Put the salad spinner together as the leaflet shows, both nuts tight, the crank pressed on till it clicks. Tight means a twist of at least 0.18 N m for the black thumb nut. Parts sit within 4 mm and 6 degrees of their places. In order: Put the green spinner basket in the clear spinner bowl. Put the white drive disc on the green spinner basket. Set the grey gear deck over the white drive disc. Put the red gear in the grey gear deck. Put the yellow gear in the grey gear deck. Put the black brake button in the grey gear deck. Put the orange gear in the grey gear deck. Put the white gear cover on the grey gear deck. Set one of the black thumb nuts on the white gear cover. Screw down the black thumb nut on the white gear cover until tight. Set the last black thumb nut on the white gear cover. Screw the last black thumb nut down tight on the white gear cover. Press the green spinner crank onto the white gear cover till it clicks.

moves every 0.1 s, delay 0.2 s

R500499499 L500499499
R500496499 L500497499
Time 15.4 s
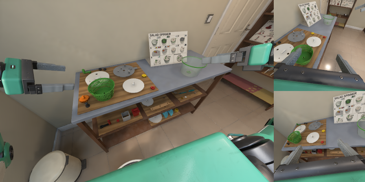C545 R569540333447547571583512554110e648591285 L440550318566547558562509422110e364605264 E483545

R499490498e500490500 L499490498e500491500
R499482498e500482500 L499482498e500483499
R500475498e501476500 L500476498e500477501
R500474499e502474500 L500474498e500476503
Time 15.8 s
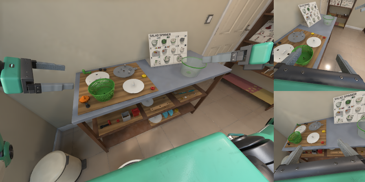C545 R569540333447547571583512554110e648592285 L440549318566547558562508422110e364605264 E483545

R500476499e501476500 L500476499e500478502
R499479499e500480500 L499479499e500481500
R499482498e499484500 L499482499e501484498
R499489498e498491499 L499488499e501489495
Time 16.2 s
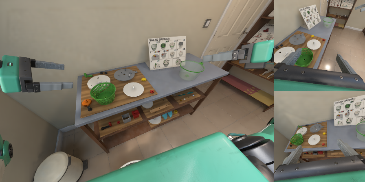C545 R569538333447547571583512554110e649589285 L440548318566548558562508422110e364603265 E483545

hold
R500499499 L500500498
hold
hold
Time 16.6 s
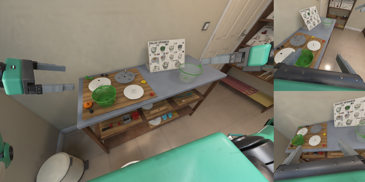C545 R569541333447547571583512554110e648592285 L440550318566547558562508422110e364605264 E483545

hold
B500498500
B500493500
B499486500
B499479499
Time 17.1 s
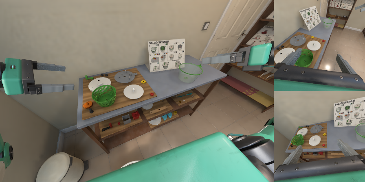C545 R569540333447547571583512554110e648592285 L440550318566547558562508422110e365605264 E483545

B499472499
B499465499
L502499500 B498459499
B498452499
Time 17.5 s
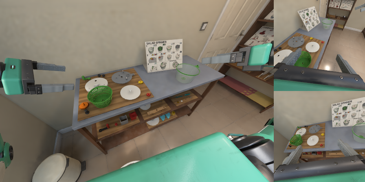C545 R570540333447547571583512554110e651591285 L440550318566547558562508422110e367605264 E483545

B497446499
B497442498
B497438498
B498435498
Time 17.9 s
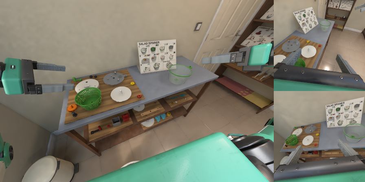C545 R569540333447547571583512554110e649591285 L440550318566547558562508422110e365604264 E483545

B497432499
B497430499
B497430498
B497428497
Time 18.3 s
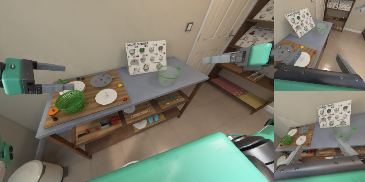C545 R569540333447547571583512554110e648591285 L440550318566547558562508422110e365604264 E483545

B497428498
B497429498
B497432498
B497434498
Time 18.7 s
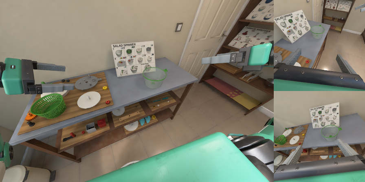C545 R569540333447547571583512554110e648591285 L440550318566547558562508422110e365604264 E483545

B497438499
B497442499
B497446499
B498451499
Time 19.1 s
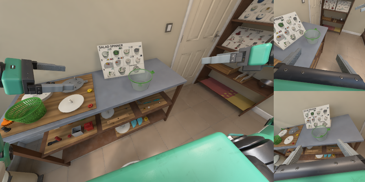C545 R569540333447547571583512554110e648591284 L440550318566548558562509422110e364604263 E483545

B498457499
B499464499
B499470499
B499477499
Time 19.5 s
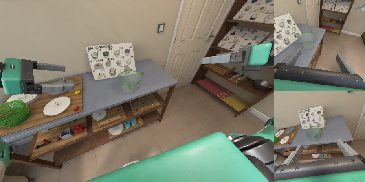C545 R569540333447547571583512554110e649591285 L439550318566548558562509422110e366605264 E483545

B499484499
B500492500
hold
hold
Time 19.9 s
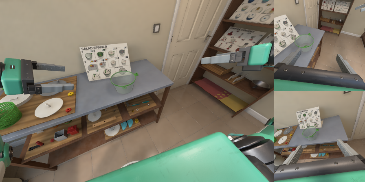C545 R569540333447547571583512554110e648591285 L439550318566548558562508422110e364605263 E483545

hold
hold
hold
hold
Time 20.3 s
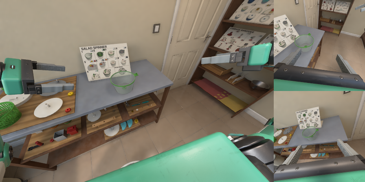C545 R569540333447547571583512554110e648591285 L440550318566547558562508422110e365605264 E483545

hold
hold
E508500
E531500
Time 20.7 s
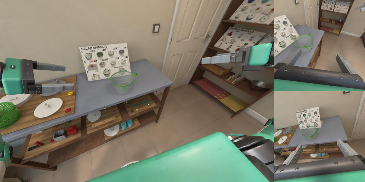C545 R569540333447547571583512554110e648592285 L440550318566548558562508422110e364604264 E483545

E564500
E597500
E619500
E626500
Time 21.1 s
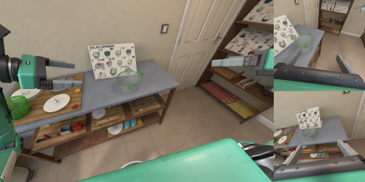C545 R576540328452547574587512548110e651591274 L446550322570547553557508418110e367604273 E487545

E616500
E589500
E553500
hold
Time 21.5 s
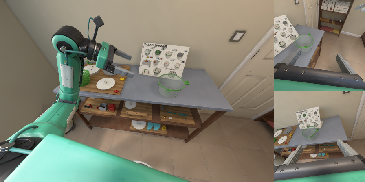C545 R616540273498547588599512495110e652591188 L503550337588547508505508400110e410604337 E519545

hold
hold
hold
hold
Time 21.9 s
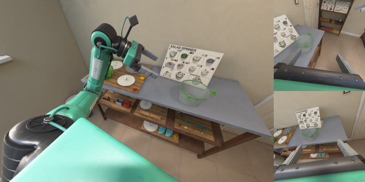C545 R622540252514547587597512477110e642592162 L522550335588547492487508401110e430604352 E529545

hold
L493502506499498501460
L486505514498495503460
L477508523496491505460
L470510531495489506462
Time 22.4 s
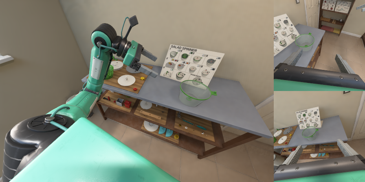C545 R622540251515547587597512477110e642591161 L520551337587549494489507401093e429605352 E530545

L465512536494487507500e467498490
L463514538494486508500e468497489
L463514539494485509500e468495489
L463514540494485509500e469493489
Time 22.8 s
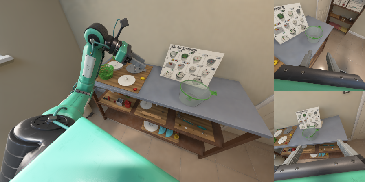C545 R622540251515547587597512477110e642591161 L508556351582557504506499400044e417604348 E530545

L462514539494486508500e468491488
L462514539494486508500e459480486
L462514539494485509500e462477487
L461513538494485509500
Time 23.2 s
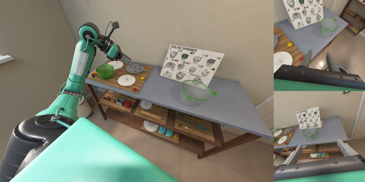C545 R622540252515547587597512477110e642592161 L492562368573567514527491404044e403601343 E530545

L463513538494486508500
L463514538494486508500
L462514538494485509500e479476493
L462513537494485509500e482475495
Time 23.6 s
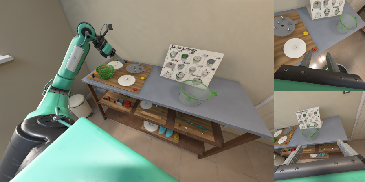C545 R622540252515547587597512477110e642592161 L478568384561576521546488412044e390593338 E530545

L461512538494485508500
L463513537494486508500
L463513537494486509500
L463513537494486509500e502487506
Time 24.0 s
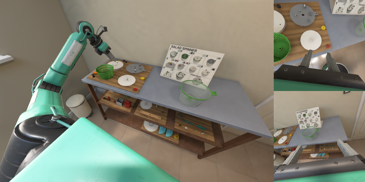C545 R622540252515547587597512477110e642592161 L459575403544586525568486428044e383584336 E530545

L462513537494485508500e504486508
L462512536495485508500e511492512
L463513536495486509500
L464515536494486509500
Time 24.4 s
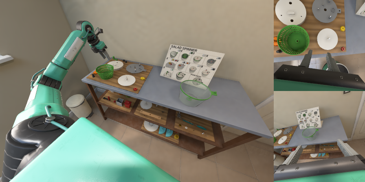C545 R622540252515547587597512477110e642591161 L442581419527593523583490445044e384579339 E530545

L466520535494486508500
L469525531495488507500
L478531522497491506500
L488533513499494504500
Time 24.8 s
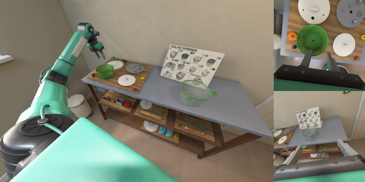C545 R622540251515547587597512477110e642591161 L428588433513597519592495462044e392577345 E530545

L496528506
L499519501
L500508499
hold
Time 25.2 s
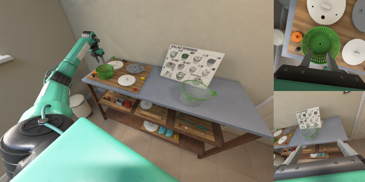C545 R622540251515547587597512477110e642591161 L421602440506599516596499471044e394579346 E530545

L501499499
hold
hold
hold
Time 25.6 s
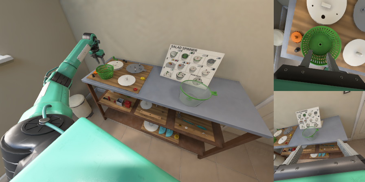C545 R622540251515547587597512477110e642591161 L421604440506598517596500471044e394580346 E530545

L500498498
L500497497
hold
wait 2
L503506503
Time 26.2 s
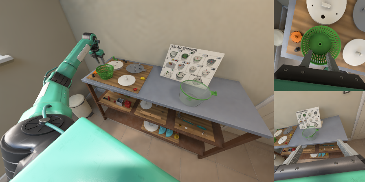C545 R622540251515547587597512477110e642591161 L421604439506598517596500471044e393580345 E530545

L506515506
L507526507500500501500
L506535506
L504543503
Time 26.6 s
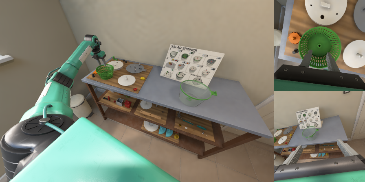C545 R622540251515547587597512477110e642591161 L422607441506598517596500471044e395581346 E530545

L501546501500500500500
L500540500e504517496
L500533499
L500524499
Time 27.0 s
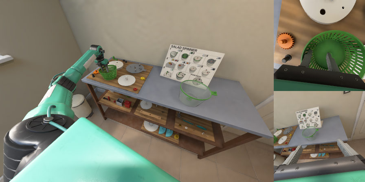C545 R622540251515547587597512477110e642591161 L424627443505599516596500471044e397586346 E530545

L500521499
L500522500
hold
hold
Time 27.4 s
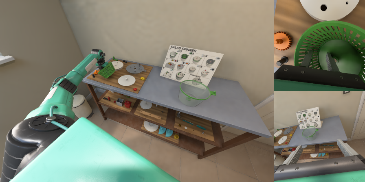C545 R623541252515547587597512477110e641592163 L423631444505598518596501471043e397590347 E530545

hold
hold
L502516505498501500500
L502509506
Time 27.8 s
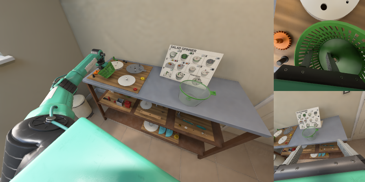C545 R622541252515547587597512477110e642592163 L423631444505598518596501471042e397590347 E530545

L502496506498500500500
L500481502
L500467500
L499463497
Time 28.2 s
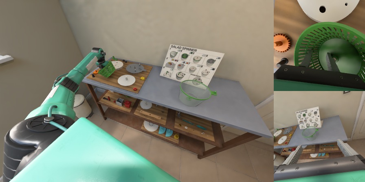C545 R623540252515547587597512477110e642591161 L424630444505599515595500470044e399589346 E530545

L499472498
L499483499
L500492500
hold
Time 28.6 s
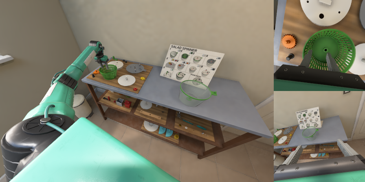C545 R622540251515547587597512477110e642591161 L424617444505599515596500470044e399584348 E530545

hold
hold
L506493496501502500500
L512491494501503500500
L517498493501504499500
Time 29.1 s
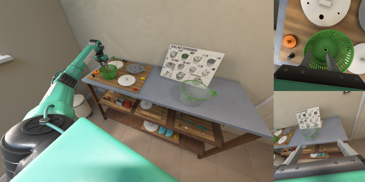C545 R622540251515547587597512477110e642591161 L424616444505599515596500470044e399583348 E530545

L518511493501504499500
L512528496
L504540499e503518495
L500539499
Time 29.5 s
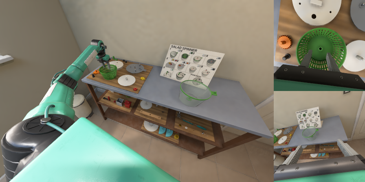C545 R622540251515547587597512477110e642591161 L431616442506598516594500465044e399585347 E530545

L500531499
L500521499
L500513499
L499506499
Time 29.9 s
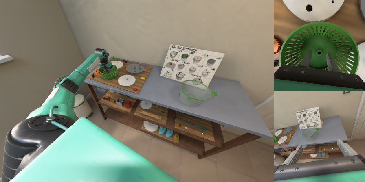C545 R622540251515547587597512477110e642592161 L432633442507598516594500465044e399591345 E530545

hold
hold
hold
L500498499500501500460
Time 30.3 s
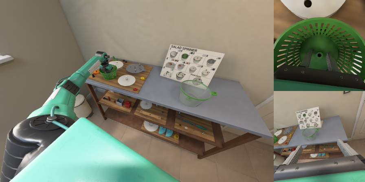C545 R622540251515547587597512477110e642592161 L432637442507598516594500465044e399593345 E530545

L500499499500501500460
L500499499500500500460
hold
L500498499
L500490499
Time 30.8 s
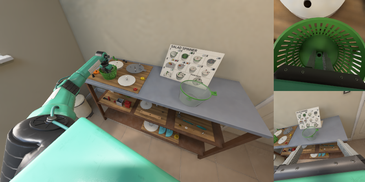C545 R622540251515547587597512477110e642592161 L432636442507598516593500464021e399592345 E530545

L501478498
L505466496
L513459492500501500500
L528463486500503500500
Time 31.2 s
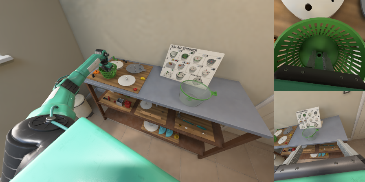C545 R622540251515547587597512477110e642592161 L432631441507598516593500464021e399591345 E530545

L540471481500505500500
L547480478500506500500
L550483477500506500500e516506507
L550486476500506500500e520508508
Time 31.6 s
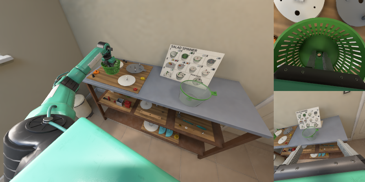C545 R622540251515547587597512477110e642592161 L446617436507598516591500460021e400588347 E530545

L550487476500506500500
L549487477500505499500
L550488477499505499500e520496511
L550489477499506500500e520492511
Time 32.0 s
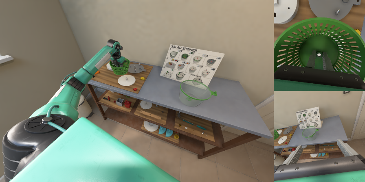C545 R622540251515547587597512477110e642592161 L468611426508598516588500452021e407590350 E530545

L550489476500506500500e521489512
L550491476500506499500e523491511
L550492477500506499500e523489511
L551492476500506500500e529489512
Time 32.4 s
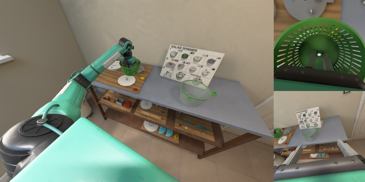C545 R622540251515547587597512477110e642592161 L490607416509598515583500445021e415588354 E530545

L550492476500505500500e529487511
L550493476500505499500e532489510
L550494477500506499500e537495508
L550495477500506500500e540498506
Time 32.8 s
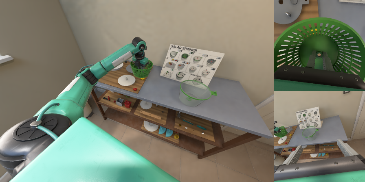C545 R622540251515547587597512477110e642592161 L512604406511598514578500438021e426583359 E530545

L550495477500506500500e538489506
L550496476500506499500e538487505
L550496476500506499500e541493502
L550497476500506499500
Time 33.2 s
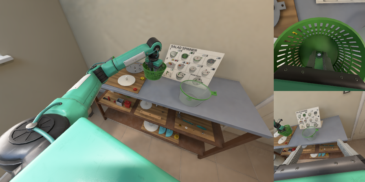C545 R622540251515547587597512477110e642592161 L534602396512598513572500431021e442579362 E530545

L550498477500505500500
L549499477500505500500
L550499476500506499500
L550499477500506499500
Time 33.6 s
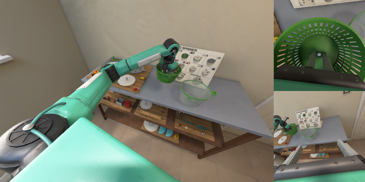C545 R622540251515547587597512477110e642591161 L554601387513599511567500426021e460576362 E530545

L549498477501506499500
L549498476501506499500
L548499477500505500500
L545499479500505500500
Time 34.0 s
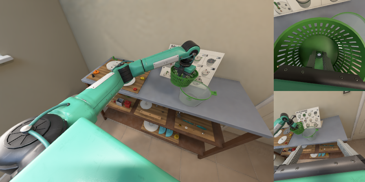C545 R622540251515547587597512477110e641591161 L576601377514598510560500420021e480574358 E530545

L540499481500505499500
L528501486
L516502492501502499500
L506501497
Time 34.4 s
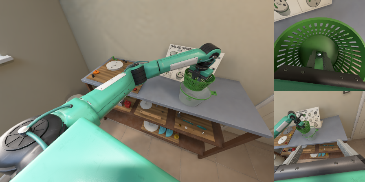C545 R622540251515547587597512477110e641591161 L598602367515599509553499415021e499569350 E530545

hold
hold
hold
hold
hold
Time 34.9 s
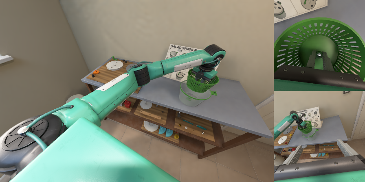C545 R622540251515547587597512477110e641591161 L601602366515598509552500415021e503569348 E530545

hold
L497499500
hold
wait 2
L501506501499500500500e506506495
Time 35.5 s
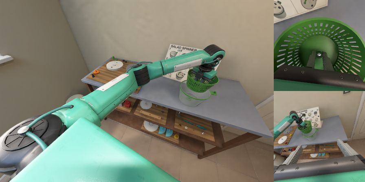C545 R622540251515547587597512477110e641591161 L601603366515598509552500415021e502569348 E530545

L503515502
L504525503
L504530503
L501532502
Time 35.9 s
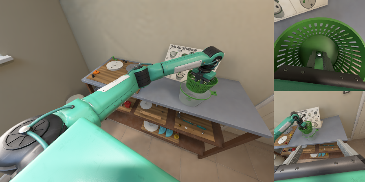C545 R622540251515547587597512477110e641591161 L602606367515599508552499415021e504571347 E530545

L499531500
L498530500
L499529500
L499523500
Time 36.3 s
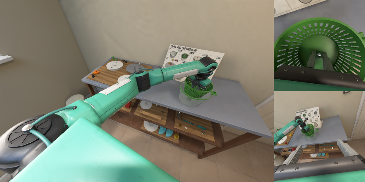C545 R622540251515547587597512477110e641591161 L603618368515599508552499415021e504578345 E530545

L499515499
L498507499
hold
hold
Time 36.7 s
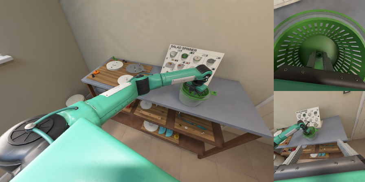C545 R622540251515547587597512477110e641591161 L603631368515598508552499415021e504583344 E530545

L499498500499500500500
hold
hold
L498499499
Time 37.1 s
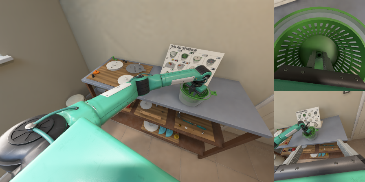C545 R622540251515547587597512477110e641591161 L603631368515599508552499415021e504583344 E530545

L498501499
L498503500
L499503500
L499503499
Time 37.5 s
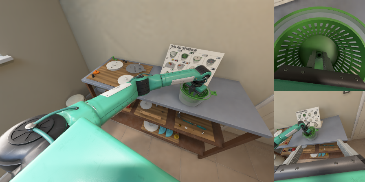C545 R622540251515547587597512477110e641591161 L603632368515599508552499415021e504583344 E530545

L499504499
L498504500
L499504500
L499505500
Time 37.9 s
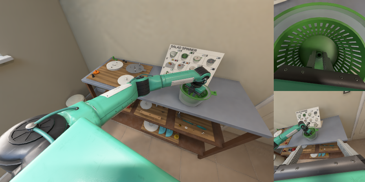C545 R622540251515547587597512477110e641591161 L603634368515599508552499415021e504584344 E530545

L499505500
L499503500
L498503499
L499503499
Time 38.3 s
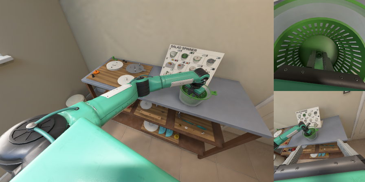C545 R622540251515547587597512477110e641591161 L603636368515599507552499415021e504585343 E530545

L499504499
L499499500
hold
hold
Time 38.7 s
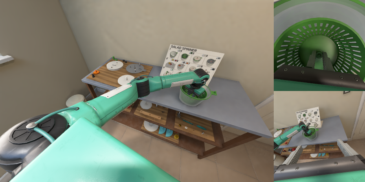C545 R622540252515547587597512477110e642591162 L604637368515599508552499415021e504585343 E530545

L498499499
hold
hold
L499499499500500500519
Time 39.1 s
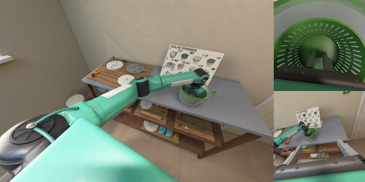C545 R622540251515547587597512477110e641591161 L604636368515599508552499415021e504585343 E530545

hold
hold
hold
L498494499
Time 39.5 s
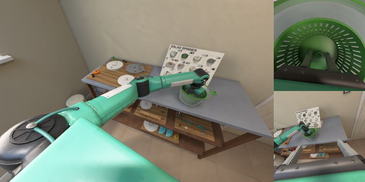C545 R622540251515547587597512477110e641591161 L604637368515599508552499415040e504585343 E530545

L498484499
L498471500
L499460500
L498451499
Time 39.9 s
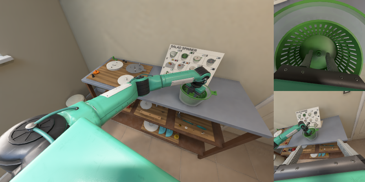C545 R622540251515547587597512477110e641591161 L603632368515599508552499415040e504584344 E530545

L498446499
L488451503501499499500
L472464509502497497500
L457481515503495495500
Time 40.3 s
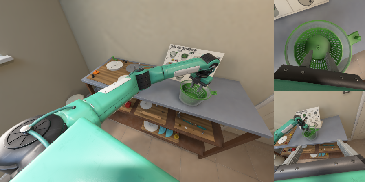C545 R622540251515547587597512477110e641591161 L603611368516598508552499415040e504574346 E530545

L449493519504495494500e448515524
L446499519504494494500e445519520
L447500518504494494500
L447499518504494495500
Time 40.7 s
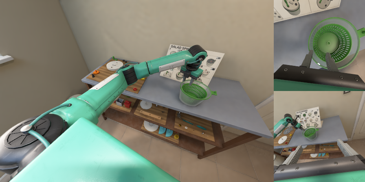C545 R622540251515547587597512477110e642591161 L585604375522596515558499418040e487574356 E530545

L446500519504494495500
L446500519504494495500
L446501519505494495500
L447501519505495495500
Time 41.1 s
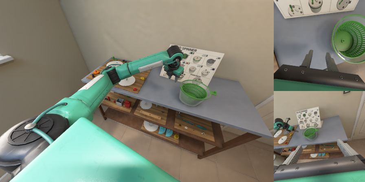C545 R622541251515547587597512477110e641592161 L565604382528593522564499423040e461580362 E530545

L447502519505495495500
L448503519505494495500
L447503519505494495500
L446503519505494495500
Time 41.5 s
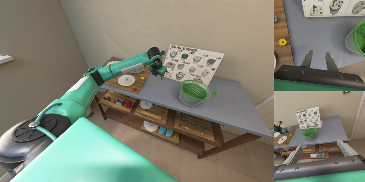C545 R622540251515547587597512477110e641592161 L540605391533588533571500430040e437583361 E530545

L447504518505494496500
L447505518505494496500
L447506519506494496500
L447507519506494496500
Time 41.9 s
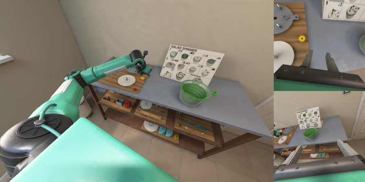C545 R622540251515547587597512477110e642592161 L517607399536583543577499436040e413584355 E530545

L448508518506495496500
L448508518506495496500
L448509518506494496500
L451511517506494496500
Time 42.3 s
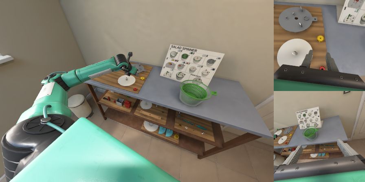C545 R622540251515547587597512477110e642592161 L494610408537576553582500443040e392582344 E530545

L457513515505495497500
L467514512504497498500
L482515506502498499500
L493512502
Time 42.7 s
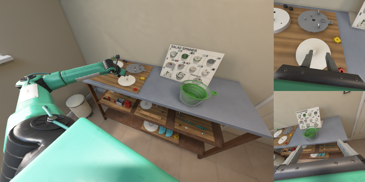C545 R622540252515547587597512477110e642592161 L475615415536570562586500450040e377576333 E530545

L499505499
hold
hold
hold
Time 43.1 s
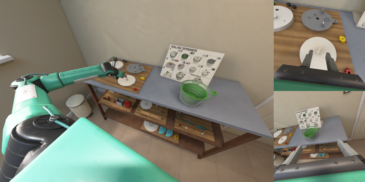C545 R623540252515547587597512477110e642592161 L472620416536569563587500451040e375575330 E530545

hold
hold
L501499499
hold
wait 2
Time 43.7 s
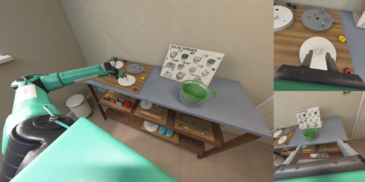C545 R622540252515547587597512477110e642592161 L472620416536569563587500451040e375575330 E530545

L502504503
L505510508
L508516513e512511510
L509520516
L507520513
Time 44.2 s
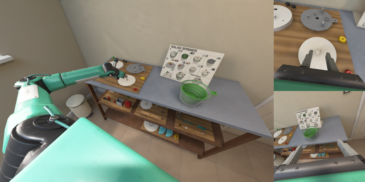C545 R622540252515547587597512477110e642592161 L473622418536569563587500451040e376577332 E530545

L505520507
L502515503
L500510500
L499505499
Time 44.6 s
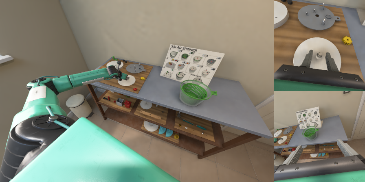C545 R622540251515547587597512477110e642592161 L476631424536569563587500451040e381582335 E530545

hold
hold
L500499499501500500460
hold
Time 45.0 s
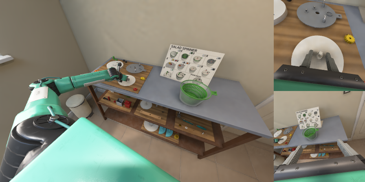C545 R622540251515547587597512477110e642592161 L476634424536569563587500451040e382583335 E530545

hold
hold
hold
hold
hold
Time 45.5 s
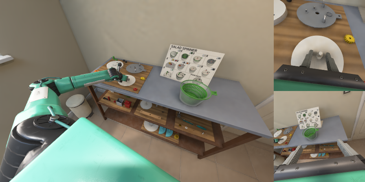C545 R622540252515547587597512477110e642592161 L476634424536569563587500451040e382583335 E530545

hold
L500498499
L500490499
L500479499
L504466497
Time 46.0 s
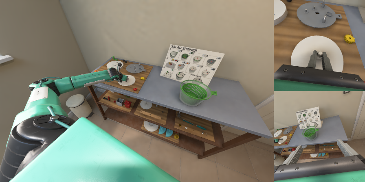C545 R622540252515547587597512477110e642592161 L476634424536569563587501451017e382583335 E530545

L512458493500501500500
L525460488500503500500
L537467483500505500500e517501515
L545475480500505500500e523505518
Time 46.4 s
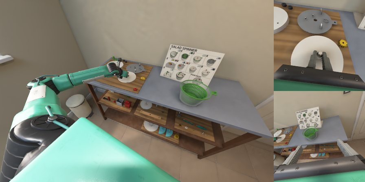C545 R622540251515547587597512477110e642592161 L479621423536569563587500450017e382581336 E530545

L548478478500505500500
L549482477500506500500
L549483478500506499500
L550485477500506499500
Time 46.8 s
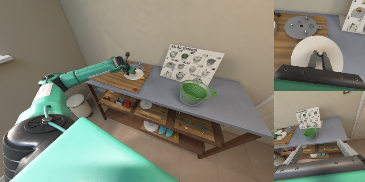C545 R622540252515547587597512477110e642591161 L495611416540569561583501445017e391582343 E530545

L550487477500506500500
L550489477500506500500e542504518
L550489477500506500500
L550491477500506499500
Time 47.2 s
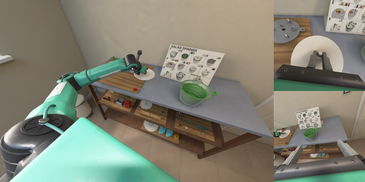C545 R622540251515547587597512477110e642591161 L516604407545569557578500438017e407587351 E530545

L550493477500506499500
L550495477500505500500
L551495476500506500500
L551497476500506500500
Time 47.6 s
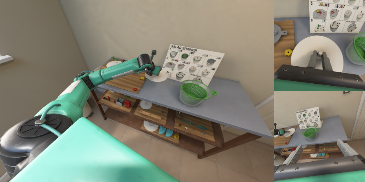C545 R622540251515547587597512477110e642591161 L539600397550569552572500431017e425589357 E530545

L550498477500506499500
L549499477500506499500e545499501
L549499477501506500500
L550498477501506500500
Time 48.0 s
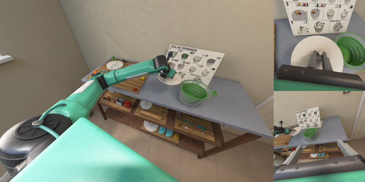C545 R622540251515547587597512477110e642591161 L564599386555569547565500424017e446590360 E530545

L550498477500506499500
L549499477500506499500
L547500478500505500500
L536509482500504500500
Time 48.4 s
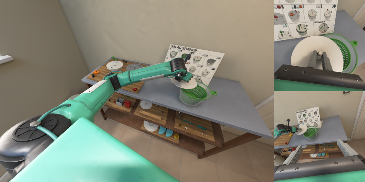C545 R622540251515547587597512477110e641591161 L584599377558569543559500419017e466589358 E530545

L525519487500503499500
L511522495
L502518499
L498509500
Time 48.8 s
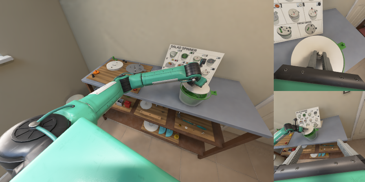C545 R622540251515547587597512477110e641591161 L603604369561569538553500415017e480590354 E530545

hold
hold
hold
hold
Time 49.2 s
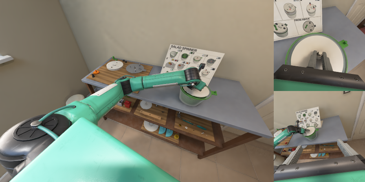C545 R622540251515547587597512477110e641591161 L604609368562569538553500415017e480593353 E530545

L498498500
L497498500
hold
hold
hold
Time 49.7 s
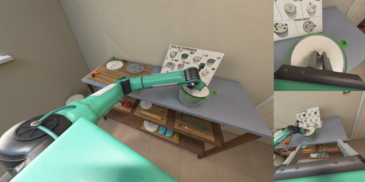C545 R622540251515547587597512477110e641591161 L604609368562569538553500415017e480593353 E530545

L499500500
L499502500
L499504499
L499504499
L499504499
L499504500
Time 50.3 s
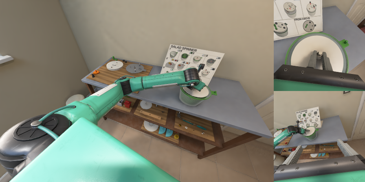C545 R622540251515547587597512477110e641591161 L604610368562569538553500415017e480593353 E530545

L499504500
L498504500
L498504499
L498504499
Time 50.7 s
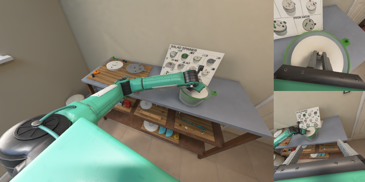C545 R622540251515547587597512477110e641591161 L604613368561569538553500415017e480594353 E530545

L499503499
hold
L499501500
hold
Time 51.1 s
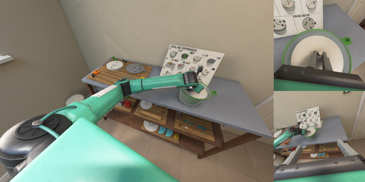C545 R622540251515547587597512477110e641591161 L604614368562569538553500415017e479595352 E530545

L499499500500500500500
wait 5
L498499500499500500521
hold
hold
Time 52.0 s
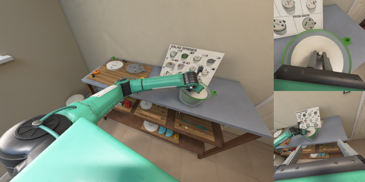C545 R622540251515547587597512477110e641591161 L604614368562569539553500415017e479595352 E530545

hold
L498496499
L496488498
L492478499
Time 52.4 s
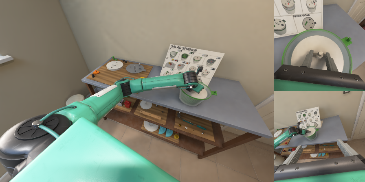C545 R622540251515547587597512477110e641591161 L604614368561569538553500415038e479595352 E530545

L485470502
L475471509501499500500
L465483520501498500500
L458494529500498499500
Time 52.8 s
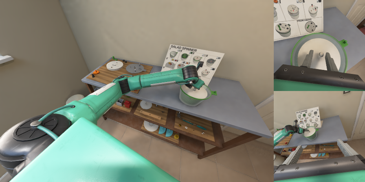C545 R622540251515547587597512477110e641591161 L600605369562569538553500415038e477592354 E530545

L456499532500498499500
L456499533500497500500
L457499532500497500500
L457499532501497499500
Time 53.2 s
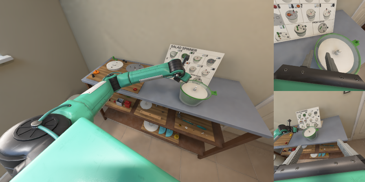C545 R622540251515547587597512477110e642591161 L582602381561568541556500417038e462591358 E530545

L456499533
L456500533500498500500
L456500532500497500500
L456501532500497499500e463495497
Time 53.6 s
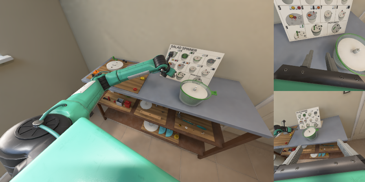C545 R622540251515547587597512477110e641592161 L566602394560568543559500419038e445591359 E530545

L456502532501497499500e465494496
L456503532501497500500
L457504532500497500500
L457504532500497499500
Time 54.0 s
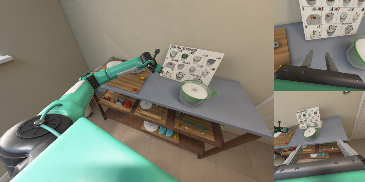C545 R622540251515547587597512477110e642592161 L545604410558567547563500422038e429589358 E530545

L457504532501497499500
L457505531
L457506532500498500500
L457507532500497499500
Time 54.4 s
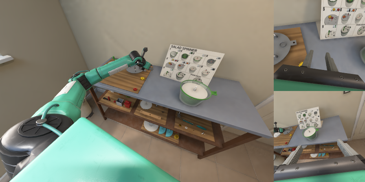C545 R622540251515547587597512477110e642592161 L527606424556566549566500425038e416588355 E530545

L458508531501497499500
L458508531501497500500
L457508531501497500500
L460511529501497499500
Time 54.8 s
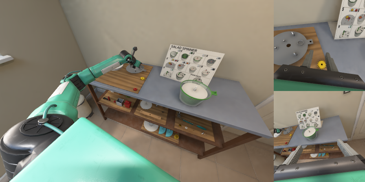C545 R622540251515547587597512477110e642592161 L511609436556566551568500427038e408587352 E530545

L463513527
L473514520500498500500
L485514511
L494512503
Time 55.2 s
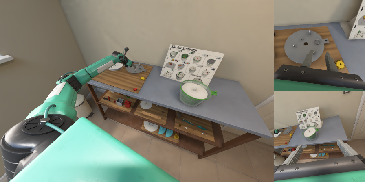C545 R622540251515547587597512477110e642592161 L494614450554565554571500429038e404587350 E530545

L498506500
hold
hold
hold
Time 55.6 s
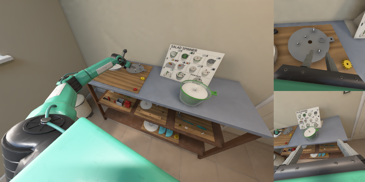C545 R622540251515547587597512477110e642592161 L489619453553565554572500430038e403588349 E530545

hold
L501498498
hold
L501499498
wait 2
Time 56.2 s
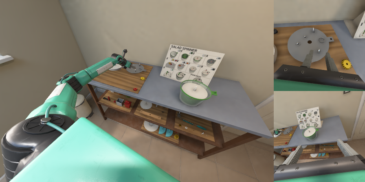C545 R622540251515547587597512477110e642592161 L490619452553565554572500430038e403588349 E530545

hold
L503504503
L507509507e511501505
L511516511501500499500e518505508
L513519514
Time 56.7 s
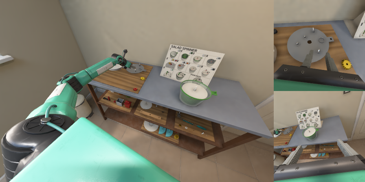C545 R622540251515547587597512477110e642592161 L491620453553565554572500430038e404589349 E530545

L512522510
L508520507
L502516503
L500510500
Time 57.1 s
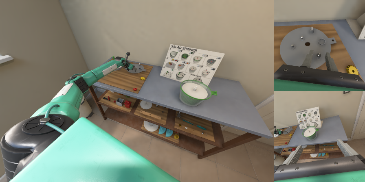C545 R622540251515547587597512477110e642591161 L495627458554564555571500430038e412591352 E530545

L499505499
hold
hold
hold
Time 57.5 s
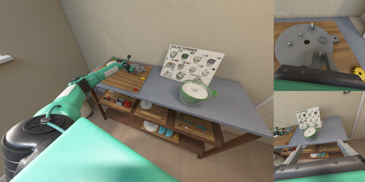C545 R622540251515547587597512477110e642592161 L497634459554564555572500430038e414594352 E530545

L500498499500500500462
hold
hold
hold
hold
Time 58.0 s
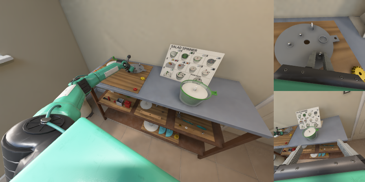C545 R622540251515547587597512477110e642592161 L497634459554564555572500430015e414594352 E530545

hold
L499494499
L499485499
L502472497
L505460493501500500500
L512457486
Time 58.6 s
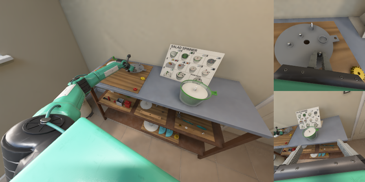C545 R622540251515547587597512477110e642592161 L496631459554565554572500430015e414593352 E530545

L522459477
L530467469
L533473465
L535476464
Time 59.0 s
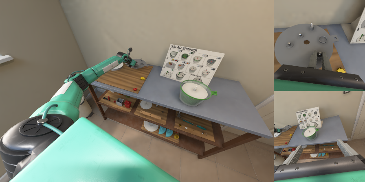C545 R622540251515547587597512477110e642592161 L502615453553564555572500430015e412587353 E530545

L537478463
L537481462
L537485462500500500500
L538488461
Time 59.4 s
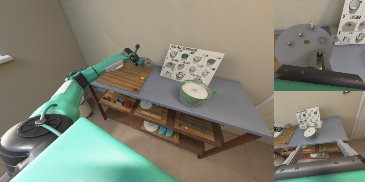C545 R622540251515547587597512477110e642592161 L516605440553564555572500430015e414585355 E530545

L539490460
L538493461
L538496461
L539498460e530504505
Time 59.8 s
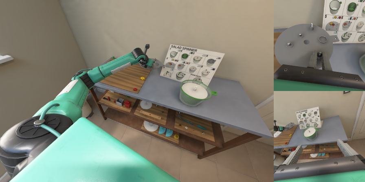C545 R622540251515547587597512477110e642592161 L532600424553565555572500431015e422587357 E530545

L538498460e532504504
L537499461500499500500e535505503
L537499461e537505502
L538499461
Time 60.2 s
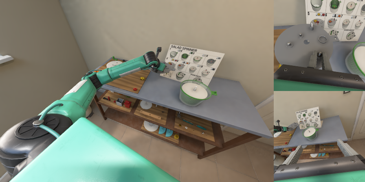C545 R622540251515547587597512477110e642592161 L549598407553565555572500431015e434589359 E530545

L538498461
L538499460
L537499461
L537498461
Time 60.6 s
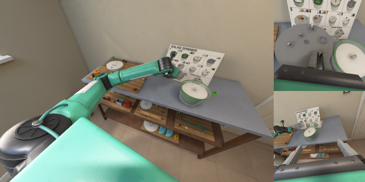C545 R622540251515547587597512477110e641592161 L569598388552565555573500431015e451591359 E530545

L537498461
L537499461
L537499461
L536499462500500499500e541487490
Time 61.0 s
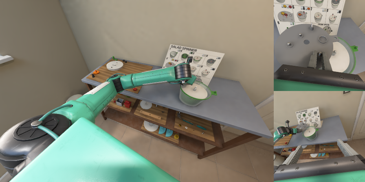C545 R622540251515547587597512477110e641592161 L586598371552565555573500431015e470592356 E530545

L532501465e535479493
L523505475e525479496
L512510486e513487498
L503509495
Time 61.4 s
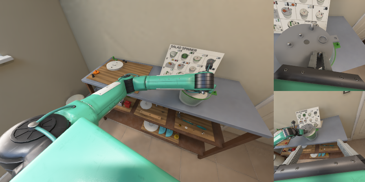C545 R622540251515547587597512477110e641591161 L600599357552565556573500432015e487587352 E530545

hold
L498500499
hold
hold
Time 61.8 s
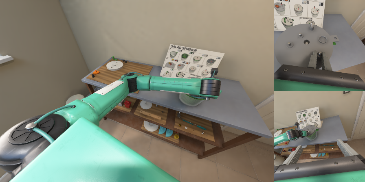C545 R622540251515547587597512477110e641591161 L605603351553565555573500431015e490584352 E530545

L498499500501499500500
hold
L498500500
L498501500501500499500
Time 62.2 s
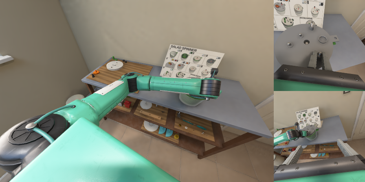C545 R622540251515547587597512477110e641591161 L605603351552565556573500432015e490584352 E530545

L498502500502500499500
L498502500502500499500
L498503500
L498503500
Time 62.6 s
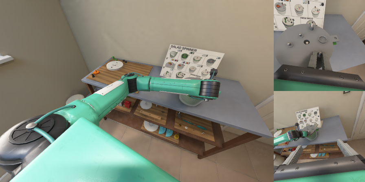C545 R622540251515547587597512477110e641591161 L605604351552564557573500432015e490585352 E530545

L499503499e501498500
L499503499e501492502
L498504500e501492502
L498504500e500493502
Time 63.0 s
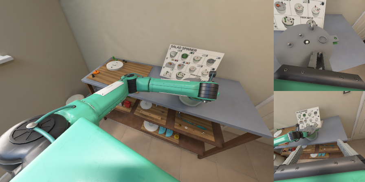C545 R622540251515547587597512477110e641591161 L605606351553563557573500432015e490586352 E530545

L498504500
L498502500
L498503499
L498503499
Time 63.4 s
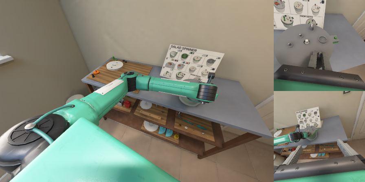C545 R622540251515547587597512477110e641591161 L605608352553563557573500432015e489583353 E530545

hold
L499499500
hold
hold
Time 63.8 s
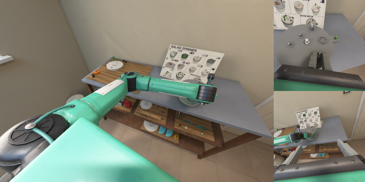C545 R622540251515547587597512477110e641591161 L605609352553562558573501432015e489584353 E530545

hold
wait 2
L499499499499500500515
L499499499499500500509
hold
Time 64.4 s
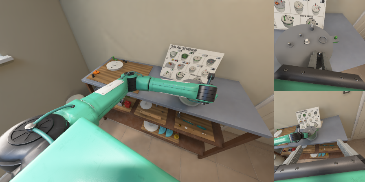C545 R622540251515547587597512477110e641591161 L605609352553563558573501432015e489583353 E530545

L498499500
L497494499
L496486497
L490478497500499500500
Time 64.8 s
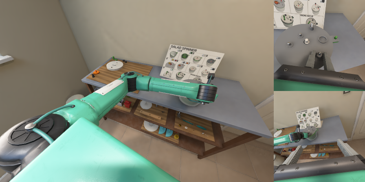C545 R622540251515547587597512477110e641591161 L605609352552563557573500432024e489583353 E530545

L481472498500498500500
L469476503499497501500
L457487511498496501500
L450496517498494502500
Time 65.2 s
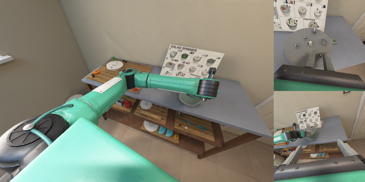C545 R622540251515547587597512477110e641591161 L599599351551563558575500433024e487580354 E530545

L448501518497494502500
L448501517497494502500
L448501517497493502500e458498509
L448501517497493502500
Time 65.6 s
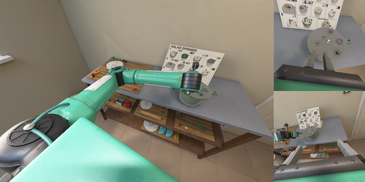C545 R622540251515547587597512477110e641591161 L579598357545567559580500439024e472580360 E530545

L447502517497494502500
L448504517497494502500
L448506518497494502500
L448508517497494502500
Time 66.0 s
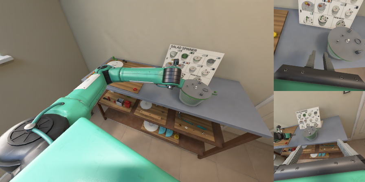C545 R622540251515547587597512477110e641591161 L557598365538570560585499447024e453579363 E530545

L449509516498494502500
L449511516498493502500e452497493
L450513517497493501500
L450515516497494501500
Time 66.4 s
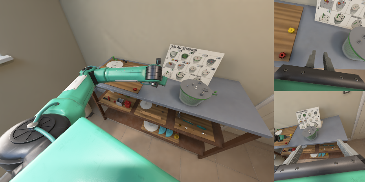C545 R622540251515547587597512477110e642592161 L538601371532573560589500454024e432580361 E530545

L451516515497495501500
L452517515497494501500
L452519516497494501500
L456521514497495501500
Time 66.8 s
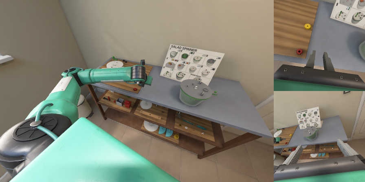C545 R622540251515547587597512477110e642592161 L514609379524577560593499463024e411579355 E530545

L462522512498496501500
L473521508499497501500e481495488
L487518504e491498494
L496512501500499500500
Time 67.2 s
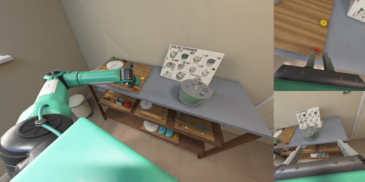C545 R622540251515547587597512477110e642591161 L496618385519579558595499470024e395579347 E530545

hold
hold
hold
L501504503500499500526
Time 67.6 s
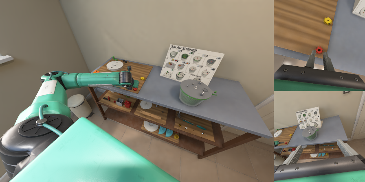C545 R622541252515547587597512477110e642592161 L494623386518579558596499471024e392579345 E530545

L502509508500497500500
L504516513500495500500
L505519515500494500500
L504520511500495501500
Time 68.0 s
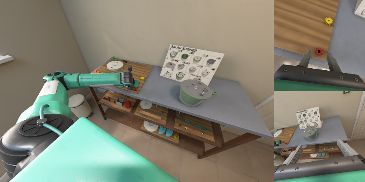C545 R622540252515547587597512477110e642592161 L495626388516579559597499474050e393580346 E530545

L502518506
L500515502501499500500
L499510500
L500504499
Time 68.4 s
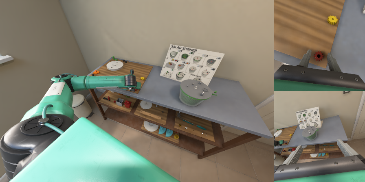C545 R622540251515547587597512477110e642592161 L497634392512580559598501479050e398584347 E530545

L500501500
hold
L499499499
hold
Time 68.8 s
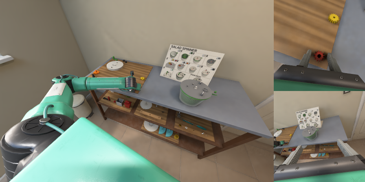C545 R622540251515547587597512477110e642592161 L497637393512579560598500480050e398586347 E530545

hold
hold
L499499500
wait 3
L499499499500500500460
L499500499500500500460
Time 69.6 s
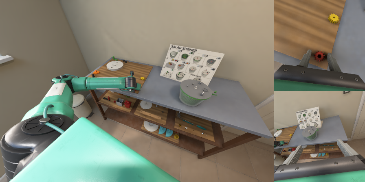C545 R622540251515547587597512477110e642592161 L497637393512579560598500480050e398586347 E530545

L499500499500500500460
L499500499500500500490
L499495499500500500490
L500486499500500500490
L503475499
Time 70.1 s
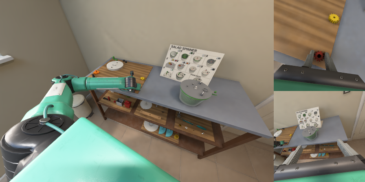C545 R622540251515547587597512477110e642592161 L497637393512579560598501480033e398586347 E530545

L509465498500501500500
L519462495500502500500e515491512
L531463492500504500500e527491517
L539467491500505500500
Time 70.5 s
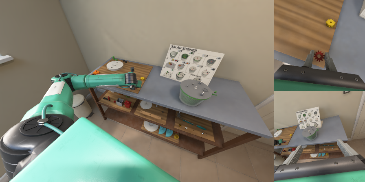C545 R622540251515547587597512477110e642592161 L499627393512579560598501479033e400583349 E530545

L544469490500505500500
L544473489500505500500
L545475489500506500500
L546477489500506500500
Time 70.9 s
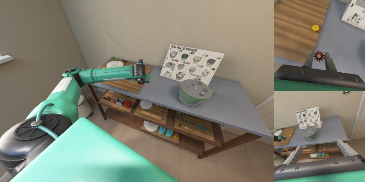C545 R622540252515547587597512477110e642592161 L515612389516579559596501473033e414580356 E530545

L547480489500506499500
L548483488500506499500e547492508
L549484488500506500500
L550487488500506500500
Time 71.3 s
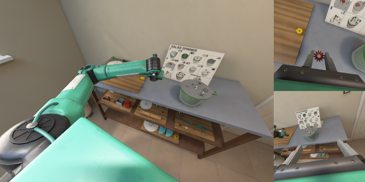C545 R622540251515547587597512477110e642592161 L533604385520580557594501466033e433579362 E530545

L550491488500506499500
L551493488500506499500
L550495488500506500500
L550497487500506500500
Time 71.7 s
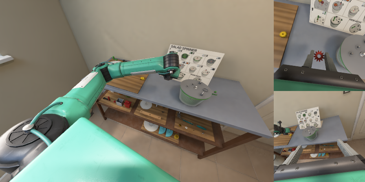C545 R622540251515547587597512477110e641592161 L558598380526580554590500456033e454576363 E530545

L551498487500507499500
L551499488500507499500
L551499488500507500500
L546502489500506500500
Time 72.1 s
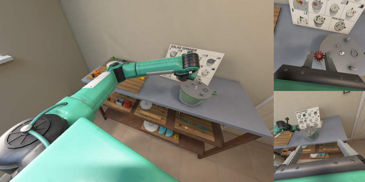C545 R622540251515547587597512477110e641591161 L580597374531580551586501448033e474574360 E530545

L538509490500505499500
L525515493
L510516498501501499500
L501512500
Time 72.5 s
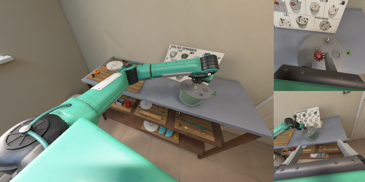C545 R622540251515547587597512477110e641591161 L599598370534581548581501442033e491573354 E530545

hold
hold
L498499499
hold
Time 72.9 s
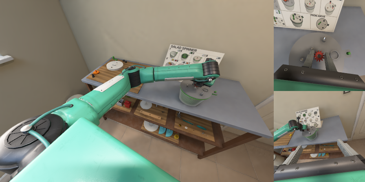C545 R622540251515547587597512477110e641591161 L604604369536580549580501440033e493575353 E530545

L498500500
L499502500
L499503499501500500500
L499504499
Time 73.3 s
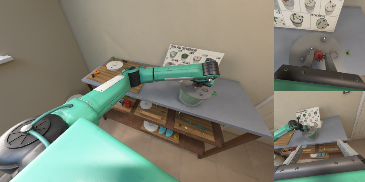C545 R622540251515547587597512477110e641591161 L604604369536580548580501440033e493575353 E530545

L499504499
L499504500
L498504500
L498504499
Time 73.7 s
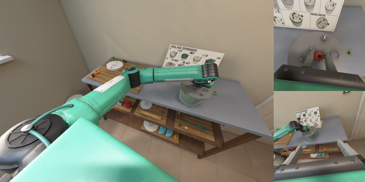C545 R622540251515547587597512477110e641591161 L604606369535580549580501440033e493576352 E530545

L499504499
L499504500
hold
L498501499
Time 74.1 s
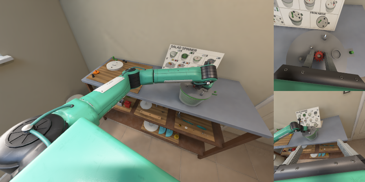C545 R622540251515547587597512477110e641591161 L604608369535580549580501440033e493577352 E530545

hold
L499499500500500500500
hold
hold
hold
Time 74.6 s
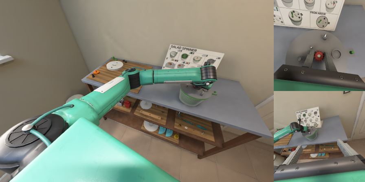C545 R622540251515547587597512477110e641591161 L604609369536579549580501440033e493578352 E530545

hold
hold
L498499499500500500514
L498499499500500500509
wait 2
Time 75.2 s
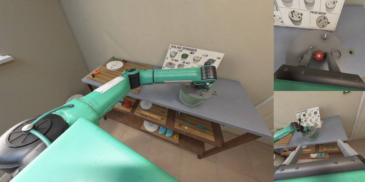C545 R622540251515547587597512477110e641591161 L604609369536579549580501440045e493578352 E530545

hold
L498493499
L497484497
L489476500
L478473506500499499500
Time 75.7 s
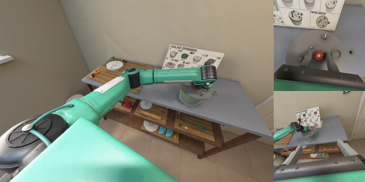C545 R622540251515547587597512477110e641591161 L604608369536579549580501440042e492577352 E530545

L465479514
L457490523500499499500
L452497528
L451500529500499500500
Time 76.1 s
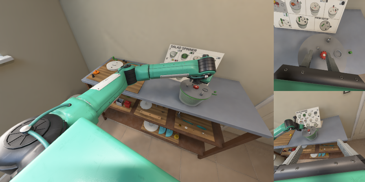C545 R622540251515547587597512477110e641591161 L598599370536579550581501441042e485574357 E530545

L452500529501498500500
L453500528
L452500528501499499500
L451502528
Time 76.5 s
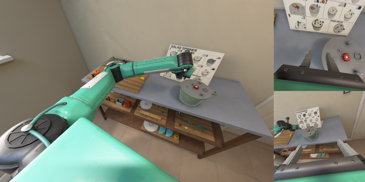C545 R622540251515547587597512477110e641592161 L575598384535578551582500442042e465575362 E530545

L451505528500499499500
L452507529500498500500
L453509528501498500500
L453512527
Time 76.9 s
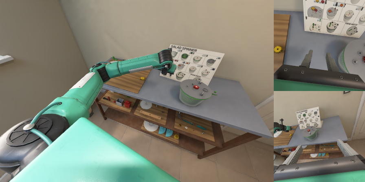C545 R622540251515547587597512477110e642592161 L555599396536578552582500443042e444577363 E530545

L454514527500499499500e459502492
L454517527500498499500e462500491
L456519526
L456522525501499500500
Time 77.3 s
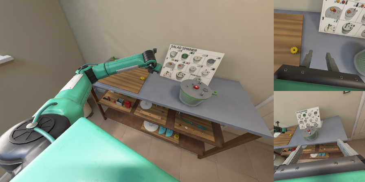C545 R622540251515547587597512477110e642592161 L535605408535577553584500445042e426578360 E530545

L460523523501499499500
L465524521
L475522514
L487518507501499500500
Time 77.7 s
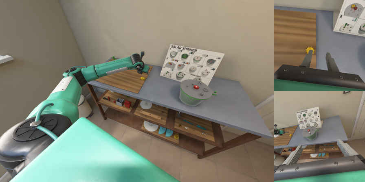C545 R622540251515547587597512477110e642592161 L517614419535576554585499447042e411580355 E530545

L496512502
hold
hold
L499499499
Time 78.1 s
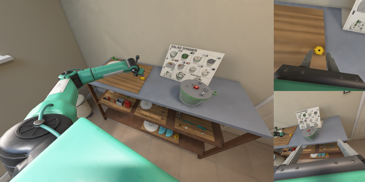C545 R622540251515547587597512477110e642592161 L510623424534576555585500447042e407582353 E530545

L499499499500500500518
L501502501
L503507505
L507513510
L509518514
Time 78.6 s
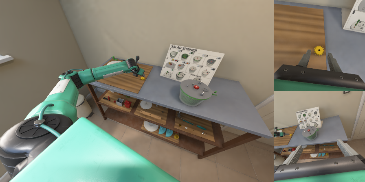C545 R622540251515547587597512477110e642592161 L510623424534576555585500448060e407583353 E530545

L509520512
L506520508
L502516504500499500500
L500512501
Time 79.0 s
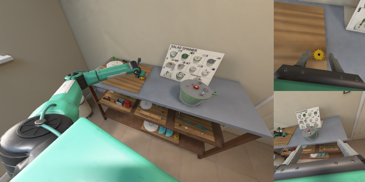C545 R622540251515547587597512477110e642592161 L514631429534576555585500447060e413586354 E530545

L500507500
hold
L499499499
hold
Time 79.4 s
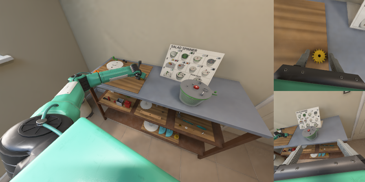C545 R622540251515547587597512477110e642592161 L514636430534576555586500448060e415589354 E530545

L499499499500500500460
L499499499500500500460
L499499499500500500460
L499499500500500500490
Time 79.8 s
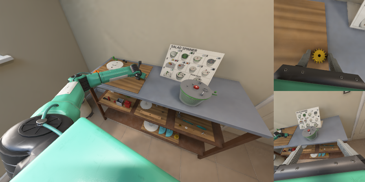C545 R622540251515547587597512477110e642592161 L515637430534576555586500448045e415589354 E530545

L500499500500500500490
L500493499500500500490e501495502
L500483499e500491503
L503471497e501489504
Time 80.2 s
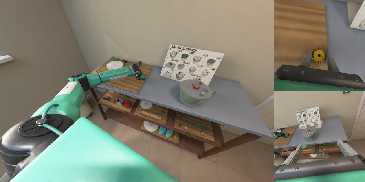C545 R622540251515547587597512477110e642592161 L515637430534576555586500448043e415589354 E530545

L510462492500499500500
L520459487500497500500
L530462481500496500500
L536467477500496500500
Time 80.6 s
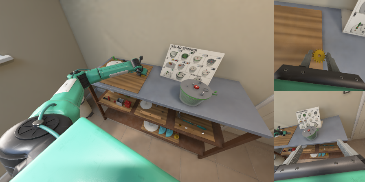C545 R622540251515547587597512477110e642591161 L517626429533576555586500449043e416584356 E530545

L538470476500495500500
L540472475500495500500
L541474474500495500500
L542478473500495500500e545490507
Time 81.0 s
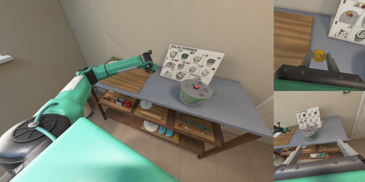C545 R622540251515547587597512477110e642591161 L532611420530576557589500454043e427581360 E530545

L543481473500494500500
L544484473500494500500
L545487472500495500500
L545490471500495500500
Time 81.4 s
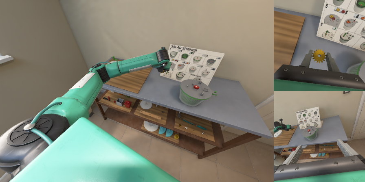C545 R622540251515547587597512477110e642592161 L553601407524576560593500463043e446577363 E530545

L544494471500494500500
L545496471500494500500
L546497471500495500500
L545499472500495500500
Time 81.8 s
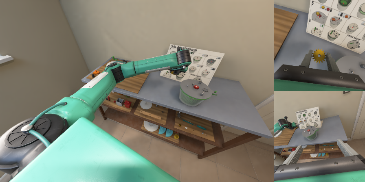C545 R622540251515547587597512477110e641592161 L570597397519576561595500470043e469575361 E530545

L545499471500494499500e551486480
L541503473500495499500e546483480
L534510477500496500500
L522516485500497500500
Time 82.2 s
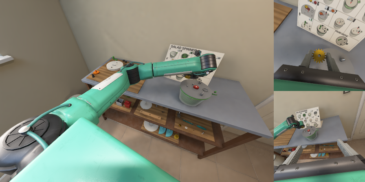C545 R622541251515547587597512477110e641592161 L593597383513576563598500479043e491571354 E530545

L509517494
L500512499
L497505500
L498500499
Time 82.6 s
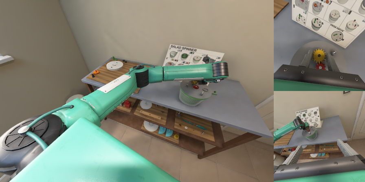C545 R622540251515547587597512477110e641591161 L601604378511577564599501483043e502570348 E530545

hold
hold
L499500499
L499502499
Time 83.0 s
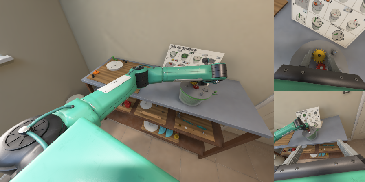C545 R622540251515547587597512477110e641591161 L601605378511577563598500483043e502571348 E530545

L499503499
L499504499
L499504500
L499505500
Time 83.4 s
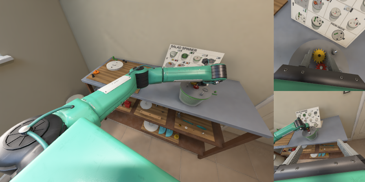C545 R622540251515547587597512477110e641591161 L602606378511577563598500483043e503572347 E530545

L499506500500499499500
L498505499
L498502499
L498499500500500500500
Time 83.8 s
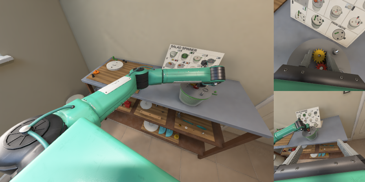C545 R622540251515547587597512477110e641591161 L602608378511576564599500483043e503573347 E530545

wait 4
L499499499
L499499499500500500515
L499499499500500500509
hold
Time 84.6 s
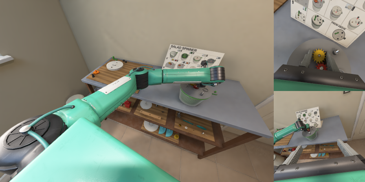C545 R622540251515547587597512477110e641591161 L602608378511576564599500483043e503573347 E530545

hold
hold
L498492498
L497483496
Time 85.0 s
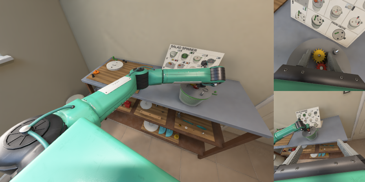C545 R622540251515547587597512477110e641591161 L602608378511576564599500484052e503573347 E530545

L489476497
L478473499e484479513
L464479505500499500500e472480519
L452490510501498500500
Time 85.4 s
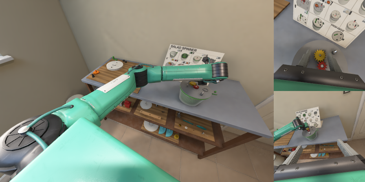C545 R622540251515547587597512477110e641591161 L600603377511576564599500483052e501571349 E530545

L446498513
L446500515501498500500
L445500515
L446500514501498500500
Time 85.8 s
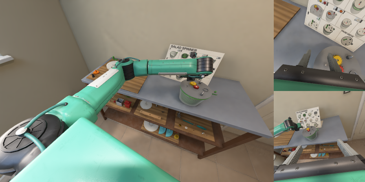C545 R622540251515547587597512477110e641591161 L579597381510575565599500485052e485566357 E530545

L445499514
L445500514500498500500
L446500514501497501500
L446501514
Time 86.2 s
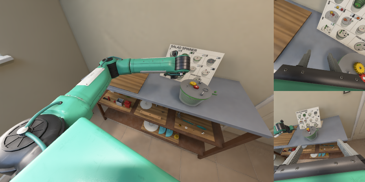C545 R622540251515547587597512477110e641591161 L556597387509574567599499487052e463568363 E530545

L446501514501498500500
L446501514e448497496
L446501514501498500500
L446501513501498500500
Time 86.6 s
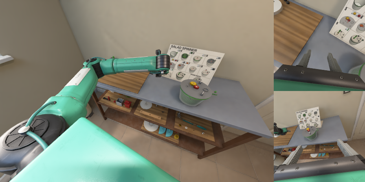C545 R622540251515547587597512477110e642592161 L533598394507573568600500491052e441569364 E530545

L447502513501498500500
L446502514501498500500
L447503514501498500500
L447503514501498500500
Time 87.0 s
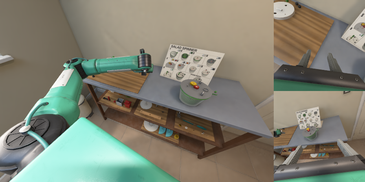C545 R622540251515547587597512477110e642591161 L513598399505572569600500493052e418568360 E530545

L446504513501498500500e456493477
L447504513501498500500e458496475
L447504513501498500500
L447505514
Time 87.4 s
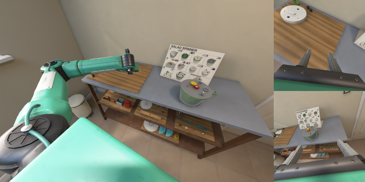C545 R622540251515547587597512477110e642591161 L490600405503571570600500496052e397567350 E530545

L448504514501498500500
L447505513501498500500
L447506513501498500500
L447506513501498500500
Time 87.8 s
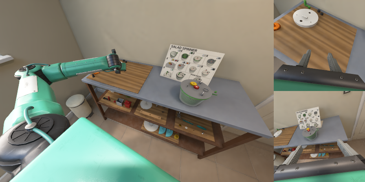C545 R622540251515547587597512477110e642592161 L465603412501570571600500499052e381565338 E530545

L448506513501498500500
L449507512501498500500
L448507513
L447508513501499500500
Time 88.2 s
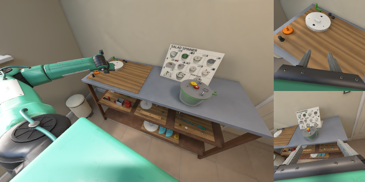C545 R623540252515547587597512477110e642592161 L442606418499569572600500501052e369562325 E530545

L449508513501498500500
L448508513501498501500
L449509512501498500500
L449510512502498500500
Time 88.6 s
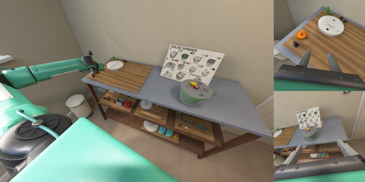C545 R623540252515547587597512477110e642591161 L420610424497569573600500504052e362557315 E530545

L453511511e494499491
L458512510501499500500
L471513507
L486514503
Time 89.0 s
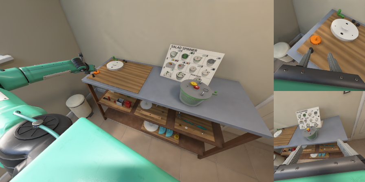C545 R623540252515547587597512477110e642591161 L401614429496567574600500506052e359555309 E530545

L496509500500499500500
L499503499
hold
hold
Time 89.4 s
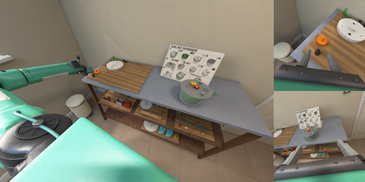C545 R623540252515547587597512477110e642591161 L392620431495567574600500507052e359555309 E530545

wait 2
L501499499
L502499498
hold
L500498499
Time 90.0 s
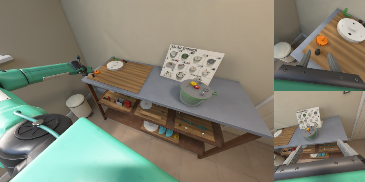C545 R623540252515547587597512477110e642591161 L392620431495567574600500507052e359555309 E530545

hold
L500499499500500500487
L499503502
L498507507
L498513513501500500500
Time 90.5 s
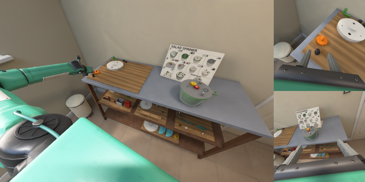C545 R623540252515547587597512477110e642591161 L393620431495567574600500507042e359555309 E530545

L497519518
L497521516
L498520510
L499516504
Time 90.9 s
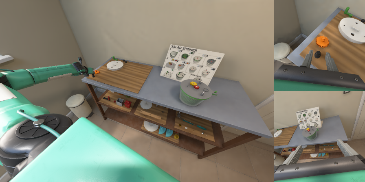C545 R623540252515547587597512477110e642591161 L392626437495567574600500507039e362558314 E530545

L499511501501500501500
L500506499
hold
hold
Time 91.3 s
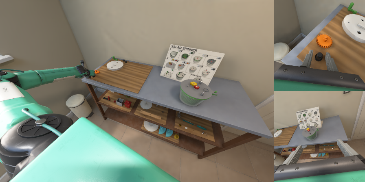C545 R623540252515547587597512477110e642591161 L391634440494566575600500507039e364561318 E530545

L500499499500500500461
hold
hold
hold
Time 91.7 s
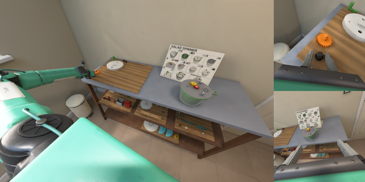C545 R623540252515547587597512477110e642591161 L391635440494566575600501507027e364561319 E530545

L500498499
L500492499
L501482498
L508472496500501500500
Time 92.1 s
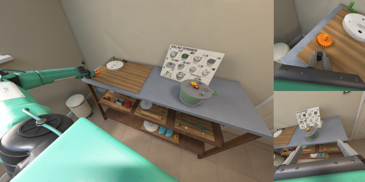C545 R623540252515547587597512477110e642591161 L391635440494566575600501507016e364561319 E530545

L518465493500502500500
L530468489500504500500
L543475485500506500500
L550482483500508500500
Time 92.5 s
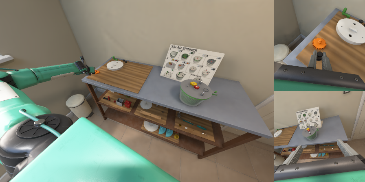C545 R623540252515547587597512477110e642591161 L396622438496566575600500505016e363559316 E530545

L551484482500508500500
L551485482500508500500
L551485482500507500500
L552486482500507500500
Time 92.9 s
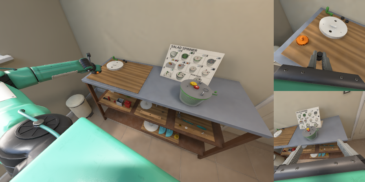C545 R623540252515547587597512477110e642591161 L417615431504566575600501494015e362558316 E530545

L552487482500508500500
L552488482500508499500
L552488482500508499500
L552488482500508500500
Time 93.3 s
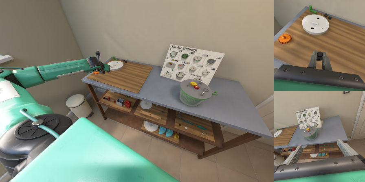C545 R623540252515547587597512477110e642591161 L440609424512566574599501483015e365560320 E530545

L551489482500508500500e516504522
L551490482500507500500
L552489482500507500500
L552491481500508500500
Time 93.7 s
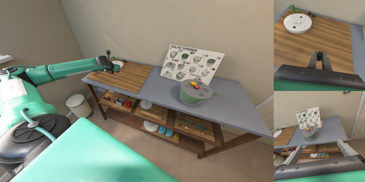C545 R623540252515547587597512477110e642591161 L463605416521566572596500471015e371562328 E530545

L551491481500508500500
L552491481500508500500
L553491481500508500500e531503526
L553492481500508499500
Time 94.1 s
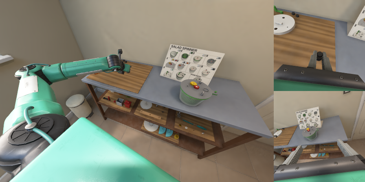C545 R622540252515547587597512477110e642591161 L486601409529567569592501461015e381565338 E530545

L552493481500508499500
L551494481500508500500
L551493482500508500500
L552494481500507500500e543502521
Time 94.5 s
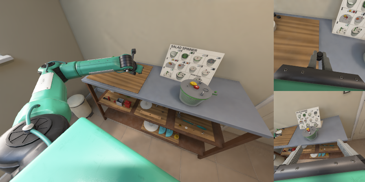C545 R622540251515547587597512477110e642591161 L509598401537567565587500450015e395567349 E530545

L552495481500507500500e544500519
L552495481500508499500e544501516
L552496481500508499500
L552496481500508500500
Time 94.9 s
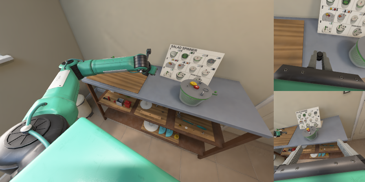C545 R622540251515547587597512477110e642591161 L529596394543567561581501442015e413569358 E530545

L551496481500508500500
L551497481500508499500e545499507
L552498480501508499500
L551498481501508500500
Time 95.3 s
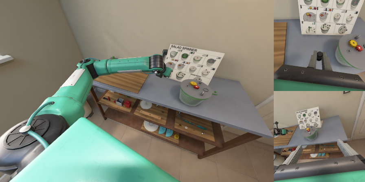C545 R622540251515547587597512477110e642591161 L555595385551567554573500431015e432570363 E530545

L551498481500508500500
L551498481500508499500
L550498481500508499500e545498495
L550499481500508500500e545496493
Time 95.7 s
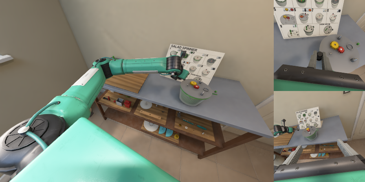C545 R622539251515547587597512477110e642590161 L578594377557567548564501423015e453569364 E530545

L550499481500507500500
L551500480500508499500
L551499481500508499500
L542506484500506499500
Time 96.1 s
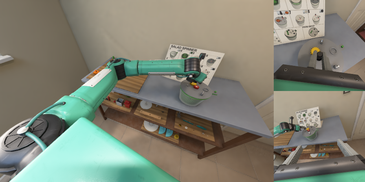C545 R622540251515547587597512477110e642591161 L601595369562567541555500416015e473569361 E530545

L530516488500505499500
L516520494
L504518499
L499511500
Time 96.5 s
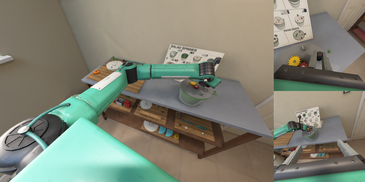C545 R622540251515547587597512477110e641591161 L618600363566567535547500412015e489571355 E530545

hold
L498500499
hold
hold
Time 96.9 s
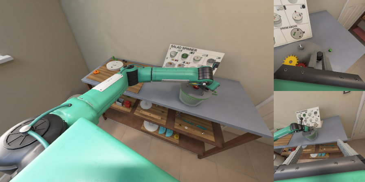C545 R622540251515547587597512477110e642591161 L619604363566566535547500412015e490574354 E530545

hold
hold
L497498500
hold
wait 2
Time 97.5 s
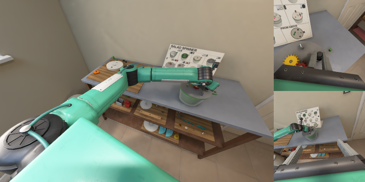C545 R622540251515547587597512477110e641591161 L618604363566567535547500412015e489574355 E530545

L499499500
L500501500501500500500
L500503500
L500504500
L499503500
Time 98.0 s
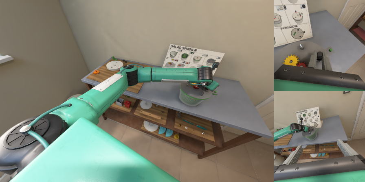C545 R622540251515547587597512477110e641591161 L618604363566566535547500412015e490574354 E530545

L498503500
L498504500
L499504500
L499503500
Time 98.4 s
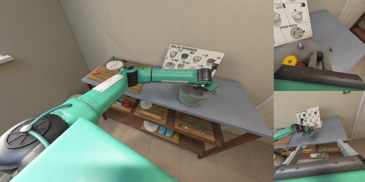C545 R622540251515547587597512477110e641591161 L619606363566566536547501412015e490575354 E530545

hold
L498501499
L498501499500500501500
L499499500500500500500
L499499500
hold
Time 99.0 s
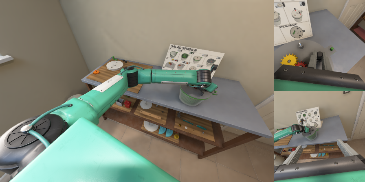C545 R622540251515547587597512477110e642591161 L619607363566566536547501412015e490576354 E530545

hold
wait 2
L498499499500500500522
L498499499500500501500
hold
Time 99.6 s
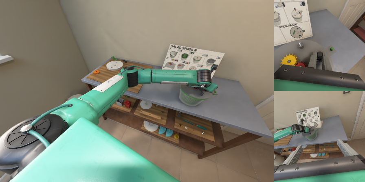C545 R622540251515547587597512477110e641591161 L619607363566566536547501412015e490576354 E530545

hold
hold
L497492499
L495483498
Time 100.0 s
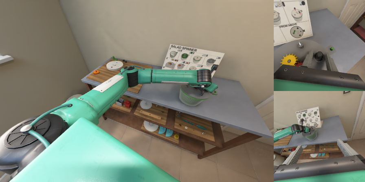C545 R622540251515547587597512477110e641591161 L619607363565567536547501412037e490575354 E530545

L485477500500499500500
L472474504500497500500
L459481512500494499500
L451491518500493499500
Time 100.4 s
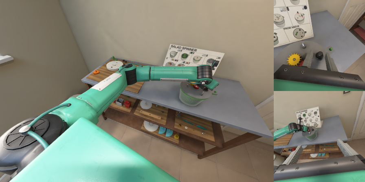C545 R622540251515547587597512477110e641591161 L614600363565567537548501412037e488573355 E530545

L447498521500492500500
L447500521500491501500e458500510
L447500520500491500500e458499508
L446499521500492500500e456500506
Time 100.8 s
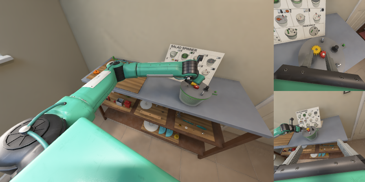C545 R622540251515547587597512477110e642591161 L594597371561566543557501418037e471572361 E530545

L445500521500492500500e454499504
L446499521500491500500
L447499521500491500500
L447499521500492501500
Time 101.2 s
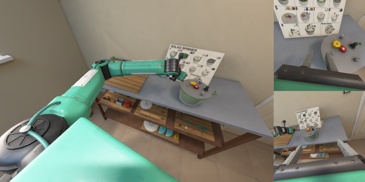C545 R622540251515547587597512477110e642591161 L574597379556566550566501425037e451572364 E530545

L446499520500492501500
L446500520500491500500e456497493
L446501520500491500500e456496491
L446500521500492500500e458496489
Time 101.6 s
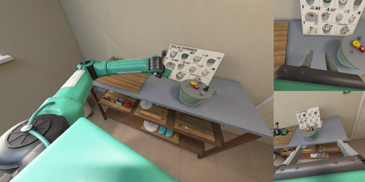C545 R622540251515547587597512477110e642591161 L548597389548566557576501435037e432572363 E530545

L447501520500492500500e460497487
L447501520500491500500e460497485
L447501520500491500500e460497483
L446502520500492500500e461496481
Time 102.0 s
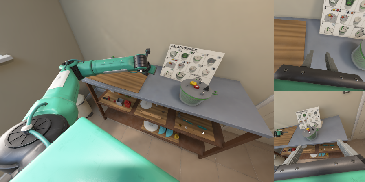C545 R622539251515547587597512477110e642591161 L528597397541566563583501444037e413569358 E530545

L446503520500492500500
L447502520500492500500
L447502520500491500500
L447503520500491500500
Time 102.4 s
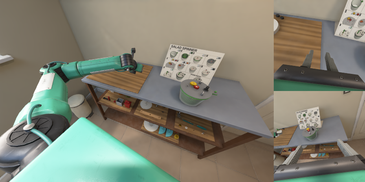C545 R622540251515547587597512477110e642591161 L505598406533566567589501455037e396568349 E530545

L447504519500491500500
L446504519500492500500
L447504519500492500500
L447504519500491500500
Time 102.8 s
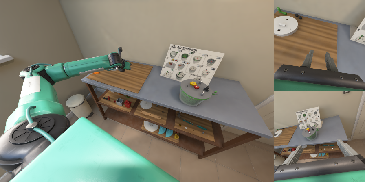C545 R622540251515547587597512477110e642591161 L479600415523566571595500468037e383567340 E530545

L447505519500491500500
L447505519501492500500
L447505519501492501500
L448505519500492500500
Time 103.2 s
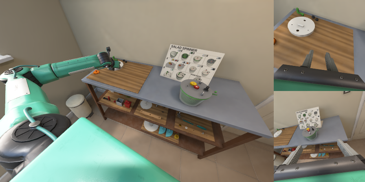C545 R622540252515547587597512477110e642591161 L459602423515566573598500479037e373564331 E530545

L448506519500492500500
L448506518500491500500
L447507518500491500500
L448507518500492500500
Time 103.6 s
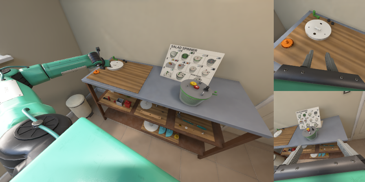C545 R623540252515547587597512477110e642591161 L433606433505566575600501493037e368562324 E530545

L447507519501492500500
L448508518501491500500
L452510517500492500500
L457512515500493500500
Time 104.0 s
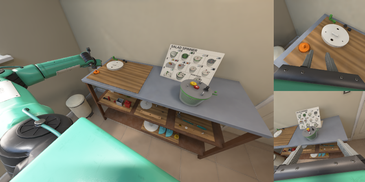C545 R623540252515547587597512477110e642591161 L413609440497566575600500504037e366560321 E530545

L471513510500495500500
L485513504
L495509500
hold
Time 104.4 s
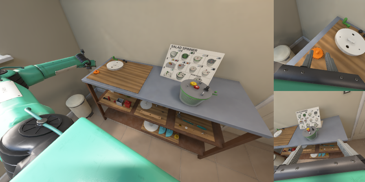C545 R623540252515547587597512477110e642591161 L395614447490566574599500514037e366561321 E530545

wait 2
L500499499
L501499499
L502499498
hold
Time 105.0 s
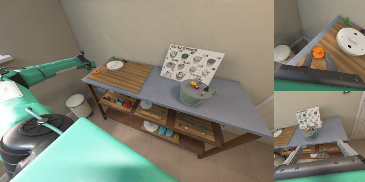C545 R623540252515547587597512477110e642591161 L394617447489566574599500514037e366562321 E530545

hold
L500500500
L499504504
L499510509
L498517515
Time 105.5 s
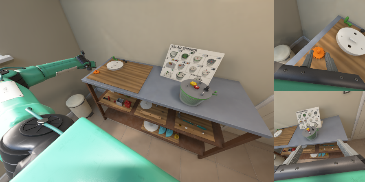C545 R623540252515547587597512477110e642591161 L394617447489566574599500514037e366562322 E530545

L498523519
L498524517
L499521511501499500500
L499516504
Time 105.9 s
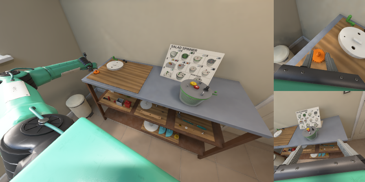C545 R623540252515547587597512477110e642591161 L393625454489566574599500514037e371566327 E530545

L499511500
L499505499
hold
L501498499
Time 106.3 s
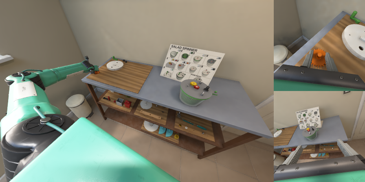C545 R622540251515547587597512477110e642591161 L393633457488566575599500515037e374569330 E530545

hold
hold
hold
L500498499
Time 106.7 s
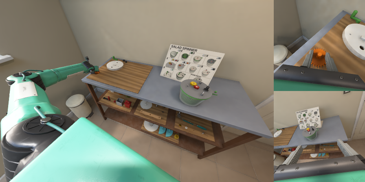C545 R622540252515547587597512477110e642591161 L393633457489566575599500515037e374570330 E530545

hold
L500498499
hold
hold
L500498499500500500463
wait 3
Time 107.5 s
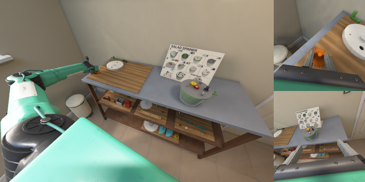C545 R622540252515547587597512477110e642591161 L393633457488566575599500515021e374570330 E530545

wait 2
L500494499
L500485498
L503473497500501500500
L508462495
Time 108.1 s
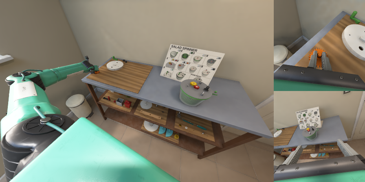C545 R622540252515547587597512477110e642591161 L393632457488566575599500515015e374569330 E530545

L519461491500503500500
L534467485500506500500
L544476481500507500500
L549482479500508500500
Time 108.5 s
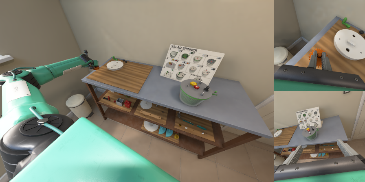C545 R622540252515547587597512477110e642591161 L397618455490566575599500513015e371566328 E530545

L550487479500508500500
L551487478500508500500
L551488478500509500500
L550488478500509500500
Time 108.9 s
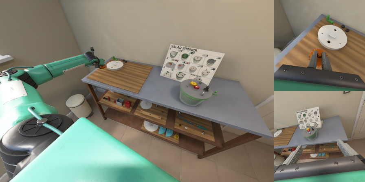C545 R623540252515547587597512477110e642591161 L420610446500566575600501500015e370564326 E530545

L551488478500508500500e507500509
L551489478500508500500
L551489478500509500500
L551491478500509500500
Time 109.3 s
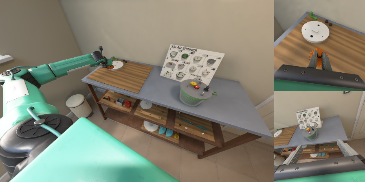C545 R623540252515547587597512477110e642591161 L443605437509566575599501488015e372565329 E530545

L551490478500508500500
L551491478500508499500
L551491478500508499500
L551492478500509500500e522506519
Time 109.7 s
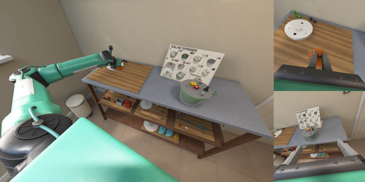C545 R622540252515547587597512477110e642592161 L465601427518566573597501475015e377567334 E530545

L551492478500509500500e522503519
L550492477500508500500
L550493477500508500500
L551494478500508500500
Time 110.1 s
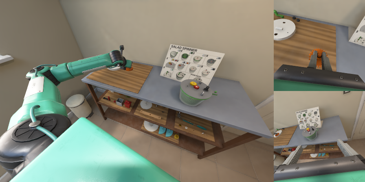C545 R622540252515547587597512477110e642591161 L487598418528566570593501463015e386569342 E530545

L550494478501508500500
L551494477501509499500
L551494477500509499500e536502518
L550495478500508500500
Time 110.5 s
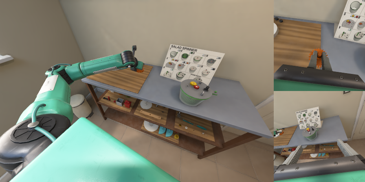C545 R622540251515547587597512477110e642591161 L510596409536566566588501452015e398573350 E530545

L550496477500508500500
L550497477500509500500
L550496477500509500500
L550496477500508499500e542502510
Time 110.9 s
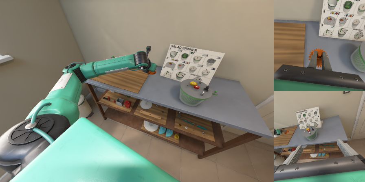C545 R622540251515547587597512477110e642591161 L532594399544566561581501441015e415574358 E530545

L550497477500508499500e543501508
L550498477500509500500e545501506
L550499477500509500500e546502504
L550499477500508499500e546501502
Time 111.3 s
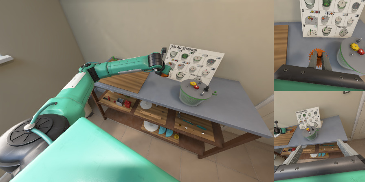C545 R622540251515547587597512477110e642591161 L554594390551566555573501431015e433576362 E530545

L549499477500508499500e545500500
L549498477501509500500e544499498
L545503479500508500500e540501496
L537510482500506499500
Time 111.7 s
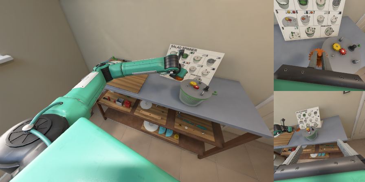C545 R622540251515547587597512477110e642591161 L577593380558566548563501423015e452576363 E530545

L524515488500504499500
L510517495
L501512499500501499500
L497505500
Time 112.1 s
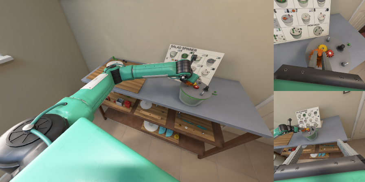C545 R622540251515547587597512477110e641591161 L591599373562566543557501418015e466578361 E530545

hold
hold
hold
hold
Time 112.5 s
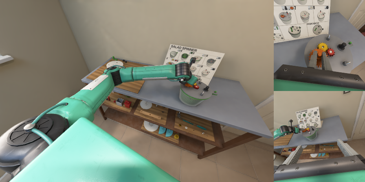C545 R622540251515547587597512477110e642591161 L591601373562565543557500417015e466580361 E530545

hold
L497499500
hold
L498499500
hold
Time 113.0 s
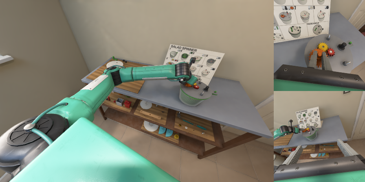C545 R622540251515547587597512477110e641591161 L591601373562565543557500418015e466580361 E530545

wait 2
L499500499500500501500
L500501498
L500502498500499501500
L499504499
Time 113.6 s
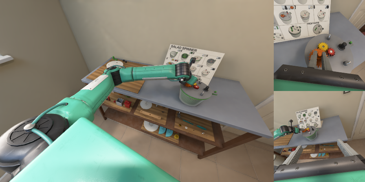C545 R622540251515547587597512477110e642591161 L591602373562566543556501417015e466580361 E530545

L498504499
L498504500
L498504500
L498504500
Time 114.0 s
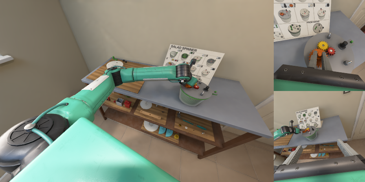C545 R622540251515547587597512477110e641591161 L592604373561566543557501418015e467580361 E530545

L498503499
L499503500
hold
L499499500
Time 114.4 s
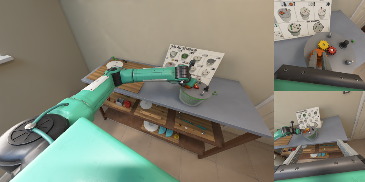C545 R622540251515547587597512477110e642591161 L591605373561566544557501418015e466582361 E530545

hold
hold
hold
L498499499
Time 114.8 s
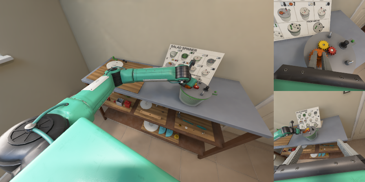C545 R622540251515547587597512477110e641591161 L592605373561566543557501418015e466581360 E530545

hold
L499499500500500500523
L499499500
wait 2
L497494498
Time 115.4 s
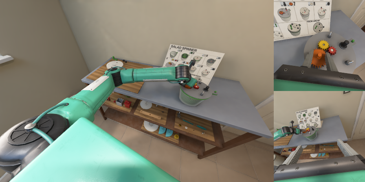C545 R622540251515547587597512477110e642591161 L592605373561566543557501418037e466582360 E530545

L495486497
L486480499500501500500
L474479503499503501500
L461483508498505502500
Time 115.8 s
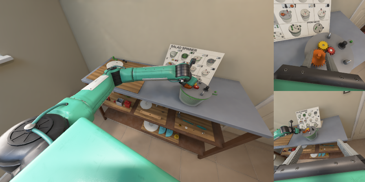C545 R622540251515547587597512477110e641591161 L590601372561566543557501418038e466580361 E530545

L452492512498507503500
L449499515498507504500
L449501516498507504500e450492500
L448501515497507504500
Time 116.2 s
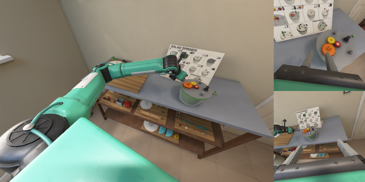C545 R622540251515547587597512477110e642591161 L573596377562570537550501414038e451577363 E530545

L448500515497508504500
L447501515498508505500
L447502516498507504500
L448503515498507504500
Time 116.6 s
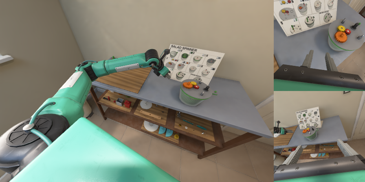C545 R622540251515547587597512477110e642591161 L551597383561574528540501409038e429574362 E530545

L448502515499507505500
L447502516499507505500
L448503515498507504500
L448503515498507504500e470493485
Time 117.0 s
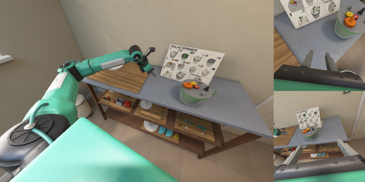C545 R622540251515547587597512477110e642591161 L531598389559578521532501405038e410572356 E530545

L448504516499507505500e472492485
L449504516499507505500e476494486
L447505516499508505500e478495486
L448505515499508504500
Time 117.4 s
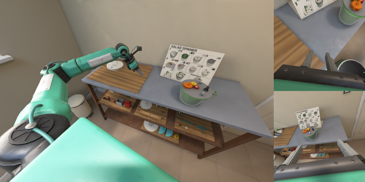C545 R622540251515547587597512477110e642592161 L509600396555582513522501402038e396569349 E530545

L448505515499507504500
L448505515500507505500
L448505516500507505500
L448506516500507505500
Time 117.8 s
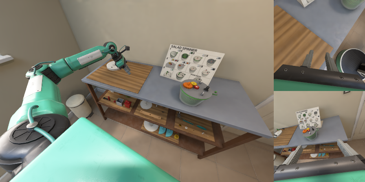C545 R622540251515547587597512477110e642591161 L486602403551586505510500401038e386568343 E530545

L449507515500507505500
L449506515500507505500
L448506516500507505500
L448507516501507505500
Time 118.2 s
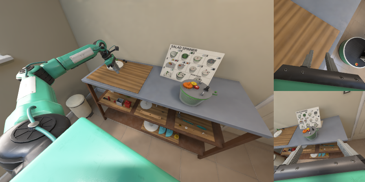C545 R622540251515547587597512477110e642591161 L461605411545589499498500400038e381566338 E530545

L448508516501507505500
L449508515501506505500
L449509515500507505500
L451508515500507505500e505497504
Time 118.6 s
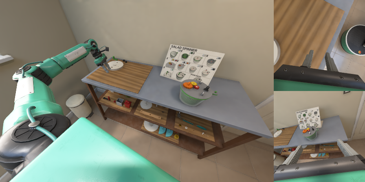C545 R622540251515547587597512477110e642591161 L438609419538592495487500401038e379566336 E530545

L456507514501506504500
L464505511501504503500
L475504507501503503500
L486502504501502502500
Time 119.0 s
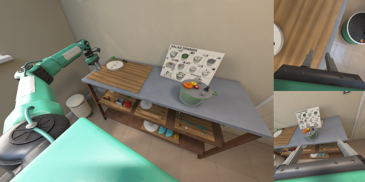C545 R622540251515547587597512477110e642591161 L420612424533594493479500402038e381565338 E530545

L495500501
hold
hold
hold
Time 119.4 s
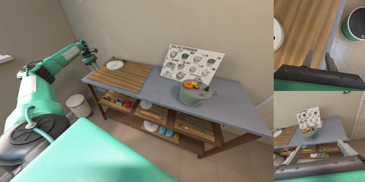C545 R622540251515547587597512477110e642591161 L413613427531595492475500403038e382565339 E530545

hold
L502499498
hold
hold
hold
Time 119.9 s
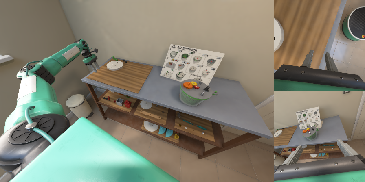C545 R622540251515547587597512477110e642591161 L413613427530595492476500403038e382565339 E530545

B502502499
B509509495
B520518490
B529527485
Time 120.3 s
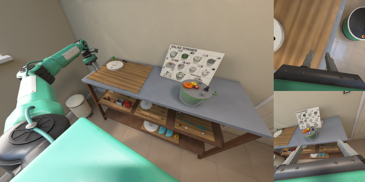C545 R622540252515547587597512477110e642591162 L413613427530595493476500403038e382565339 E530545

B537534482
B542539479
B545541477
B545541477
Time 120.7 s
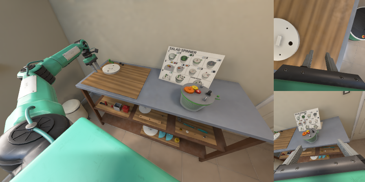C545 R623540252515547587597512477110e643591159 L413613427530595492476500403038e382565336 E530545

B542539479
B536534481
L500497497 B529527485
B521519490
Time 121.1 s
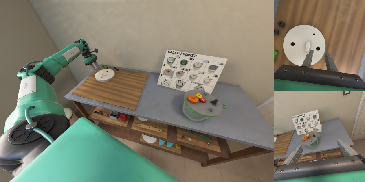C545 R622540251515547587597512477110e643591159 L413614426531595492476500403038e382565335 E530545

B510510495
hold
hold
hold
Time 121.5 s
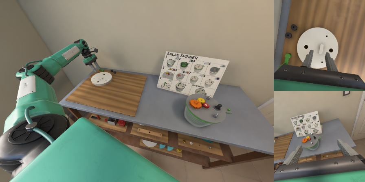C546 R623540251515547587597512477110e642592160 L413614426530595492476500403038e382565337 E530545

hold
L502508500
R500499499 L503515497
L506523495
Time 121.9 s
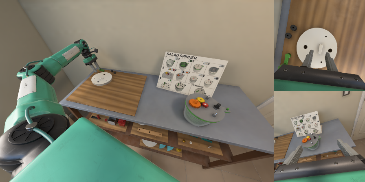C545 R622540252515547587597512477110e642591161 L413613427531595492476500403038e382565339 E530545

L508529495500501500500
L507529496
L504525498
L502519498
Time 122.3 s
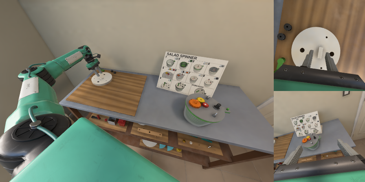C545 R622540251515547587597512477110e642591161 L416625425530595492475500403038e381568338 E530545

L501513498
R500500498
hold
hold
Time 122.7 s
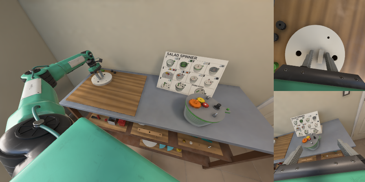C545 R623540251515547587597512477110e642591161 L417632425530595492475500403037e382570338 E530545

hold
L499501499500500500463
hold
hold
hold
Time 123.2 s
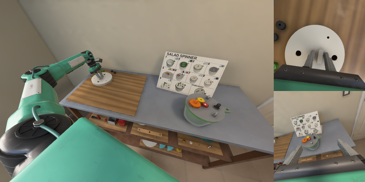C545 R623540251515547587597512477110e642591161 L417632425530595491475499403020e382570339 E530545

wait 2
L500496499
L500487499
L502473498500499500500
L507460495500498500500
L518458490500496500500
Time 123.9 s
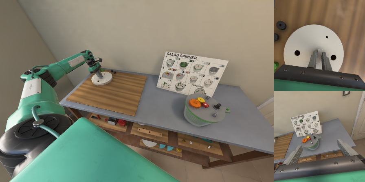C545 R623540251515547587597512477110e642591161 L417632425530595491475499403015e382570338 E530545

L531465483500493500500
L541473478500490500500
L545479476500489500500
L546483476500489500500
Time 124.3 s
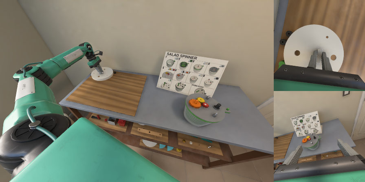C545 R623540251515547587597512477110e642591161 L422617422530595493480499402015e379566336 E530545

L547484475500489499500
L547484475500489499500
L547485475500489499500e505496506
L547486476500489499500
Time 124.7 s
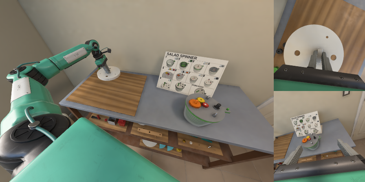C545 R623540251515547587597512477110e642591161 L444608411531595499498500400015e377565334 E530545

L548486475500488500500
L547487475500488500500
L547488475500489499500
L547489475500489499500
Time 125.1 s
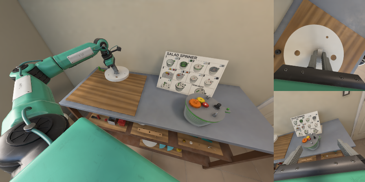C545 R623540251515547587597512477110e642591161 L462602402531595504513500401015e380563337 E530545

L547490475500489500500
L547490475500488500500
L547491475500488499500
L547492475500489499500
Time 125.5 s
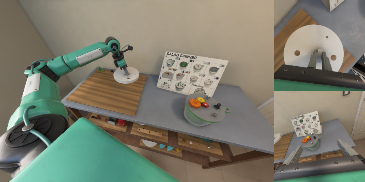C545 R623540251515547587597512477110e642591161 L486597390529595510532500405015e388565344 E530545

L547493475500489500500e539497522
L547493475500488500500
L547493475500488500500
L547495475500489500500
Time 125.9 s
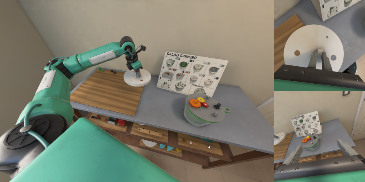C545 R622540251515547587597512477110e642591161 L504594381528595514547500411015e403565354 E530545

L547495475500489499500
L546495474500488499500
L546496474500488500500
L546497475500489500500
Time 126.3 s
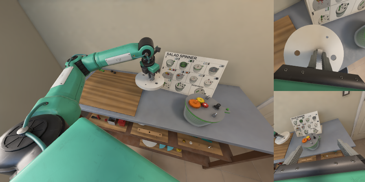C545 R622540251515547587597512477110e642592161 L525593371524595519561500421015e424565362 E530545

L547498475500488499500e557494503
L547498474500488499500
L546497475500489500500
L546498475500489500500
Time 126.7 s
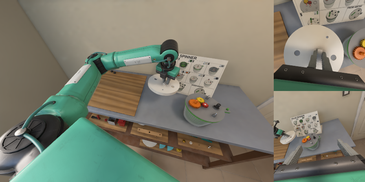C545 R622540251515547587597512477110e642591161 L548591359520595523576500435015e449562365 E530545

L545499475500488500500
L546499474500488499500e556486484
L547498474500489499500e553478481
L545497475500489499500
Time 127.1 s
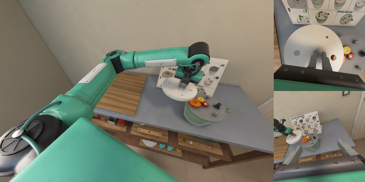C545 R622539251515547587597512477110e642590161 L569590348515595526587500450015e474559361 E530545

L545499474500488500500
L542502476500489500500
L537507479500491499500
L525512486501494499500
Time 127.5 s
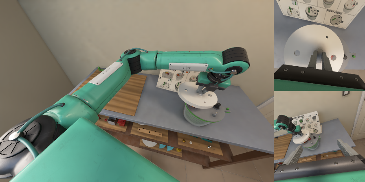C545 R622540251515547587597512477110e642591161 L590591337510595529594501466015e497553352 E530545

L510515494
L501512499
hold
L498500500
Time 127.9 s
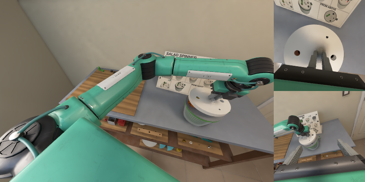C545 R622540251515547587597512477110e641590162 L601596331507595530597501476015e509554344 E530545

hold
hold
L498499500500499500500
hold
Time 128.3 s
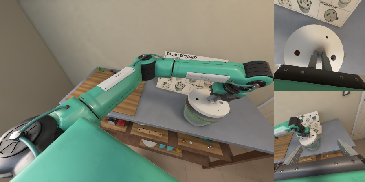C545 R622540251515547587597512477110e642591161 L601598331507595530597500475015e509555344 E530545

L499500499
L500501498501500500500
L500502498
L499503499
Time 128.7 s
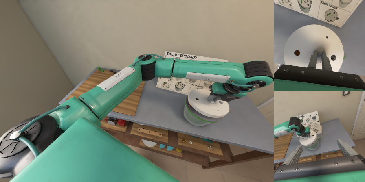C545 R622540251515547587597512477110e641591161 L601598331507595530597500476015e509555344 E530545

L499504500500499500500
L498504500
L498504499
L499504499
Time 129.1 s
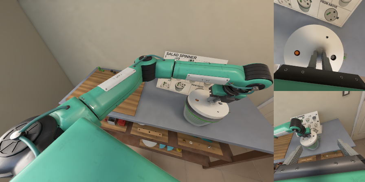C545 R622540251515547587597512477110e641591161 L602600331507595531597501476015e510556343 E530545

L499504500
L499504500
L498504499
L498504499
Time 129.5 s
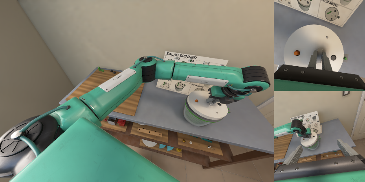C545 R622540251515547587597512477110e641591161 L602602331507595531597501477015e510557343 E530545

L498504500
L499503500
L499498499
hold
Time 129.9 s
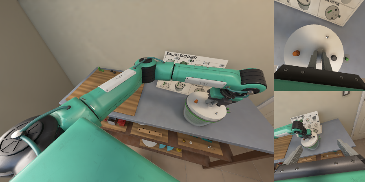C545 R622540251515547587597512477110e641591161 L602604331507595531597501477015e510559343 E530545

hold
L498499500
hold
hold
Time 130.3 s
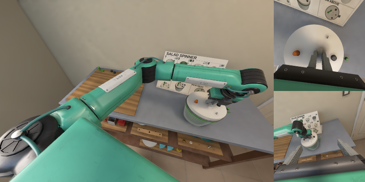C545 R622540251515547587597512477110e641591161 L602604330507595531597501477015e510558343 E530545

L499499500500500500515
L499499500500500500509
hold
hold
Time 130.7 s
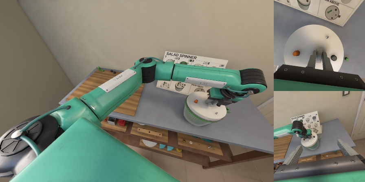C545 R622540251515547587597512477110e641591161 L602604331507595531597501477019e510558343 E530545

L498495499
L496486499
L490481503
L477482513501499500500
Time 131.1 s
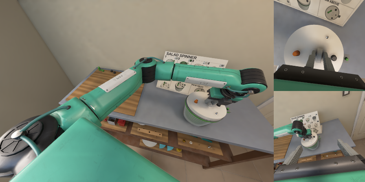C545 R622540251515547587597512477110e641591161 L602604331507595531597501477024e510558343 E530545

L465486523502498500500
L458493530502497499500
L455498533502497499500
L455499533502497500500
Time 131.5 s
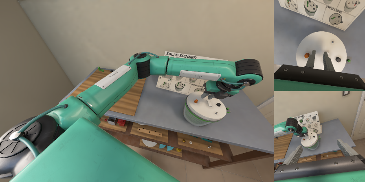C545 R622540251515547587597512477110e641591161 L593597336506594533598501478024e502555349 E530545

L455499533502497500500
L455499532502497500500
L454499532502497500500
L455499532502497500500
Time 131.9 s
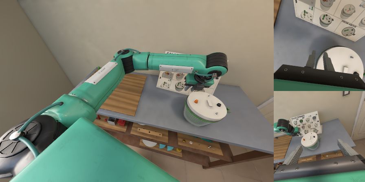C545 R622540251515547587597512477110e642591161 L577596348506593535598500482024e483555358 E530545

L455500533502497500500
L455500533502497500500
L454500533502497500500
L455501532502497500500
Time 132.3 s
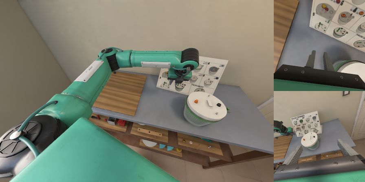C545 R622540251515547587597512477110e642591161 L556597364505592539599500487024e462556364 E530545

L455502532503497500500
L455502533503496500500
L455503532502497500500
L455503533502497500500e459501494
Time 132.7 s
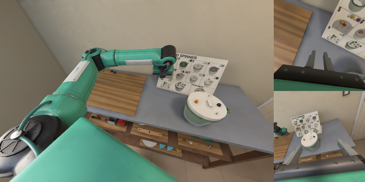C545 R622540251515547587597512477110e642591161 L536597379503591542600500491024e442557365 E530545

L455503533502497500500e461499491
L455504532502497500500
L456504532502497500500
L456504532503497500500
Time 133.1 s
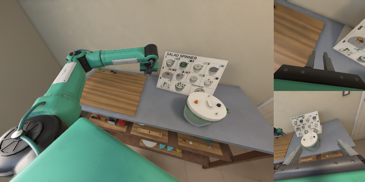C545 R622540251515547587597512477110e642592161 L519599392502589545600500496024e424558362 E530545

L455505532503497500500
L455506532502497500500
L457506532502497500500e474500488
L456507532503497500500
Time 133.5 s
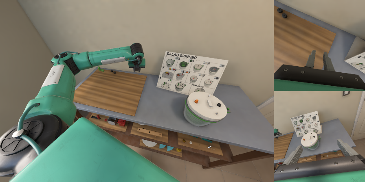C545 R622540251515547587597512477110e642591161 L500601406500588548600501500024e408560357 E530545

L456507532503497500500
L456508532502497500500
L456508532502497500500
L457509531503497500500
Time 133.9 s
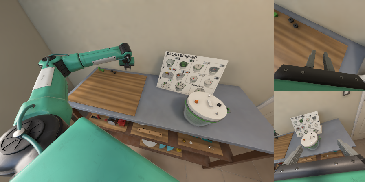C545 R622540251515547587597512477110e642591161 L481604420497586550600501504024e398560351 E530545

L457509531503497500500
L456510531502498500500e491500494
L457510531502498500500
L457510531503497500500
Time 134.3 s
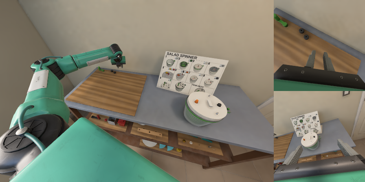C545 R622540251515547587597512477110e642591161 L460609436495585553600500510024e391562347 E530545

L459512529503497500500
L463513527503497500500
L472514520
L486514510
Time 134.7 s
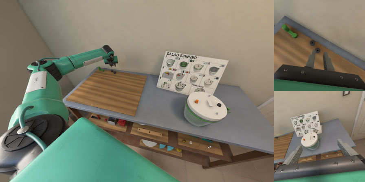C545 R622540251515547587597512477110e642591161 L444614448493583555599500513024e389563345 E530545

L495512503
L499505500
hold
hold
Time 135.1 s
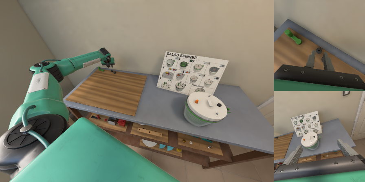C545 R622540251515547587597512477110e642591161 L434620456492582556599500515024e390565345 E530545

L500504502500499500522
L500511506
L499518511
L499521513501500501500
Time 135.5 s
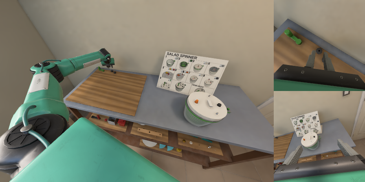C545 R622540251515547587597512477110e642591161 L433622456491582556599500515033e390566346 E530545

L499521510
L499519506e511504507
L499514502
L500509500
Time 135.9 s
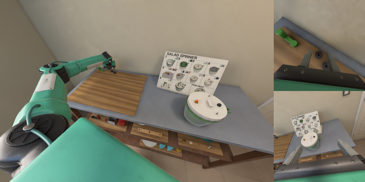C545 R622540251515547587597512477110e642591161 L433631461491582557599501515046e395569349 E530545

L500505499
hold
hold
hold
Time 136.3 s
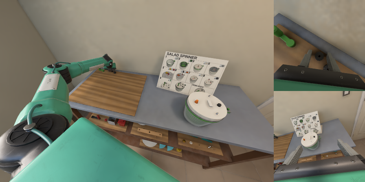C545 R622540251515547587597512477110e642591161 L433636462491582557599501515046e397570350 E530545

L500498498500500500460
L500498498500500500460
L500499499500500499462
hold
L500494499
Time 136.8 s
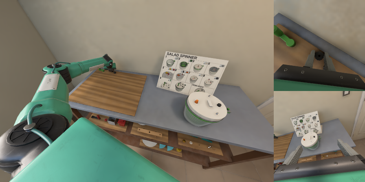C545 R622540251515547587597512477110e642591161 L433636462491582557599501515028e397570350 E530545

L500485499
L505473495500501500500
L513464488500502500500
L523465478500505501500
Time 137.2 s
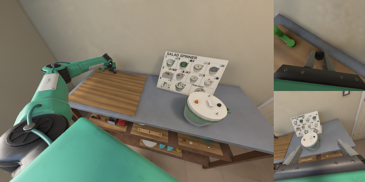C545 R622540251515547587597512477110e642591161 L433634462491582557599500515026e396569349 E530545

L533472470500507500500
L538479466500508500500
L541482465500508500500
L542484464500509500500
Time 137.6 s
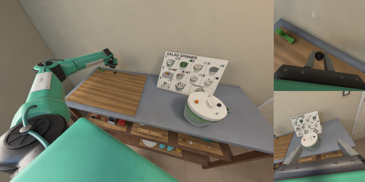C545 R622540251515547587597512477110e642591161 L443620454495582557600500509026e392565347 E530545

L542485463500509500500e499493500
L542485463499509500500
L542485463499509500500
L542486463499509500500
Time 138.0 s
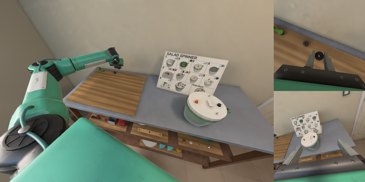C545 R622540251515547587597512477110e642591161 L458614441501581558600501497026e389563345 E530545

L542487463500508500500
L542488462500508500500
L543488462500509500500
L542489463499509500500e517495511
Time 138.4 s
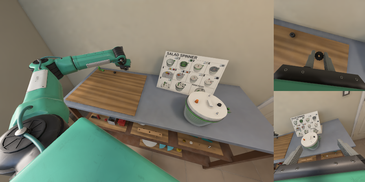C545 R622539251515547587597512477110e642590161 L479607423509582557599501483026e392561347 E530545

L542490462499509500500e520494512
L542490462500509500500
L542490462500509500500
L542491463500509500500
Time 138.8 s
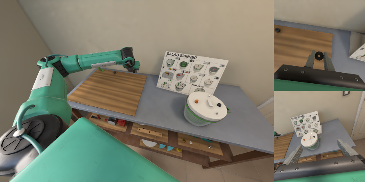C545 R622540251515547587597512477110e642591161 L497603407516582555595501470026e399560352 E530545

L542492463500509500500e530495514
L542493462500509499500
L541493462499509500500
L541493462499509500500
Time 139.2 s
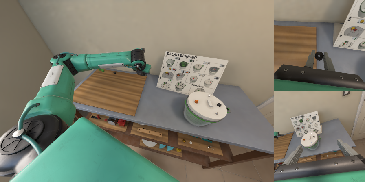C545 R622540251515547587597512477110e642591161 L516599391523582552591501458026e411559357 E530545

L542494462500509500500
L542496462500509500500e541496509
L542496462500509500500e545496507
L541496462500509499500e544498505
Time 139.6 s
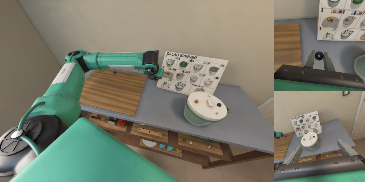C545 R622540251515547587597512477110e642591161 L535596375530582548584501446026e427558362 E530545

L541497462500509499500e546497502
L541497462500509500500
L542498461500509500500
L541497462500509499500
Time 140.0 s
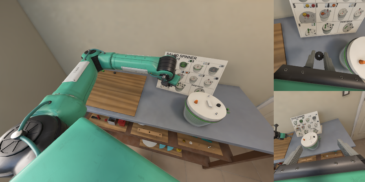C545 R622540251515547587597512477110e642592161 L551596360536582545577501436026e446557365 E530545

L541499462500509499500
L540499463500509500500e545497491
L541499462500509500500
L541499461500509500500
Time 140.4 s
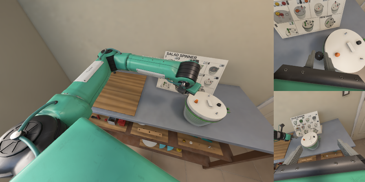C545 R622540251515547587597512477110e642591161 L572595342542582539567501426026e467556363 E530545

L541499461499509499500
L539500463499509499500
L535502466500508499500
L526505475500506500500
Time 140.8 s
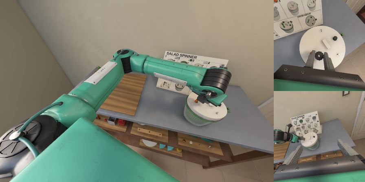C545 R622539251515547587597512477110e642590161 L591594325546583533556501417026e487555357 E530545

L514510486500504500500
L504510495
hold
L499500499
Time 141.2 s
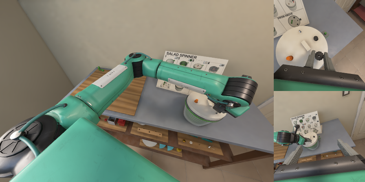C545 R622539251515547587597512477110e642590161 L603597315549583528548501412026e498557351 E530545

L499499499
hold
hold
hold
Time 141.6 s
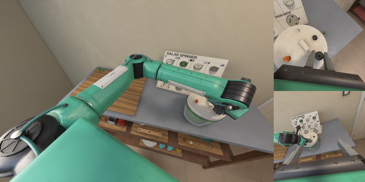C545 R622539251515547587597512477110e642590161 L603598314549583528548501412026e499558351 E530545

L496499501
hold
hold
hold
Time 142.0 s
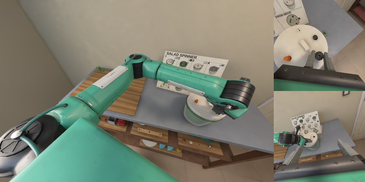C545 R622539251515547587597512477110e642590161 L603598314549583528548501412026e499558351 E530545

hold
L500500499500500499500
L501501499501500498500
L500503499
L499504499
L499504499
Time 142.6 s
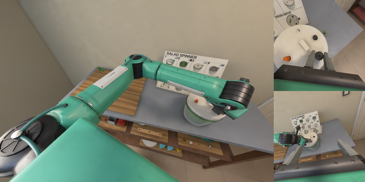C545 R622539251515547587597512477110e642590161 L603599314550582528548501412026e499558351 E530545

L499504499
L498504500
L498504500
hold
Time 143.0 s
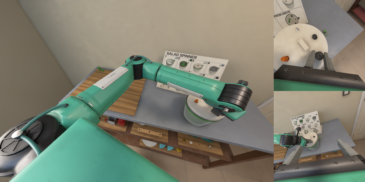C545 R622539251515547587597512477110e642590161 L603601314550582528548501412026e499559351 E530545

L498499500
hold
hold
hold
hold
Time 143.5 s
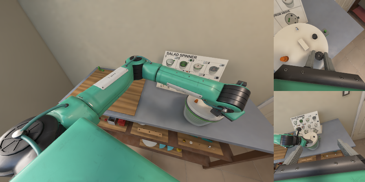C545 R622539251515547587597512477110e642590161 L603602314551581528548501412026e499560351 E530545

hold
L499499500500500500515
L499499500500500500512
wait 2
L498499499500500501500
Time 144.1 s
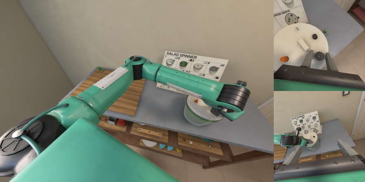C545 R622539251515547587597512477110e642590161 L603602314551582528548500412038e499560351 E530545

L499499499498500503500
L500499500496500506500
L499499500494500510500
L499499500493500513500
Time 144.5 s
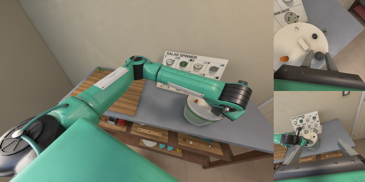C545 R622539251515547587597512477110e642590161 L604602314548584526548500412038e499560351 E530545

L498498499492500515500
L497499498491500516500
L496500498491500516500
L496500498491500516500
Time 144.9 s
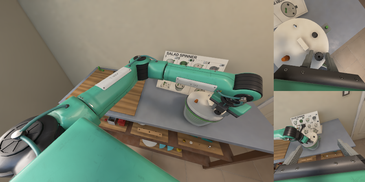C545 R622539251515547587597512477110e642590161 L604602314532593518548500412038e504558348 E530545

L496500498492500515500
L496500498493500512500
L497500499495500509500
L498500499497500505500
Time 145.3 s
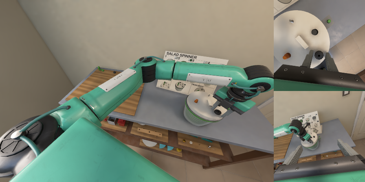C545 R622539251515547587597512477110e642590161 L602602313509599505548500412038e510557343 E530545

L498499499499500502500
L498499500
hold
hold
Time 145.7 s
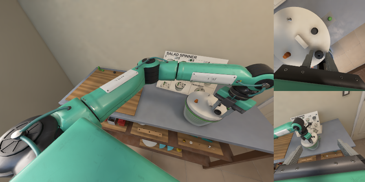C545 R622539251515547587597512477110e642590161 L602602313500600500548500412038e513558341 E530545

L498499500500500500462
hold
hold
hold
L499499500500506500500
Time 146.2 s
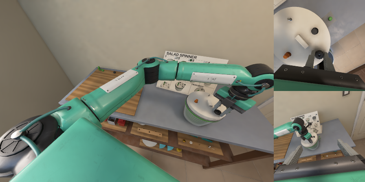C545 R622539251515547587597512477110e642590161 L602602313500600500548500412026e513558341 E530545

L499499500500525500500
L498499500501543500500
L498499500501549500500
L498499500500549500500
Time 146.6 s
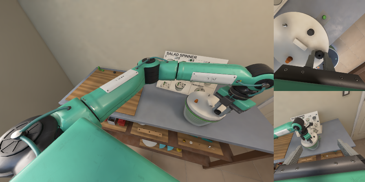C545 R622539251515547587597512477110e642590161 L602602313500600500524500403026e513557341 E530545

L499499500500549500500
L499499500501550500500
L499499500500550500500
L498499500500551500500
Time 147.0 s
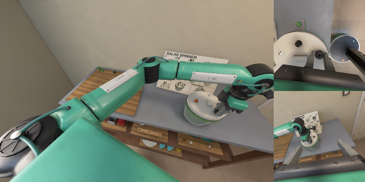C545 R622539251515547587597512477110e642590161 L602602314500600500452499412026e513557341 E530545

L498500499500550499500
L499500499500550499500
L499500500500551500500
L499500500500551500500
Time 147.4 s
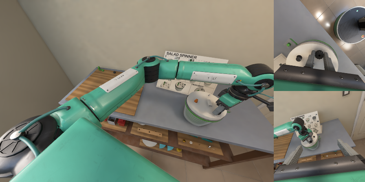C545 R622539251515547587597512477110e642590161 L602603314500600500408500460026e513556341 E530545

L499500500500550499500
L499500500500549499500
L499500499500549499500
L499500499500550499500
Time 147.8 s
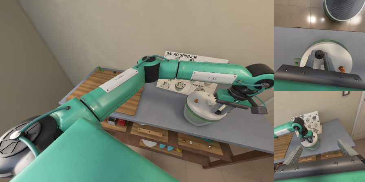C545 R622539251515547587597512477110e642590161 L602603314499600500410500543026e513556341 E530545

L499500499500551499500
L499500499500550499500
L499500499500550499500e502504499
L499500499500544500500
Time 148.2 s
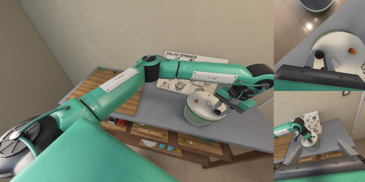C545 R622539251515547587597512477110e642590161 L602603314499600500464500593026e513555341 E530545

L499500499500525500500
hold
hold
L499500499500500499515
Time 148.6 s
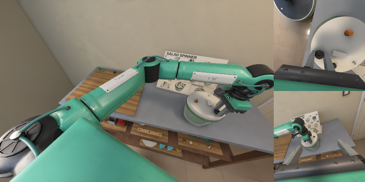C545 R622539251515547587597512477110e642590161 L602603314499600500513500599026e513556341 E530545

L499500499500500499510
hold
L498498500
L498498500500499500500
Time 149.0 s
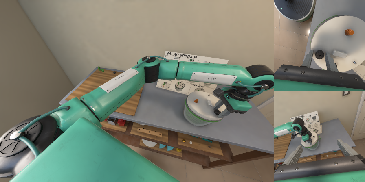C545 R622539251515547587597512477110e642590161 L602603313500600500514500599036e513556341 E530545

L498499500500483500500
L499499500500461500500
L499499500500449500500
L498499499500445500500
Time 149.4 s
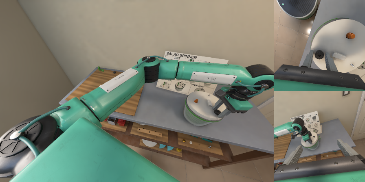C545 R622539251515547587597512477110e642590161 L602603313500600500503500600036e513556341 E530545

L498499499500445500500
L498499500500444500500
L499499500500445499500e501503499
L499499500500445499500
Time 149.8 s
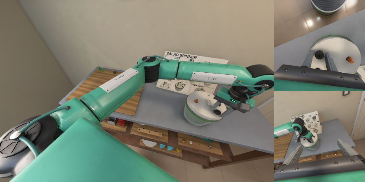C545 R622539251515547587597512477110e642590161 L602603313499600500431499572036e513556341 E530545

L498499499499445500500
L498498499499445500500
L499499500500445500500
L499499500500445500500e501504499
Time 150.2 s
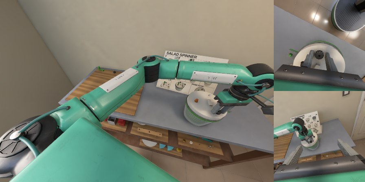C545 R622539251515547587597512477110e642589161 L602602313499600500401499487036e513556341 E530545

L499499499500444500500
L498499499500444500500
L498500499500445500500
L498499500500445500500
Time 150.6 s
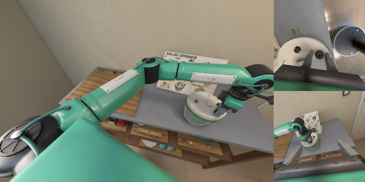C545 R622540251515547587597512477110e642590161 L602603314500600500435499424036e513557341 E530545

L499499500500445500500
L499499500500445500500
L498499499500445500500
L498499499500445500500e501505499
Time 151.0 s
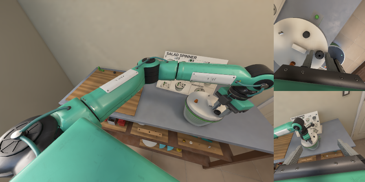C545 R622540251515547587597512477110e642590161 L602603314500600499512499401036e513557341 E530545

L498499499500445500500
L499499500500445500500
L499498500501445500500
L499499500500445500500
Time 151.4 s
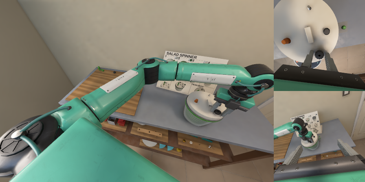C545 R622539251515547587597512477110e642590161 L602603313500600499587500451036e513558341 E530545

L498499499500444500500
L498499500500445500500
L498499500500445500500e502505498
L499499500500446500500
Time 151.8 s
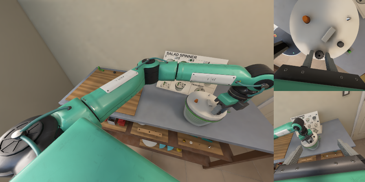C545 R622539251515547587597512477110e642590161 L602603313500600500595500532036e513558341 E530545

L499499499500461500500
L499499499500483500500
hold
hold
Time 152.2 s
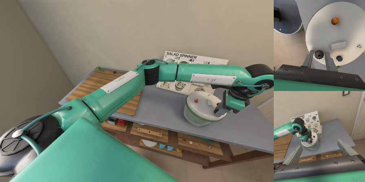C545 R622539251515547587597512477110e642590161 L602603314500600500556500583036e513559340 E530545

L498499500500501500464
hold
hold
hold
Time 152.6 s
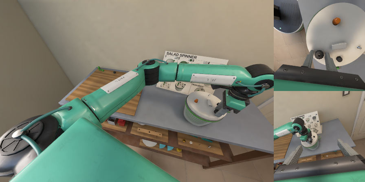C545 R622539251515547587597512477110e642590161 L602603314500600500555500583035e513560340 E530545

hold
L498499499500516500500
L498499499500539500500
L499499499500552500500
L499499500500555500500
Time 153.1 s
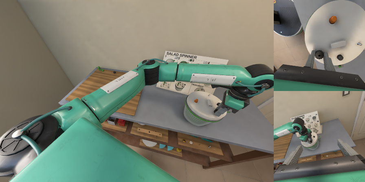C545 R622539251515547587597512477110e642590161 L602603314500600500569500572027e513559340 E530545

L499499500500556500500
L499499500500555500500
L499499500500555500500
L498499500500555500500
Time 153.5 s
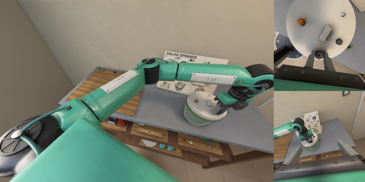C545 R622539251515547587597512477110e642590161 L602603314500600500600500498027e513558341 E530545

L498499500500555500500
L498499499500555500500
L498499499500556500500
L499499499500555500500
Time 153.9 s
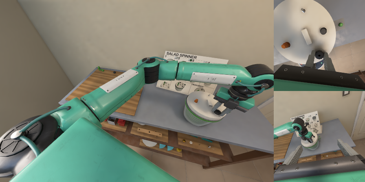C545 R622539251515547587597512477110e642590161 L602603314500600500566500425027e513557341 E530545

L499499499500555500500
L499499500500556500500e503503498
L498499500500556500500
L498500499500555500500
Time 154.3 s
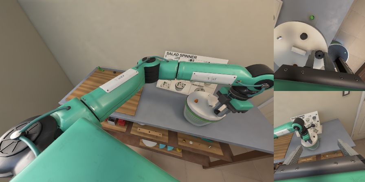C545 R622539251515547587597512477110e642590161 L602603314500600500489500401027e513557341 E530545

L498499499500555500500
L499499499500555500500
L499500500500556499500
L499500500500555499500
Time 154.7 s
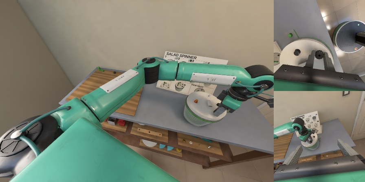C545 R622540251515547587597512477110e641591161 L602604313499600500419499442027e513557341 E530545

L498500500500555500500
L498500500500556500500
L499500500500556500500
L499500500500555499500
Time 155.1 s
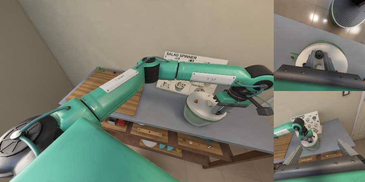C545 R622540251515547587597512477110e641591161 L602604314500600500402500521027e513557341 E530545

L499500500500556499500e501504499
L498500500500555500500
L498500500500555500500
L498500500500555499500
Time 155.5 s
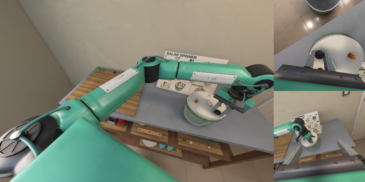C545 R622539251515547587597512477110e642589161 L602603314500600500450500587027e513555341 E530545

L499500500500538499500
L499500500500516500500
L499500500500504500500
hold
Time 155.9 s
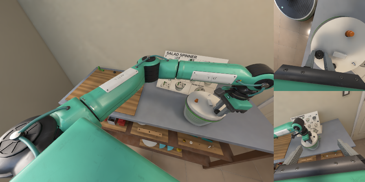C545 R622539251515547587597512477110e642589161 L602603314500600500513500599027e513555341 E530545

hold
L498500500500499500515
L498500500500499500510
hold
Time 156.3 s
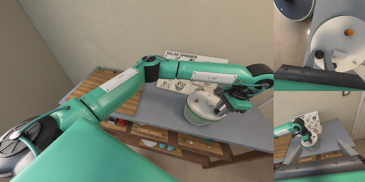C545 R622539251515547587597512477110e642589161 L602603314500600500514500599027e513555341 E530545

hold
L499498499
L499498499500484500500
L499499499500463500500
L498499500500452500500
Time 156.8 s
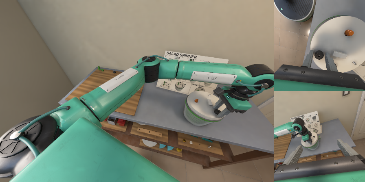C545 R622539251515547587597512477110e642589161 L602603314500600500514500599037e513555341 E530545

L498499500500449500500
L498499500500448500500
L499499499500448500500e503504498
L499499499500448500500
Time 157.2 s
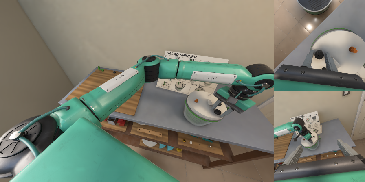C545 R622539251515547587597512477110e642589161 L602603314500600500451500587037e513555341 E530545

L499499499500448500500
L498499500500449500500
L498499500500449499500
L498499499500448499500
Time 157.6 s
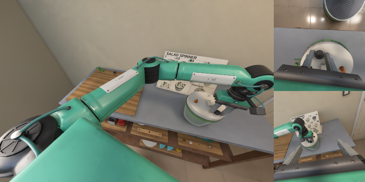C545 R622540251515547587597512477110e642590161 L602604314499600500407500537037e513557341 E530545

L498499499500448500500
L499499500500449500500
L499499500500449500500
L499499500500448500500
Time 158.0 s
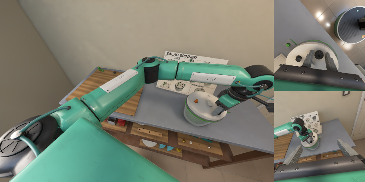C545 R622540251515547587597512477110e642590161 L602604313500600500412500452037e513557341 E530545

L498499499500449500500e503506498
L498499499500449500500
L498499499500448500500
L499499500500448500500
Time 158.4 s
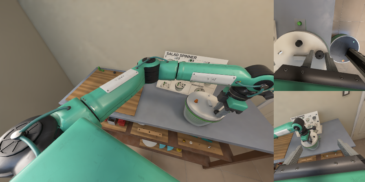C545 R622539251515547587597512477110e642590161 L602603314500600500471500404037e513558341 E530545

L499499500500448500500
L499499500500448500500
L498499500500448500500
L498499499500448500500
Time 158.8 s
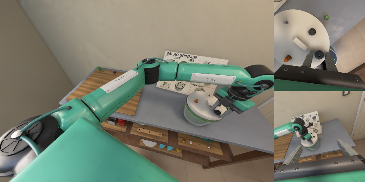C545 R622539251515547587597512477110e642590161 L602603314500600500547500412037e513558341 E530545

L498499499500449500500
L499499500500449500500
L499499500500448500500
L498498500500448500500
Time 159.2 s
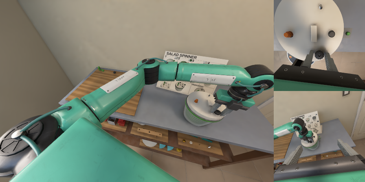C545 R622539251515547587597512477110e642590161 L602603313500600499595500470037e513558341 E530545

L498499499500448500500
L499499500500449500500e502504498
L499499500500449500500
L498499499500463500500
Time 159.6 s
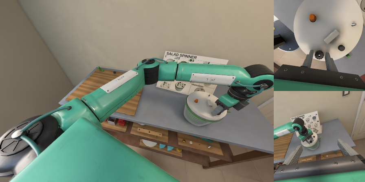C545 R622539251515547587597512477110e642590161 L602603314500600500589500546037e513559341 E530545

L498499499500485500500
hold
hold
L499499499500501500463
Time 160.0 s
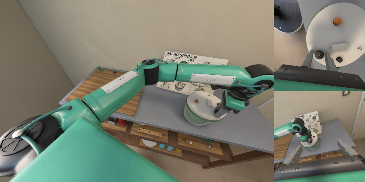C545 R622539251515547587597512477110e642590161 L602603313500600500554500584037e513559341 E530545

hold
L498499500500500500500
hold
L499499500500501500500
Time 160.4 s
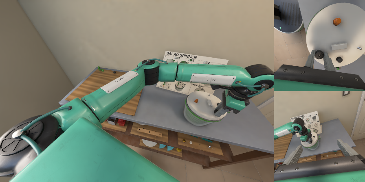C545 R622539251515547587597512477110e642590161 L602603313500600500555500584027e513559341 E530545

L499499499500516500500
L498499499500536500500
L498499499500548500500
L499499500500551500500
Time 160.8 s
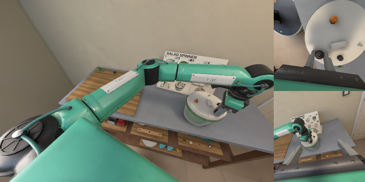C545 R622539251515547587597512477110e642590161 L602603314500600500562500578027e513559341 E530545

L499499500500552500500
L498499500500552500500
L498499500500552500500
L498499499500552500500
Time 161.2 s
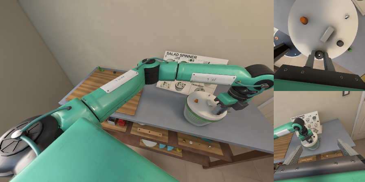C545 R622539251515547587597512477110e642590161 L602603314500600500600500506027e513558341 E530545

L498499499500552499500
L499499499500552499500
L499499500500551500500
L499499500500552500500e502504499
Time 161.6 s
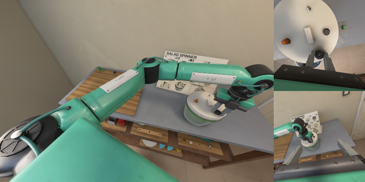C545 R622539251515547587597512477110e642590161 L602603313500600500575500434027e513557341 E530545

L499500500500552499500
L499500499500552499500
L498500499500552500500
L498500499500552500500
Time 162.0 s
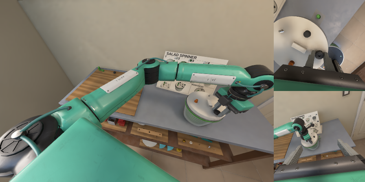C545 R622539251515547587597512477110e642590161 L602604314500600500507500400027e513558341 E530545

L499500499500551500500
L499500500500551500500
L499500500500552500500
L499500500500552500500
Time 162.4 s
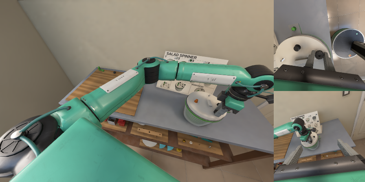C545 R622539251515547587597512477110e642590161 L602604314500600500435500424027e513557341 E530545

L499500500500552500500
L499500500500552500500
L499500500500552499500
L499500500500551499500
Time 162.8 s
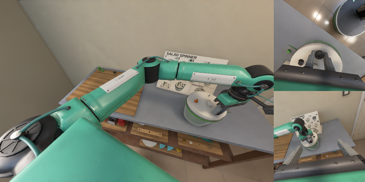C545 R622539251515547587597512477110e642590161 L602604314499600500402499482027e513557341 E530545

L499500500500552500500
L499500500500552500500
L499500499500552500500
L499500499500552500500
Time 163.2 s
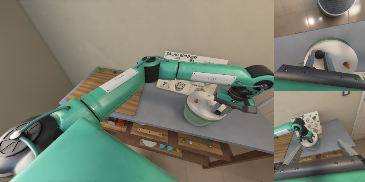C545 R622539251515547587597512477110e642590161 L602604314500600500423500564027e513556341 E530545

L499500500500552500500e501505499
L499500500500551500500
L499500499500536499500
L498500499500516499500
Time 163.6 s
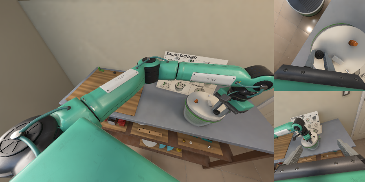C545 R622540251515547587597512477110e642591161 L602604314499600500491500600027e513557341 E530545

hold
hold
L499500499500499500514
L499500500500499500510
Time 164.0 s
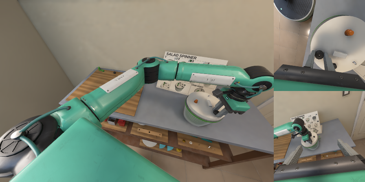C545 R622540251515547587597512477110e641591161 L602604313500600500514500599027e513557341 E530545

hold
L498499500
L498498499500499500500
L498498499500484500500
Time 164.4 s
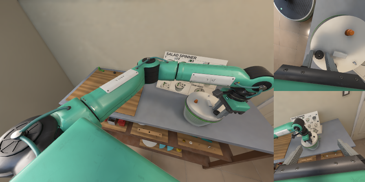C545 R622540251515547587597512477110e641591161 L602605314500600500514500599037e513557341 E530545

L499499500500464500500
L499499500500452500500
L498499499500449500500
L498499499500449500500
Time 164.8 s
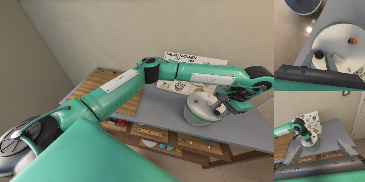C545 R622540251515547587597512477110e641591161 L602605314500600500478500598037e513557341 E530545

L498499500500448500500
L499499500500448499500
L499499500500449499500
L498499499500449500500e502505499
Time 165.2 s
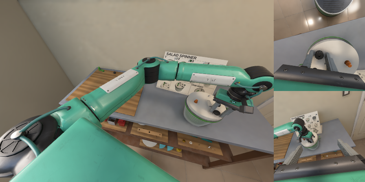C545 R622540251515547587597512477110e641591161 L602605314499600500416499554037e513557341 E530545

L498499499500449500500
L499499500500448500500
L499499500500449500500
L499499499500449499500
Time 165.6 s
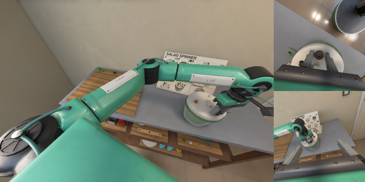C545 R622540251515547587597512477110e641591161 L602605313500600500402500480037e513558341 E530545

L498499499500448499500
L498499500500449500500
L499499500500449500500
L499499500500448500500e502504498
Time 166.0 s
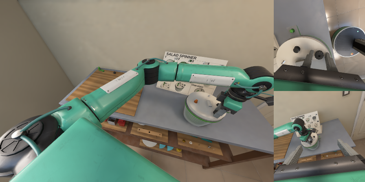C545 R622540251515547587597512477110e641591161 L602605313500600500444500417037e513559341 E530545

L498499499500448500500
L498499499500448500500
L498499500500448500500
L499499500500448500500
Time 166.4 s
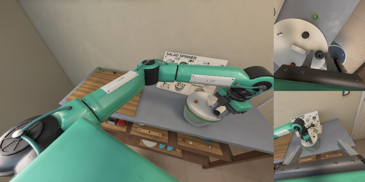C545 R622540251515547587597512477110e641591161 L602605313499600500518500402037e513560341 E530545

L499499500500448500500
L498499499500449500500e502507498
L498499499500448500500
L499499499500449500500
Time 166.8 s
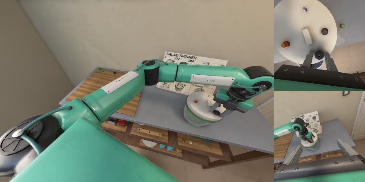C545 R622540251515547587597512477110e641591161 L602605314499600500583500444037e513560340 E530545

L499498500500448500500
L498499500500448500500
L498499500500449500500
L498499499500448500500
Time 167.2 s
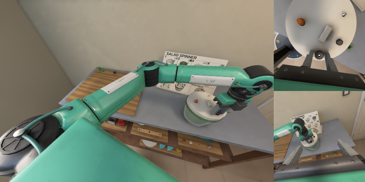C545 R622540251515547587597512477110e641590161 L602604314500600500598500517037e513562340 E530545

L499499499500449500500
L499499500500464500500
L499499500500485500500
hold
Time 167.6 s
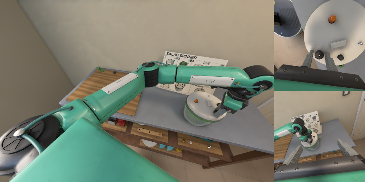C545 R622540251515547587597512477110e641590161 L602604313500600500560500580037e513562340 E530545

hold
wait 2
L498499499
hold
hold
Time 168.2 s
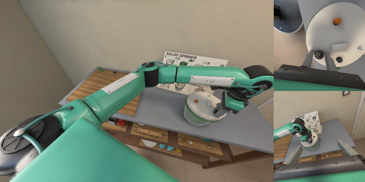C545 R622540251515547587597512477110e641590161 L602604314500600500555500584037e514563340 E530545

L499499499500500500463
hold
hold
hold
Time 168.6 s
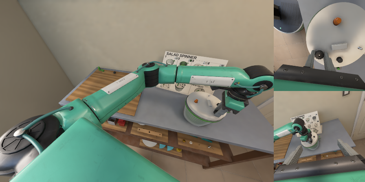C545 R622540251515547587597512477110e641590161 L602604313500600500555500584028e514563340 E530545

hold
L499499500500516500500
L499499500500539500500
L498499499500552500500
L498499499500554500500e500502499
L498500500500556500500
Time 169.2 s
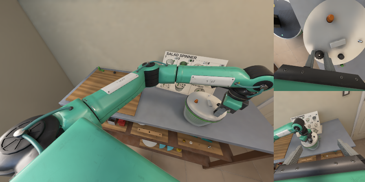C545 R622540251515547587597512477110e642591161 L602604313500600500576501565027e514562340 E530545

L499500500500556499500
L499500500500555499500
L499500500500555499500
L499500500500555499500
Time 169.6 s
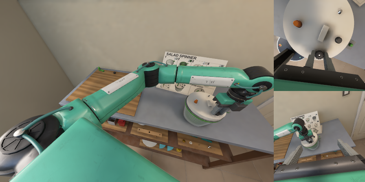C545 R622540251515547587597512477110e641591161 L602605313499600500600501498027e514562340 E530545

L499500499500555499500
L499500499500556499500
L499500499500555499500
L499500499500555499500
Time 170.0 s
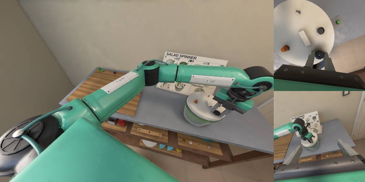C545 R622540251515547587597512477110e641591162 L602605313499600500558500419027e514560340 E530545

L499500499500556500500
L499500499500555500500
L499500499500556500500
L499500499500556500500
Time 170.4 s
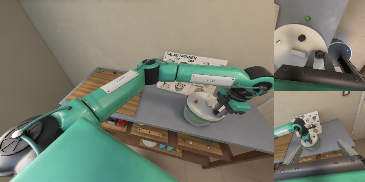C545 R622540251515547587597512477110e641591161 L602605313500600500490500401027e513559340 E530545

L499500499500556500500e501502499
L499500499500555500500
L499500499500555500500
L498500499500556500500
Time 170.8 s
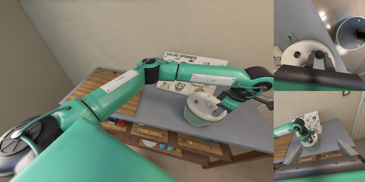C545 R622540251515547587597512477110e641591161 L602605313500600500419500441027e513558341 E530545

L498500499500555500500
L498500499500555500500
L499500499500555500500
L499500499500556500500
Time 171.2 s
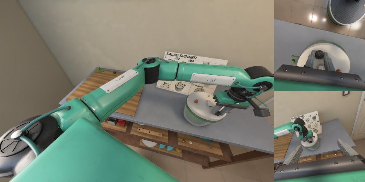C545 R622540251515547587597512477110e641591161 L602605313500600500405500530027e513557341 E530545

L498500500500555500500
L498500500500555500500
L498500500500555500500
L498500500500539500500
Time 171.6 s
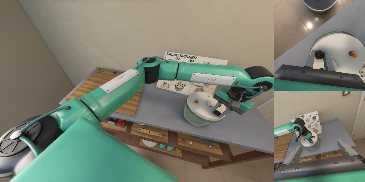C545 R622540251515547587597512477110e641591161 L602605313500600500448500586027e513557341 E530545

L498500500500517500500
hold
L498500500500500500500
hold
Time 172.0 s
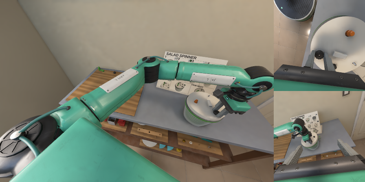C545 R622540251515547587597512477110e641591161 L602605313500600500512500599027e513556341 E530545

L498500500500500500515
L498500500500499500510
hold
L499499499500484500500e503505498
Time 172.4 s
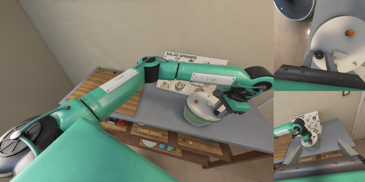C545 R622540251515547587597512477110e641591161 L602605313500600500513500599042e513556341 E530545

L499499499500463500500
L499499499500451500500
L498499500500447500500
L498498500500447500500
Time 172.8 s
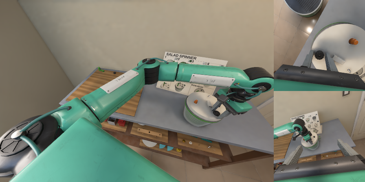C545 R622541251515547587597512477110e641592162 L602606313499600500477500597037e513558341 E530545

L499498500500447499500
L499499499500447499500
L498499499500447500500
L498499500500447500500
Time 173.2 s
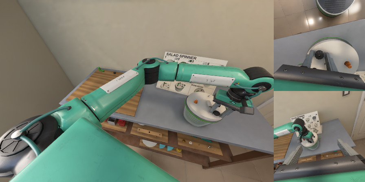C545 R622541251515547587597512477110e641592162 L602605313500600500420500560037e513558341 E530545

L499499500500448500500
L499499500500448500500e502505498
L498499499500447500500
L498499499500448499500
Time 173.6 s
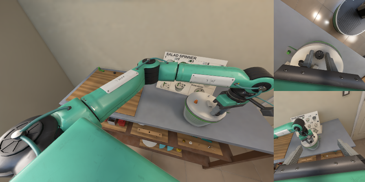C545 R622541251515547587597512477110e641592162 L602605313500600500401500484037e513558341 E530545

L499499500500448499500
L499499500500447500500
L499499500500447500500
L498499499500448500500
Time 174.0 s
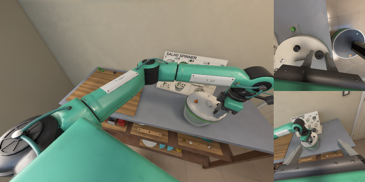C545 R622540251515547587597512477110e641591161 L602605313500600500450500413037e513559341 E530545

L498499499500447500500
L498499500500447500500e502506498
L499499500500447500500
L499499499500447500500
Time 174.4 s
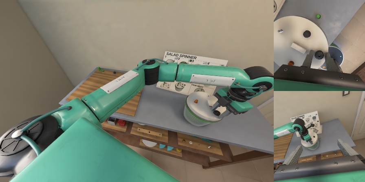C545 R622540251515547587597512477110e641591161 L602605313500600500527500404037e513559341 E530545

L498499499500448500500
L498499499500447500500
L499499500500448500500
L499499500500463500500
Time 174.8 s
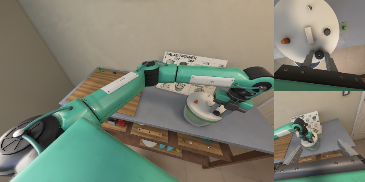C545 R622540251515547587597512477110e641591162 L602605313499600500588500452037e513561340 E530545

L498499500500484500500
L498499499
hold
L499499499500501500463
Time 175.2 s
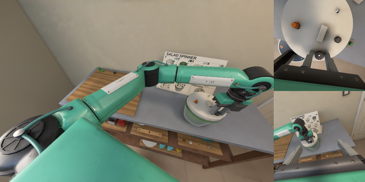C545 R622540251515547587597512477110e641591161 L602605313500600500600500494037e513562340 E530545

hold
hold
hold
hold
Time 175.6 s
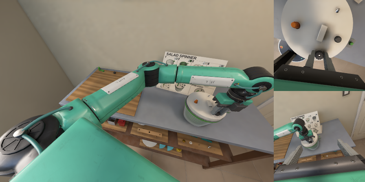C545 R622540251515547587597512477110e641591162 L602605313499600500600501493027e514562340 E530545

L498499500500515499500
L498499500500535499500
L499499500500546499500
L499499500500549499500
L499499499500550499500
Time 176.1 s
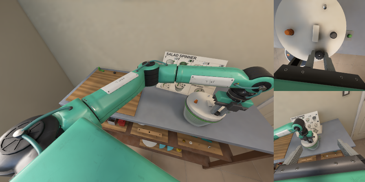C545 R622540251515547587597512477110e641591161 L602605313499600500595500468027e513561340 E530545

L499499499500550499500
L499499499500550499500
L498499500500550499500e500502500
L498499500500550499500
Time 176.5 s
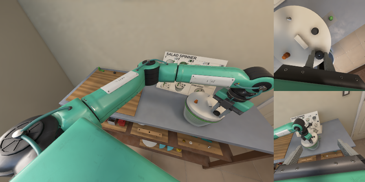C545 R622540251515547587597512477110e641591161 L602605313499600500540500409027e513560340 E530545

L499499500500550500500
L499500500500550500500
L498500499500550500500
L498501499500549500500
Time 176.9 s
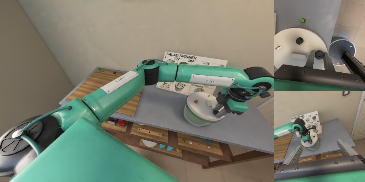C545 R622540251515547587597512477110e641591161 L602605313500600500476500403027e513560341 E530545

L498502499500550500500
L498503500500549500500
L499504500500549500500
L499505500500549500500
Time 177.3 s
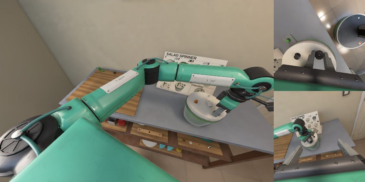C545 R622540251515547587597512477110e641591162 L602605313500600500411500454027e513558341 E530545

L499505500500549500500
L498506500500535500500
L498506500500515500500
hold
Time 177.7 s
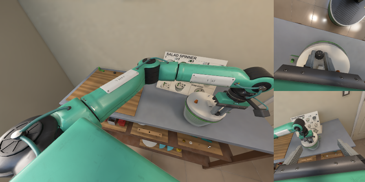C545 R622540252515547587597512477110e642591162 L602605314500600500401500517027e514558341 E530545

hold
L498506500500511500500
L498506500500522500500
L498506500500522500500
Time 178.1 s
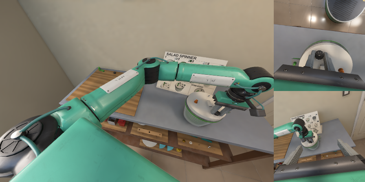C545 R622540252515547587597512477110e641591162 L602605314500600500405500532027e513558341 E530545

L498506500500518500500
L498505500500516500500
L498505500500516500500e501506500
L499505500500516500500e501506499
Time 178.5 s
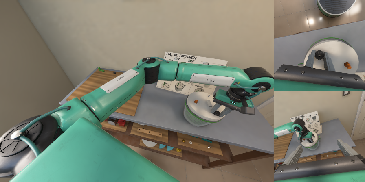C545 R622540252515547587597512477110e641591162 L602605314500600500420500560027e513557341 E530545

L499505500500516500500e501505499
L498505500500516500500
L498505500500515500500
L498505500500511500500
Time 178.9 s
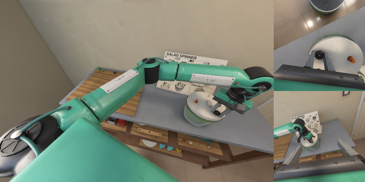C545 R622540252515547587597512477110e642591162 L602605314500600500434500575027e513558341 E530545

L498505500500508500500
L498505500500506500500
L499505500500506500500
L499505500500506500500
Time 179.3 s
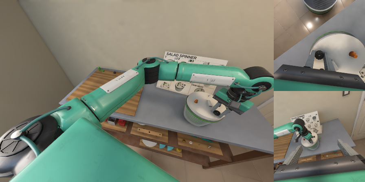C545 R622540252515547587597512477110e642591162 L602605314500600500449500586027e513557341 E530545

L498505500500505500500
L498505500500505500500
L499499500500499500500
hold
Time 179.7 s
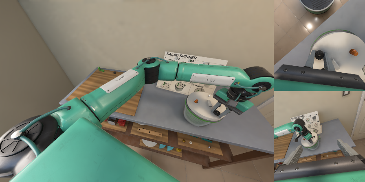C545 R622540252515547587597512477110e642591162 L602605314500600500455500589027e513557341 E530545

hold
hold
L498499499500499500500
L498499499500499500514
L498499500500499500509
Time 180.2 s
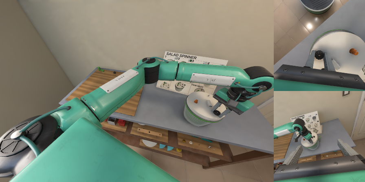C545 R622540251515547587597512477110e641591161 L602605313500600500455500589027e513557341 E530545

hold
hold
L498495500
L497486500500499500500
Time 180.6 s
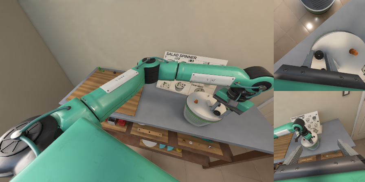C545 R622540251515547587597512477110e641591161 L602605314500600500454500589036e513557341 E530545

L492481504500495500500
L484482511499490501500
L476488517498485501500
L473494519498483502500
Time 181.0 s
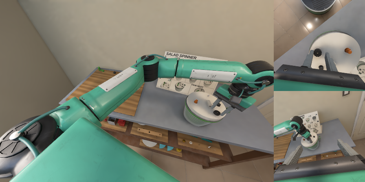C545 R622540251515547587597512477110e641591162 L600599315500600500449500586036e512555342 E530545

L472498520498482502500
L473499519498481502500
L473500519498481502500
L472499519497482502500
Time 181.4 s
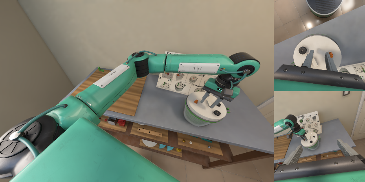C545 R622540251515547587597512477110e641591161 L589597323498600496429501570036e502554349 E530545

L472499520497482502500
L472499520498482502500
L472499519498482502500
L473499519497482501500
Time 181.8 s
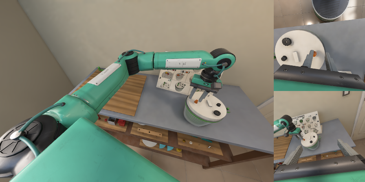C545 R622540251515547587597512477110e642591161 L578597332496600492412501547036e491556355 E530545

L474499519497482501500
L473499519497482501500
L473499519497482501500
L473500519497482500500
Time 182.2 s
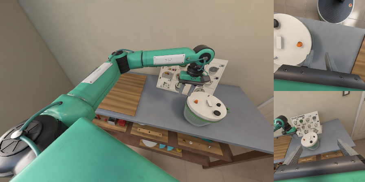C545 R622540251515547587597512477110e642591161 L566597340498599487402500521036e478557360 E530545

L473500520498481500500
L474499520498481500500
L474499519497482500500
L474500519497482499500
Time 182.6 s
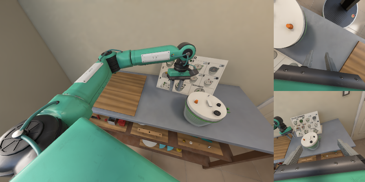C545 R622540251515547587597512477110e642591161 L555597349502599483400500493036e464559363 E530545

L474500519497482499500
L473500520497482499500
L474501520497482499500
L474501520498482499500
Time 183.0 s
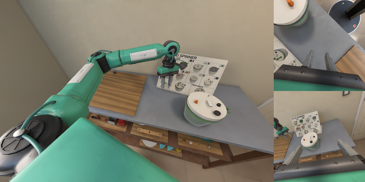C545 R622540251515547587597512477110e642591161 L546598356507598480405501469036e450561365 E530545

L474501520498482499500
L474501520498482498500
L475501520498482498500
L475501521498482498500
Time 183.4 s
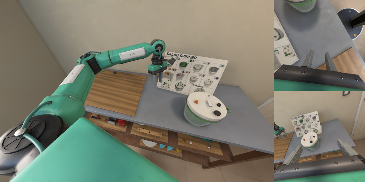C545 R622540251515547587597512477110e642591161 L534598367515597479419500442036e437563364 E530545

L474502521498482498500
L474502520498482498500
L475502520498482498500
L474502521498481498500
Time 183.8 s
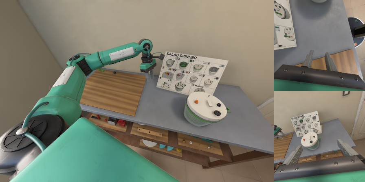C545 R622540251515547587597512477110e642591161 L524599375523596481435500424036e423564361 E530545

L474502521499481497500
L474503521499482497500e475500490
L475503521499482497500e477499490
L475503521500482497500e478498490
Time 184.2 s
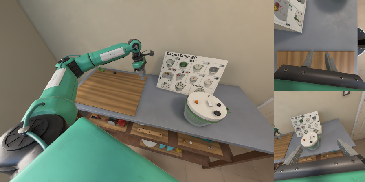C545 R622540251515547587597512477110e642591161 L512601385532594487462500407036e411565357 E530545

L475503521500482497500
L474503522500482497500
L474503522500482498500
L474504521500482498500
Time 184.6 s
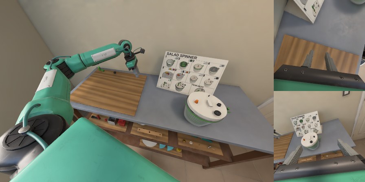C545 R622540251515547587597512477110e642591161 L501602395538592496489500401036e401565353 E530545

L475504521500482497500
L474504522501481497500
L474504522501481497500
L474504522501482497500
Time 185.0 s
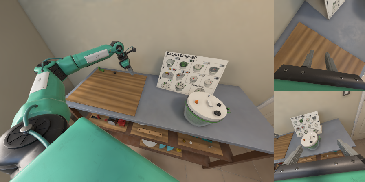C545 R622540251515547587597512477110e642591161 L490604405541591507517500401036e393565348 E530545

L473504522501482497500
L474505522501482497500
L473505522502481498500
L473505521502482498500
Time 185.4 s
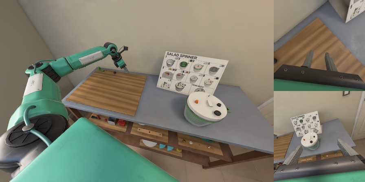C545 R622540251515547587597512477110e642591161 L479607415541589520543500410036e387565343 E530545

L472505522502482498500
L473506522502482498500
L473507522502481498500
L472506522503481498500e496496497
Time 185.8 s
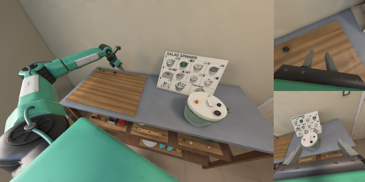C545 R623540251515547587597512477110e642591161 L469609423537587531564500423036e383565340 E530545

L472506521503482499500e497498497
L473505521503482499500e499501499
L472508521502481499500
L471507522503481498500
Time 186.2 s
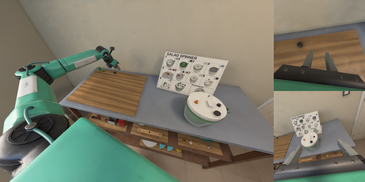C545 R623540251515547587597512477110e642592161 L455613434528585545584501446036e381565338 E530545

L473508520503482498500
L475510518502484499500
L482512514502488500500
L489514507501493500500
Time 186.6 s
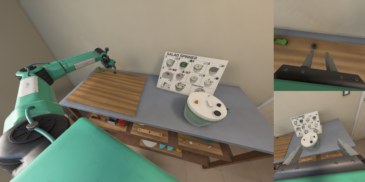C545 R623540251515547587597512477110e642591161 L443617444516583554596500471036e381566338 E530545

L495511502501497500500
hold
hold
L500499499
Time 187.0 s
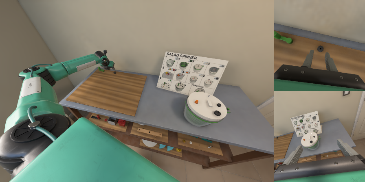C545 R623540251515547587597512477110e642591161 L439622447511582556598500480036e382568338 E530545

hold
L501502501500500500510
L502506505
L505512511
L506518516
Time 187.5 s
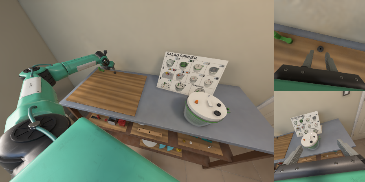C545 R623540251515547587597512477110e642591161 L439623447511582556598500480042e382568339 E530545

L507521516
L505520511
L502516505
L500513501500501500500
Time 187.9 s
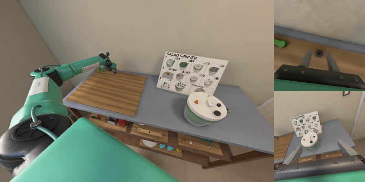C545 R623540251515547587597512477110e642591161 L442630454511582556598500480046e388572343 E530545

L500507500
hold
hold
hold
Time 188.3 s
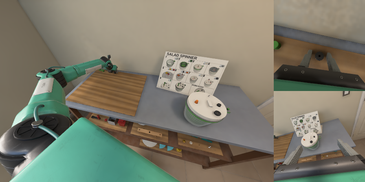C545 R622540251515547587597512477110e642591161 L442636455512582556598500479046e391574345 E530545

hold
hold
hold
L501498499
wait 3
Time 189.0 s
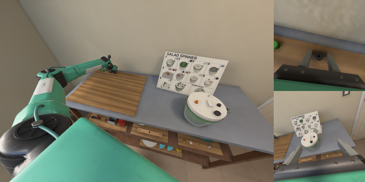C545 R622540251515547587597512477110e642591161 L442636455512582556598500479046e391574345 E530545

L500499499500500500460
L500499499500500500460
L500499499500500500464
hold
L500494498
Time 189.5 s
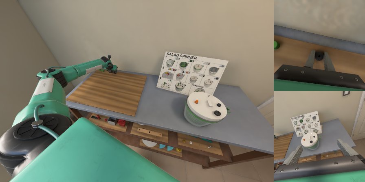C545 R622540251515547587597512477110e642591161 L443636455512582556598500479027e391574345 E530545

L500485498
L504475496e497490499
L511466491500501500500e497488500
L522465484500503500500e496489498
L533471477500504500500
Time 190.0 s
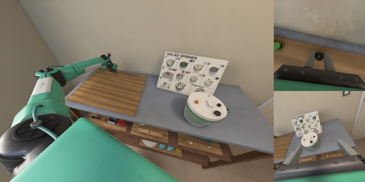C545 R622540251515547587597512477110e642591161 L444631455512582556598500479027e390572344 E530545

L541478473500505500500
L544482471500505500500
L543483471500505500500
L543483471500506500500
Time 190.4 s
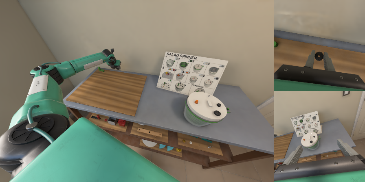C545 R622540251515547587597512477110e642592161 L454620447514582556597500475027e389568344 E530545

L543484470500506500500
L543485470499505500500e514497510
L544486471499505500500e516496511
L544487470500506500500
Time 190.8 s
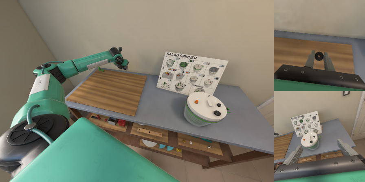C545 R622540251515547587597512477110e642591161 L474612435519582554594500467027e392568347 E530545

L544487470500506500500
L543487470500506499500
L543488470500505499500
L544490470500505500500e528497514
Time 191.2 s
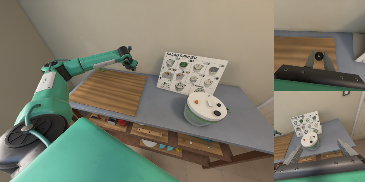C545 R622540251515547587597512477110e642591161 L495606421523582552591500459027e399567351 E530545

L545490470500506500500
L544490470500506500500
L543491470500506500500
L544491470500506500500
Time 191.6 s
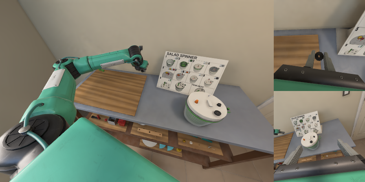C545 R622540251515547587597512477110e642591161 L515601408528582550587500451027e410566357 E530545

L545491469500505500500
L544492469500505500500e538497509
L544493469500506499500e540497507
L544494470500506499500e540496506
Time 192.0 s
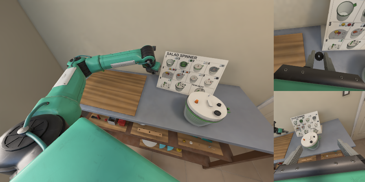C545 R622540251515547587597512477110e642591161 L534598395532582548583500444027e425566362 E530545

L544496470500506500500
L544495470500506500500
L545495469500506499500
L544496469500505499500
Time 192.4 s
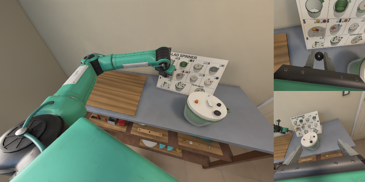C545 R622540251515547587597512477110e642591161 L554595382536582545578500437027e443564365 E530545

L543497469500505500500
L543497469500506500500
L543498470500506500500
L543499470500506499500
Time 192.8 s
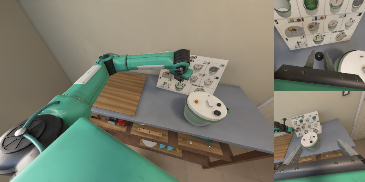C545 R622540251515547587597512477110e642591161 L574594369539582541572500431027e462564364 E530545

L544499470500506499500
L544499469500505500500
L541500471500505500500e541495483
L537502473500505499500
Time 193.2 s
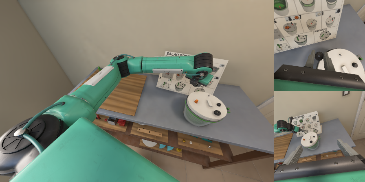C545 R622540251515547587597512477110e642591161 L591594358543582538567500426027e481563359 E530545

L527504480500504499500
L513509490
L504509496
L500505499
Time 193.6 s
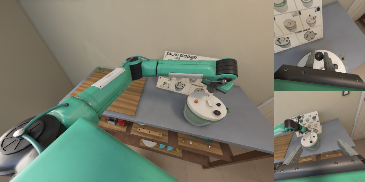C545 R622540251515547587597512477110e641590161 L609595346545582535561500421027e496562352 E530545

hold
hold
hold
hold
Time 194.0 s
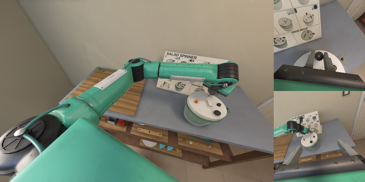C545 R622540251515547587597512477110e642590161 L612598344546582534560500420027e498564351 E530545

L498499500
L497499501
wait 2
L498499499
hold
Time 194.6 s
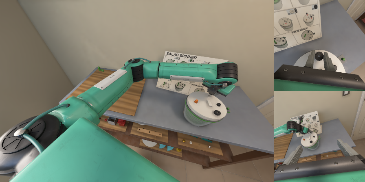C545 R622540251515547587597512477110e642590161 L611598344546582534560500420027e497564352 E530545

L498499500
L497500500
L496502500
L496503500
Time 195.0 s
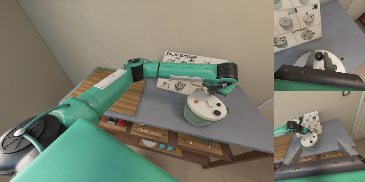C545 R622540251515547587597512477110e642590161 L611598344545582534560500420027e497564352 E530545

L496503500
L497503499
L499503499
L499503499
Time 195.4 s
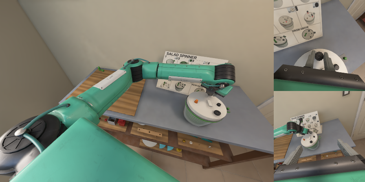C545 R622540251515547587597512477110e642590161 L610600345545582534560500420027e496565352 E530545

L499499500
hold
hold
hold
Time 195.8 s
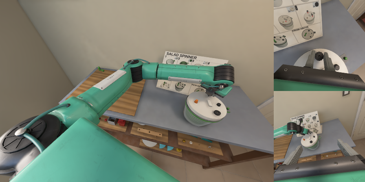C545 R622540251515547587597512477110e642591161 L610600345546582534560500420027e496565352 E530545

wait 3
L499500499
L499501499
L498502499
L498503500
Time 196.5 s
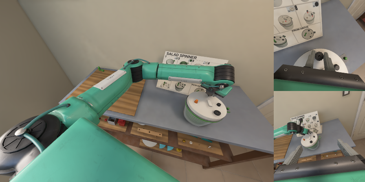C545 R622540251515547587597512477110e642590161 L610601344546582534560500420027e496565352 E530545

L498503500
L498503500
L499503499
L499503499
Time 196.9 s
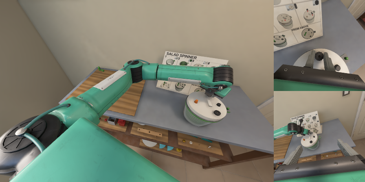C545 R622540251515547587597512477110e642590161 L610602345546582534560500420027e496566352 E530545

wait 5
L499503498
L498503499
hold
L498503500
hold
L499503500
L499503501
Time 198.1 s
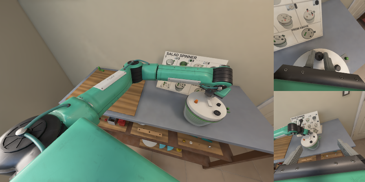C545 R622540251515547587597512477110e642591161 L610602345546582535560500420027e496566352 E530545

L500503501
L500503500
L500503499
hold
L500503499
L500503498
L499503497
L498503497
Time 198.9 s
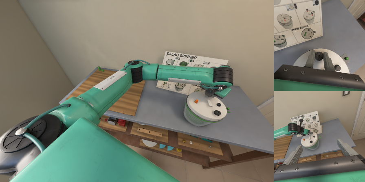C545 R622540251515547587597512477110e642591161 L611602345546582535560500420027e497566352 E530545

L497503498
L496503499
L495503499
L495503500
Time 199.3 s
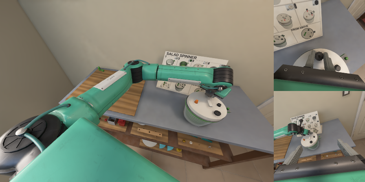C545 R622540251515547587597512477110e642591161 L610602344546582535561500420027e496566352 E530545

L496503501
L497503502
L497503503
L497503504
L498503505
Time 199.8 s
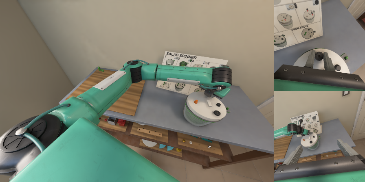C545 R622540251515547587597512477110e642590162 L610602345546582535560500420027e495566353 E530545

L500503504
hold
L501503501
L502503500
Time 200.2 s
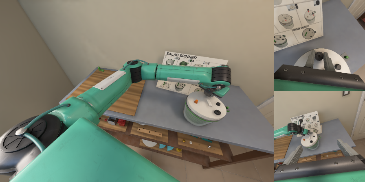C545 R622540252515547587597512477110e642590162 L610602346546582534560500420027e495566353 E530545

L503503499
hold
L501503498
L501503496
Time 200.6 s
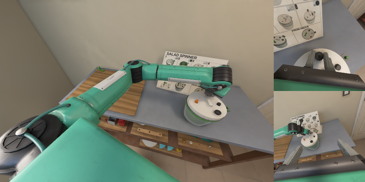C545 R622540251515547587597512477110e642591161 L611602346546582535560500420027e497566352 E530545

L500503495
hold
L498503497
L497503497
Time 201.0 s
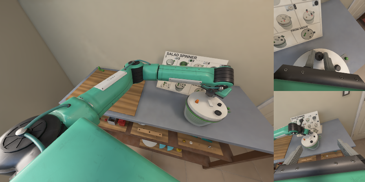C545 R622540251515547587597512477110e642591161 L611602345546582535560500420027e497566352 E530545

L496503497
L496503497
L496503497
L496503498
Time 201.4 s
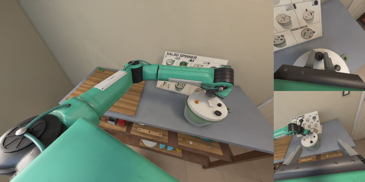C545 R622540251515547587597512477110e642591161 L611602344546582535561500420027e497566352 E530545

L496503498
L496503499
L496503499
L495503500
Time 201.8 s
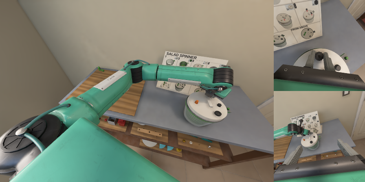C545 R622540251515547587597512477110e642591161 L610602344546582535561500420027e496566352 E530545

hold
L496503501
L497503502
hold
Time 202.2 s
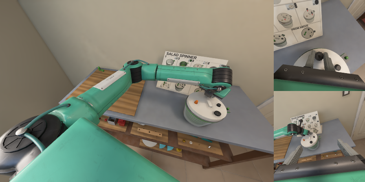C545 R622540251515547587597512477110e642590161 L609602344546582535560500420027e495566353 E530545

L497503503
L496503505
L497503505
L498503504
L499503503
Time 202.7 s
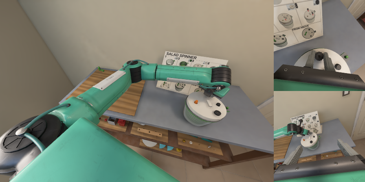C545 R622540252515547587597512477110e642590162 L609602345546582535560500420027e495567353 E530545

L500503502
L501503502
L502503502
hold
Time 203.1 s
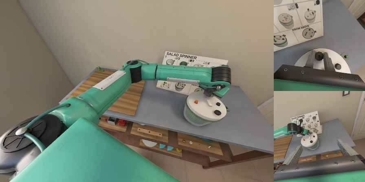C545 R622540252515547587597512477110e642590162 L610602346546582534560500420027e495567353 E530545

L501504501
L502503500
hold
L502503499
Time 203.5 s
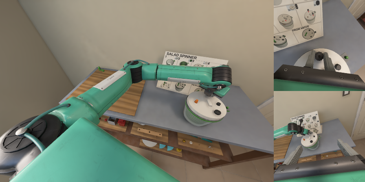C545 R622540252515547587597512477110e642591162 L610602346546582534560500420027e496566353 E530545

hold
L501503498
L501503497
L500502496
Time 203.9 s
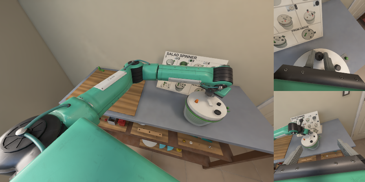C545 R622540251515547587597512477110e642591161 L611602346546582535561500420027e497566352 E530545

hold
L499503496
hold
L497502496
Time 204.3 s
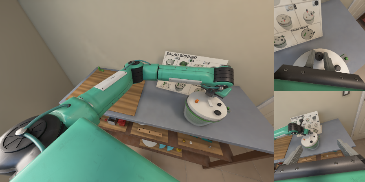C545 R622540251515547587597512477110e642591161 L611602345546582535561500420027e497566352 E530545

hold
L497503497
hold
L496503498
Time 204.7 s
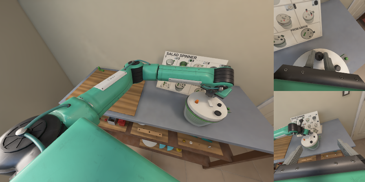C545 R622540251515547587597512477110e642591161 L611602344546582535561500420027e497566352 E530545

L496503498
L496502498
L496503498
L495503499
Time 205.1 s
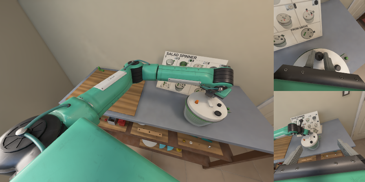C545 R622540251515547587597512477110e642591161 L610602344546582535561500420027e496566352 E530545

hold
hold
L497502501
hold
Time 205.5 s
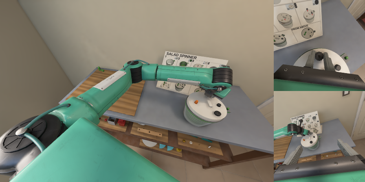C545 R622540251515547587597512477110e642590161 L610602344546582535560500420026e496567353 E530545

L498503502
L498503503
L498503504
L499503505
L500503504
L500503502
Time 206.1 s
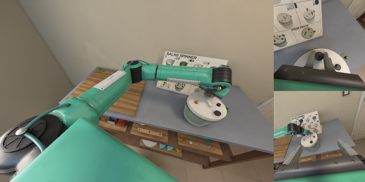C545 R622540251515547587597512477110e642590162 L610602345546582534560500420027e496567353 E530545

L500503499
L501503499500502500500
L501503498
L500503498500499501500
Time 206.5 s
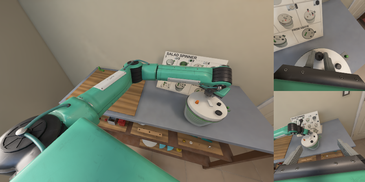C545 R622540252515547587597512477110e642591161 L610602345546582535560500420026e496567353 E530545

L500503498500497501500
hold
L500502497500501500500
L499502497500503500500
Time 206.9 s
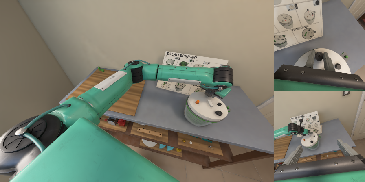C545 R622540251515547587597512477110e642591161 L611602345545582535561500421026e497566352 E530545

L498503498
hold
L497502499500498501500
L496502499499497501500
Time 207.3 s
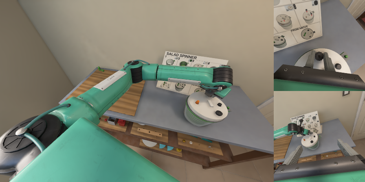C545 R622540251515547587597512477110e642591161 L611602344546582534559500420026e496566352 E530545

L496503499499499500500
L497503499500503500500
hold
L497502500
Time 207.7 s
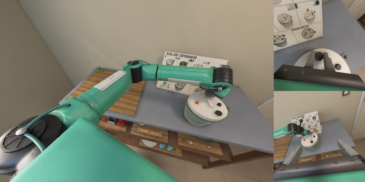C545 R622540251515547587597512477110e642591161 L610602345546582535561500421026e496566352 E530545

L497503501499498501500
L498503501499496501500
L499503500500498501500
L499502500500502501500
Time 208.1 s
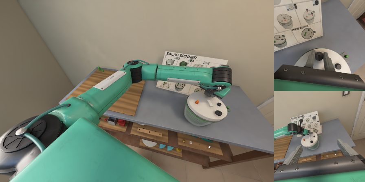C545 R622540251515547587597512477110e642590161 L610602345546582535560500420026e496567353 E530545

L500503501499504501500
hold
L500503500500498500500
L500503499500496500500
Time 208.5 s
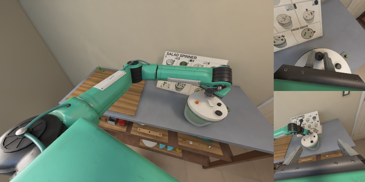C545 R622540251515547587597512477110e642590162 L610602345546582534559500419026e496567353 E530545

hold
L500503499500501500500
L500502498500504500500
hold
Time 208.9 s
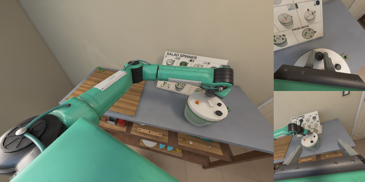C545 R622540251515547587597512477110e642591161 L610602345545582536562500421026e497566352 E530545

L498503499499500500500
L497503499499497501500
L497502499500497501500
L497502499500500500500
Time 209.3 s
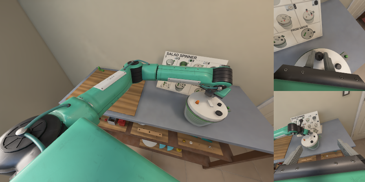C545 R622540251515547587597512477110e642591161 L610602345546582535560500420026e496567352 E530545

L497503500499503500500
L497502501499503501500
L497502501500500501500
L498503502500497500500
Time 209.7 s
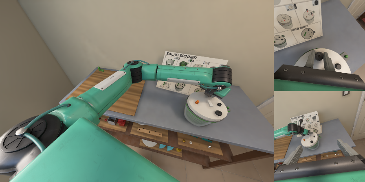C545 R622540251515547587597512477110e642591162 L610602345546582534559500420026e496567353 E530545

hold
L499503502
L501503502500502501500
L501502501500503501500
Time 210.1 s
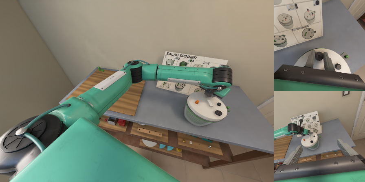C545 R622540251515547587597512477110e642590162 L610602345546582535561500421026e496567353 E530545

hold
L500503500500498500500
L500503499500496500500
L500503498
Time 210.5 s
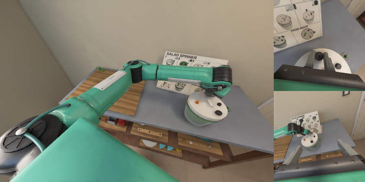C545 R622540251515547587597512477110e642590161 L611602345546582534559500419026e496567352 E530545

L500502497500502500500
L499503496500504500500
L498502497
L497502497499499501500
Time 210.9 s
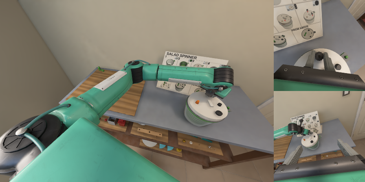C545 R622540251515547587597512477110e642591161 L611602345546582535560500420026e497566352 E530545

L496502497499497501500
L496502497
L496502498500501500500
L497502500500503500500
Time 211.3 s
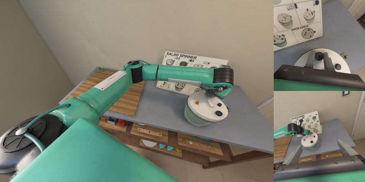C545 R622540251515547587597512477110e642591161 L610602344545582536561500421026e496566352 E530545

L497502501499503501500
L497502502499500501500
L497502503500497501500
L497503504500496501500
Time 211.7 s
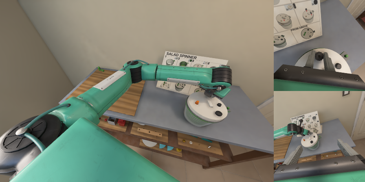C545 R622540251515547587597512477110e642590162 L610602344547582534559500419026e495567353 E530545

L498503504500499500500
L499503504500503500500
L499502503500503501500
L500503503500500501500
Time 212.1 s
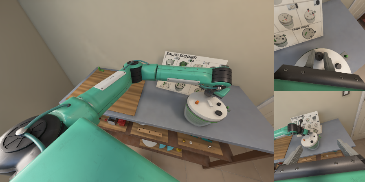C545 R622540252515547587597512477110e642590162 L610602345546582535561500421026e496567353 E530545

L501503502500497500500
L501502502500496500500
L501502500500499500500
L502503499500502500500
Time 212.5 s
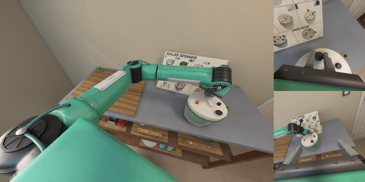C545 R622540252515547587597512477110e642591162 L610602346546582535561500421026e496567353 E530545

L501503499500504500500
L501503498500502500500
L500502497499498501500
L500502497499497500500
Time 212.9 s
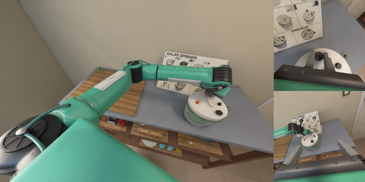C545 R622540251515547587597512477110e642591161 L611602345547582534559500419026e496567352 E530545

L500503496500498500500
L499502496500501500500
L499502496499503500500
hold
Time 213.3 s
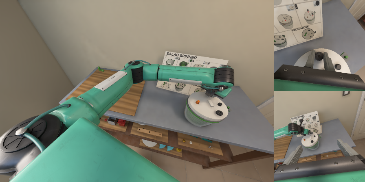C545 R622540251515547587597512477110e642591161 L611602345545582536562500421026e497566352 E530545

hold
hold
L499499499500500500500
hold
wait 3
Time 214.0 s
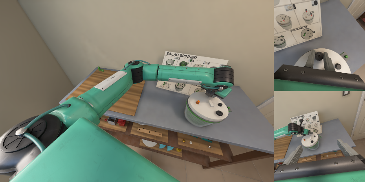C545 R622540251515547587597512477110e642591161 L611602344546582535560500420026e497566352 E530545

hold
hold
hold
L498499499500500500514
L498499499500500500512
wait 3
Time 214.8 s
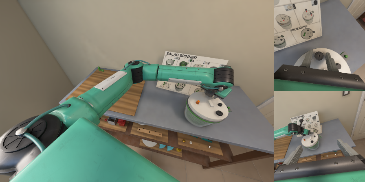C545 R622540251515547587597512477110e642590161 L611602344546582535560500420038e497566352 E530545

L499500500499500502500
L499502500496500504500
L499502499494499508500
L499501499492500511500
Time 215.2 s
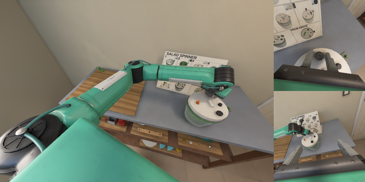C545 R622540251515547587597512477110e642590161 L611603344545583534560500420038e497566352 E530545

L498499499490500513500
L497499499489500514500
L497499498489500514500
L496500497489500514500
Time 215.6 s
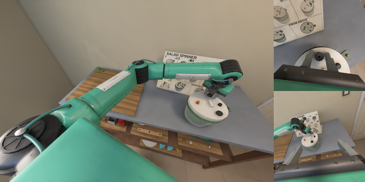C545 R622540251515547587597512477110e642590161 L611604344529593522560500420038e502564348 E530545

L496500497490500514500
L496500498491500513500
L497499498493500509500
L497499498495500506500
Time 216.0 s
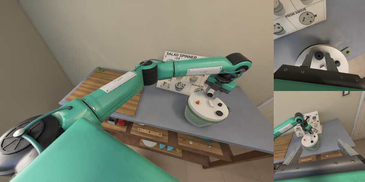C545 R622540251515547587597512477110e642590161 L610604343508600506560500420038e511562342 E530545

L497499499497500504500
hold
hold
L499498501
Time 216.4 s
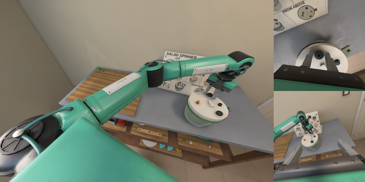C545 R622540251515547587597512477110e641590161 L609604343500600499560500420038e517560337 E530545

L499496502
hold
hold
hold
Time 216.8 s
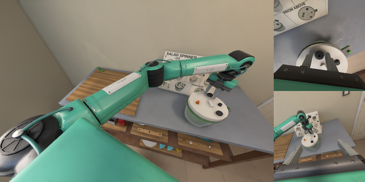C545 R622540251515547587597512477110e641590161 L609603343499600499560500420038e517560337 E530545

L498499499501500500462
L497499499500504500500
L497499499500522499500
L498499499500541499500
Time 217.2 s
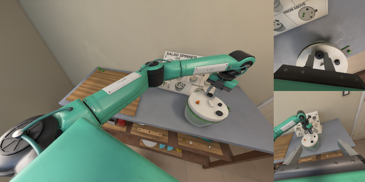C545 R622540251515547587597512477110e641590161 L609603343499600500560500420027e517560337 E530545

L498499499500550500500
L499500499500552500500
L499500500500553499500
L499500500500552499500
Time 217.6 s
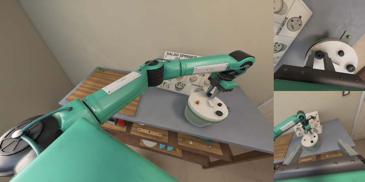C545 R622540251515547587597512477110e642590161 L609603343499600500504500400026e517559337 E530545

L499500500500552500500
L498500500500553500500
L498500500500552500500
L498500500500552500500
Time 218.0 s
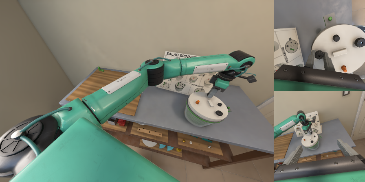C545 R622540251515547587597512477110e642590161 L609603343499600500432500427026e517558338 E530545

L498500500500553500500
L498500500500552500500
L499500500500552500500e502503497
L499500500500552500500
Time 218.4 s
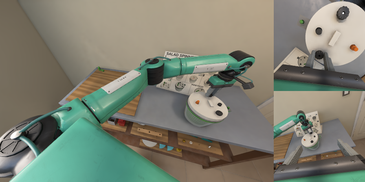C545 R622540251515547587597512477110e642590161 L609603343499600500400499497026e516557338 E530545

L499500499499553500500
L498500499499552500500
L498500499500552499500
L499500499500549499500
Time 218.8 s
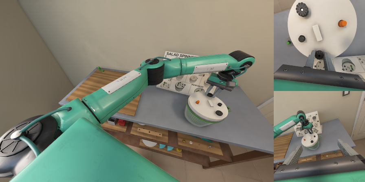C545 R622540251515547587597512477110e642590161 L609603343499600500428500569026e517557338 E530545

L499500499500530500500
hold
L499500499499502500500
hold
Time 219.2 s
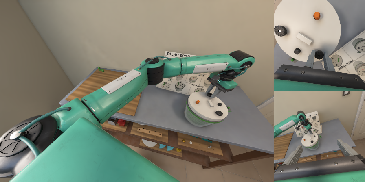C545 R622540251515547587597512477110e642590161 L609603344499600500476500597026e517556338 E530545

hold
L499500499500499499515
L499500499500499499510
hold
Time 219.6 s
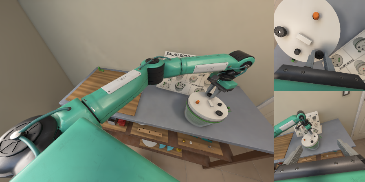C545 R622540251515547587597512477110e642590161 L609603344499600500476500597028e517556338 E530545

L498498499
L498498499500496500500
L498498499500477500500
L498499499500456500500
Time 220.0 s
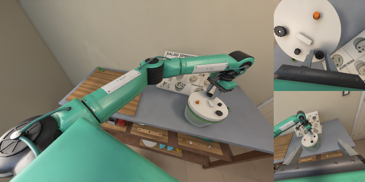C545 R622540251515547587597512477110e641590161 L609604343500600500476500597036e516556338 E530545

L498499500500447500500
L499499500500445500500
L499499499500445500500e503505497
L498499499500445500500
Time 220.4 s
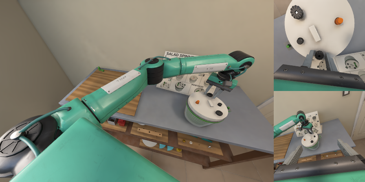C545 R622540251515547587597512477110e641590161 L609604343500600500422500563036e516556338 E530545

L498499499499444500500
L498499500500444500500
L498499500500445500500
L498499499500445500500
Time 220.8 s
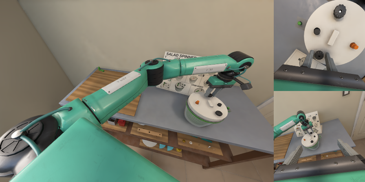C545 R622540251515547587597512477110e641591161 L609604343500600499401499484036e516558338 E530545

L499499500500445500500
L499499500500444500500
L498499499500445500500
L498498499500445500500
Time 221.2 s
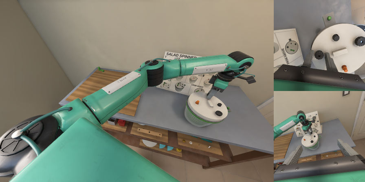C545 R622540251515547587597512477110e641591161 L609604343500600500445499416036e516559338 E530545

L498498500500445500500e503506497
L498499500500445500500
L499500499500445500500
L499499499500444501500
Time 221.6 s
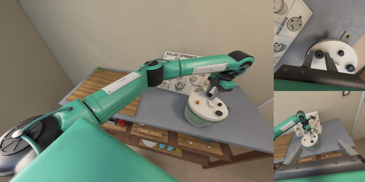C545 R622540251515547587597512477110e641590161 L609603343500600499524500403036e517559338 E530545

L498499499500444501500
L498499500500445500500
L498499500500445500500
L498499500500445500500
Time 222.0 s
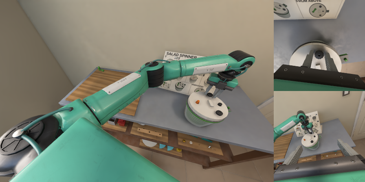C545 R622539251515547587597512477110e642590161 L609603343499600499588500453036e517560337 E530545

L498499499500445500500
L498499499500445500500
L498499500500445501500
L498499500500445501500e505505495
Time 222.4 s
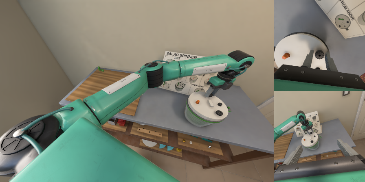C545 R622539251515547587597512477110e642590161 L609603343500600499594500534036e517561337 E530545

L499499499500444500500
L499499499500449500500
L498499500500468500500
L498499500500489500500
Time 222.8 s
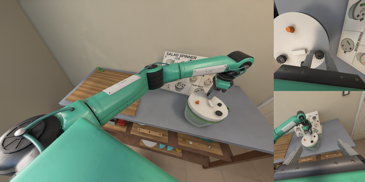C545 R622540251515547587597512477110e641591161 L609604343500600500548501588036e517563337 E530545

hold
hold
L498498499500500500464
hold
hold
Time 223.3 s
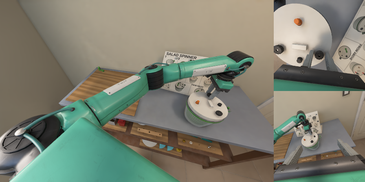C545 R622540251515547587597512477110e641591161 L609604343500600499521501598036e517564337 E530545

hold
L499499499500504500500
L499499499500523500500
L499499499500544499500
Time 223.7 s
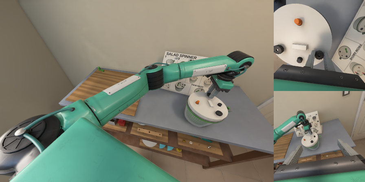C545 R622540251515547587597512477110e641591161 L609604343499600499521501598027e517564337 E530545

L498499499500553499500
L498499499500556499500
L498499499500555500500
L498499499500555499500
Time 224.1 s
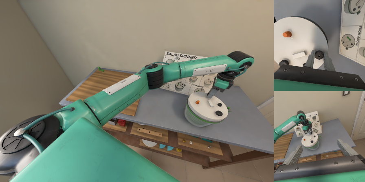C545 R622540251515547587597512477110e641591161 L609604343500600499569501573027e517562337 E530545

L499499499500556499500
L498499500500556499500
L498499500500555499500
L499499500500555499500e502500498
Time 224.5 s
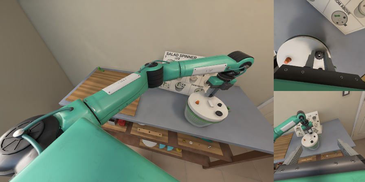C545 R622540251515547587597512477110e641591161 L609604343499600499600501498027e517561337 E530545

L499499499500555499500
L499499499500555499500
L498499499500556499500
L498499500500556499500
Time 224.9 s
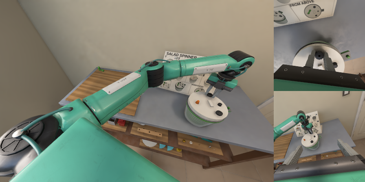C545 R622539251515547587597512477110e642590161 L609603343499600500566500425027e517559337 E530545

L498499500500555499500
L498499500499555499500
L499499500499555500500
L499499500500555500500
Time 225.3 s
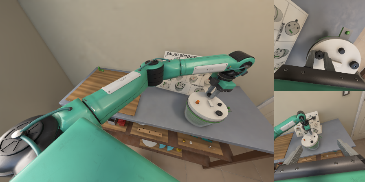C545 R622539251515547587597512477110e642590161 L609604343500600500489500401027e516558338 E530545

L498499499500555500500
L498499499500556500500
L498499499500556500500e503504498
L498499499500555500500
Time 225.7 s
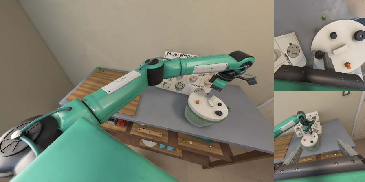C545 R622539251515547587597512477110e642590161 L609604343500600500419500441027e516557338 E530545

L498499499500555500500
L498499499499555500500
L499499499500555500500
L499499499500555499500
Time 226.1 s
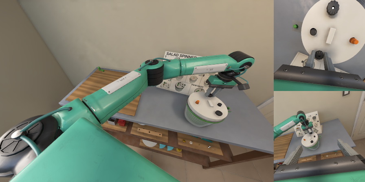C545 R622540251515547587597512477110e641591161 L609604343499600500401499510027e516558338 E530545

L498499499500555499500
L498499500500552500500
L498499500500533500500
hold
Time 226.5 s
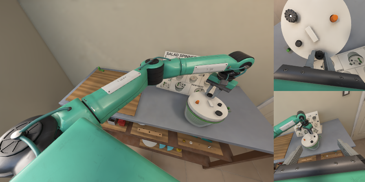C545 R622540251515547587597512477110e641591161 L609604343499600500449500586027e516557338 E530545

hold
hold
L499499499500500500515
L499499499500500500510
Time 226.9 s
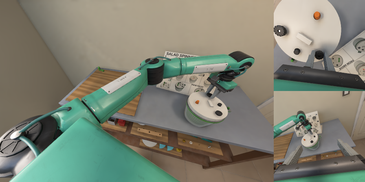C545 R622540251515547587597512477110e641591161 L609604343499600500475500597027e516557338 E530545

hold
L498499500
L498499500500488499500
L498499500500466500500
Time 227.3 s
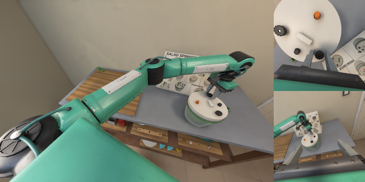C545 R622540251515547587597512477110e641591161 L609604343499600500476500597037e517556337 E530545

L498499499500450500500
L499499499500446500500
L498499500500445500500
L498499499500445500500
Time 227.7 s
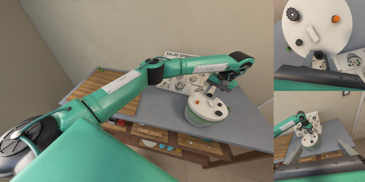C545 R622540251515547587597512477110e641591161 L609604343499600500429500570037e516557338 E530545

L498499499500445500500e501505498
L499499499500445500500
L499499499500445500500
L498498500500445500500
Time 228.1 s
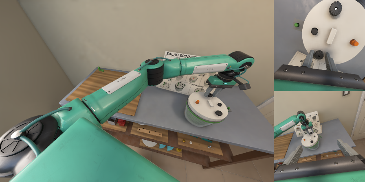C545 R622540251515547587597512477110e641590161 L609604343499600500400499505037e516557338 E530545

L498499500500445500500
L498499500500445500500
L498499499500446500500
L498499500500445500500
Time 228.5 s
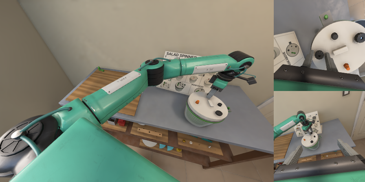C545 R622540251515547587597512477110e642590161 L609604343499600499437499423037e517558337 E530545

Re499501499 L498499500500445500500e503505497
L498498499500445500500
L499499499500445500500
L499499500500445500500
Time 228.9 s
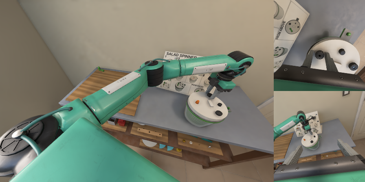C545 R622540251515547587597512477110e641590161 L609604344500600499504499400037e516559338 E530545

L498499499500445501500
L498499499500445501500
L499499499500445500500
L498499500500444500500
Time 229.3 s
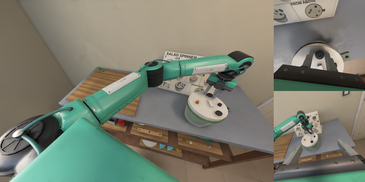C545 R622540251515547587597512477110e641590161 L609604343500600499576500435037e517560337 E530545

L498499500500444500500e504506497
L498499500500445501500
L498499499500445501500
L498499499500445500500
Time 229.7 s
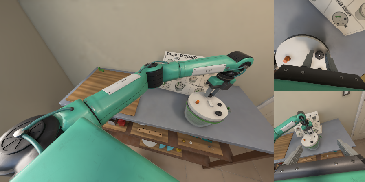C545 R622540251515547587597512477110e641591161 L609604343500600499597500523037e517562337 E530545

L499499499500445500500
L498499500500445500500
L498499500500458500500
L498499500500480500500
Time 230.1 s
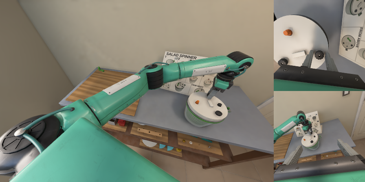C545 R622540251515547587597512477110e641591161 L609604343500600499548501588037e517563337 E530545

hold
hold
L499498499500500500463
hold
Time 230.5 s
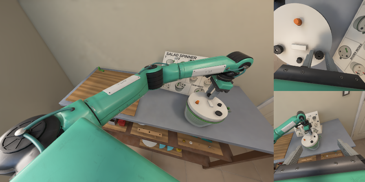C545 R622540251515547587597512477110e641591161 L609604343500600500522500598037e517564337 E530545

L498499499
hold
L498499500500504500500
L498499500500523500500
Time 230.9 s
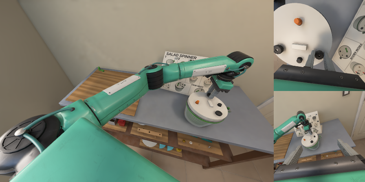C545 R622540251515547587597512477110e641591161 L609604343500600500522500598027e517564337 E530545

L498499500500544500500
L498499499500554500500
L498499499500555500500
L498499499500556499500
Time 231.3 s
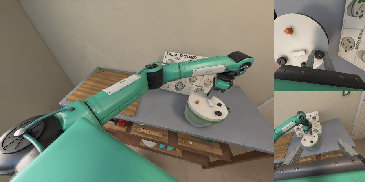C545 R622540251515547587597512477110e641591161 L609604343500600499561501579027e517563337 E530545

L498499499500556499500e502499499
L498499499500555500500
L499499499500554499500
L499499499500555499500
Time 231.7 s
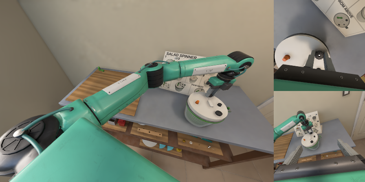C545 R622540251515547587597512477110e641590161 L609604343499600499600501508027e517561337 E530545

L498499499500556499500
L498499500500556499500
L498499500500555499500
L498499500500554499500
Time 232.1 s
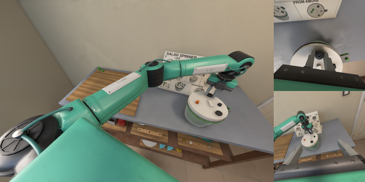C545 R622540251515547587597512477110e641590161 L609604343499600500580500439027e517560337 E530545

L498499500500555499500
L498499500499555499500e501502498
L498499500499555500500
L499499499500555500500
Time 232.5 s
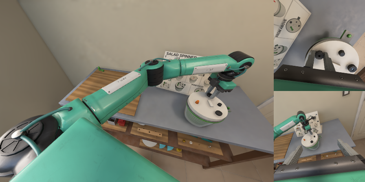C545 R622540251515547587597512477110e641590161 L609604343499600500498500400027e516558338 E530545

L499499499500555500500
L499499499499556500500
L498499499499555500500
L498499499500555499500
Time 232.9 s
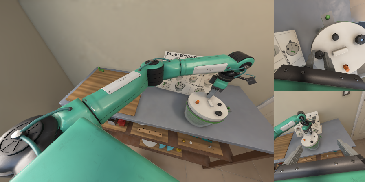C545 R622540251515547587597512477110e641590161 L609604343499600500425500434027e517558338 E530545

L498499499500555500500
L498499499500555500500
L498499499500554499500
L499499500500555499500
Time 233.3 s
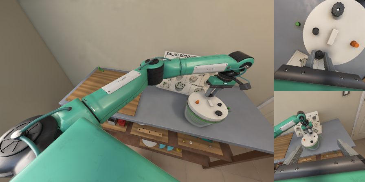C545 R622540251515547587597512477110e641590161 L609604343499600500401499511027e516557338 E530545

L499499500500555500500
L499500499500556500500
L498500499500552500500
L498499499500532500500e501504498
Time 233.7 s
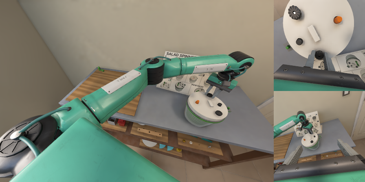C545 R622540251515547587597512477110e641590161 L609604343499600500433500574027e516556338 E530545

L498499499499511500500
hold
hold
L499499499500500499515
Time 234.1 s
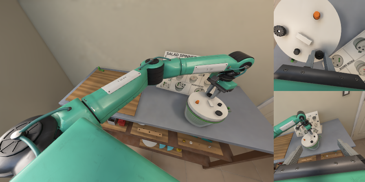C545 R622540251515547587597512477110e641590161 L609604343499600500476500597027e516557338 E530545

L499499499500500499510
hold
L498499500
L498499500500496500500
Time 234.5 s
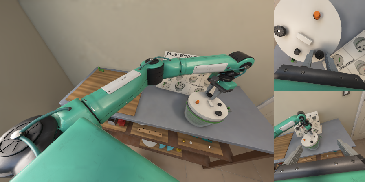C545 R622540251515547587597512477110e641590161 L609604343500600500477500597037e516557338 E530545

L498499500500477500500
L498499499500456500500
L498499499500446500500
L498499499500445500500
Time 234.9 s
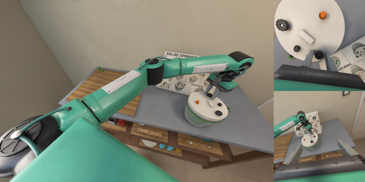C545 R622540251515547587597512477110e641590161 L609604343500600500454500589037e516557338 E530545

L499499500499445500500
L499499500499445500500
L498499499500445500500
L498499499500445500500
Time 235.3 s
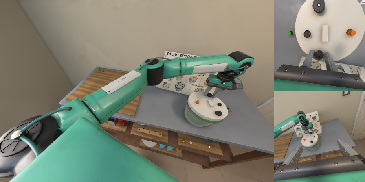C545 R622540251515547587597512477110e641590161 L609604344500600499403500526037e516557338 E530545

L498499500500445500500
Re500501501 L498499500500445500500e503505497
L499499499500445500500
L499499499500444500500
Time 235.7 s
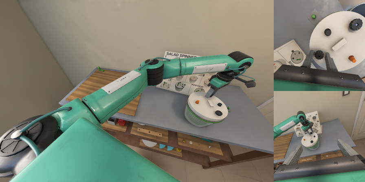C545 R622540251515547587597512477110e641590161 L609604343500600499410499456037e516558338 E530545

L498498500500444500500
L498499500500445501500
L498499499500445501500
L498499499500445500500
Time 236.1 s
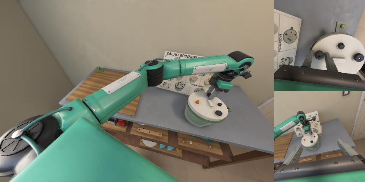C545 R622539251515547587597512477110e642590161 L609604343500600499473499404037e516559338 E530545

L498499500501445500500
L498499500500445500500
L499499499500445500500e504506496
L498499500500444500500
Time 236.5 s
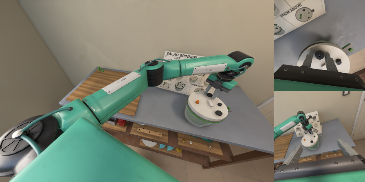C545 R622539251515547587597512477110e642590161 L609604343500600500553500415037e516559338 E530545

L498499499500445500500
L498499500500444501500
L499499499500444501500
L499499499500446500500
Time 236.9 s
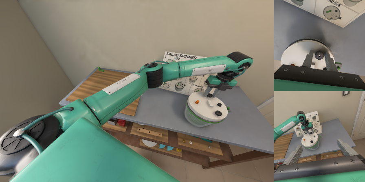C545 R622540251515547587597512477110e641591161 L609605343500600499600500492037e516562337 E530545

L498499500500445500500
L498499500500445500500
L498499499500444500500
L498499499500449500500
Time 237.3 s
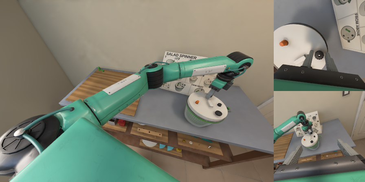C545 R622540251515547587597512477110e641591161 L609605343500600500573501569037e517563337 E530545

L498499500500468500500
L498499500500488500500
hold
hold
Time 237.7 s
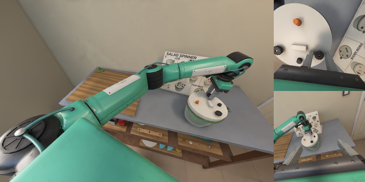C545 R622540251515547587597512477110e641591161 L609605343500600500522500598037e517564337 E530545

L499498499500501500463
hold
hold
hold
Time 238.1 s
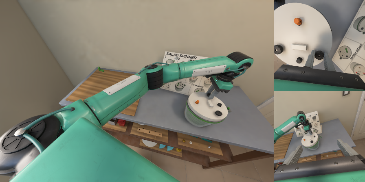C545 R622540251515547587597512477110e641591161 L609605343500600500522500598027e517563337 E530545

L498498500500504500500
L498499500500523500500
L498499499500544500500
L498499499500553500500e503500497
L498499499500554500500
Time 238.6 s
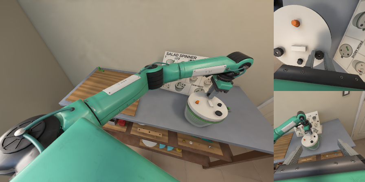C545 R622540251515547587597512477110e641591161 L609605343500600500536501593027e517563337 E530545

L498499499500555499500
L498499499500556499500
L498499499500555499500
L499499499500555500500
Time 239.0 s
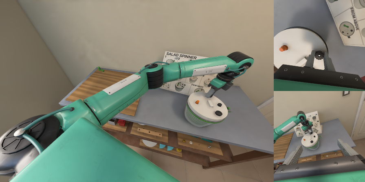C545 R622540251515547587597512477110e641591161 L609605343499600500593501538027e517562337 E530545

L499499499500555499500
L498499499500556499500
L498499500500556499500
L498499500500555499500
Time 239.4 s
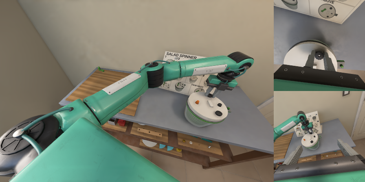C545 R622540251515547587597512477110e641591161 L609605343499600500590501457027e517561337 E530545

L498499500500555499500
L498499500499556499500
L498499500499556500500
L498499500500555500500e502501498
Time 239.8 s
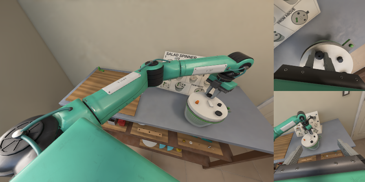C545 R622540251515547587597512477110e641591161 L609605343499600500530500404027e516559338 E530545

L498499499500555499500
L498499499499555500500
L498499499500555500500
L498499499500555500500
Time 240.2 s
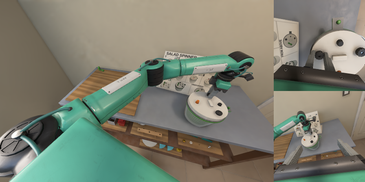C545 R622539251515547587597512477110e642590161 L609604343500600500449500414027e516558338 E530545

L499499499500555500500
L499499500500555500500
L499499500500555500500
L498499499500555500500
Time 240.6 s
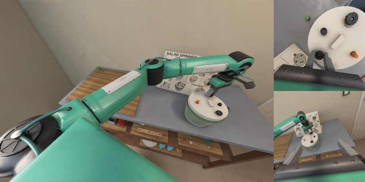C545 R622539251515547587597512477110e642590161 L609604343499600500402499480027e516557338 E530545

L498499499500556500500
L498499500499556500500
L498499500499556500500
L499499499500551499500
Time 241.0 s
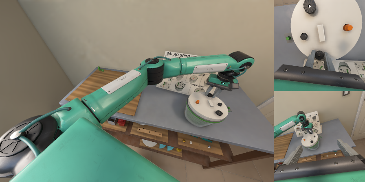C545 R622539251515547587597512477110e642590161 L609604343499600500419499559027e516556338 E530545

L499499499500532499500
L499499499500512499500
hold
hold
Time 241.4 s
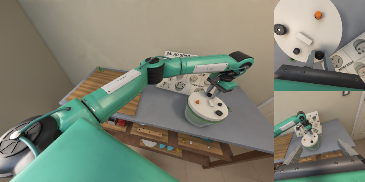C545 R622539251515547587597512477110e642590161 L609604343499600500473500596027e516556338 E530545

L498499499500500500514
L498499499500500500510
hold
hold
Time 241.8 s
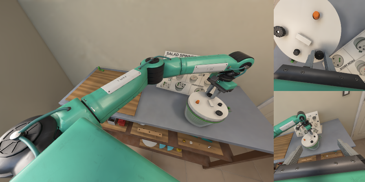C545 R622539251515547587597512477110e642590161 L609604343499600500477500597039e516556338 E530545

L498499500500496500500
L499499500500478500500e502504497
L499499500500459500500
L498499499500451500500
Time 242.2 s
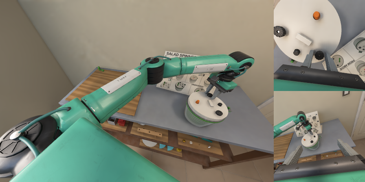C545 R622539251515547587597512477110e642590161 L609604343499600500475500597037e516556338 E530545

L498499499500449500500
L498499500500449500500
L499499500500448500500
L499499499500448500500
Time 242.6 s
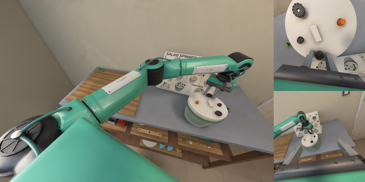C545 R622540251515547587597512477110e641591161 L609605343499600500420499560037e516557338 E530545

L498499499500448500500
L498499499500449500500
L498499500500449500500e502505498
L498499500500449500500
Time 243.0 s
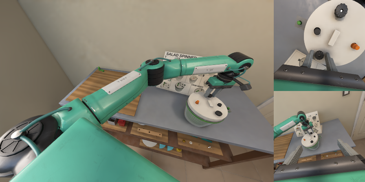C545 R622540251515547587597512477110e641591161 L609605343499600499400499495037e517558337 E530545

L498499499501448500500
L499498499501448500500
L498499500500448500500
L498499500500448500500
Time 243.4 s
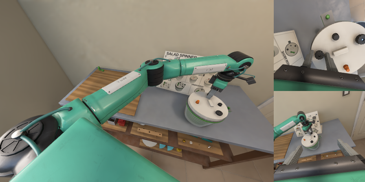C545 R622539251515547587597512477110e642590161 L609604343499600499439499421037e516558338 E530545

L498499500500448500500
L499499499500449500500
L498499499500449500500e504506497
L498499499500448500500
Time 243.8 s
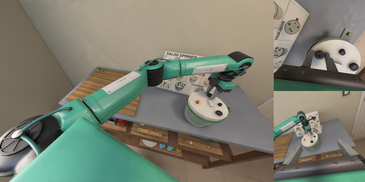C545 R622539251515547587597512477110e642590161 L609604343499600500503500400037e516559338 E530545

L498499500500448500500
L499499500500449500500
L499499499500449501500
L498499499500448501500
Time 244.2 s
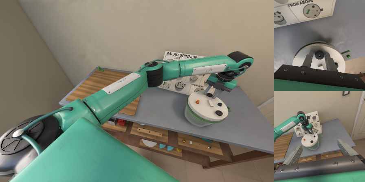C545 R622539251515547587597512477110e642590161 L609604343500600499572500431037e516560338 E530545

L498499500500448500500
L498499500500449500500
L498498500500452500500
L498498499500470500500
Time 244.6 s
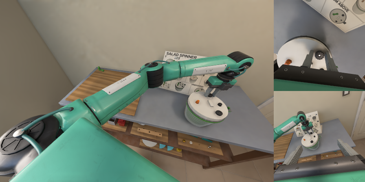C545 R622539251515547587597512477110e642590161 L609604343500600499599500511037e517561337 E530545

L498499499
hold
hold
L499499500500500500463
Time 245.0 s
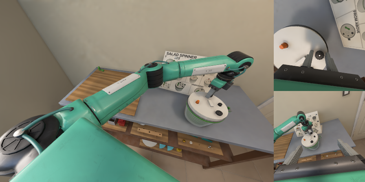C545 R622539251515547587597512477110e642590161 L609604343500600499584500554037e517562337 E530545

hold
hold
L498499499
L498499499500504500500
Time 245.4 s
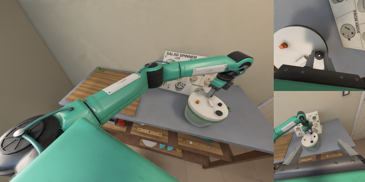C545 R622539251515547587597512477110e642590161 L609604343500600499584501554026e517562337 E530545

L498499499500523500500
L498499499500543500500
L498499498500552500500
L498499498500553499500
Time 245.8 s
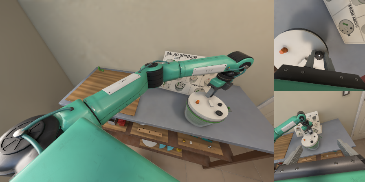C545 R622539251515547587597512477110e642590161 L609604343500600499594501533026e517561337 E530545

L498499498500554499500
L498499499500554499500e503502498
L499499499500553499500
L499499499500554499500
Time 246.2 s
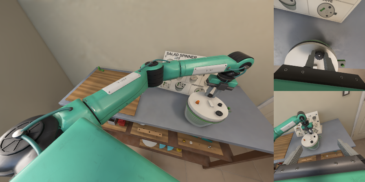C545 R622539251515547587597512477110e642590161 L609604343499600499589501455026e517560337 E530545

L499499499500553499500
L498499499500554499500
L498500500499554499500
L498501500499555499500
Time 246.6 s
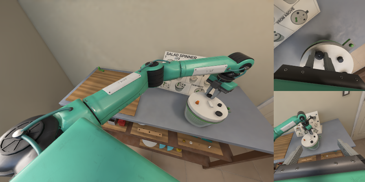C545 R622540251515547587597512477110e641591161 L609605343499600500539500408026e517560337 E530545

L498501500499554499500
L498502500499553500500
L498503500499554500500
L498504500499554500500
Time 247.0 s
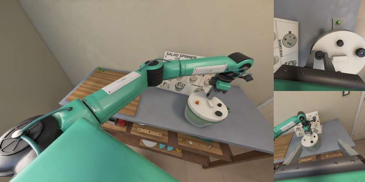C545 R622540251515547587597512477110e641591162 L609605343500600500459500409026e516559338 E530545

L499505500500554500500
L499505500500550500500
L499506500500531500500
L499505500500511500500
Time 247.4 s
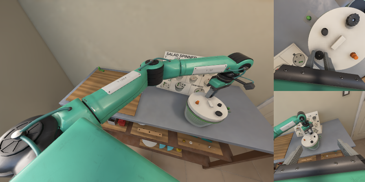C545 R622540252515547587597512477110e642591162 L609605343500600500403500476026e517558338 E530545

hold
hold
L499505500500511500500
L499505500500522500500
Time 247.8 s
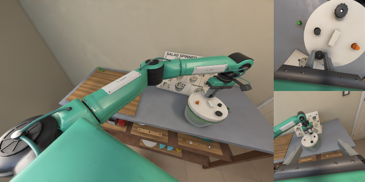C545 R622540252515547587597512477110e642591162 L609605343500600500400500495026e517558338 E530545

L499505500500522500500
L499505500500518500500
L499505500500516500500
L499505500500516500500
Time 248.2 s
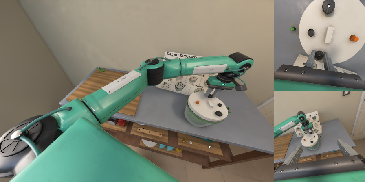C545 R622540252515547587597512477110e642591162 L609605343500600500403500522026e517557338 E530545

L499505500500515500500e502507499
L499505500500515500500
L499505500500516500500
L499505500500516500500
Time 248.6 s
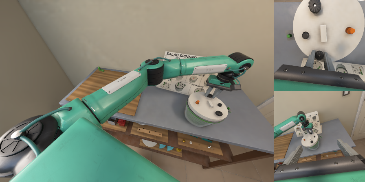C545 R622540252515547587597512477110e642590162 L609605343500600500410500544026e517557338 E530545

L499505500500512500500
L499505500500508500500
L499505500499506500500
L499505500499505500500
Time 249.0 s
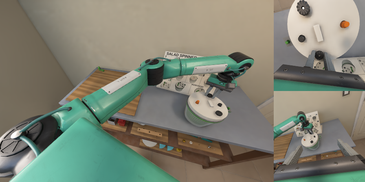C545 R622539252515547587597512477110e642590162 L609605343500600500421500561026e517557338 E530545

L499505500500505500500
L499505500500506500500
L499505500500506500500
L498505500500506500500
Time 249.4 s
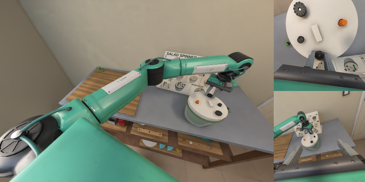C545 R622539252515547587597512477110e642590162 L609605343500600499425500566026e517557338 E530545

L498505500500506500500
L499499500500500500500
hold
hold
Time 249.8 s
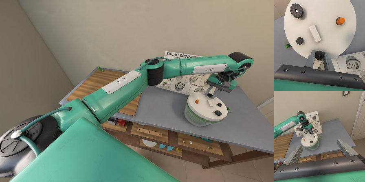C545 R622539252515547587597512477110e642590162 L609605343500600499431500572026e517557338 E530545

hold
hold
L498499499500499500520
hold
hold
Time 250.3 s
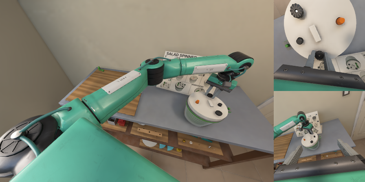C545 R622539251515547587597512477110e642590161 L609605343500600499430500571027e516557338 E530545

hold
hold
L497493500
L496484501500499500500
L490480504499494500500
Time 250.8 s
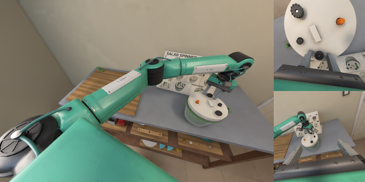C545 R622539251515547587597512477110e642590161 L609605343499600499429500571046e516557338 E530545

L482482508498488500500
L476489512497484501500
L474496513497482501500
L473499513497482501500
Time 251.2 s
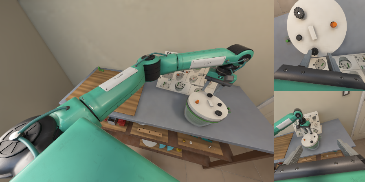C545 R622539251515547587597512477110e641590161 L604597346499600498421501562046e513554341 E530545

L473499513497482501500
L473498513496482502500
L473499513496482502500
L474499513497482501500
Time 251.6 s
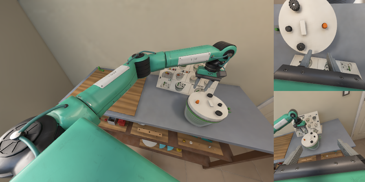C545 R622539251515547587597512477110e642590161 L593597351499600493407502538046e503555348 E530545

L474499513497482501500
L474499513497482501500
L474499513497482501500
L474499513497482500500
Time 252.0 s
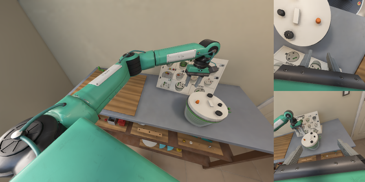C545 R622539251515547587597512477110e642590161 L583597357500599488401501511046e492557354 E530545

L474499514496482500500
L474499514496482500500
L474500513497482499500
L475500513497482499500
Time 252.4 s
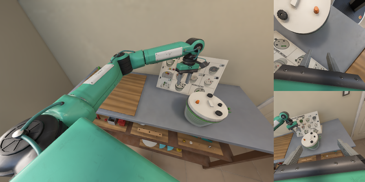C545 R622539251515547587597512477110e642590161 L572597363504599483401501483046e480559359 E530545

L475499514497481499500
L475499514497482499500
L475500514497482498500
L475500514497482498500
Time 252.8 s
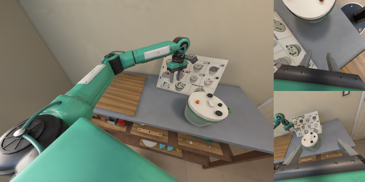C545 R622539251515547587597512477110e642591161 L563597369509598481409501460046e468562363 E530545

L475500514497482498500
L475500514497482498500
L475500514498482498500
L475501514498482498500
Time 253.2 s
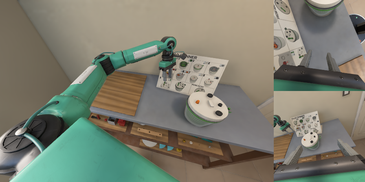C545 R622539251515547587597512477110e642591161 L551597376518596481425501434046e454564364 E530545

L474501515498482497500
L475500515498482497500
L475500515498482497500
L475501515498482497500
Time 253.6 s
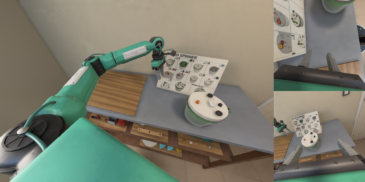C545 R622539251515547587597512477110e642591161 L541598382527595484446501416046e441566364 E530545

L475501515499482497500
L475501515499482497500
L475501515499482497500
L475501516500482497500
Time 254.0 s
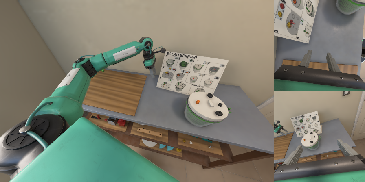C545 R622539251515547587597512477110e642591161 L531599389534593490471501404046e428568362 E530545

L475501516500482497500
L475502516500482497500
L475502515500482497500
L475501516500482496500
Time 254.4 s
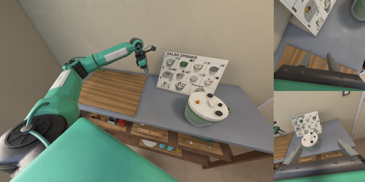C545 R622539251515547587597512477110e642591161 L520599396540592500499501400046e417569359 E530545

L474501516501481496500
L474502516501481497500
L474502516501482497500
L475502516501482497500
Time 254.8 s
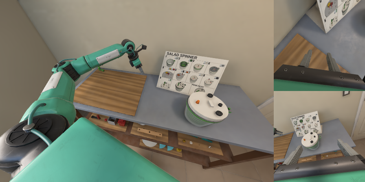C545 R622539251515547587597512477110e642591161 L509601403543590512527501404046e406570355 E530545

L474502516501482497500
L474502516501482497500
L474502516502482497500
L474503516502482498500
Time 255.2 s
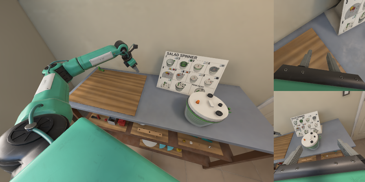C545 R622539251515547587597512477110e642591161 L500602410542588524549500413046e397569350 E530545

L473503516502482498500
L473502516503482498500
L473502516503482498500
L473503515503481498500
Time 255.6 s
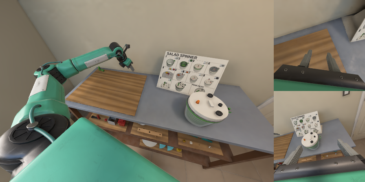C545 R622539251515547587597512477110e642591161 L487603418536585538573500432046e391569346 E530545

L473503515503481498500
L473503515503482498500
L472503516503482499500
L472503515502482499500e497497498
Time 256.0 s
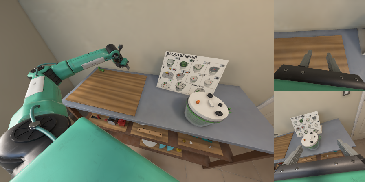C545 R622539251515547587597512477110e642591161 L475605425526582551589500455046e387569343 E530545

L472503515503482499500
L472503515503482500500
L472504514503481500500
L472504515503481500500
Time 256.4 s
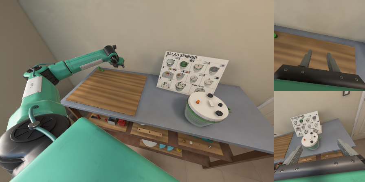C545 R623539251515547587597512477110e642591161 L465606431514580558597500477046e384568341 E530545

L471504515503482500500
L471504514503482500500
L471504513504481501500
L472504513503482502500
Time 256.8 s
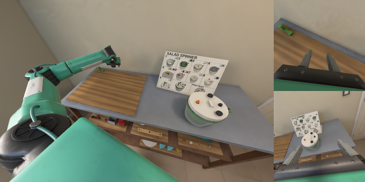C545 R623539251515547587597512477110e642590161 L451609439495577563600500508046e385569341 E530545

L472504513503482502500
L472504513503481501500
L471505512503481501500
L471505512503482502500
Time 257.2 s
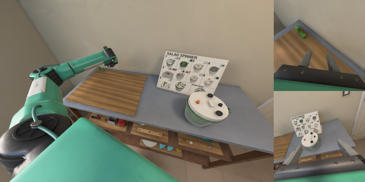C545 R622539251515547587597512477110e642590161 L438611445476574563594501535046e387571343 E530545

L472504512503482502500e513502509
L472505512503482502500e515502510
L473505512503482502500e516505509
L481504508502487501500e513503508
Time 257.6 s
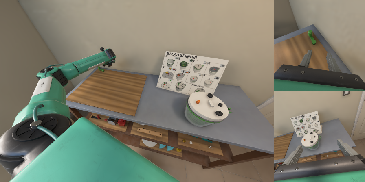C545 R622539251515547587597512477110e642591161 L426614451457570557580501560046e392573346 E530545

L492501502
L499498499
hold
hold
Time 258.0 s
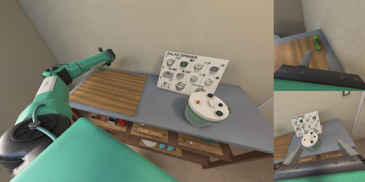C545 R622539251515547587597512477110e642590161 L419615454448569551570501571046e396573348 E530545

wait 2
L501500499
hold
L501499499
hold
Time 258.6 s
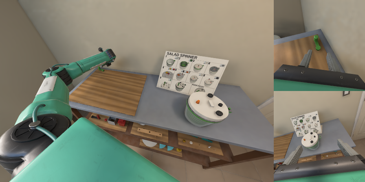C545 R622539251515547587597512477110e642590161 L420615454448569551571501571046e396573349 E530545

hold
L492502506501494500500
L485506511502489501500
L487511509502490501500
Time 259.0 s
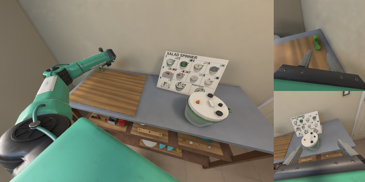C545 R622539251515547587597512477110e642590161 L420615454448568551570501571046e396573349 E530545

L493512504501495501500
L496507500
hold
hold
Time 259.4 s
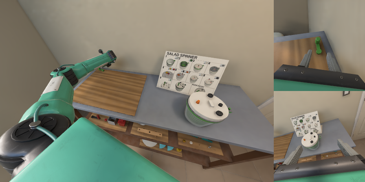C545 R622539251515547587597512477110e642590161 L415620458441567546561500579046e402576351 E530545

hold
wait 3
L500498499500499500500
hold
hold
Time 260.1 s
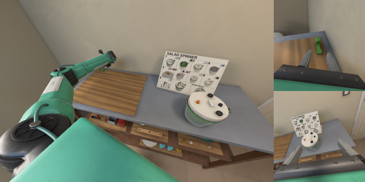C545 R622539251515547587597512477110e642590161 L415620458441567546561500579046e402576351 E530545

hold
L496504502
L491509505
L487516509500499500500
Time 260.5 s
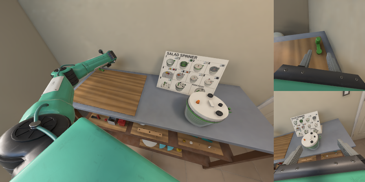C545 R622539251515547587597512477110e642590161 L415620458441567545561500580046e402576352 E530545

L485520512500498500500
L488522510
L492520506
L496515502501500500500
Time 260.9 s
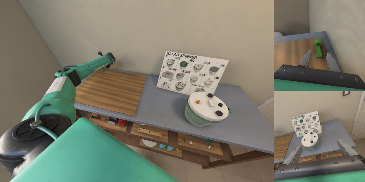C545 R622539251515547587597512477110e642590161 L410627462440567544559500581046e406578353 E530545

L499510500
L500505499
hold
hold
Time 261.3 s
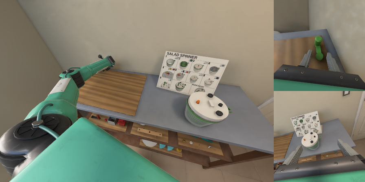C545 R622539251515547587597512477110e642590161 L408634464440567544559500581046e409581353 E530545

L500499499500500500460
L500499499500500500460
L500498499500500500460
L500498499500500500477
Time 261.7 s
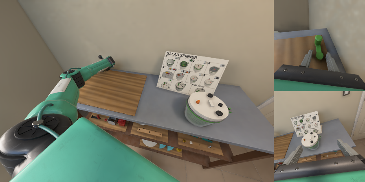C545 R622539251515547587597512477110e642590161 L408635464440567544559500581032e409581354 E530545

L500497499
L500490499
L500479498
L504467495500501500500
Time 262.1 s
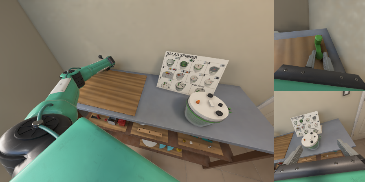C545 R622539251515547587597512477110e642590161 L408634464440567544559500581023e409581354 E530545

L511459491500504500500
L524463482500508500500
L535471475500512500500
L541479471500514500500
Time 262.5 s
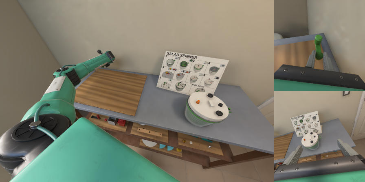C545 R622539251515547587597512477110e642590161 L412620461442567547562500578023e404577352 E530545

L544484470500514500500
L545487469500514500500
L545487469500515500500
L545487469499515500500e493494496
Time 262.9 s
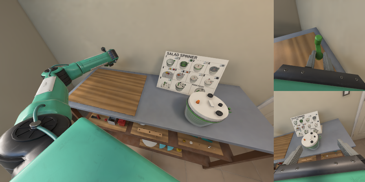C545 R622539251515547587597512477110e642590161 L428612451451566557575500566023e395574348 E530545

L547488468499515500500
L547488468500515500500
L546490468500515500500
L546490467500515500500
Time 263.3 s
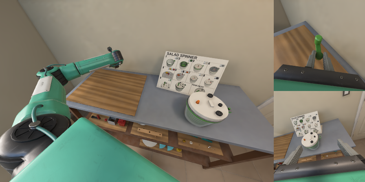C545 R622539251515547587597512477110e642591161 L450606436467566567589500545023e392572346 E530545

L546490467500515500500
L547491468500516500500
L547492468499516500500e512499508
L547492467499515500500e513498509
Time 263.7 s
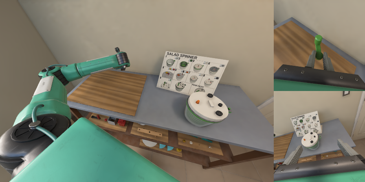C545 R622539251515547587597512477110e642591161 L468602424480566572596500526023e393572347 E530545

L546491467500515500500
L547492466500515500500
L546493467500515500500
L546493467500516500500
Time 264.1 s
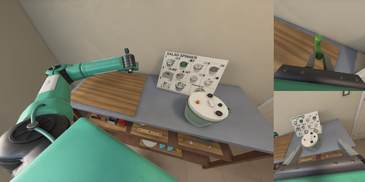C545 R622539251515547587597512477110e642591161 L491599408499566575600500500023e399572351 E530545

L546493467500516499500e525500511
L546494466500515499500
L546495466500515500500
L546495466500516500500
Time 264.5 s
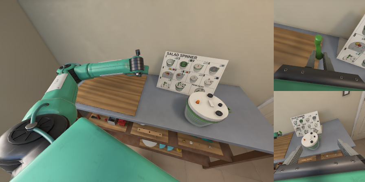C545 R622539251515547587597512477110e642591161 L511596394517566573597500477023e409573355 E530545

L545495466500515500500
L546496465500515500500e533500510
L546497465500516500500
L545497465500516499500
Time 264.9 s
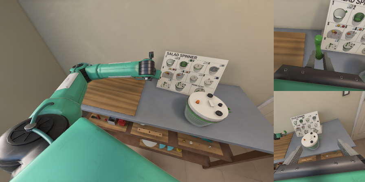C545 R622539251515547587597512477110e642590161 L532594379533567567590500456023e422575360 E530545

L546497465500516499500
L545498465500515500500
L545498465500515500500e539499502
L545499465500515500500e536499501
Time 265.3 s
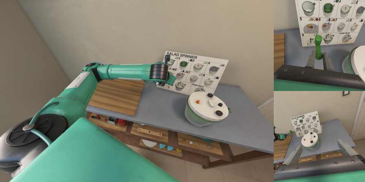C545 R622539251515547587597512477110e642590161 L550593366546567559579500438023e438575363 E530545

L545499464500516499500e538501498
L544499464500516499500e538503496
L543499465500515500500e538502495
L540500468500514500500e535500494
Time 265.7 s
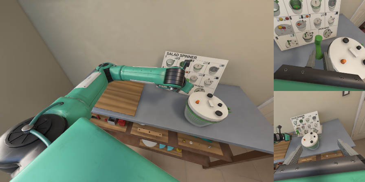C545 R622540251515547587597512477110e642591161 L573593349559567545560500420023e456576363 E530545

L535501471500513499500e529501494
L524503480500509499500
L512506489499505499500
L503504495
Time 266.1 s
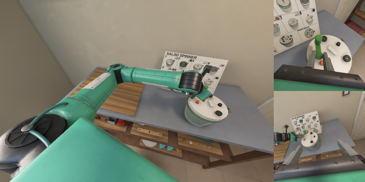C545 R622540251515547587597512477110e642591161 L588594337567567533544500410023e471576361 E530545

L499501499500500500500
hold
hold
hold
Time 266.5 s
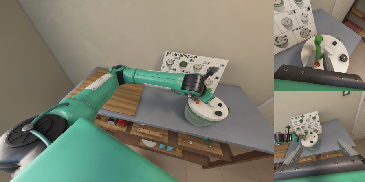C545 R622539251515547587597512477110e642590161 L592596334568567530541500409023e474577360 E530545

hold
L498499500
L497499500
hold
hold
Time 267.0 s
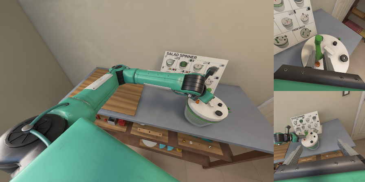C545 R622539251515547587597512477110e642590161 L592596334568567530541500409023e474577360 E530545

hold
L497499499
L495500498
L494500498500499500500
L494501497500498500500
L494501496
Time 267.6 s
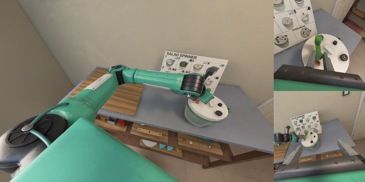C545 R622539251515547587597512477110e642590161 L591596334568567530541500409023e473577360 E530545

L494501496500499500500
L494501498499498500500
L494501497
L495501497500499500500
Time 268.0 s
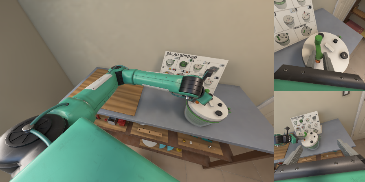C545 R622539251515547587597512477110e642590161 L589597333567567532543500410023e472578360 E530545

L497503498
L499504499
L499505500
L498505500
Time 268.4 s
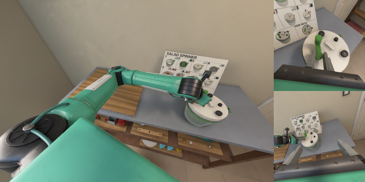C545 R622539251515547587597512477110e642590161 L587598332566567532544499410023e472579360 E530545

L498506500
L499504500
L499505500
L499505500
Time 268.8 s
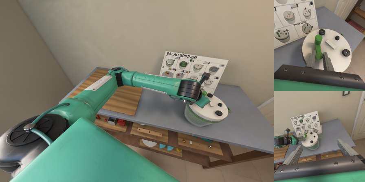C545 R622539251515547587597512477110e642590161 L587600332567567533544499410023e472580360 E530545

hold
hold
L499500500500500500500
hold
hold
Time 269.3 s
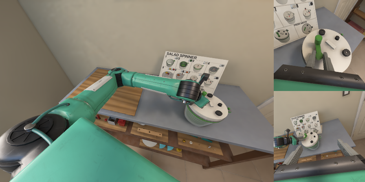C545 R622539251515547587597512477110e642591162 L588601332567566533544499410023e472581360 E530545

hold
L498499499
hold
L499499500
L499499500
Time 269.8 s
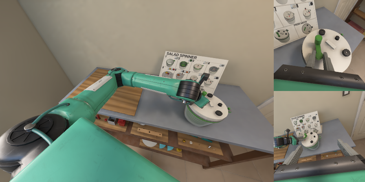C545 R622539251515547587597512477110e642590161 L587601332567566533544499410023e471581360 E530545

L499499500500500500514
L499499500500500500509
hold
hold
L498498499
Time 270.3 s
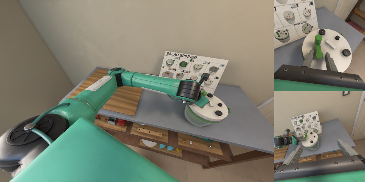C545 R622539251515547587597512477110e642590161 L587601332567567533544499410037e471581360 E530545

L497494498
L495487497500500501500
L491476496
L486467493
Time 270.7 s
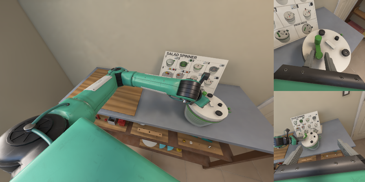C545 R622539251515547587597512477110e642590161 L587600332567567533544499410032e471580360 E530545

L477465489
L468468485
L462471483500500501500e484481507
L461475482
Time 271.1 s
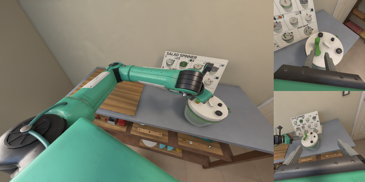C545 R622539251515547587597512477110e642590161 L580586328566567533544499410032e470574361 E530545

L464479483499500501500
L470483485499500501500
L478487490
L486492494500500501500
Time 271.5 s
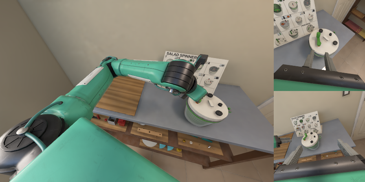C545 R622539251515547587597512477110e642590161 L564575321566568532544499410032e464567363 E530545

L493496497
L497499498
hold
hold
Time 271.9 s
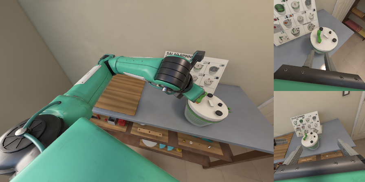C545 R622539251515547587597512477110e642590161 L560572318565569532544500410032e463564364 E530545

hold
hold
hold
hold
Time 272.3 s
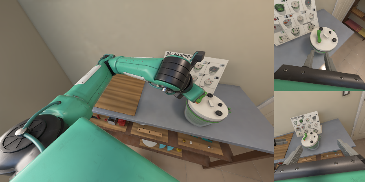C545 R622539251515547587597512477110e642590161 L560573318565569532544500410032e463564364 E530545

hold
hold
L498499500
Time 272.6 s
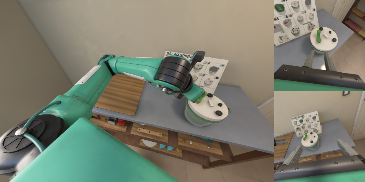C545 R622539251515547587597512477110e642590161 L560573318565569532544500410032e463564364 E530545

done
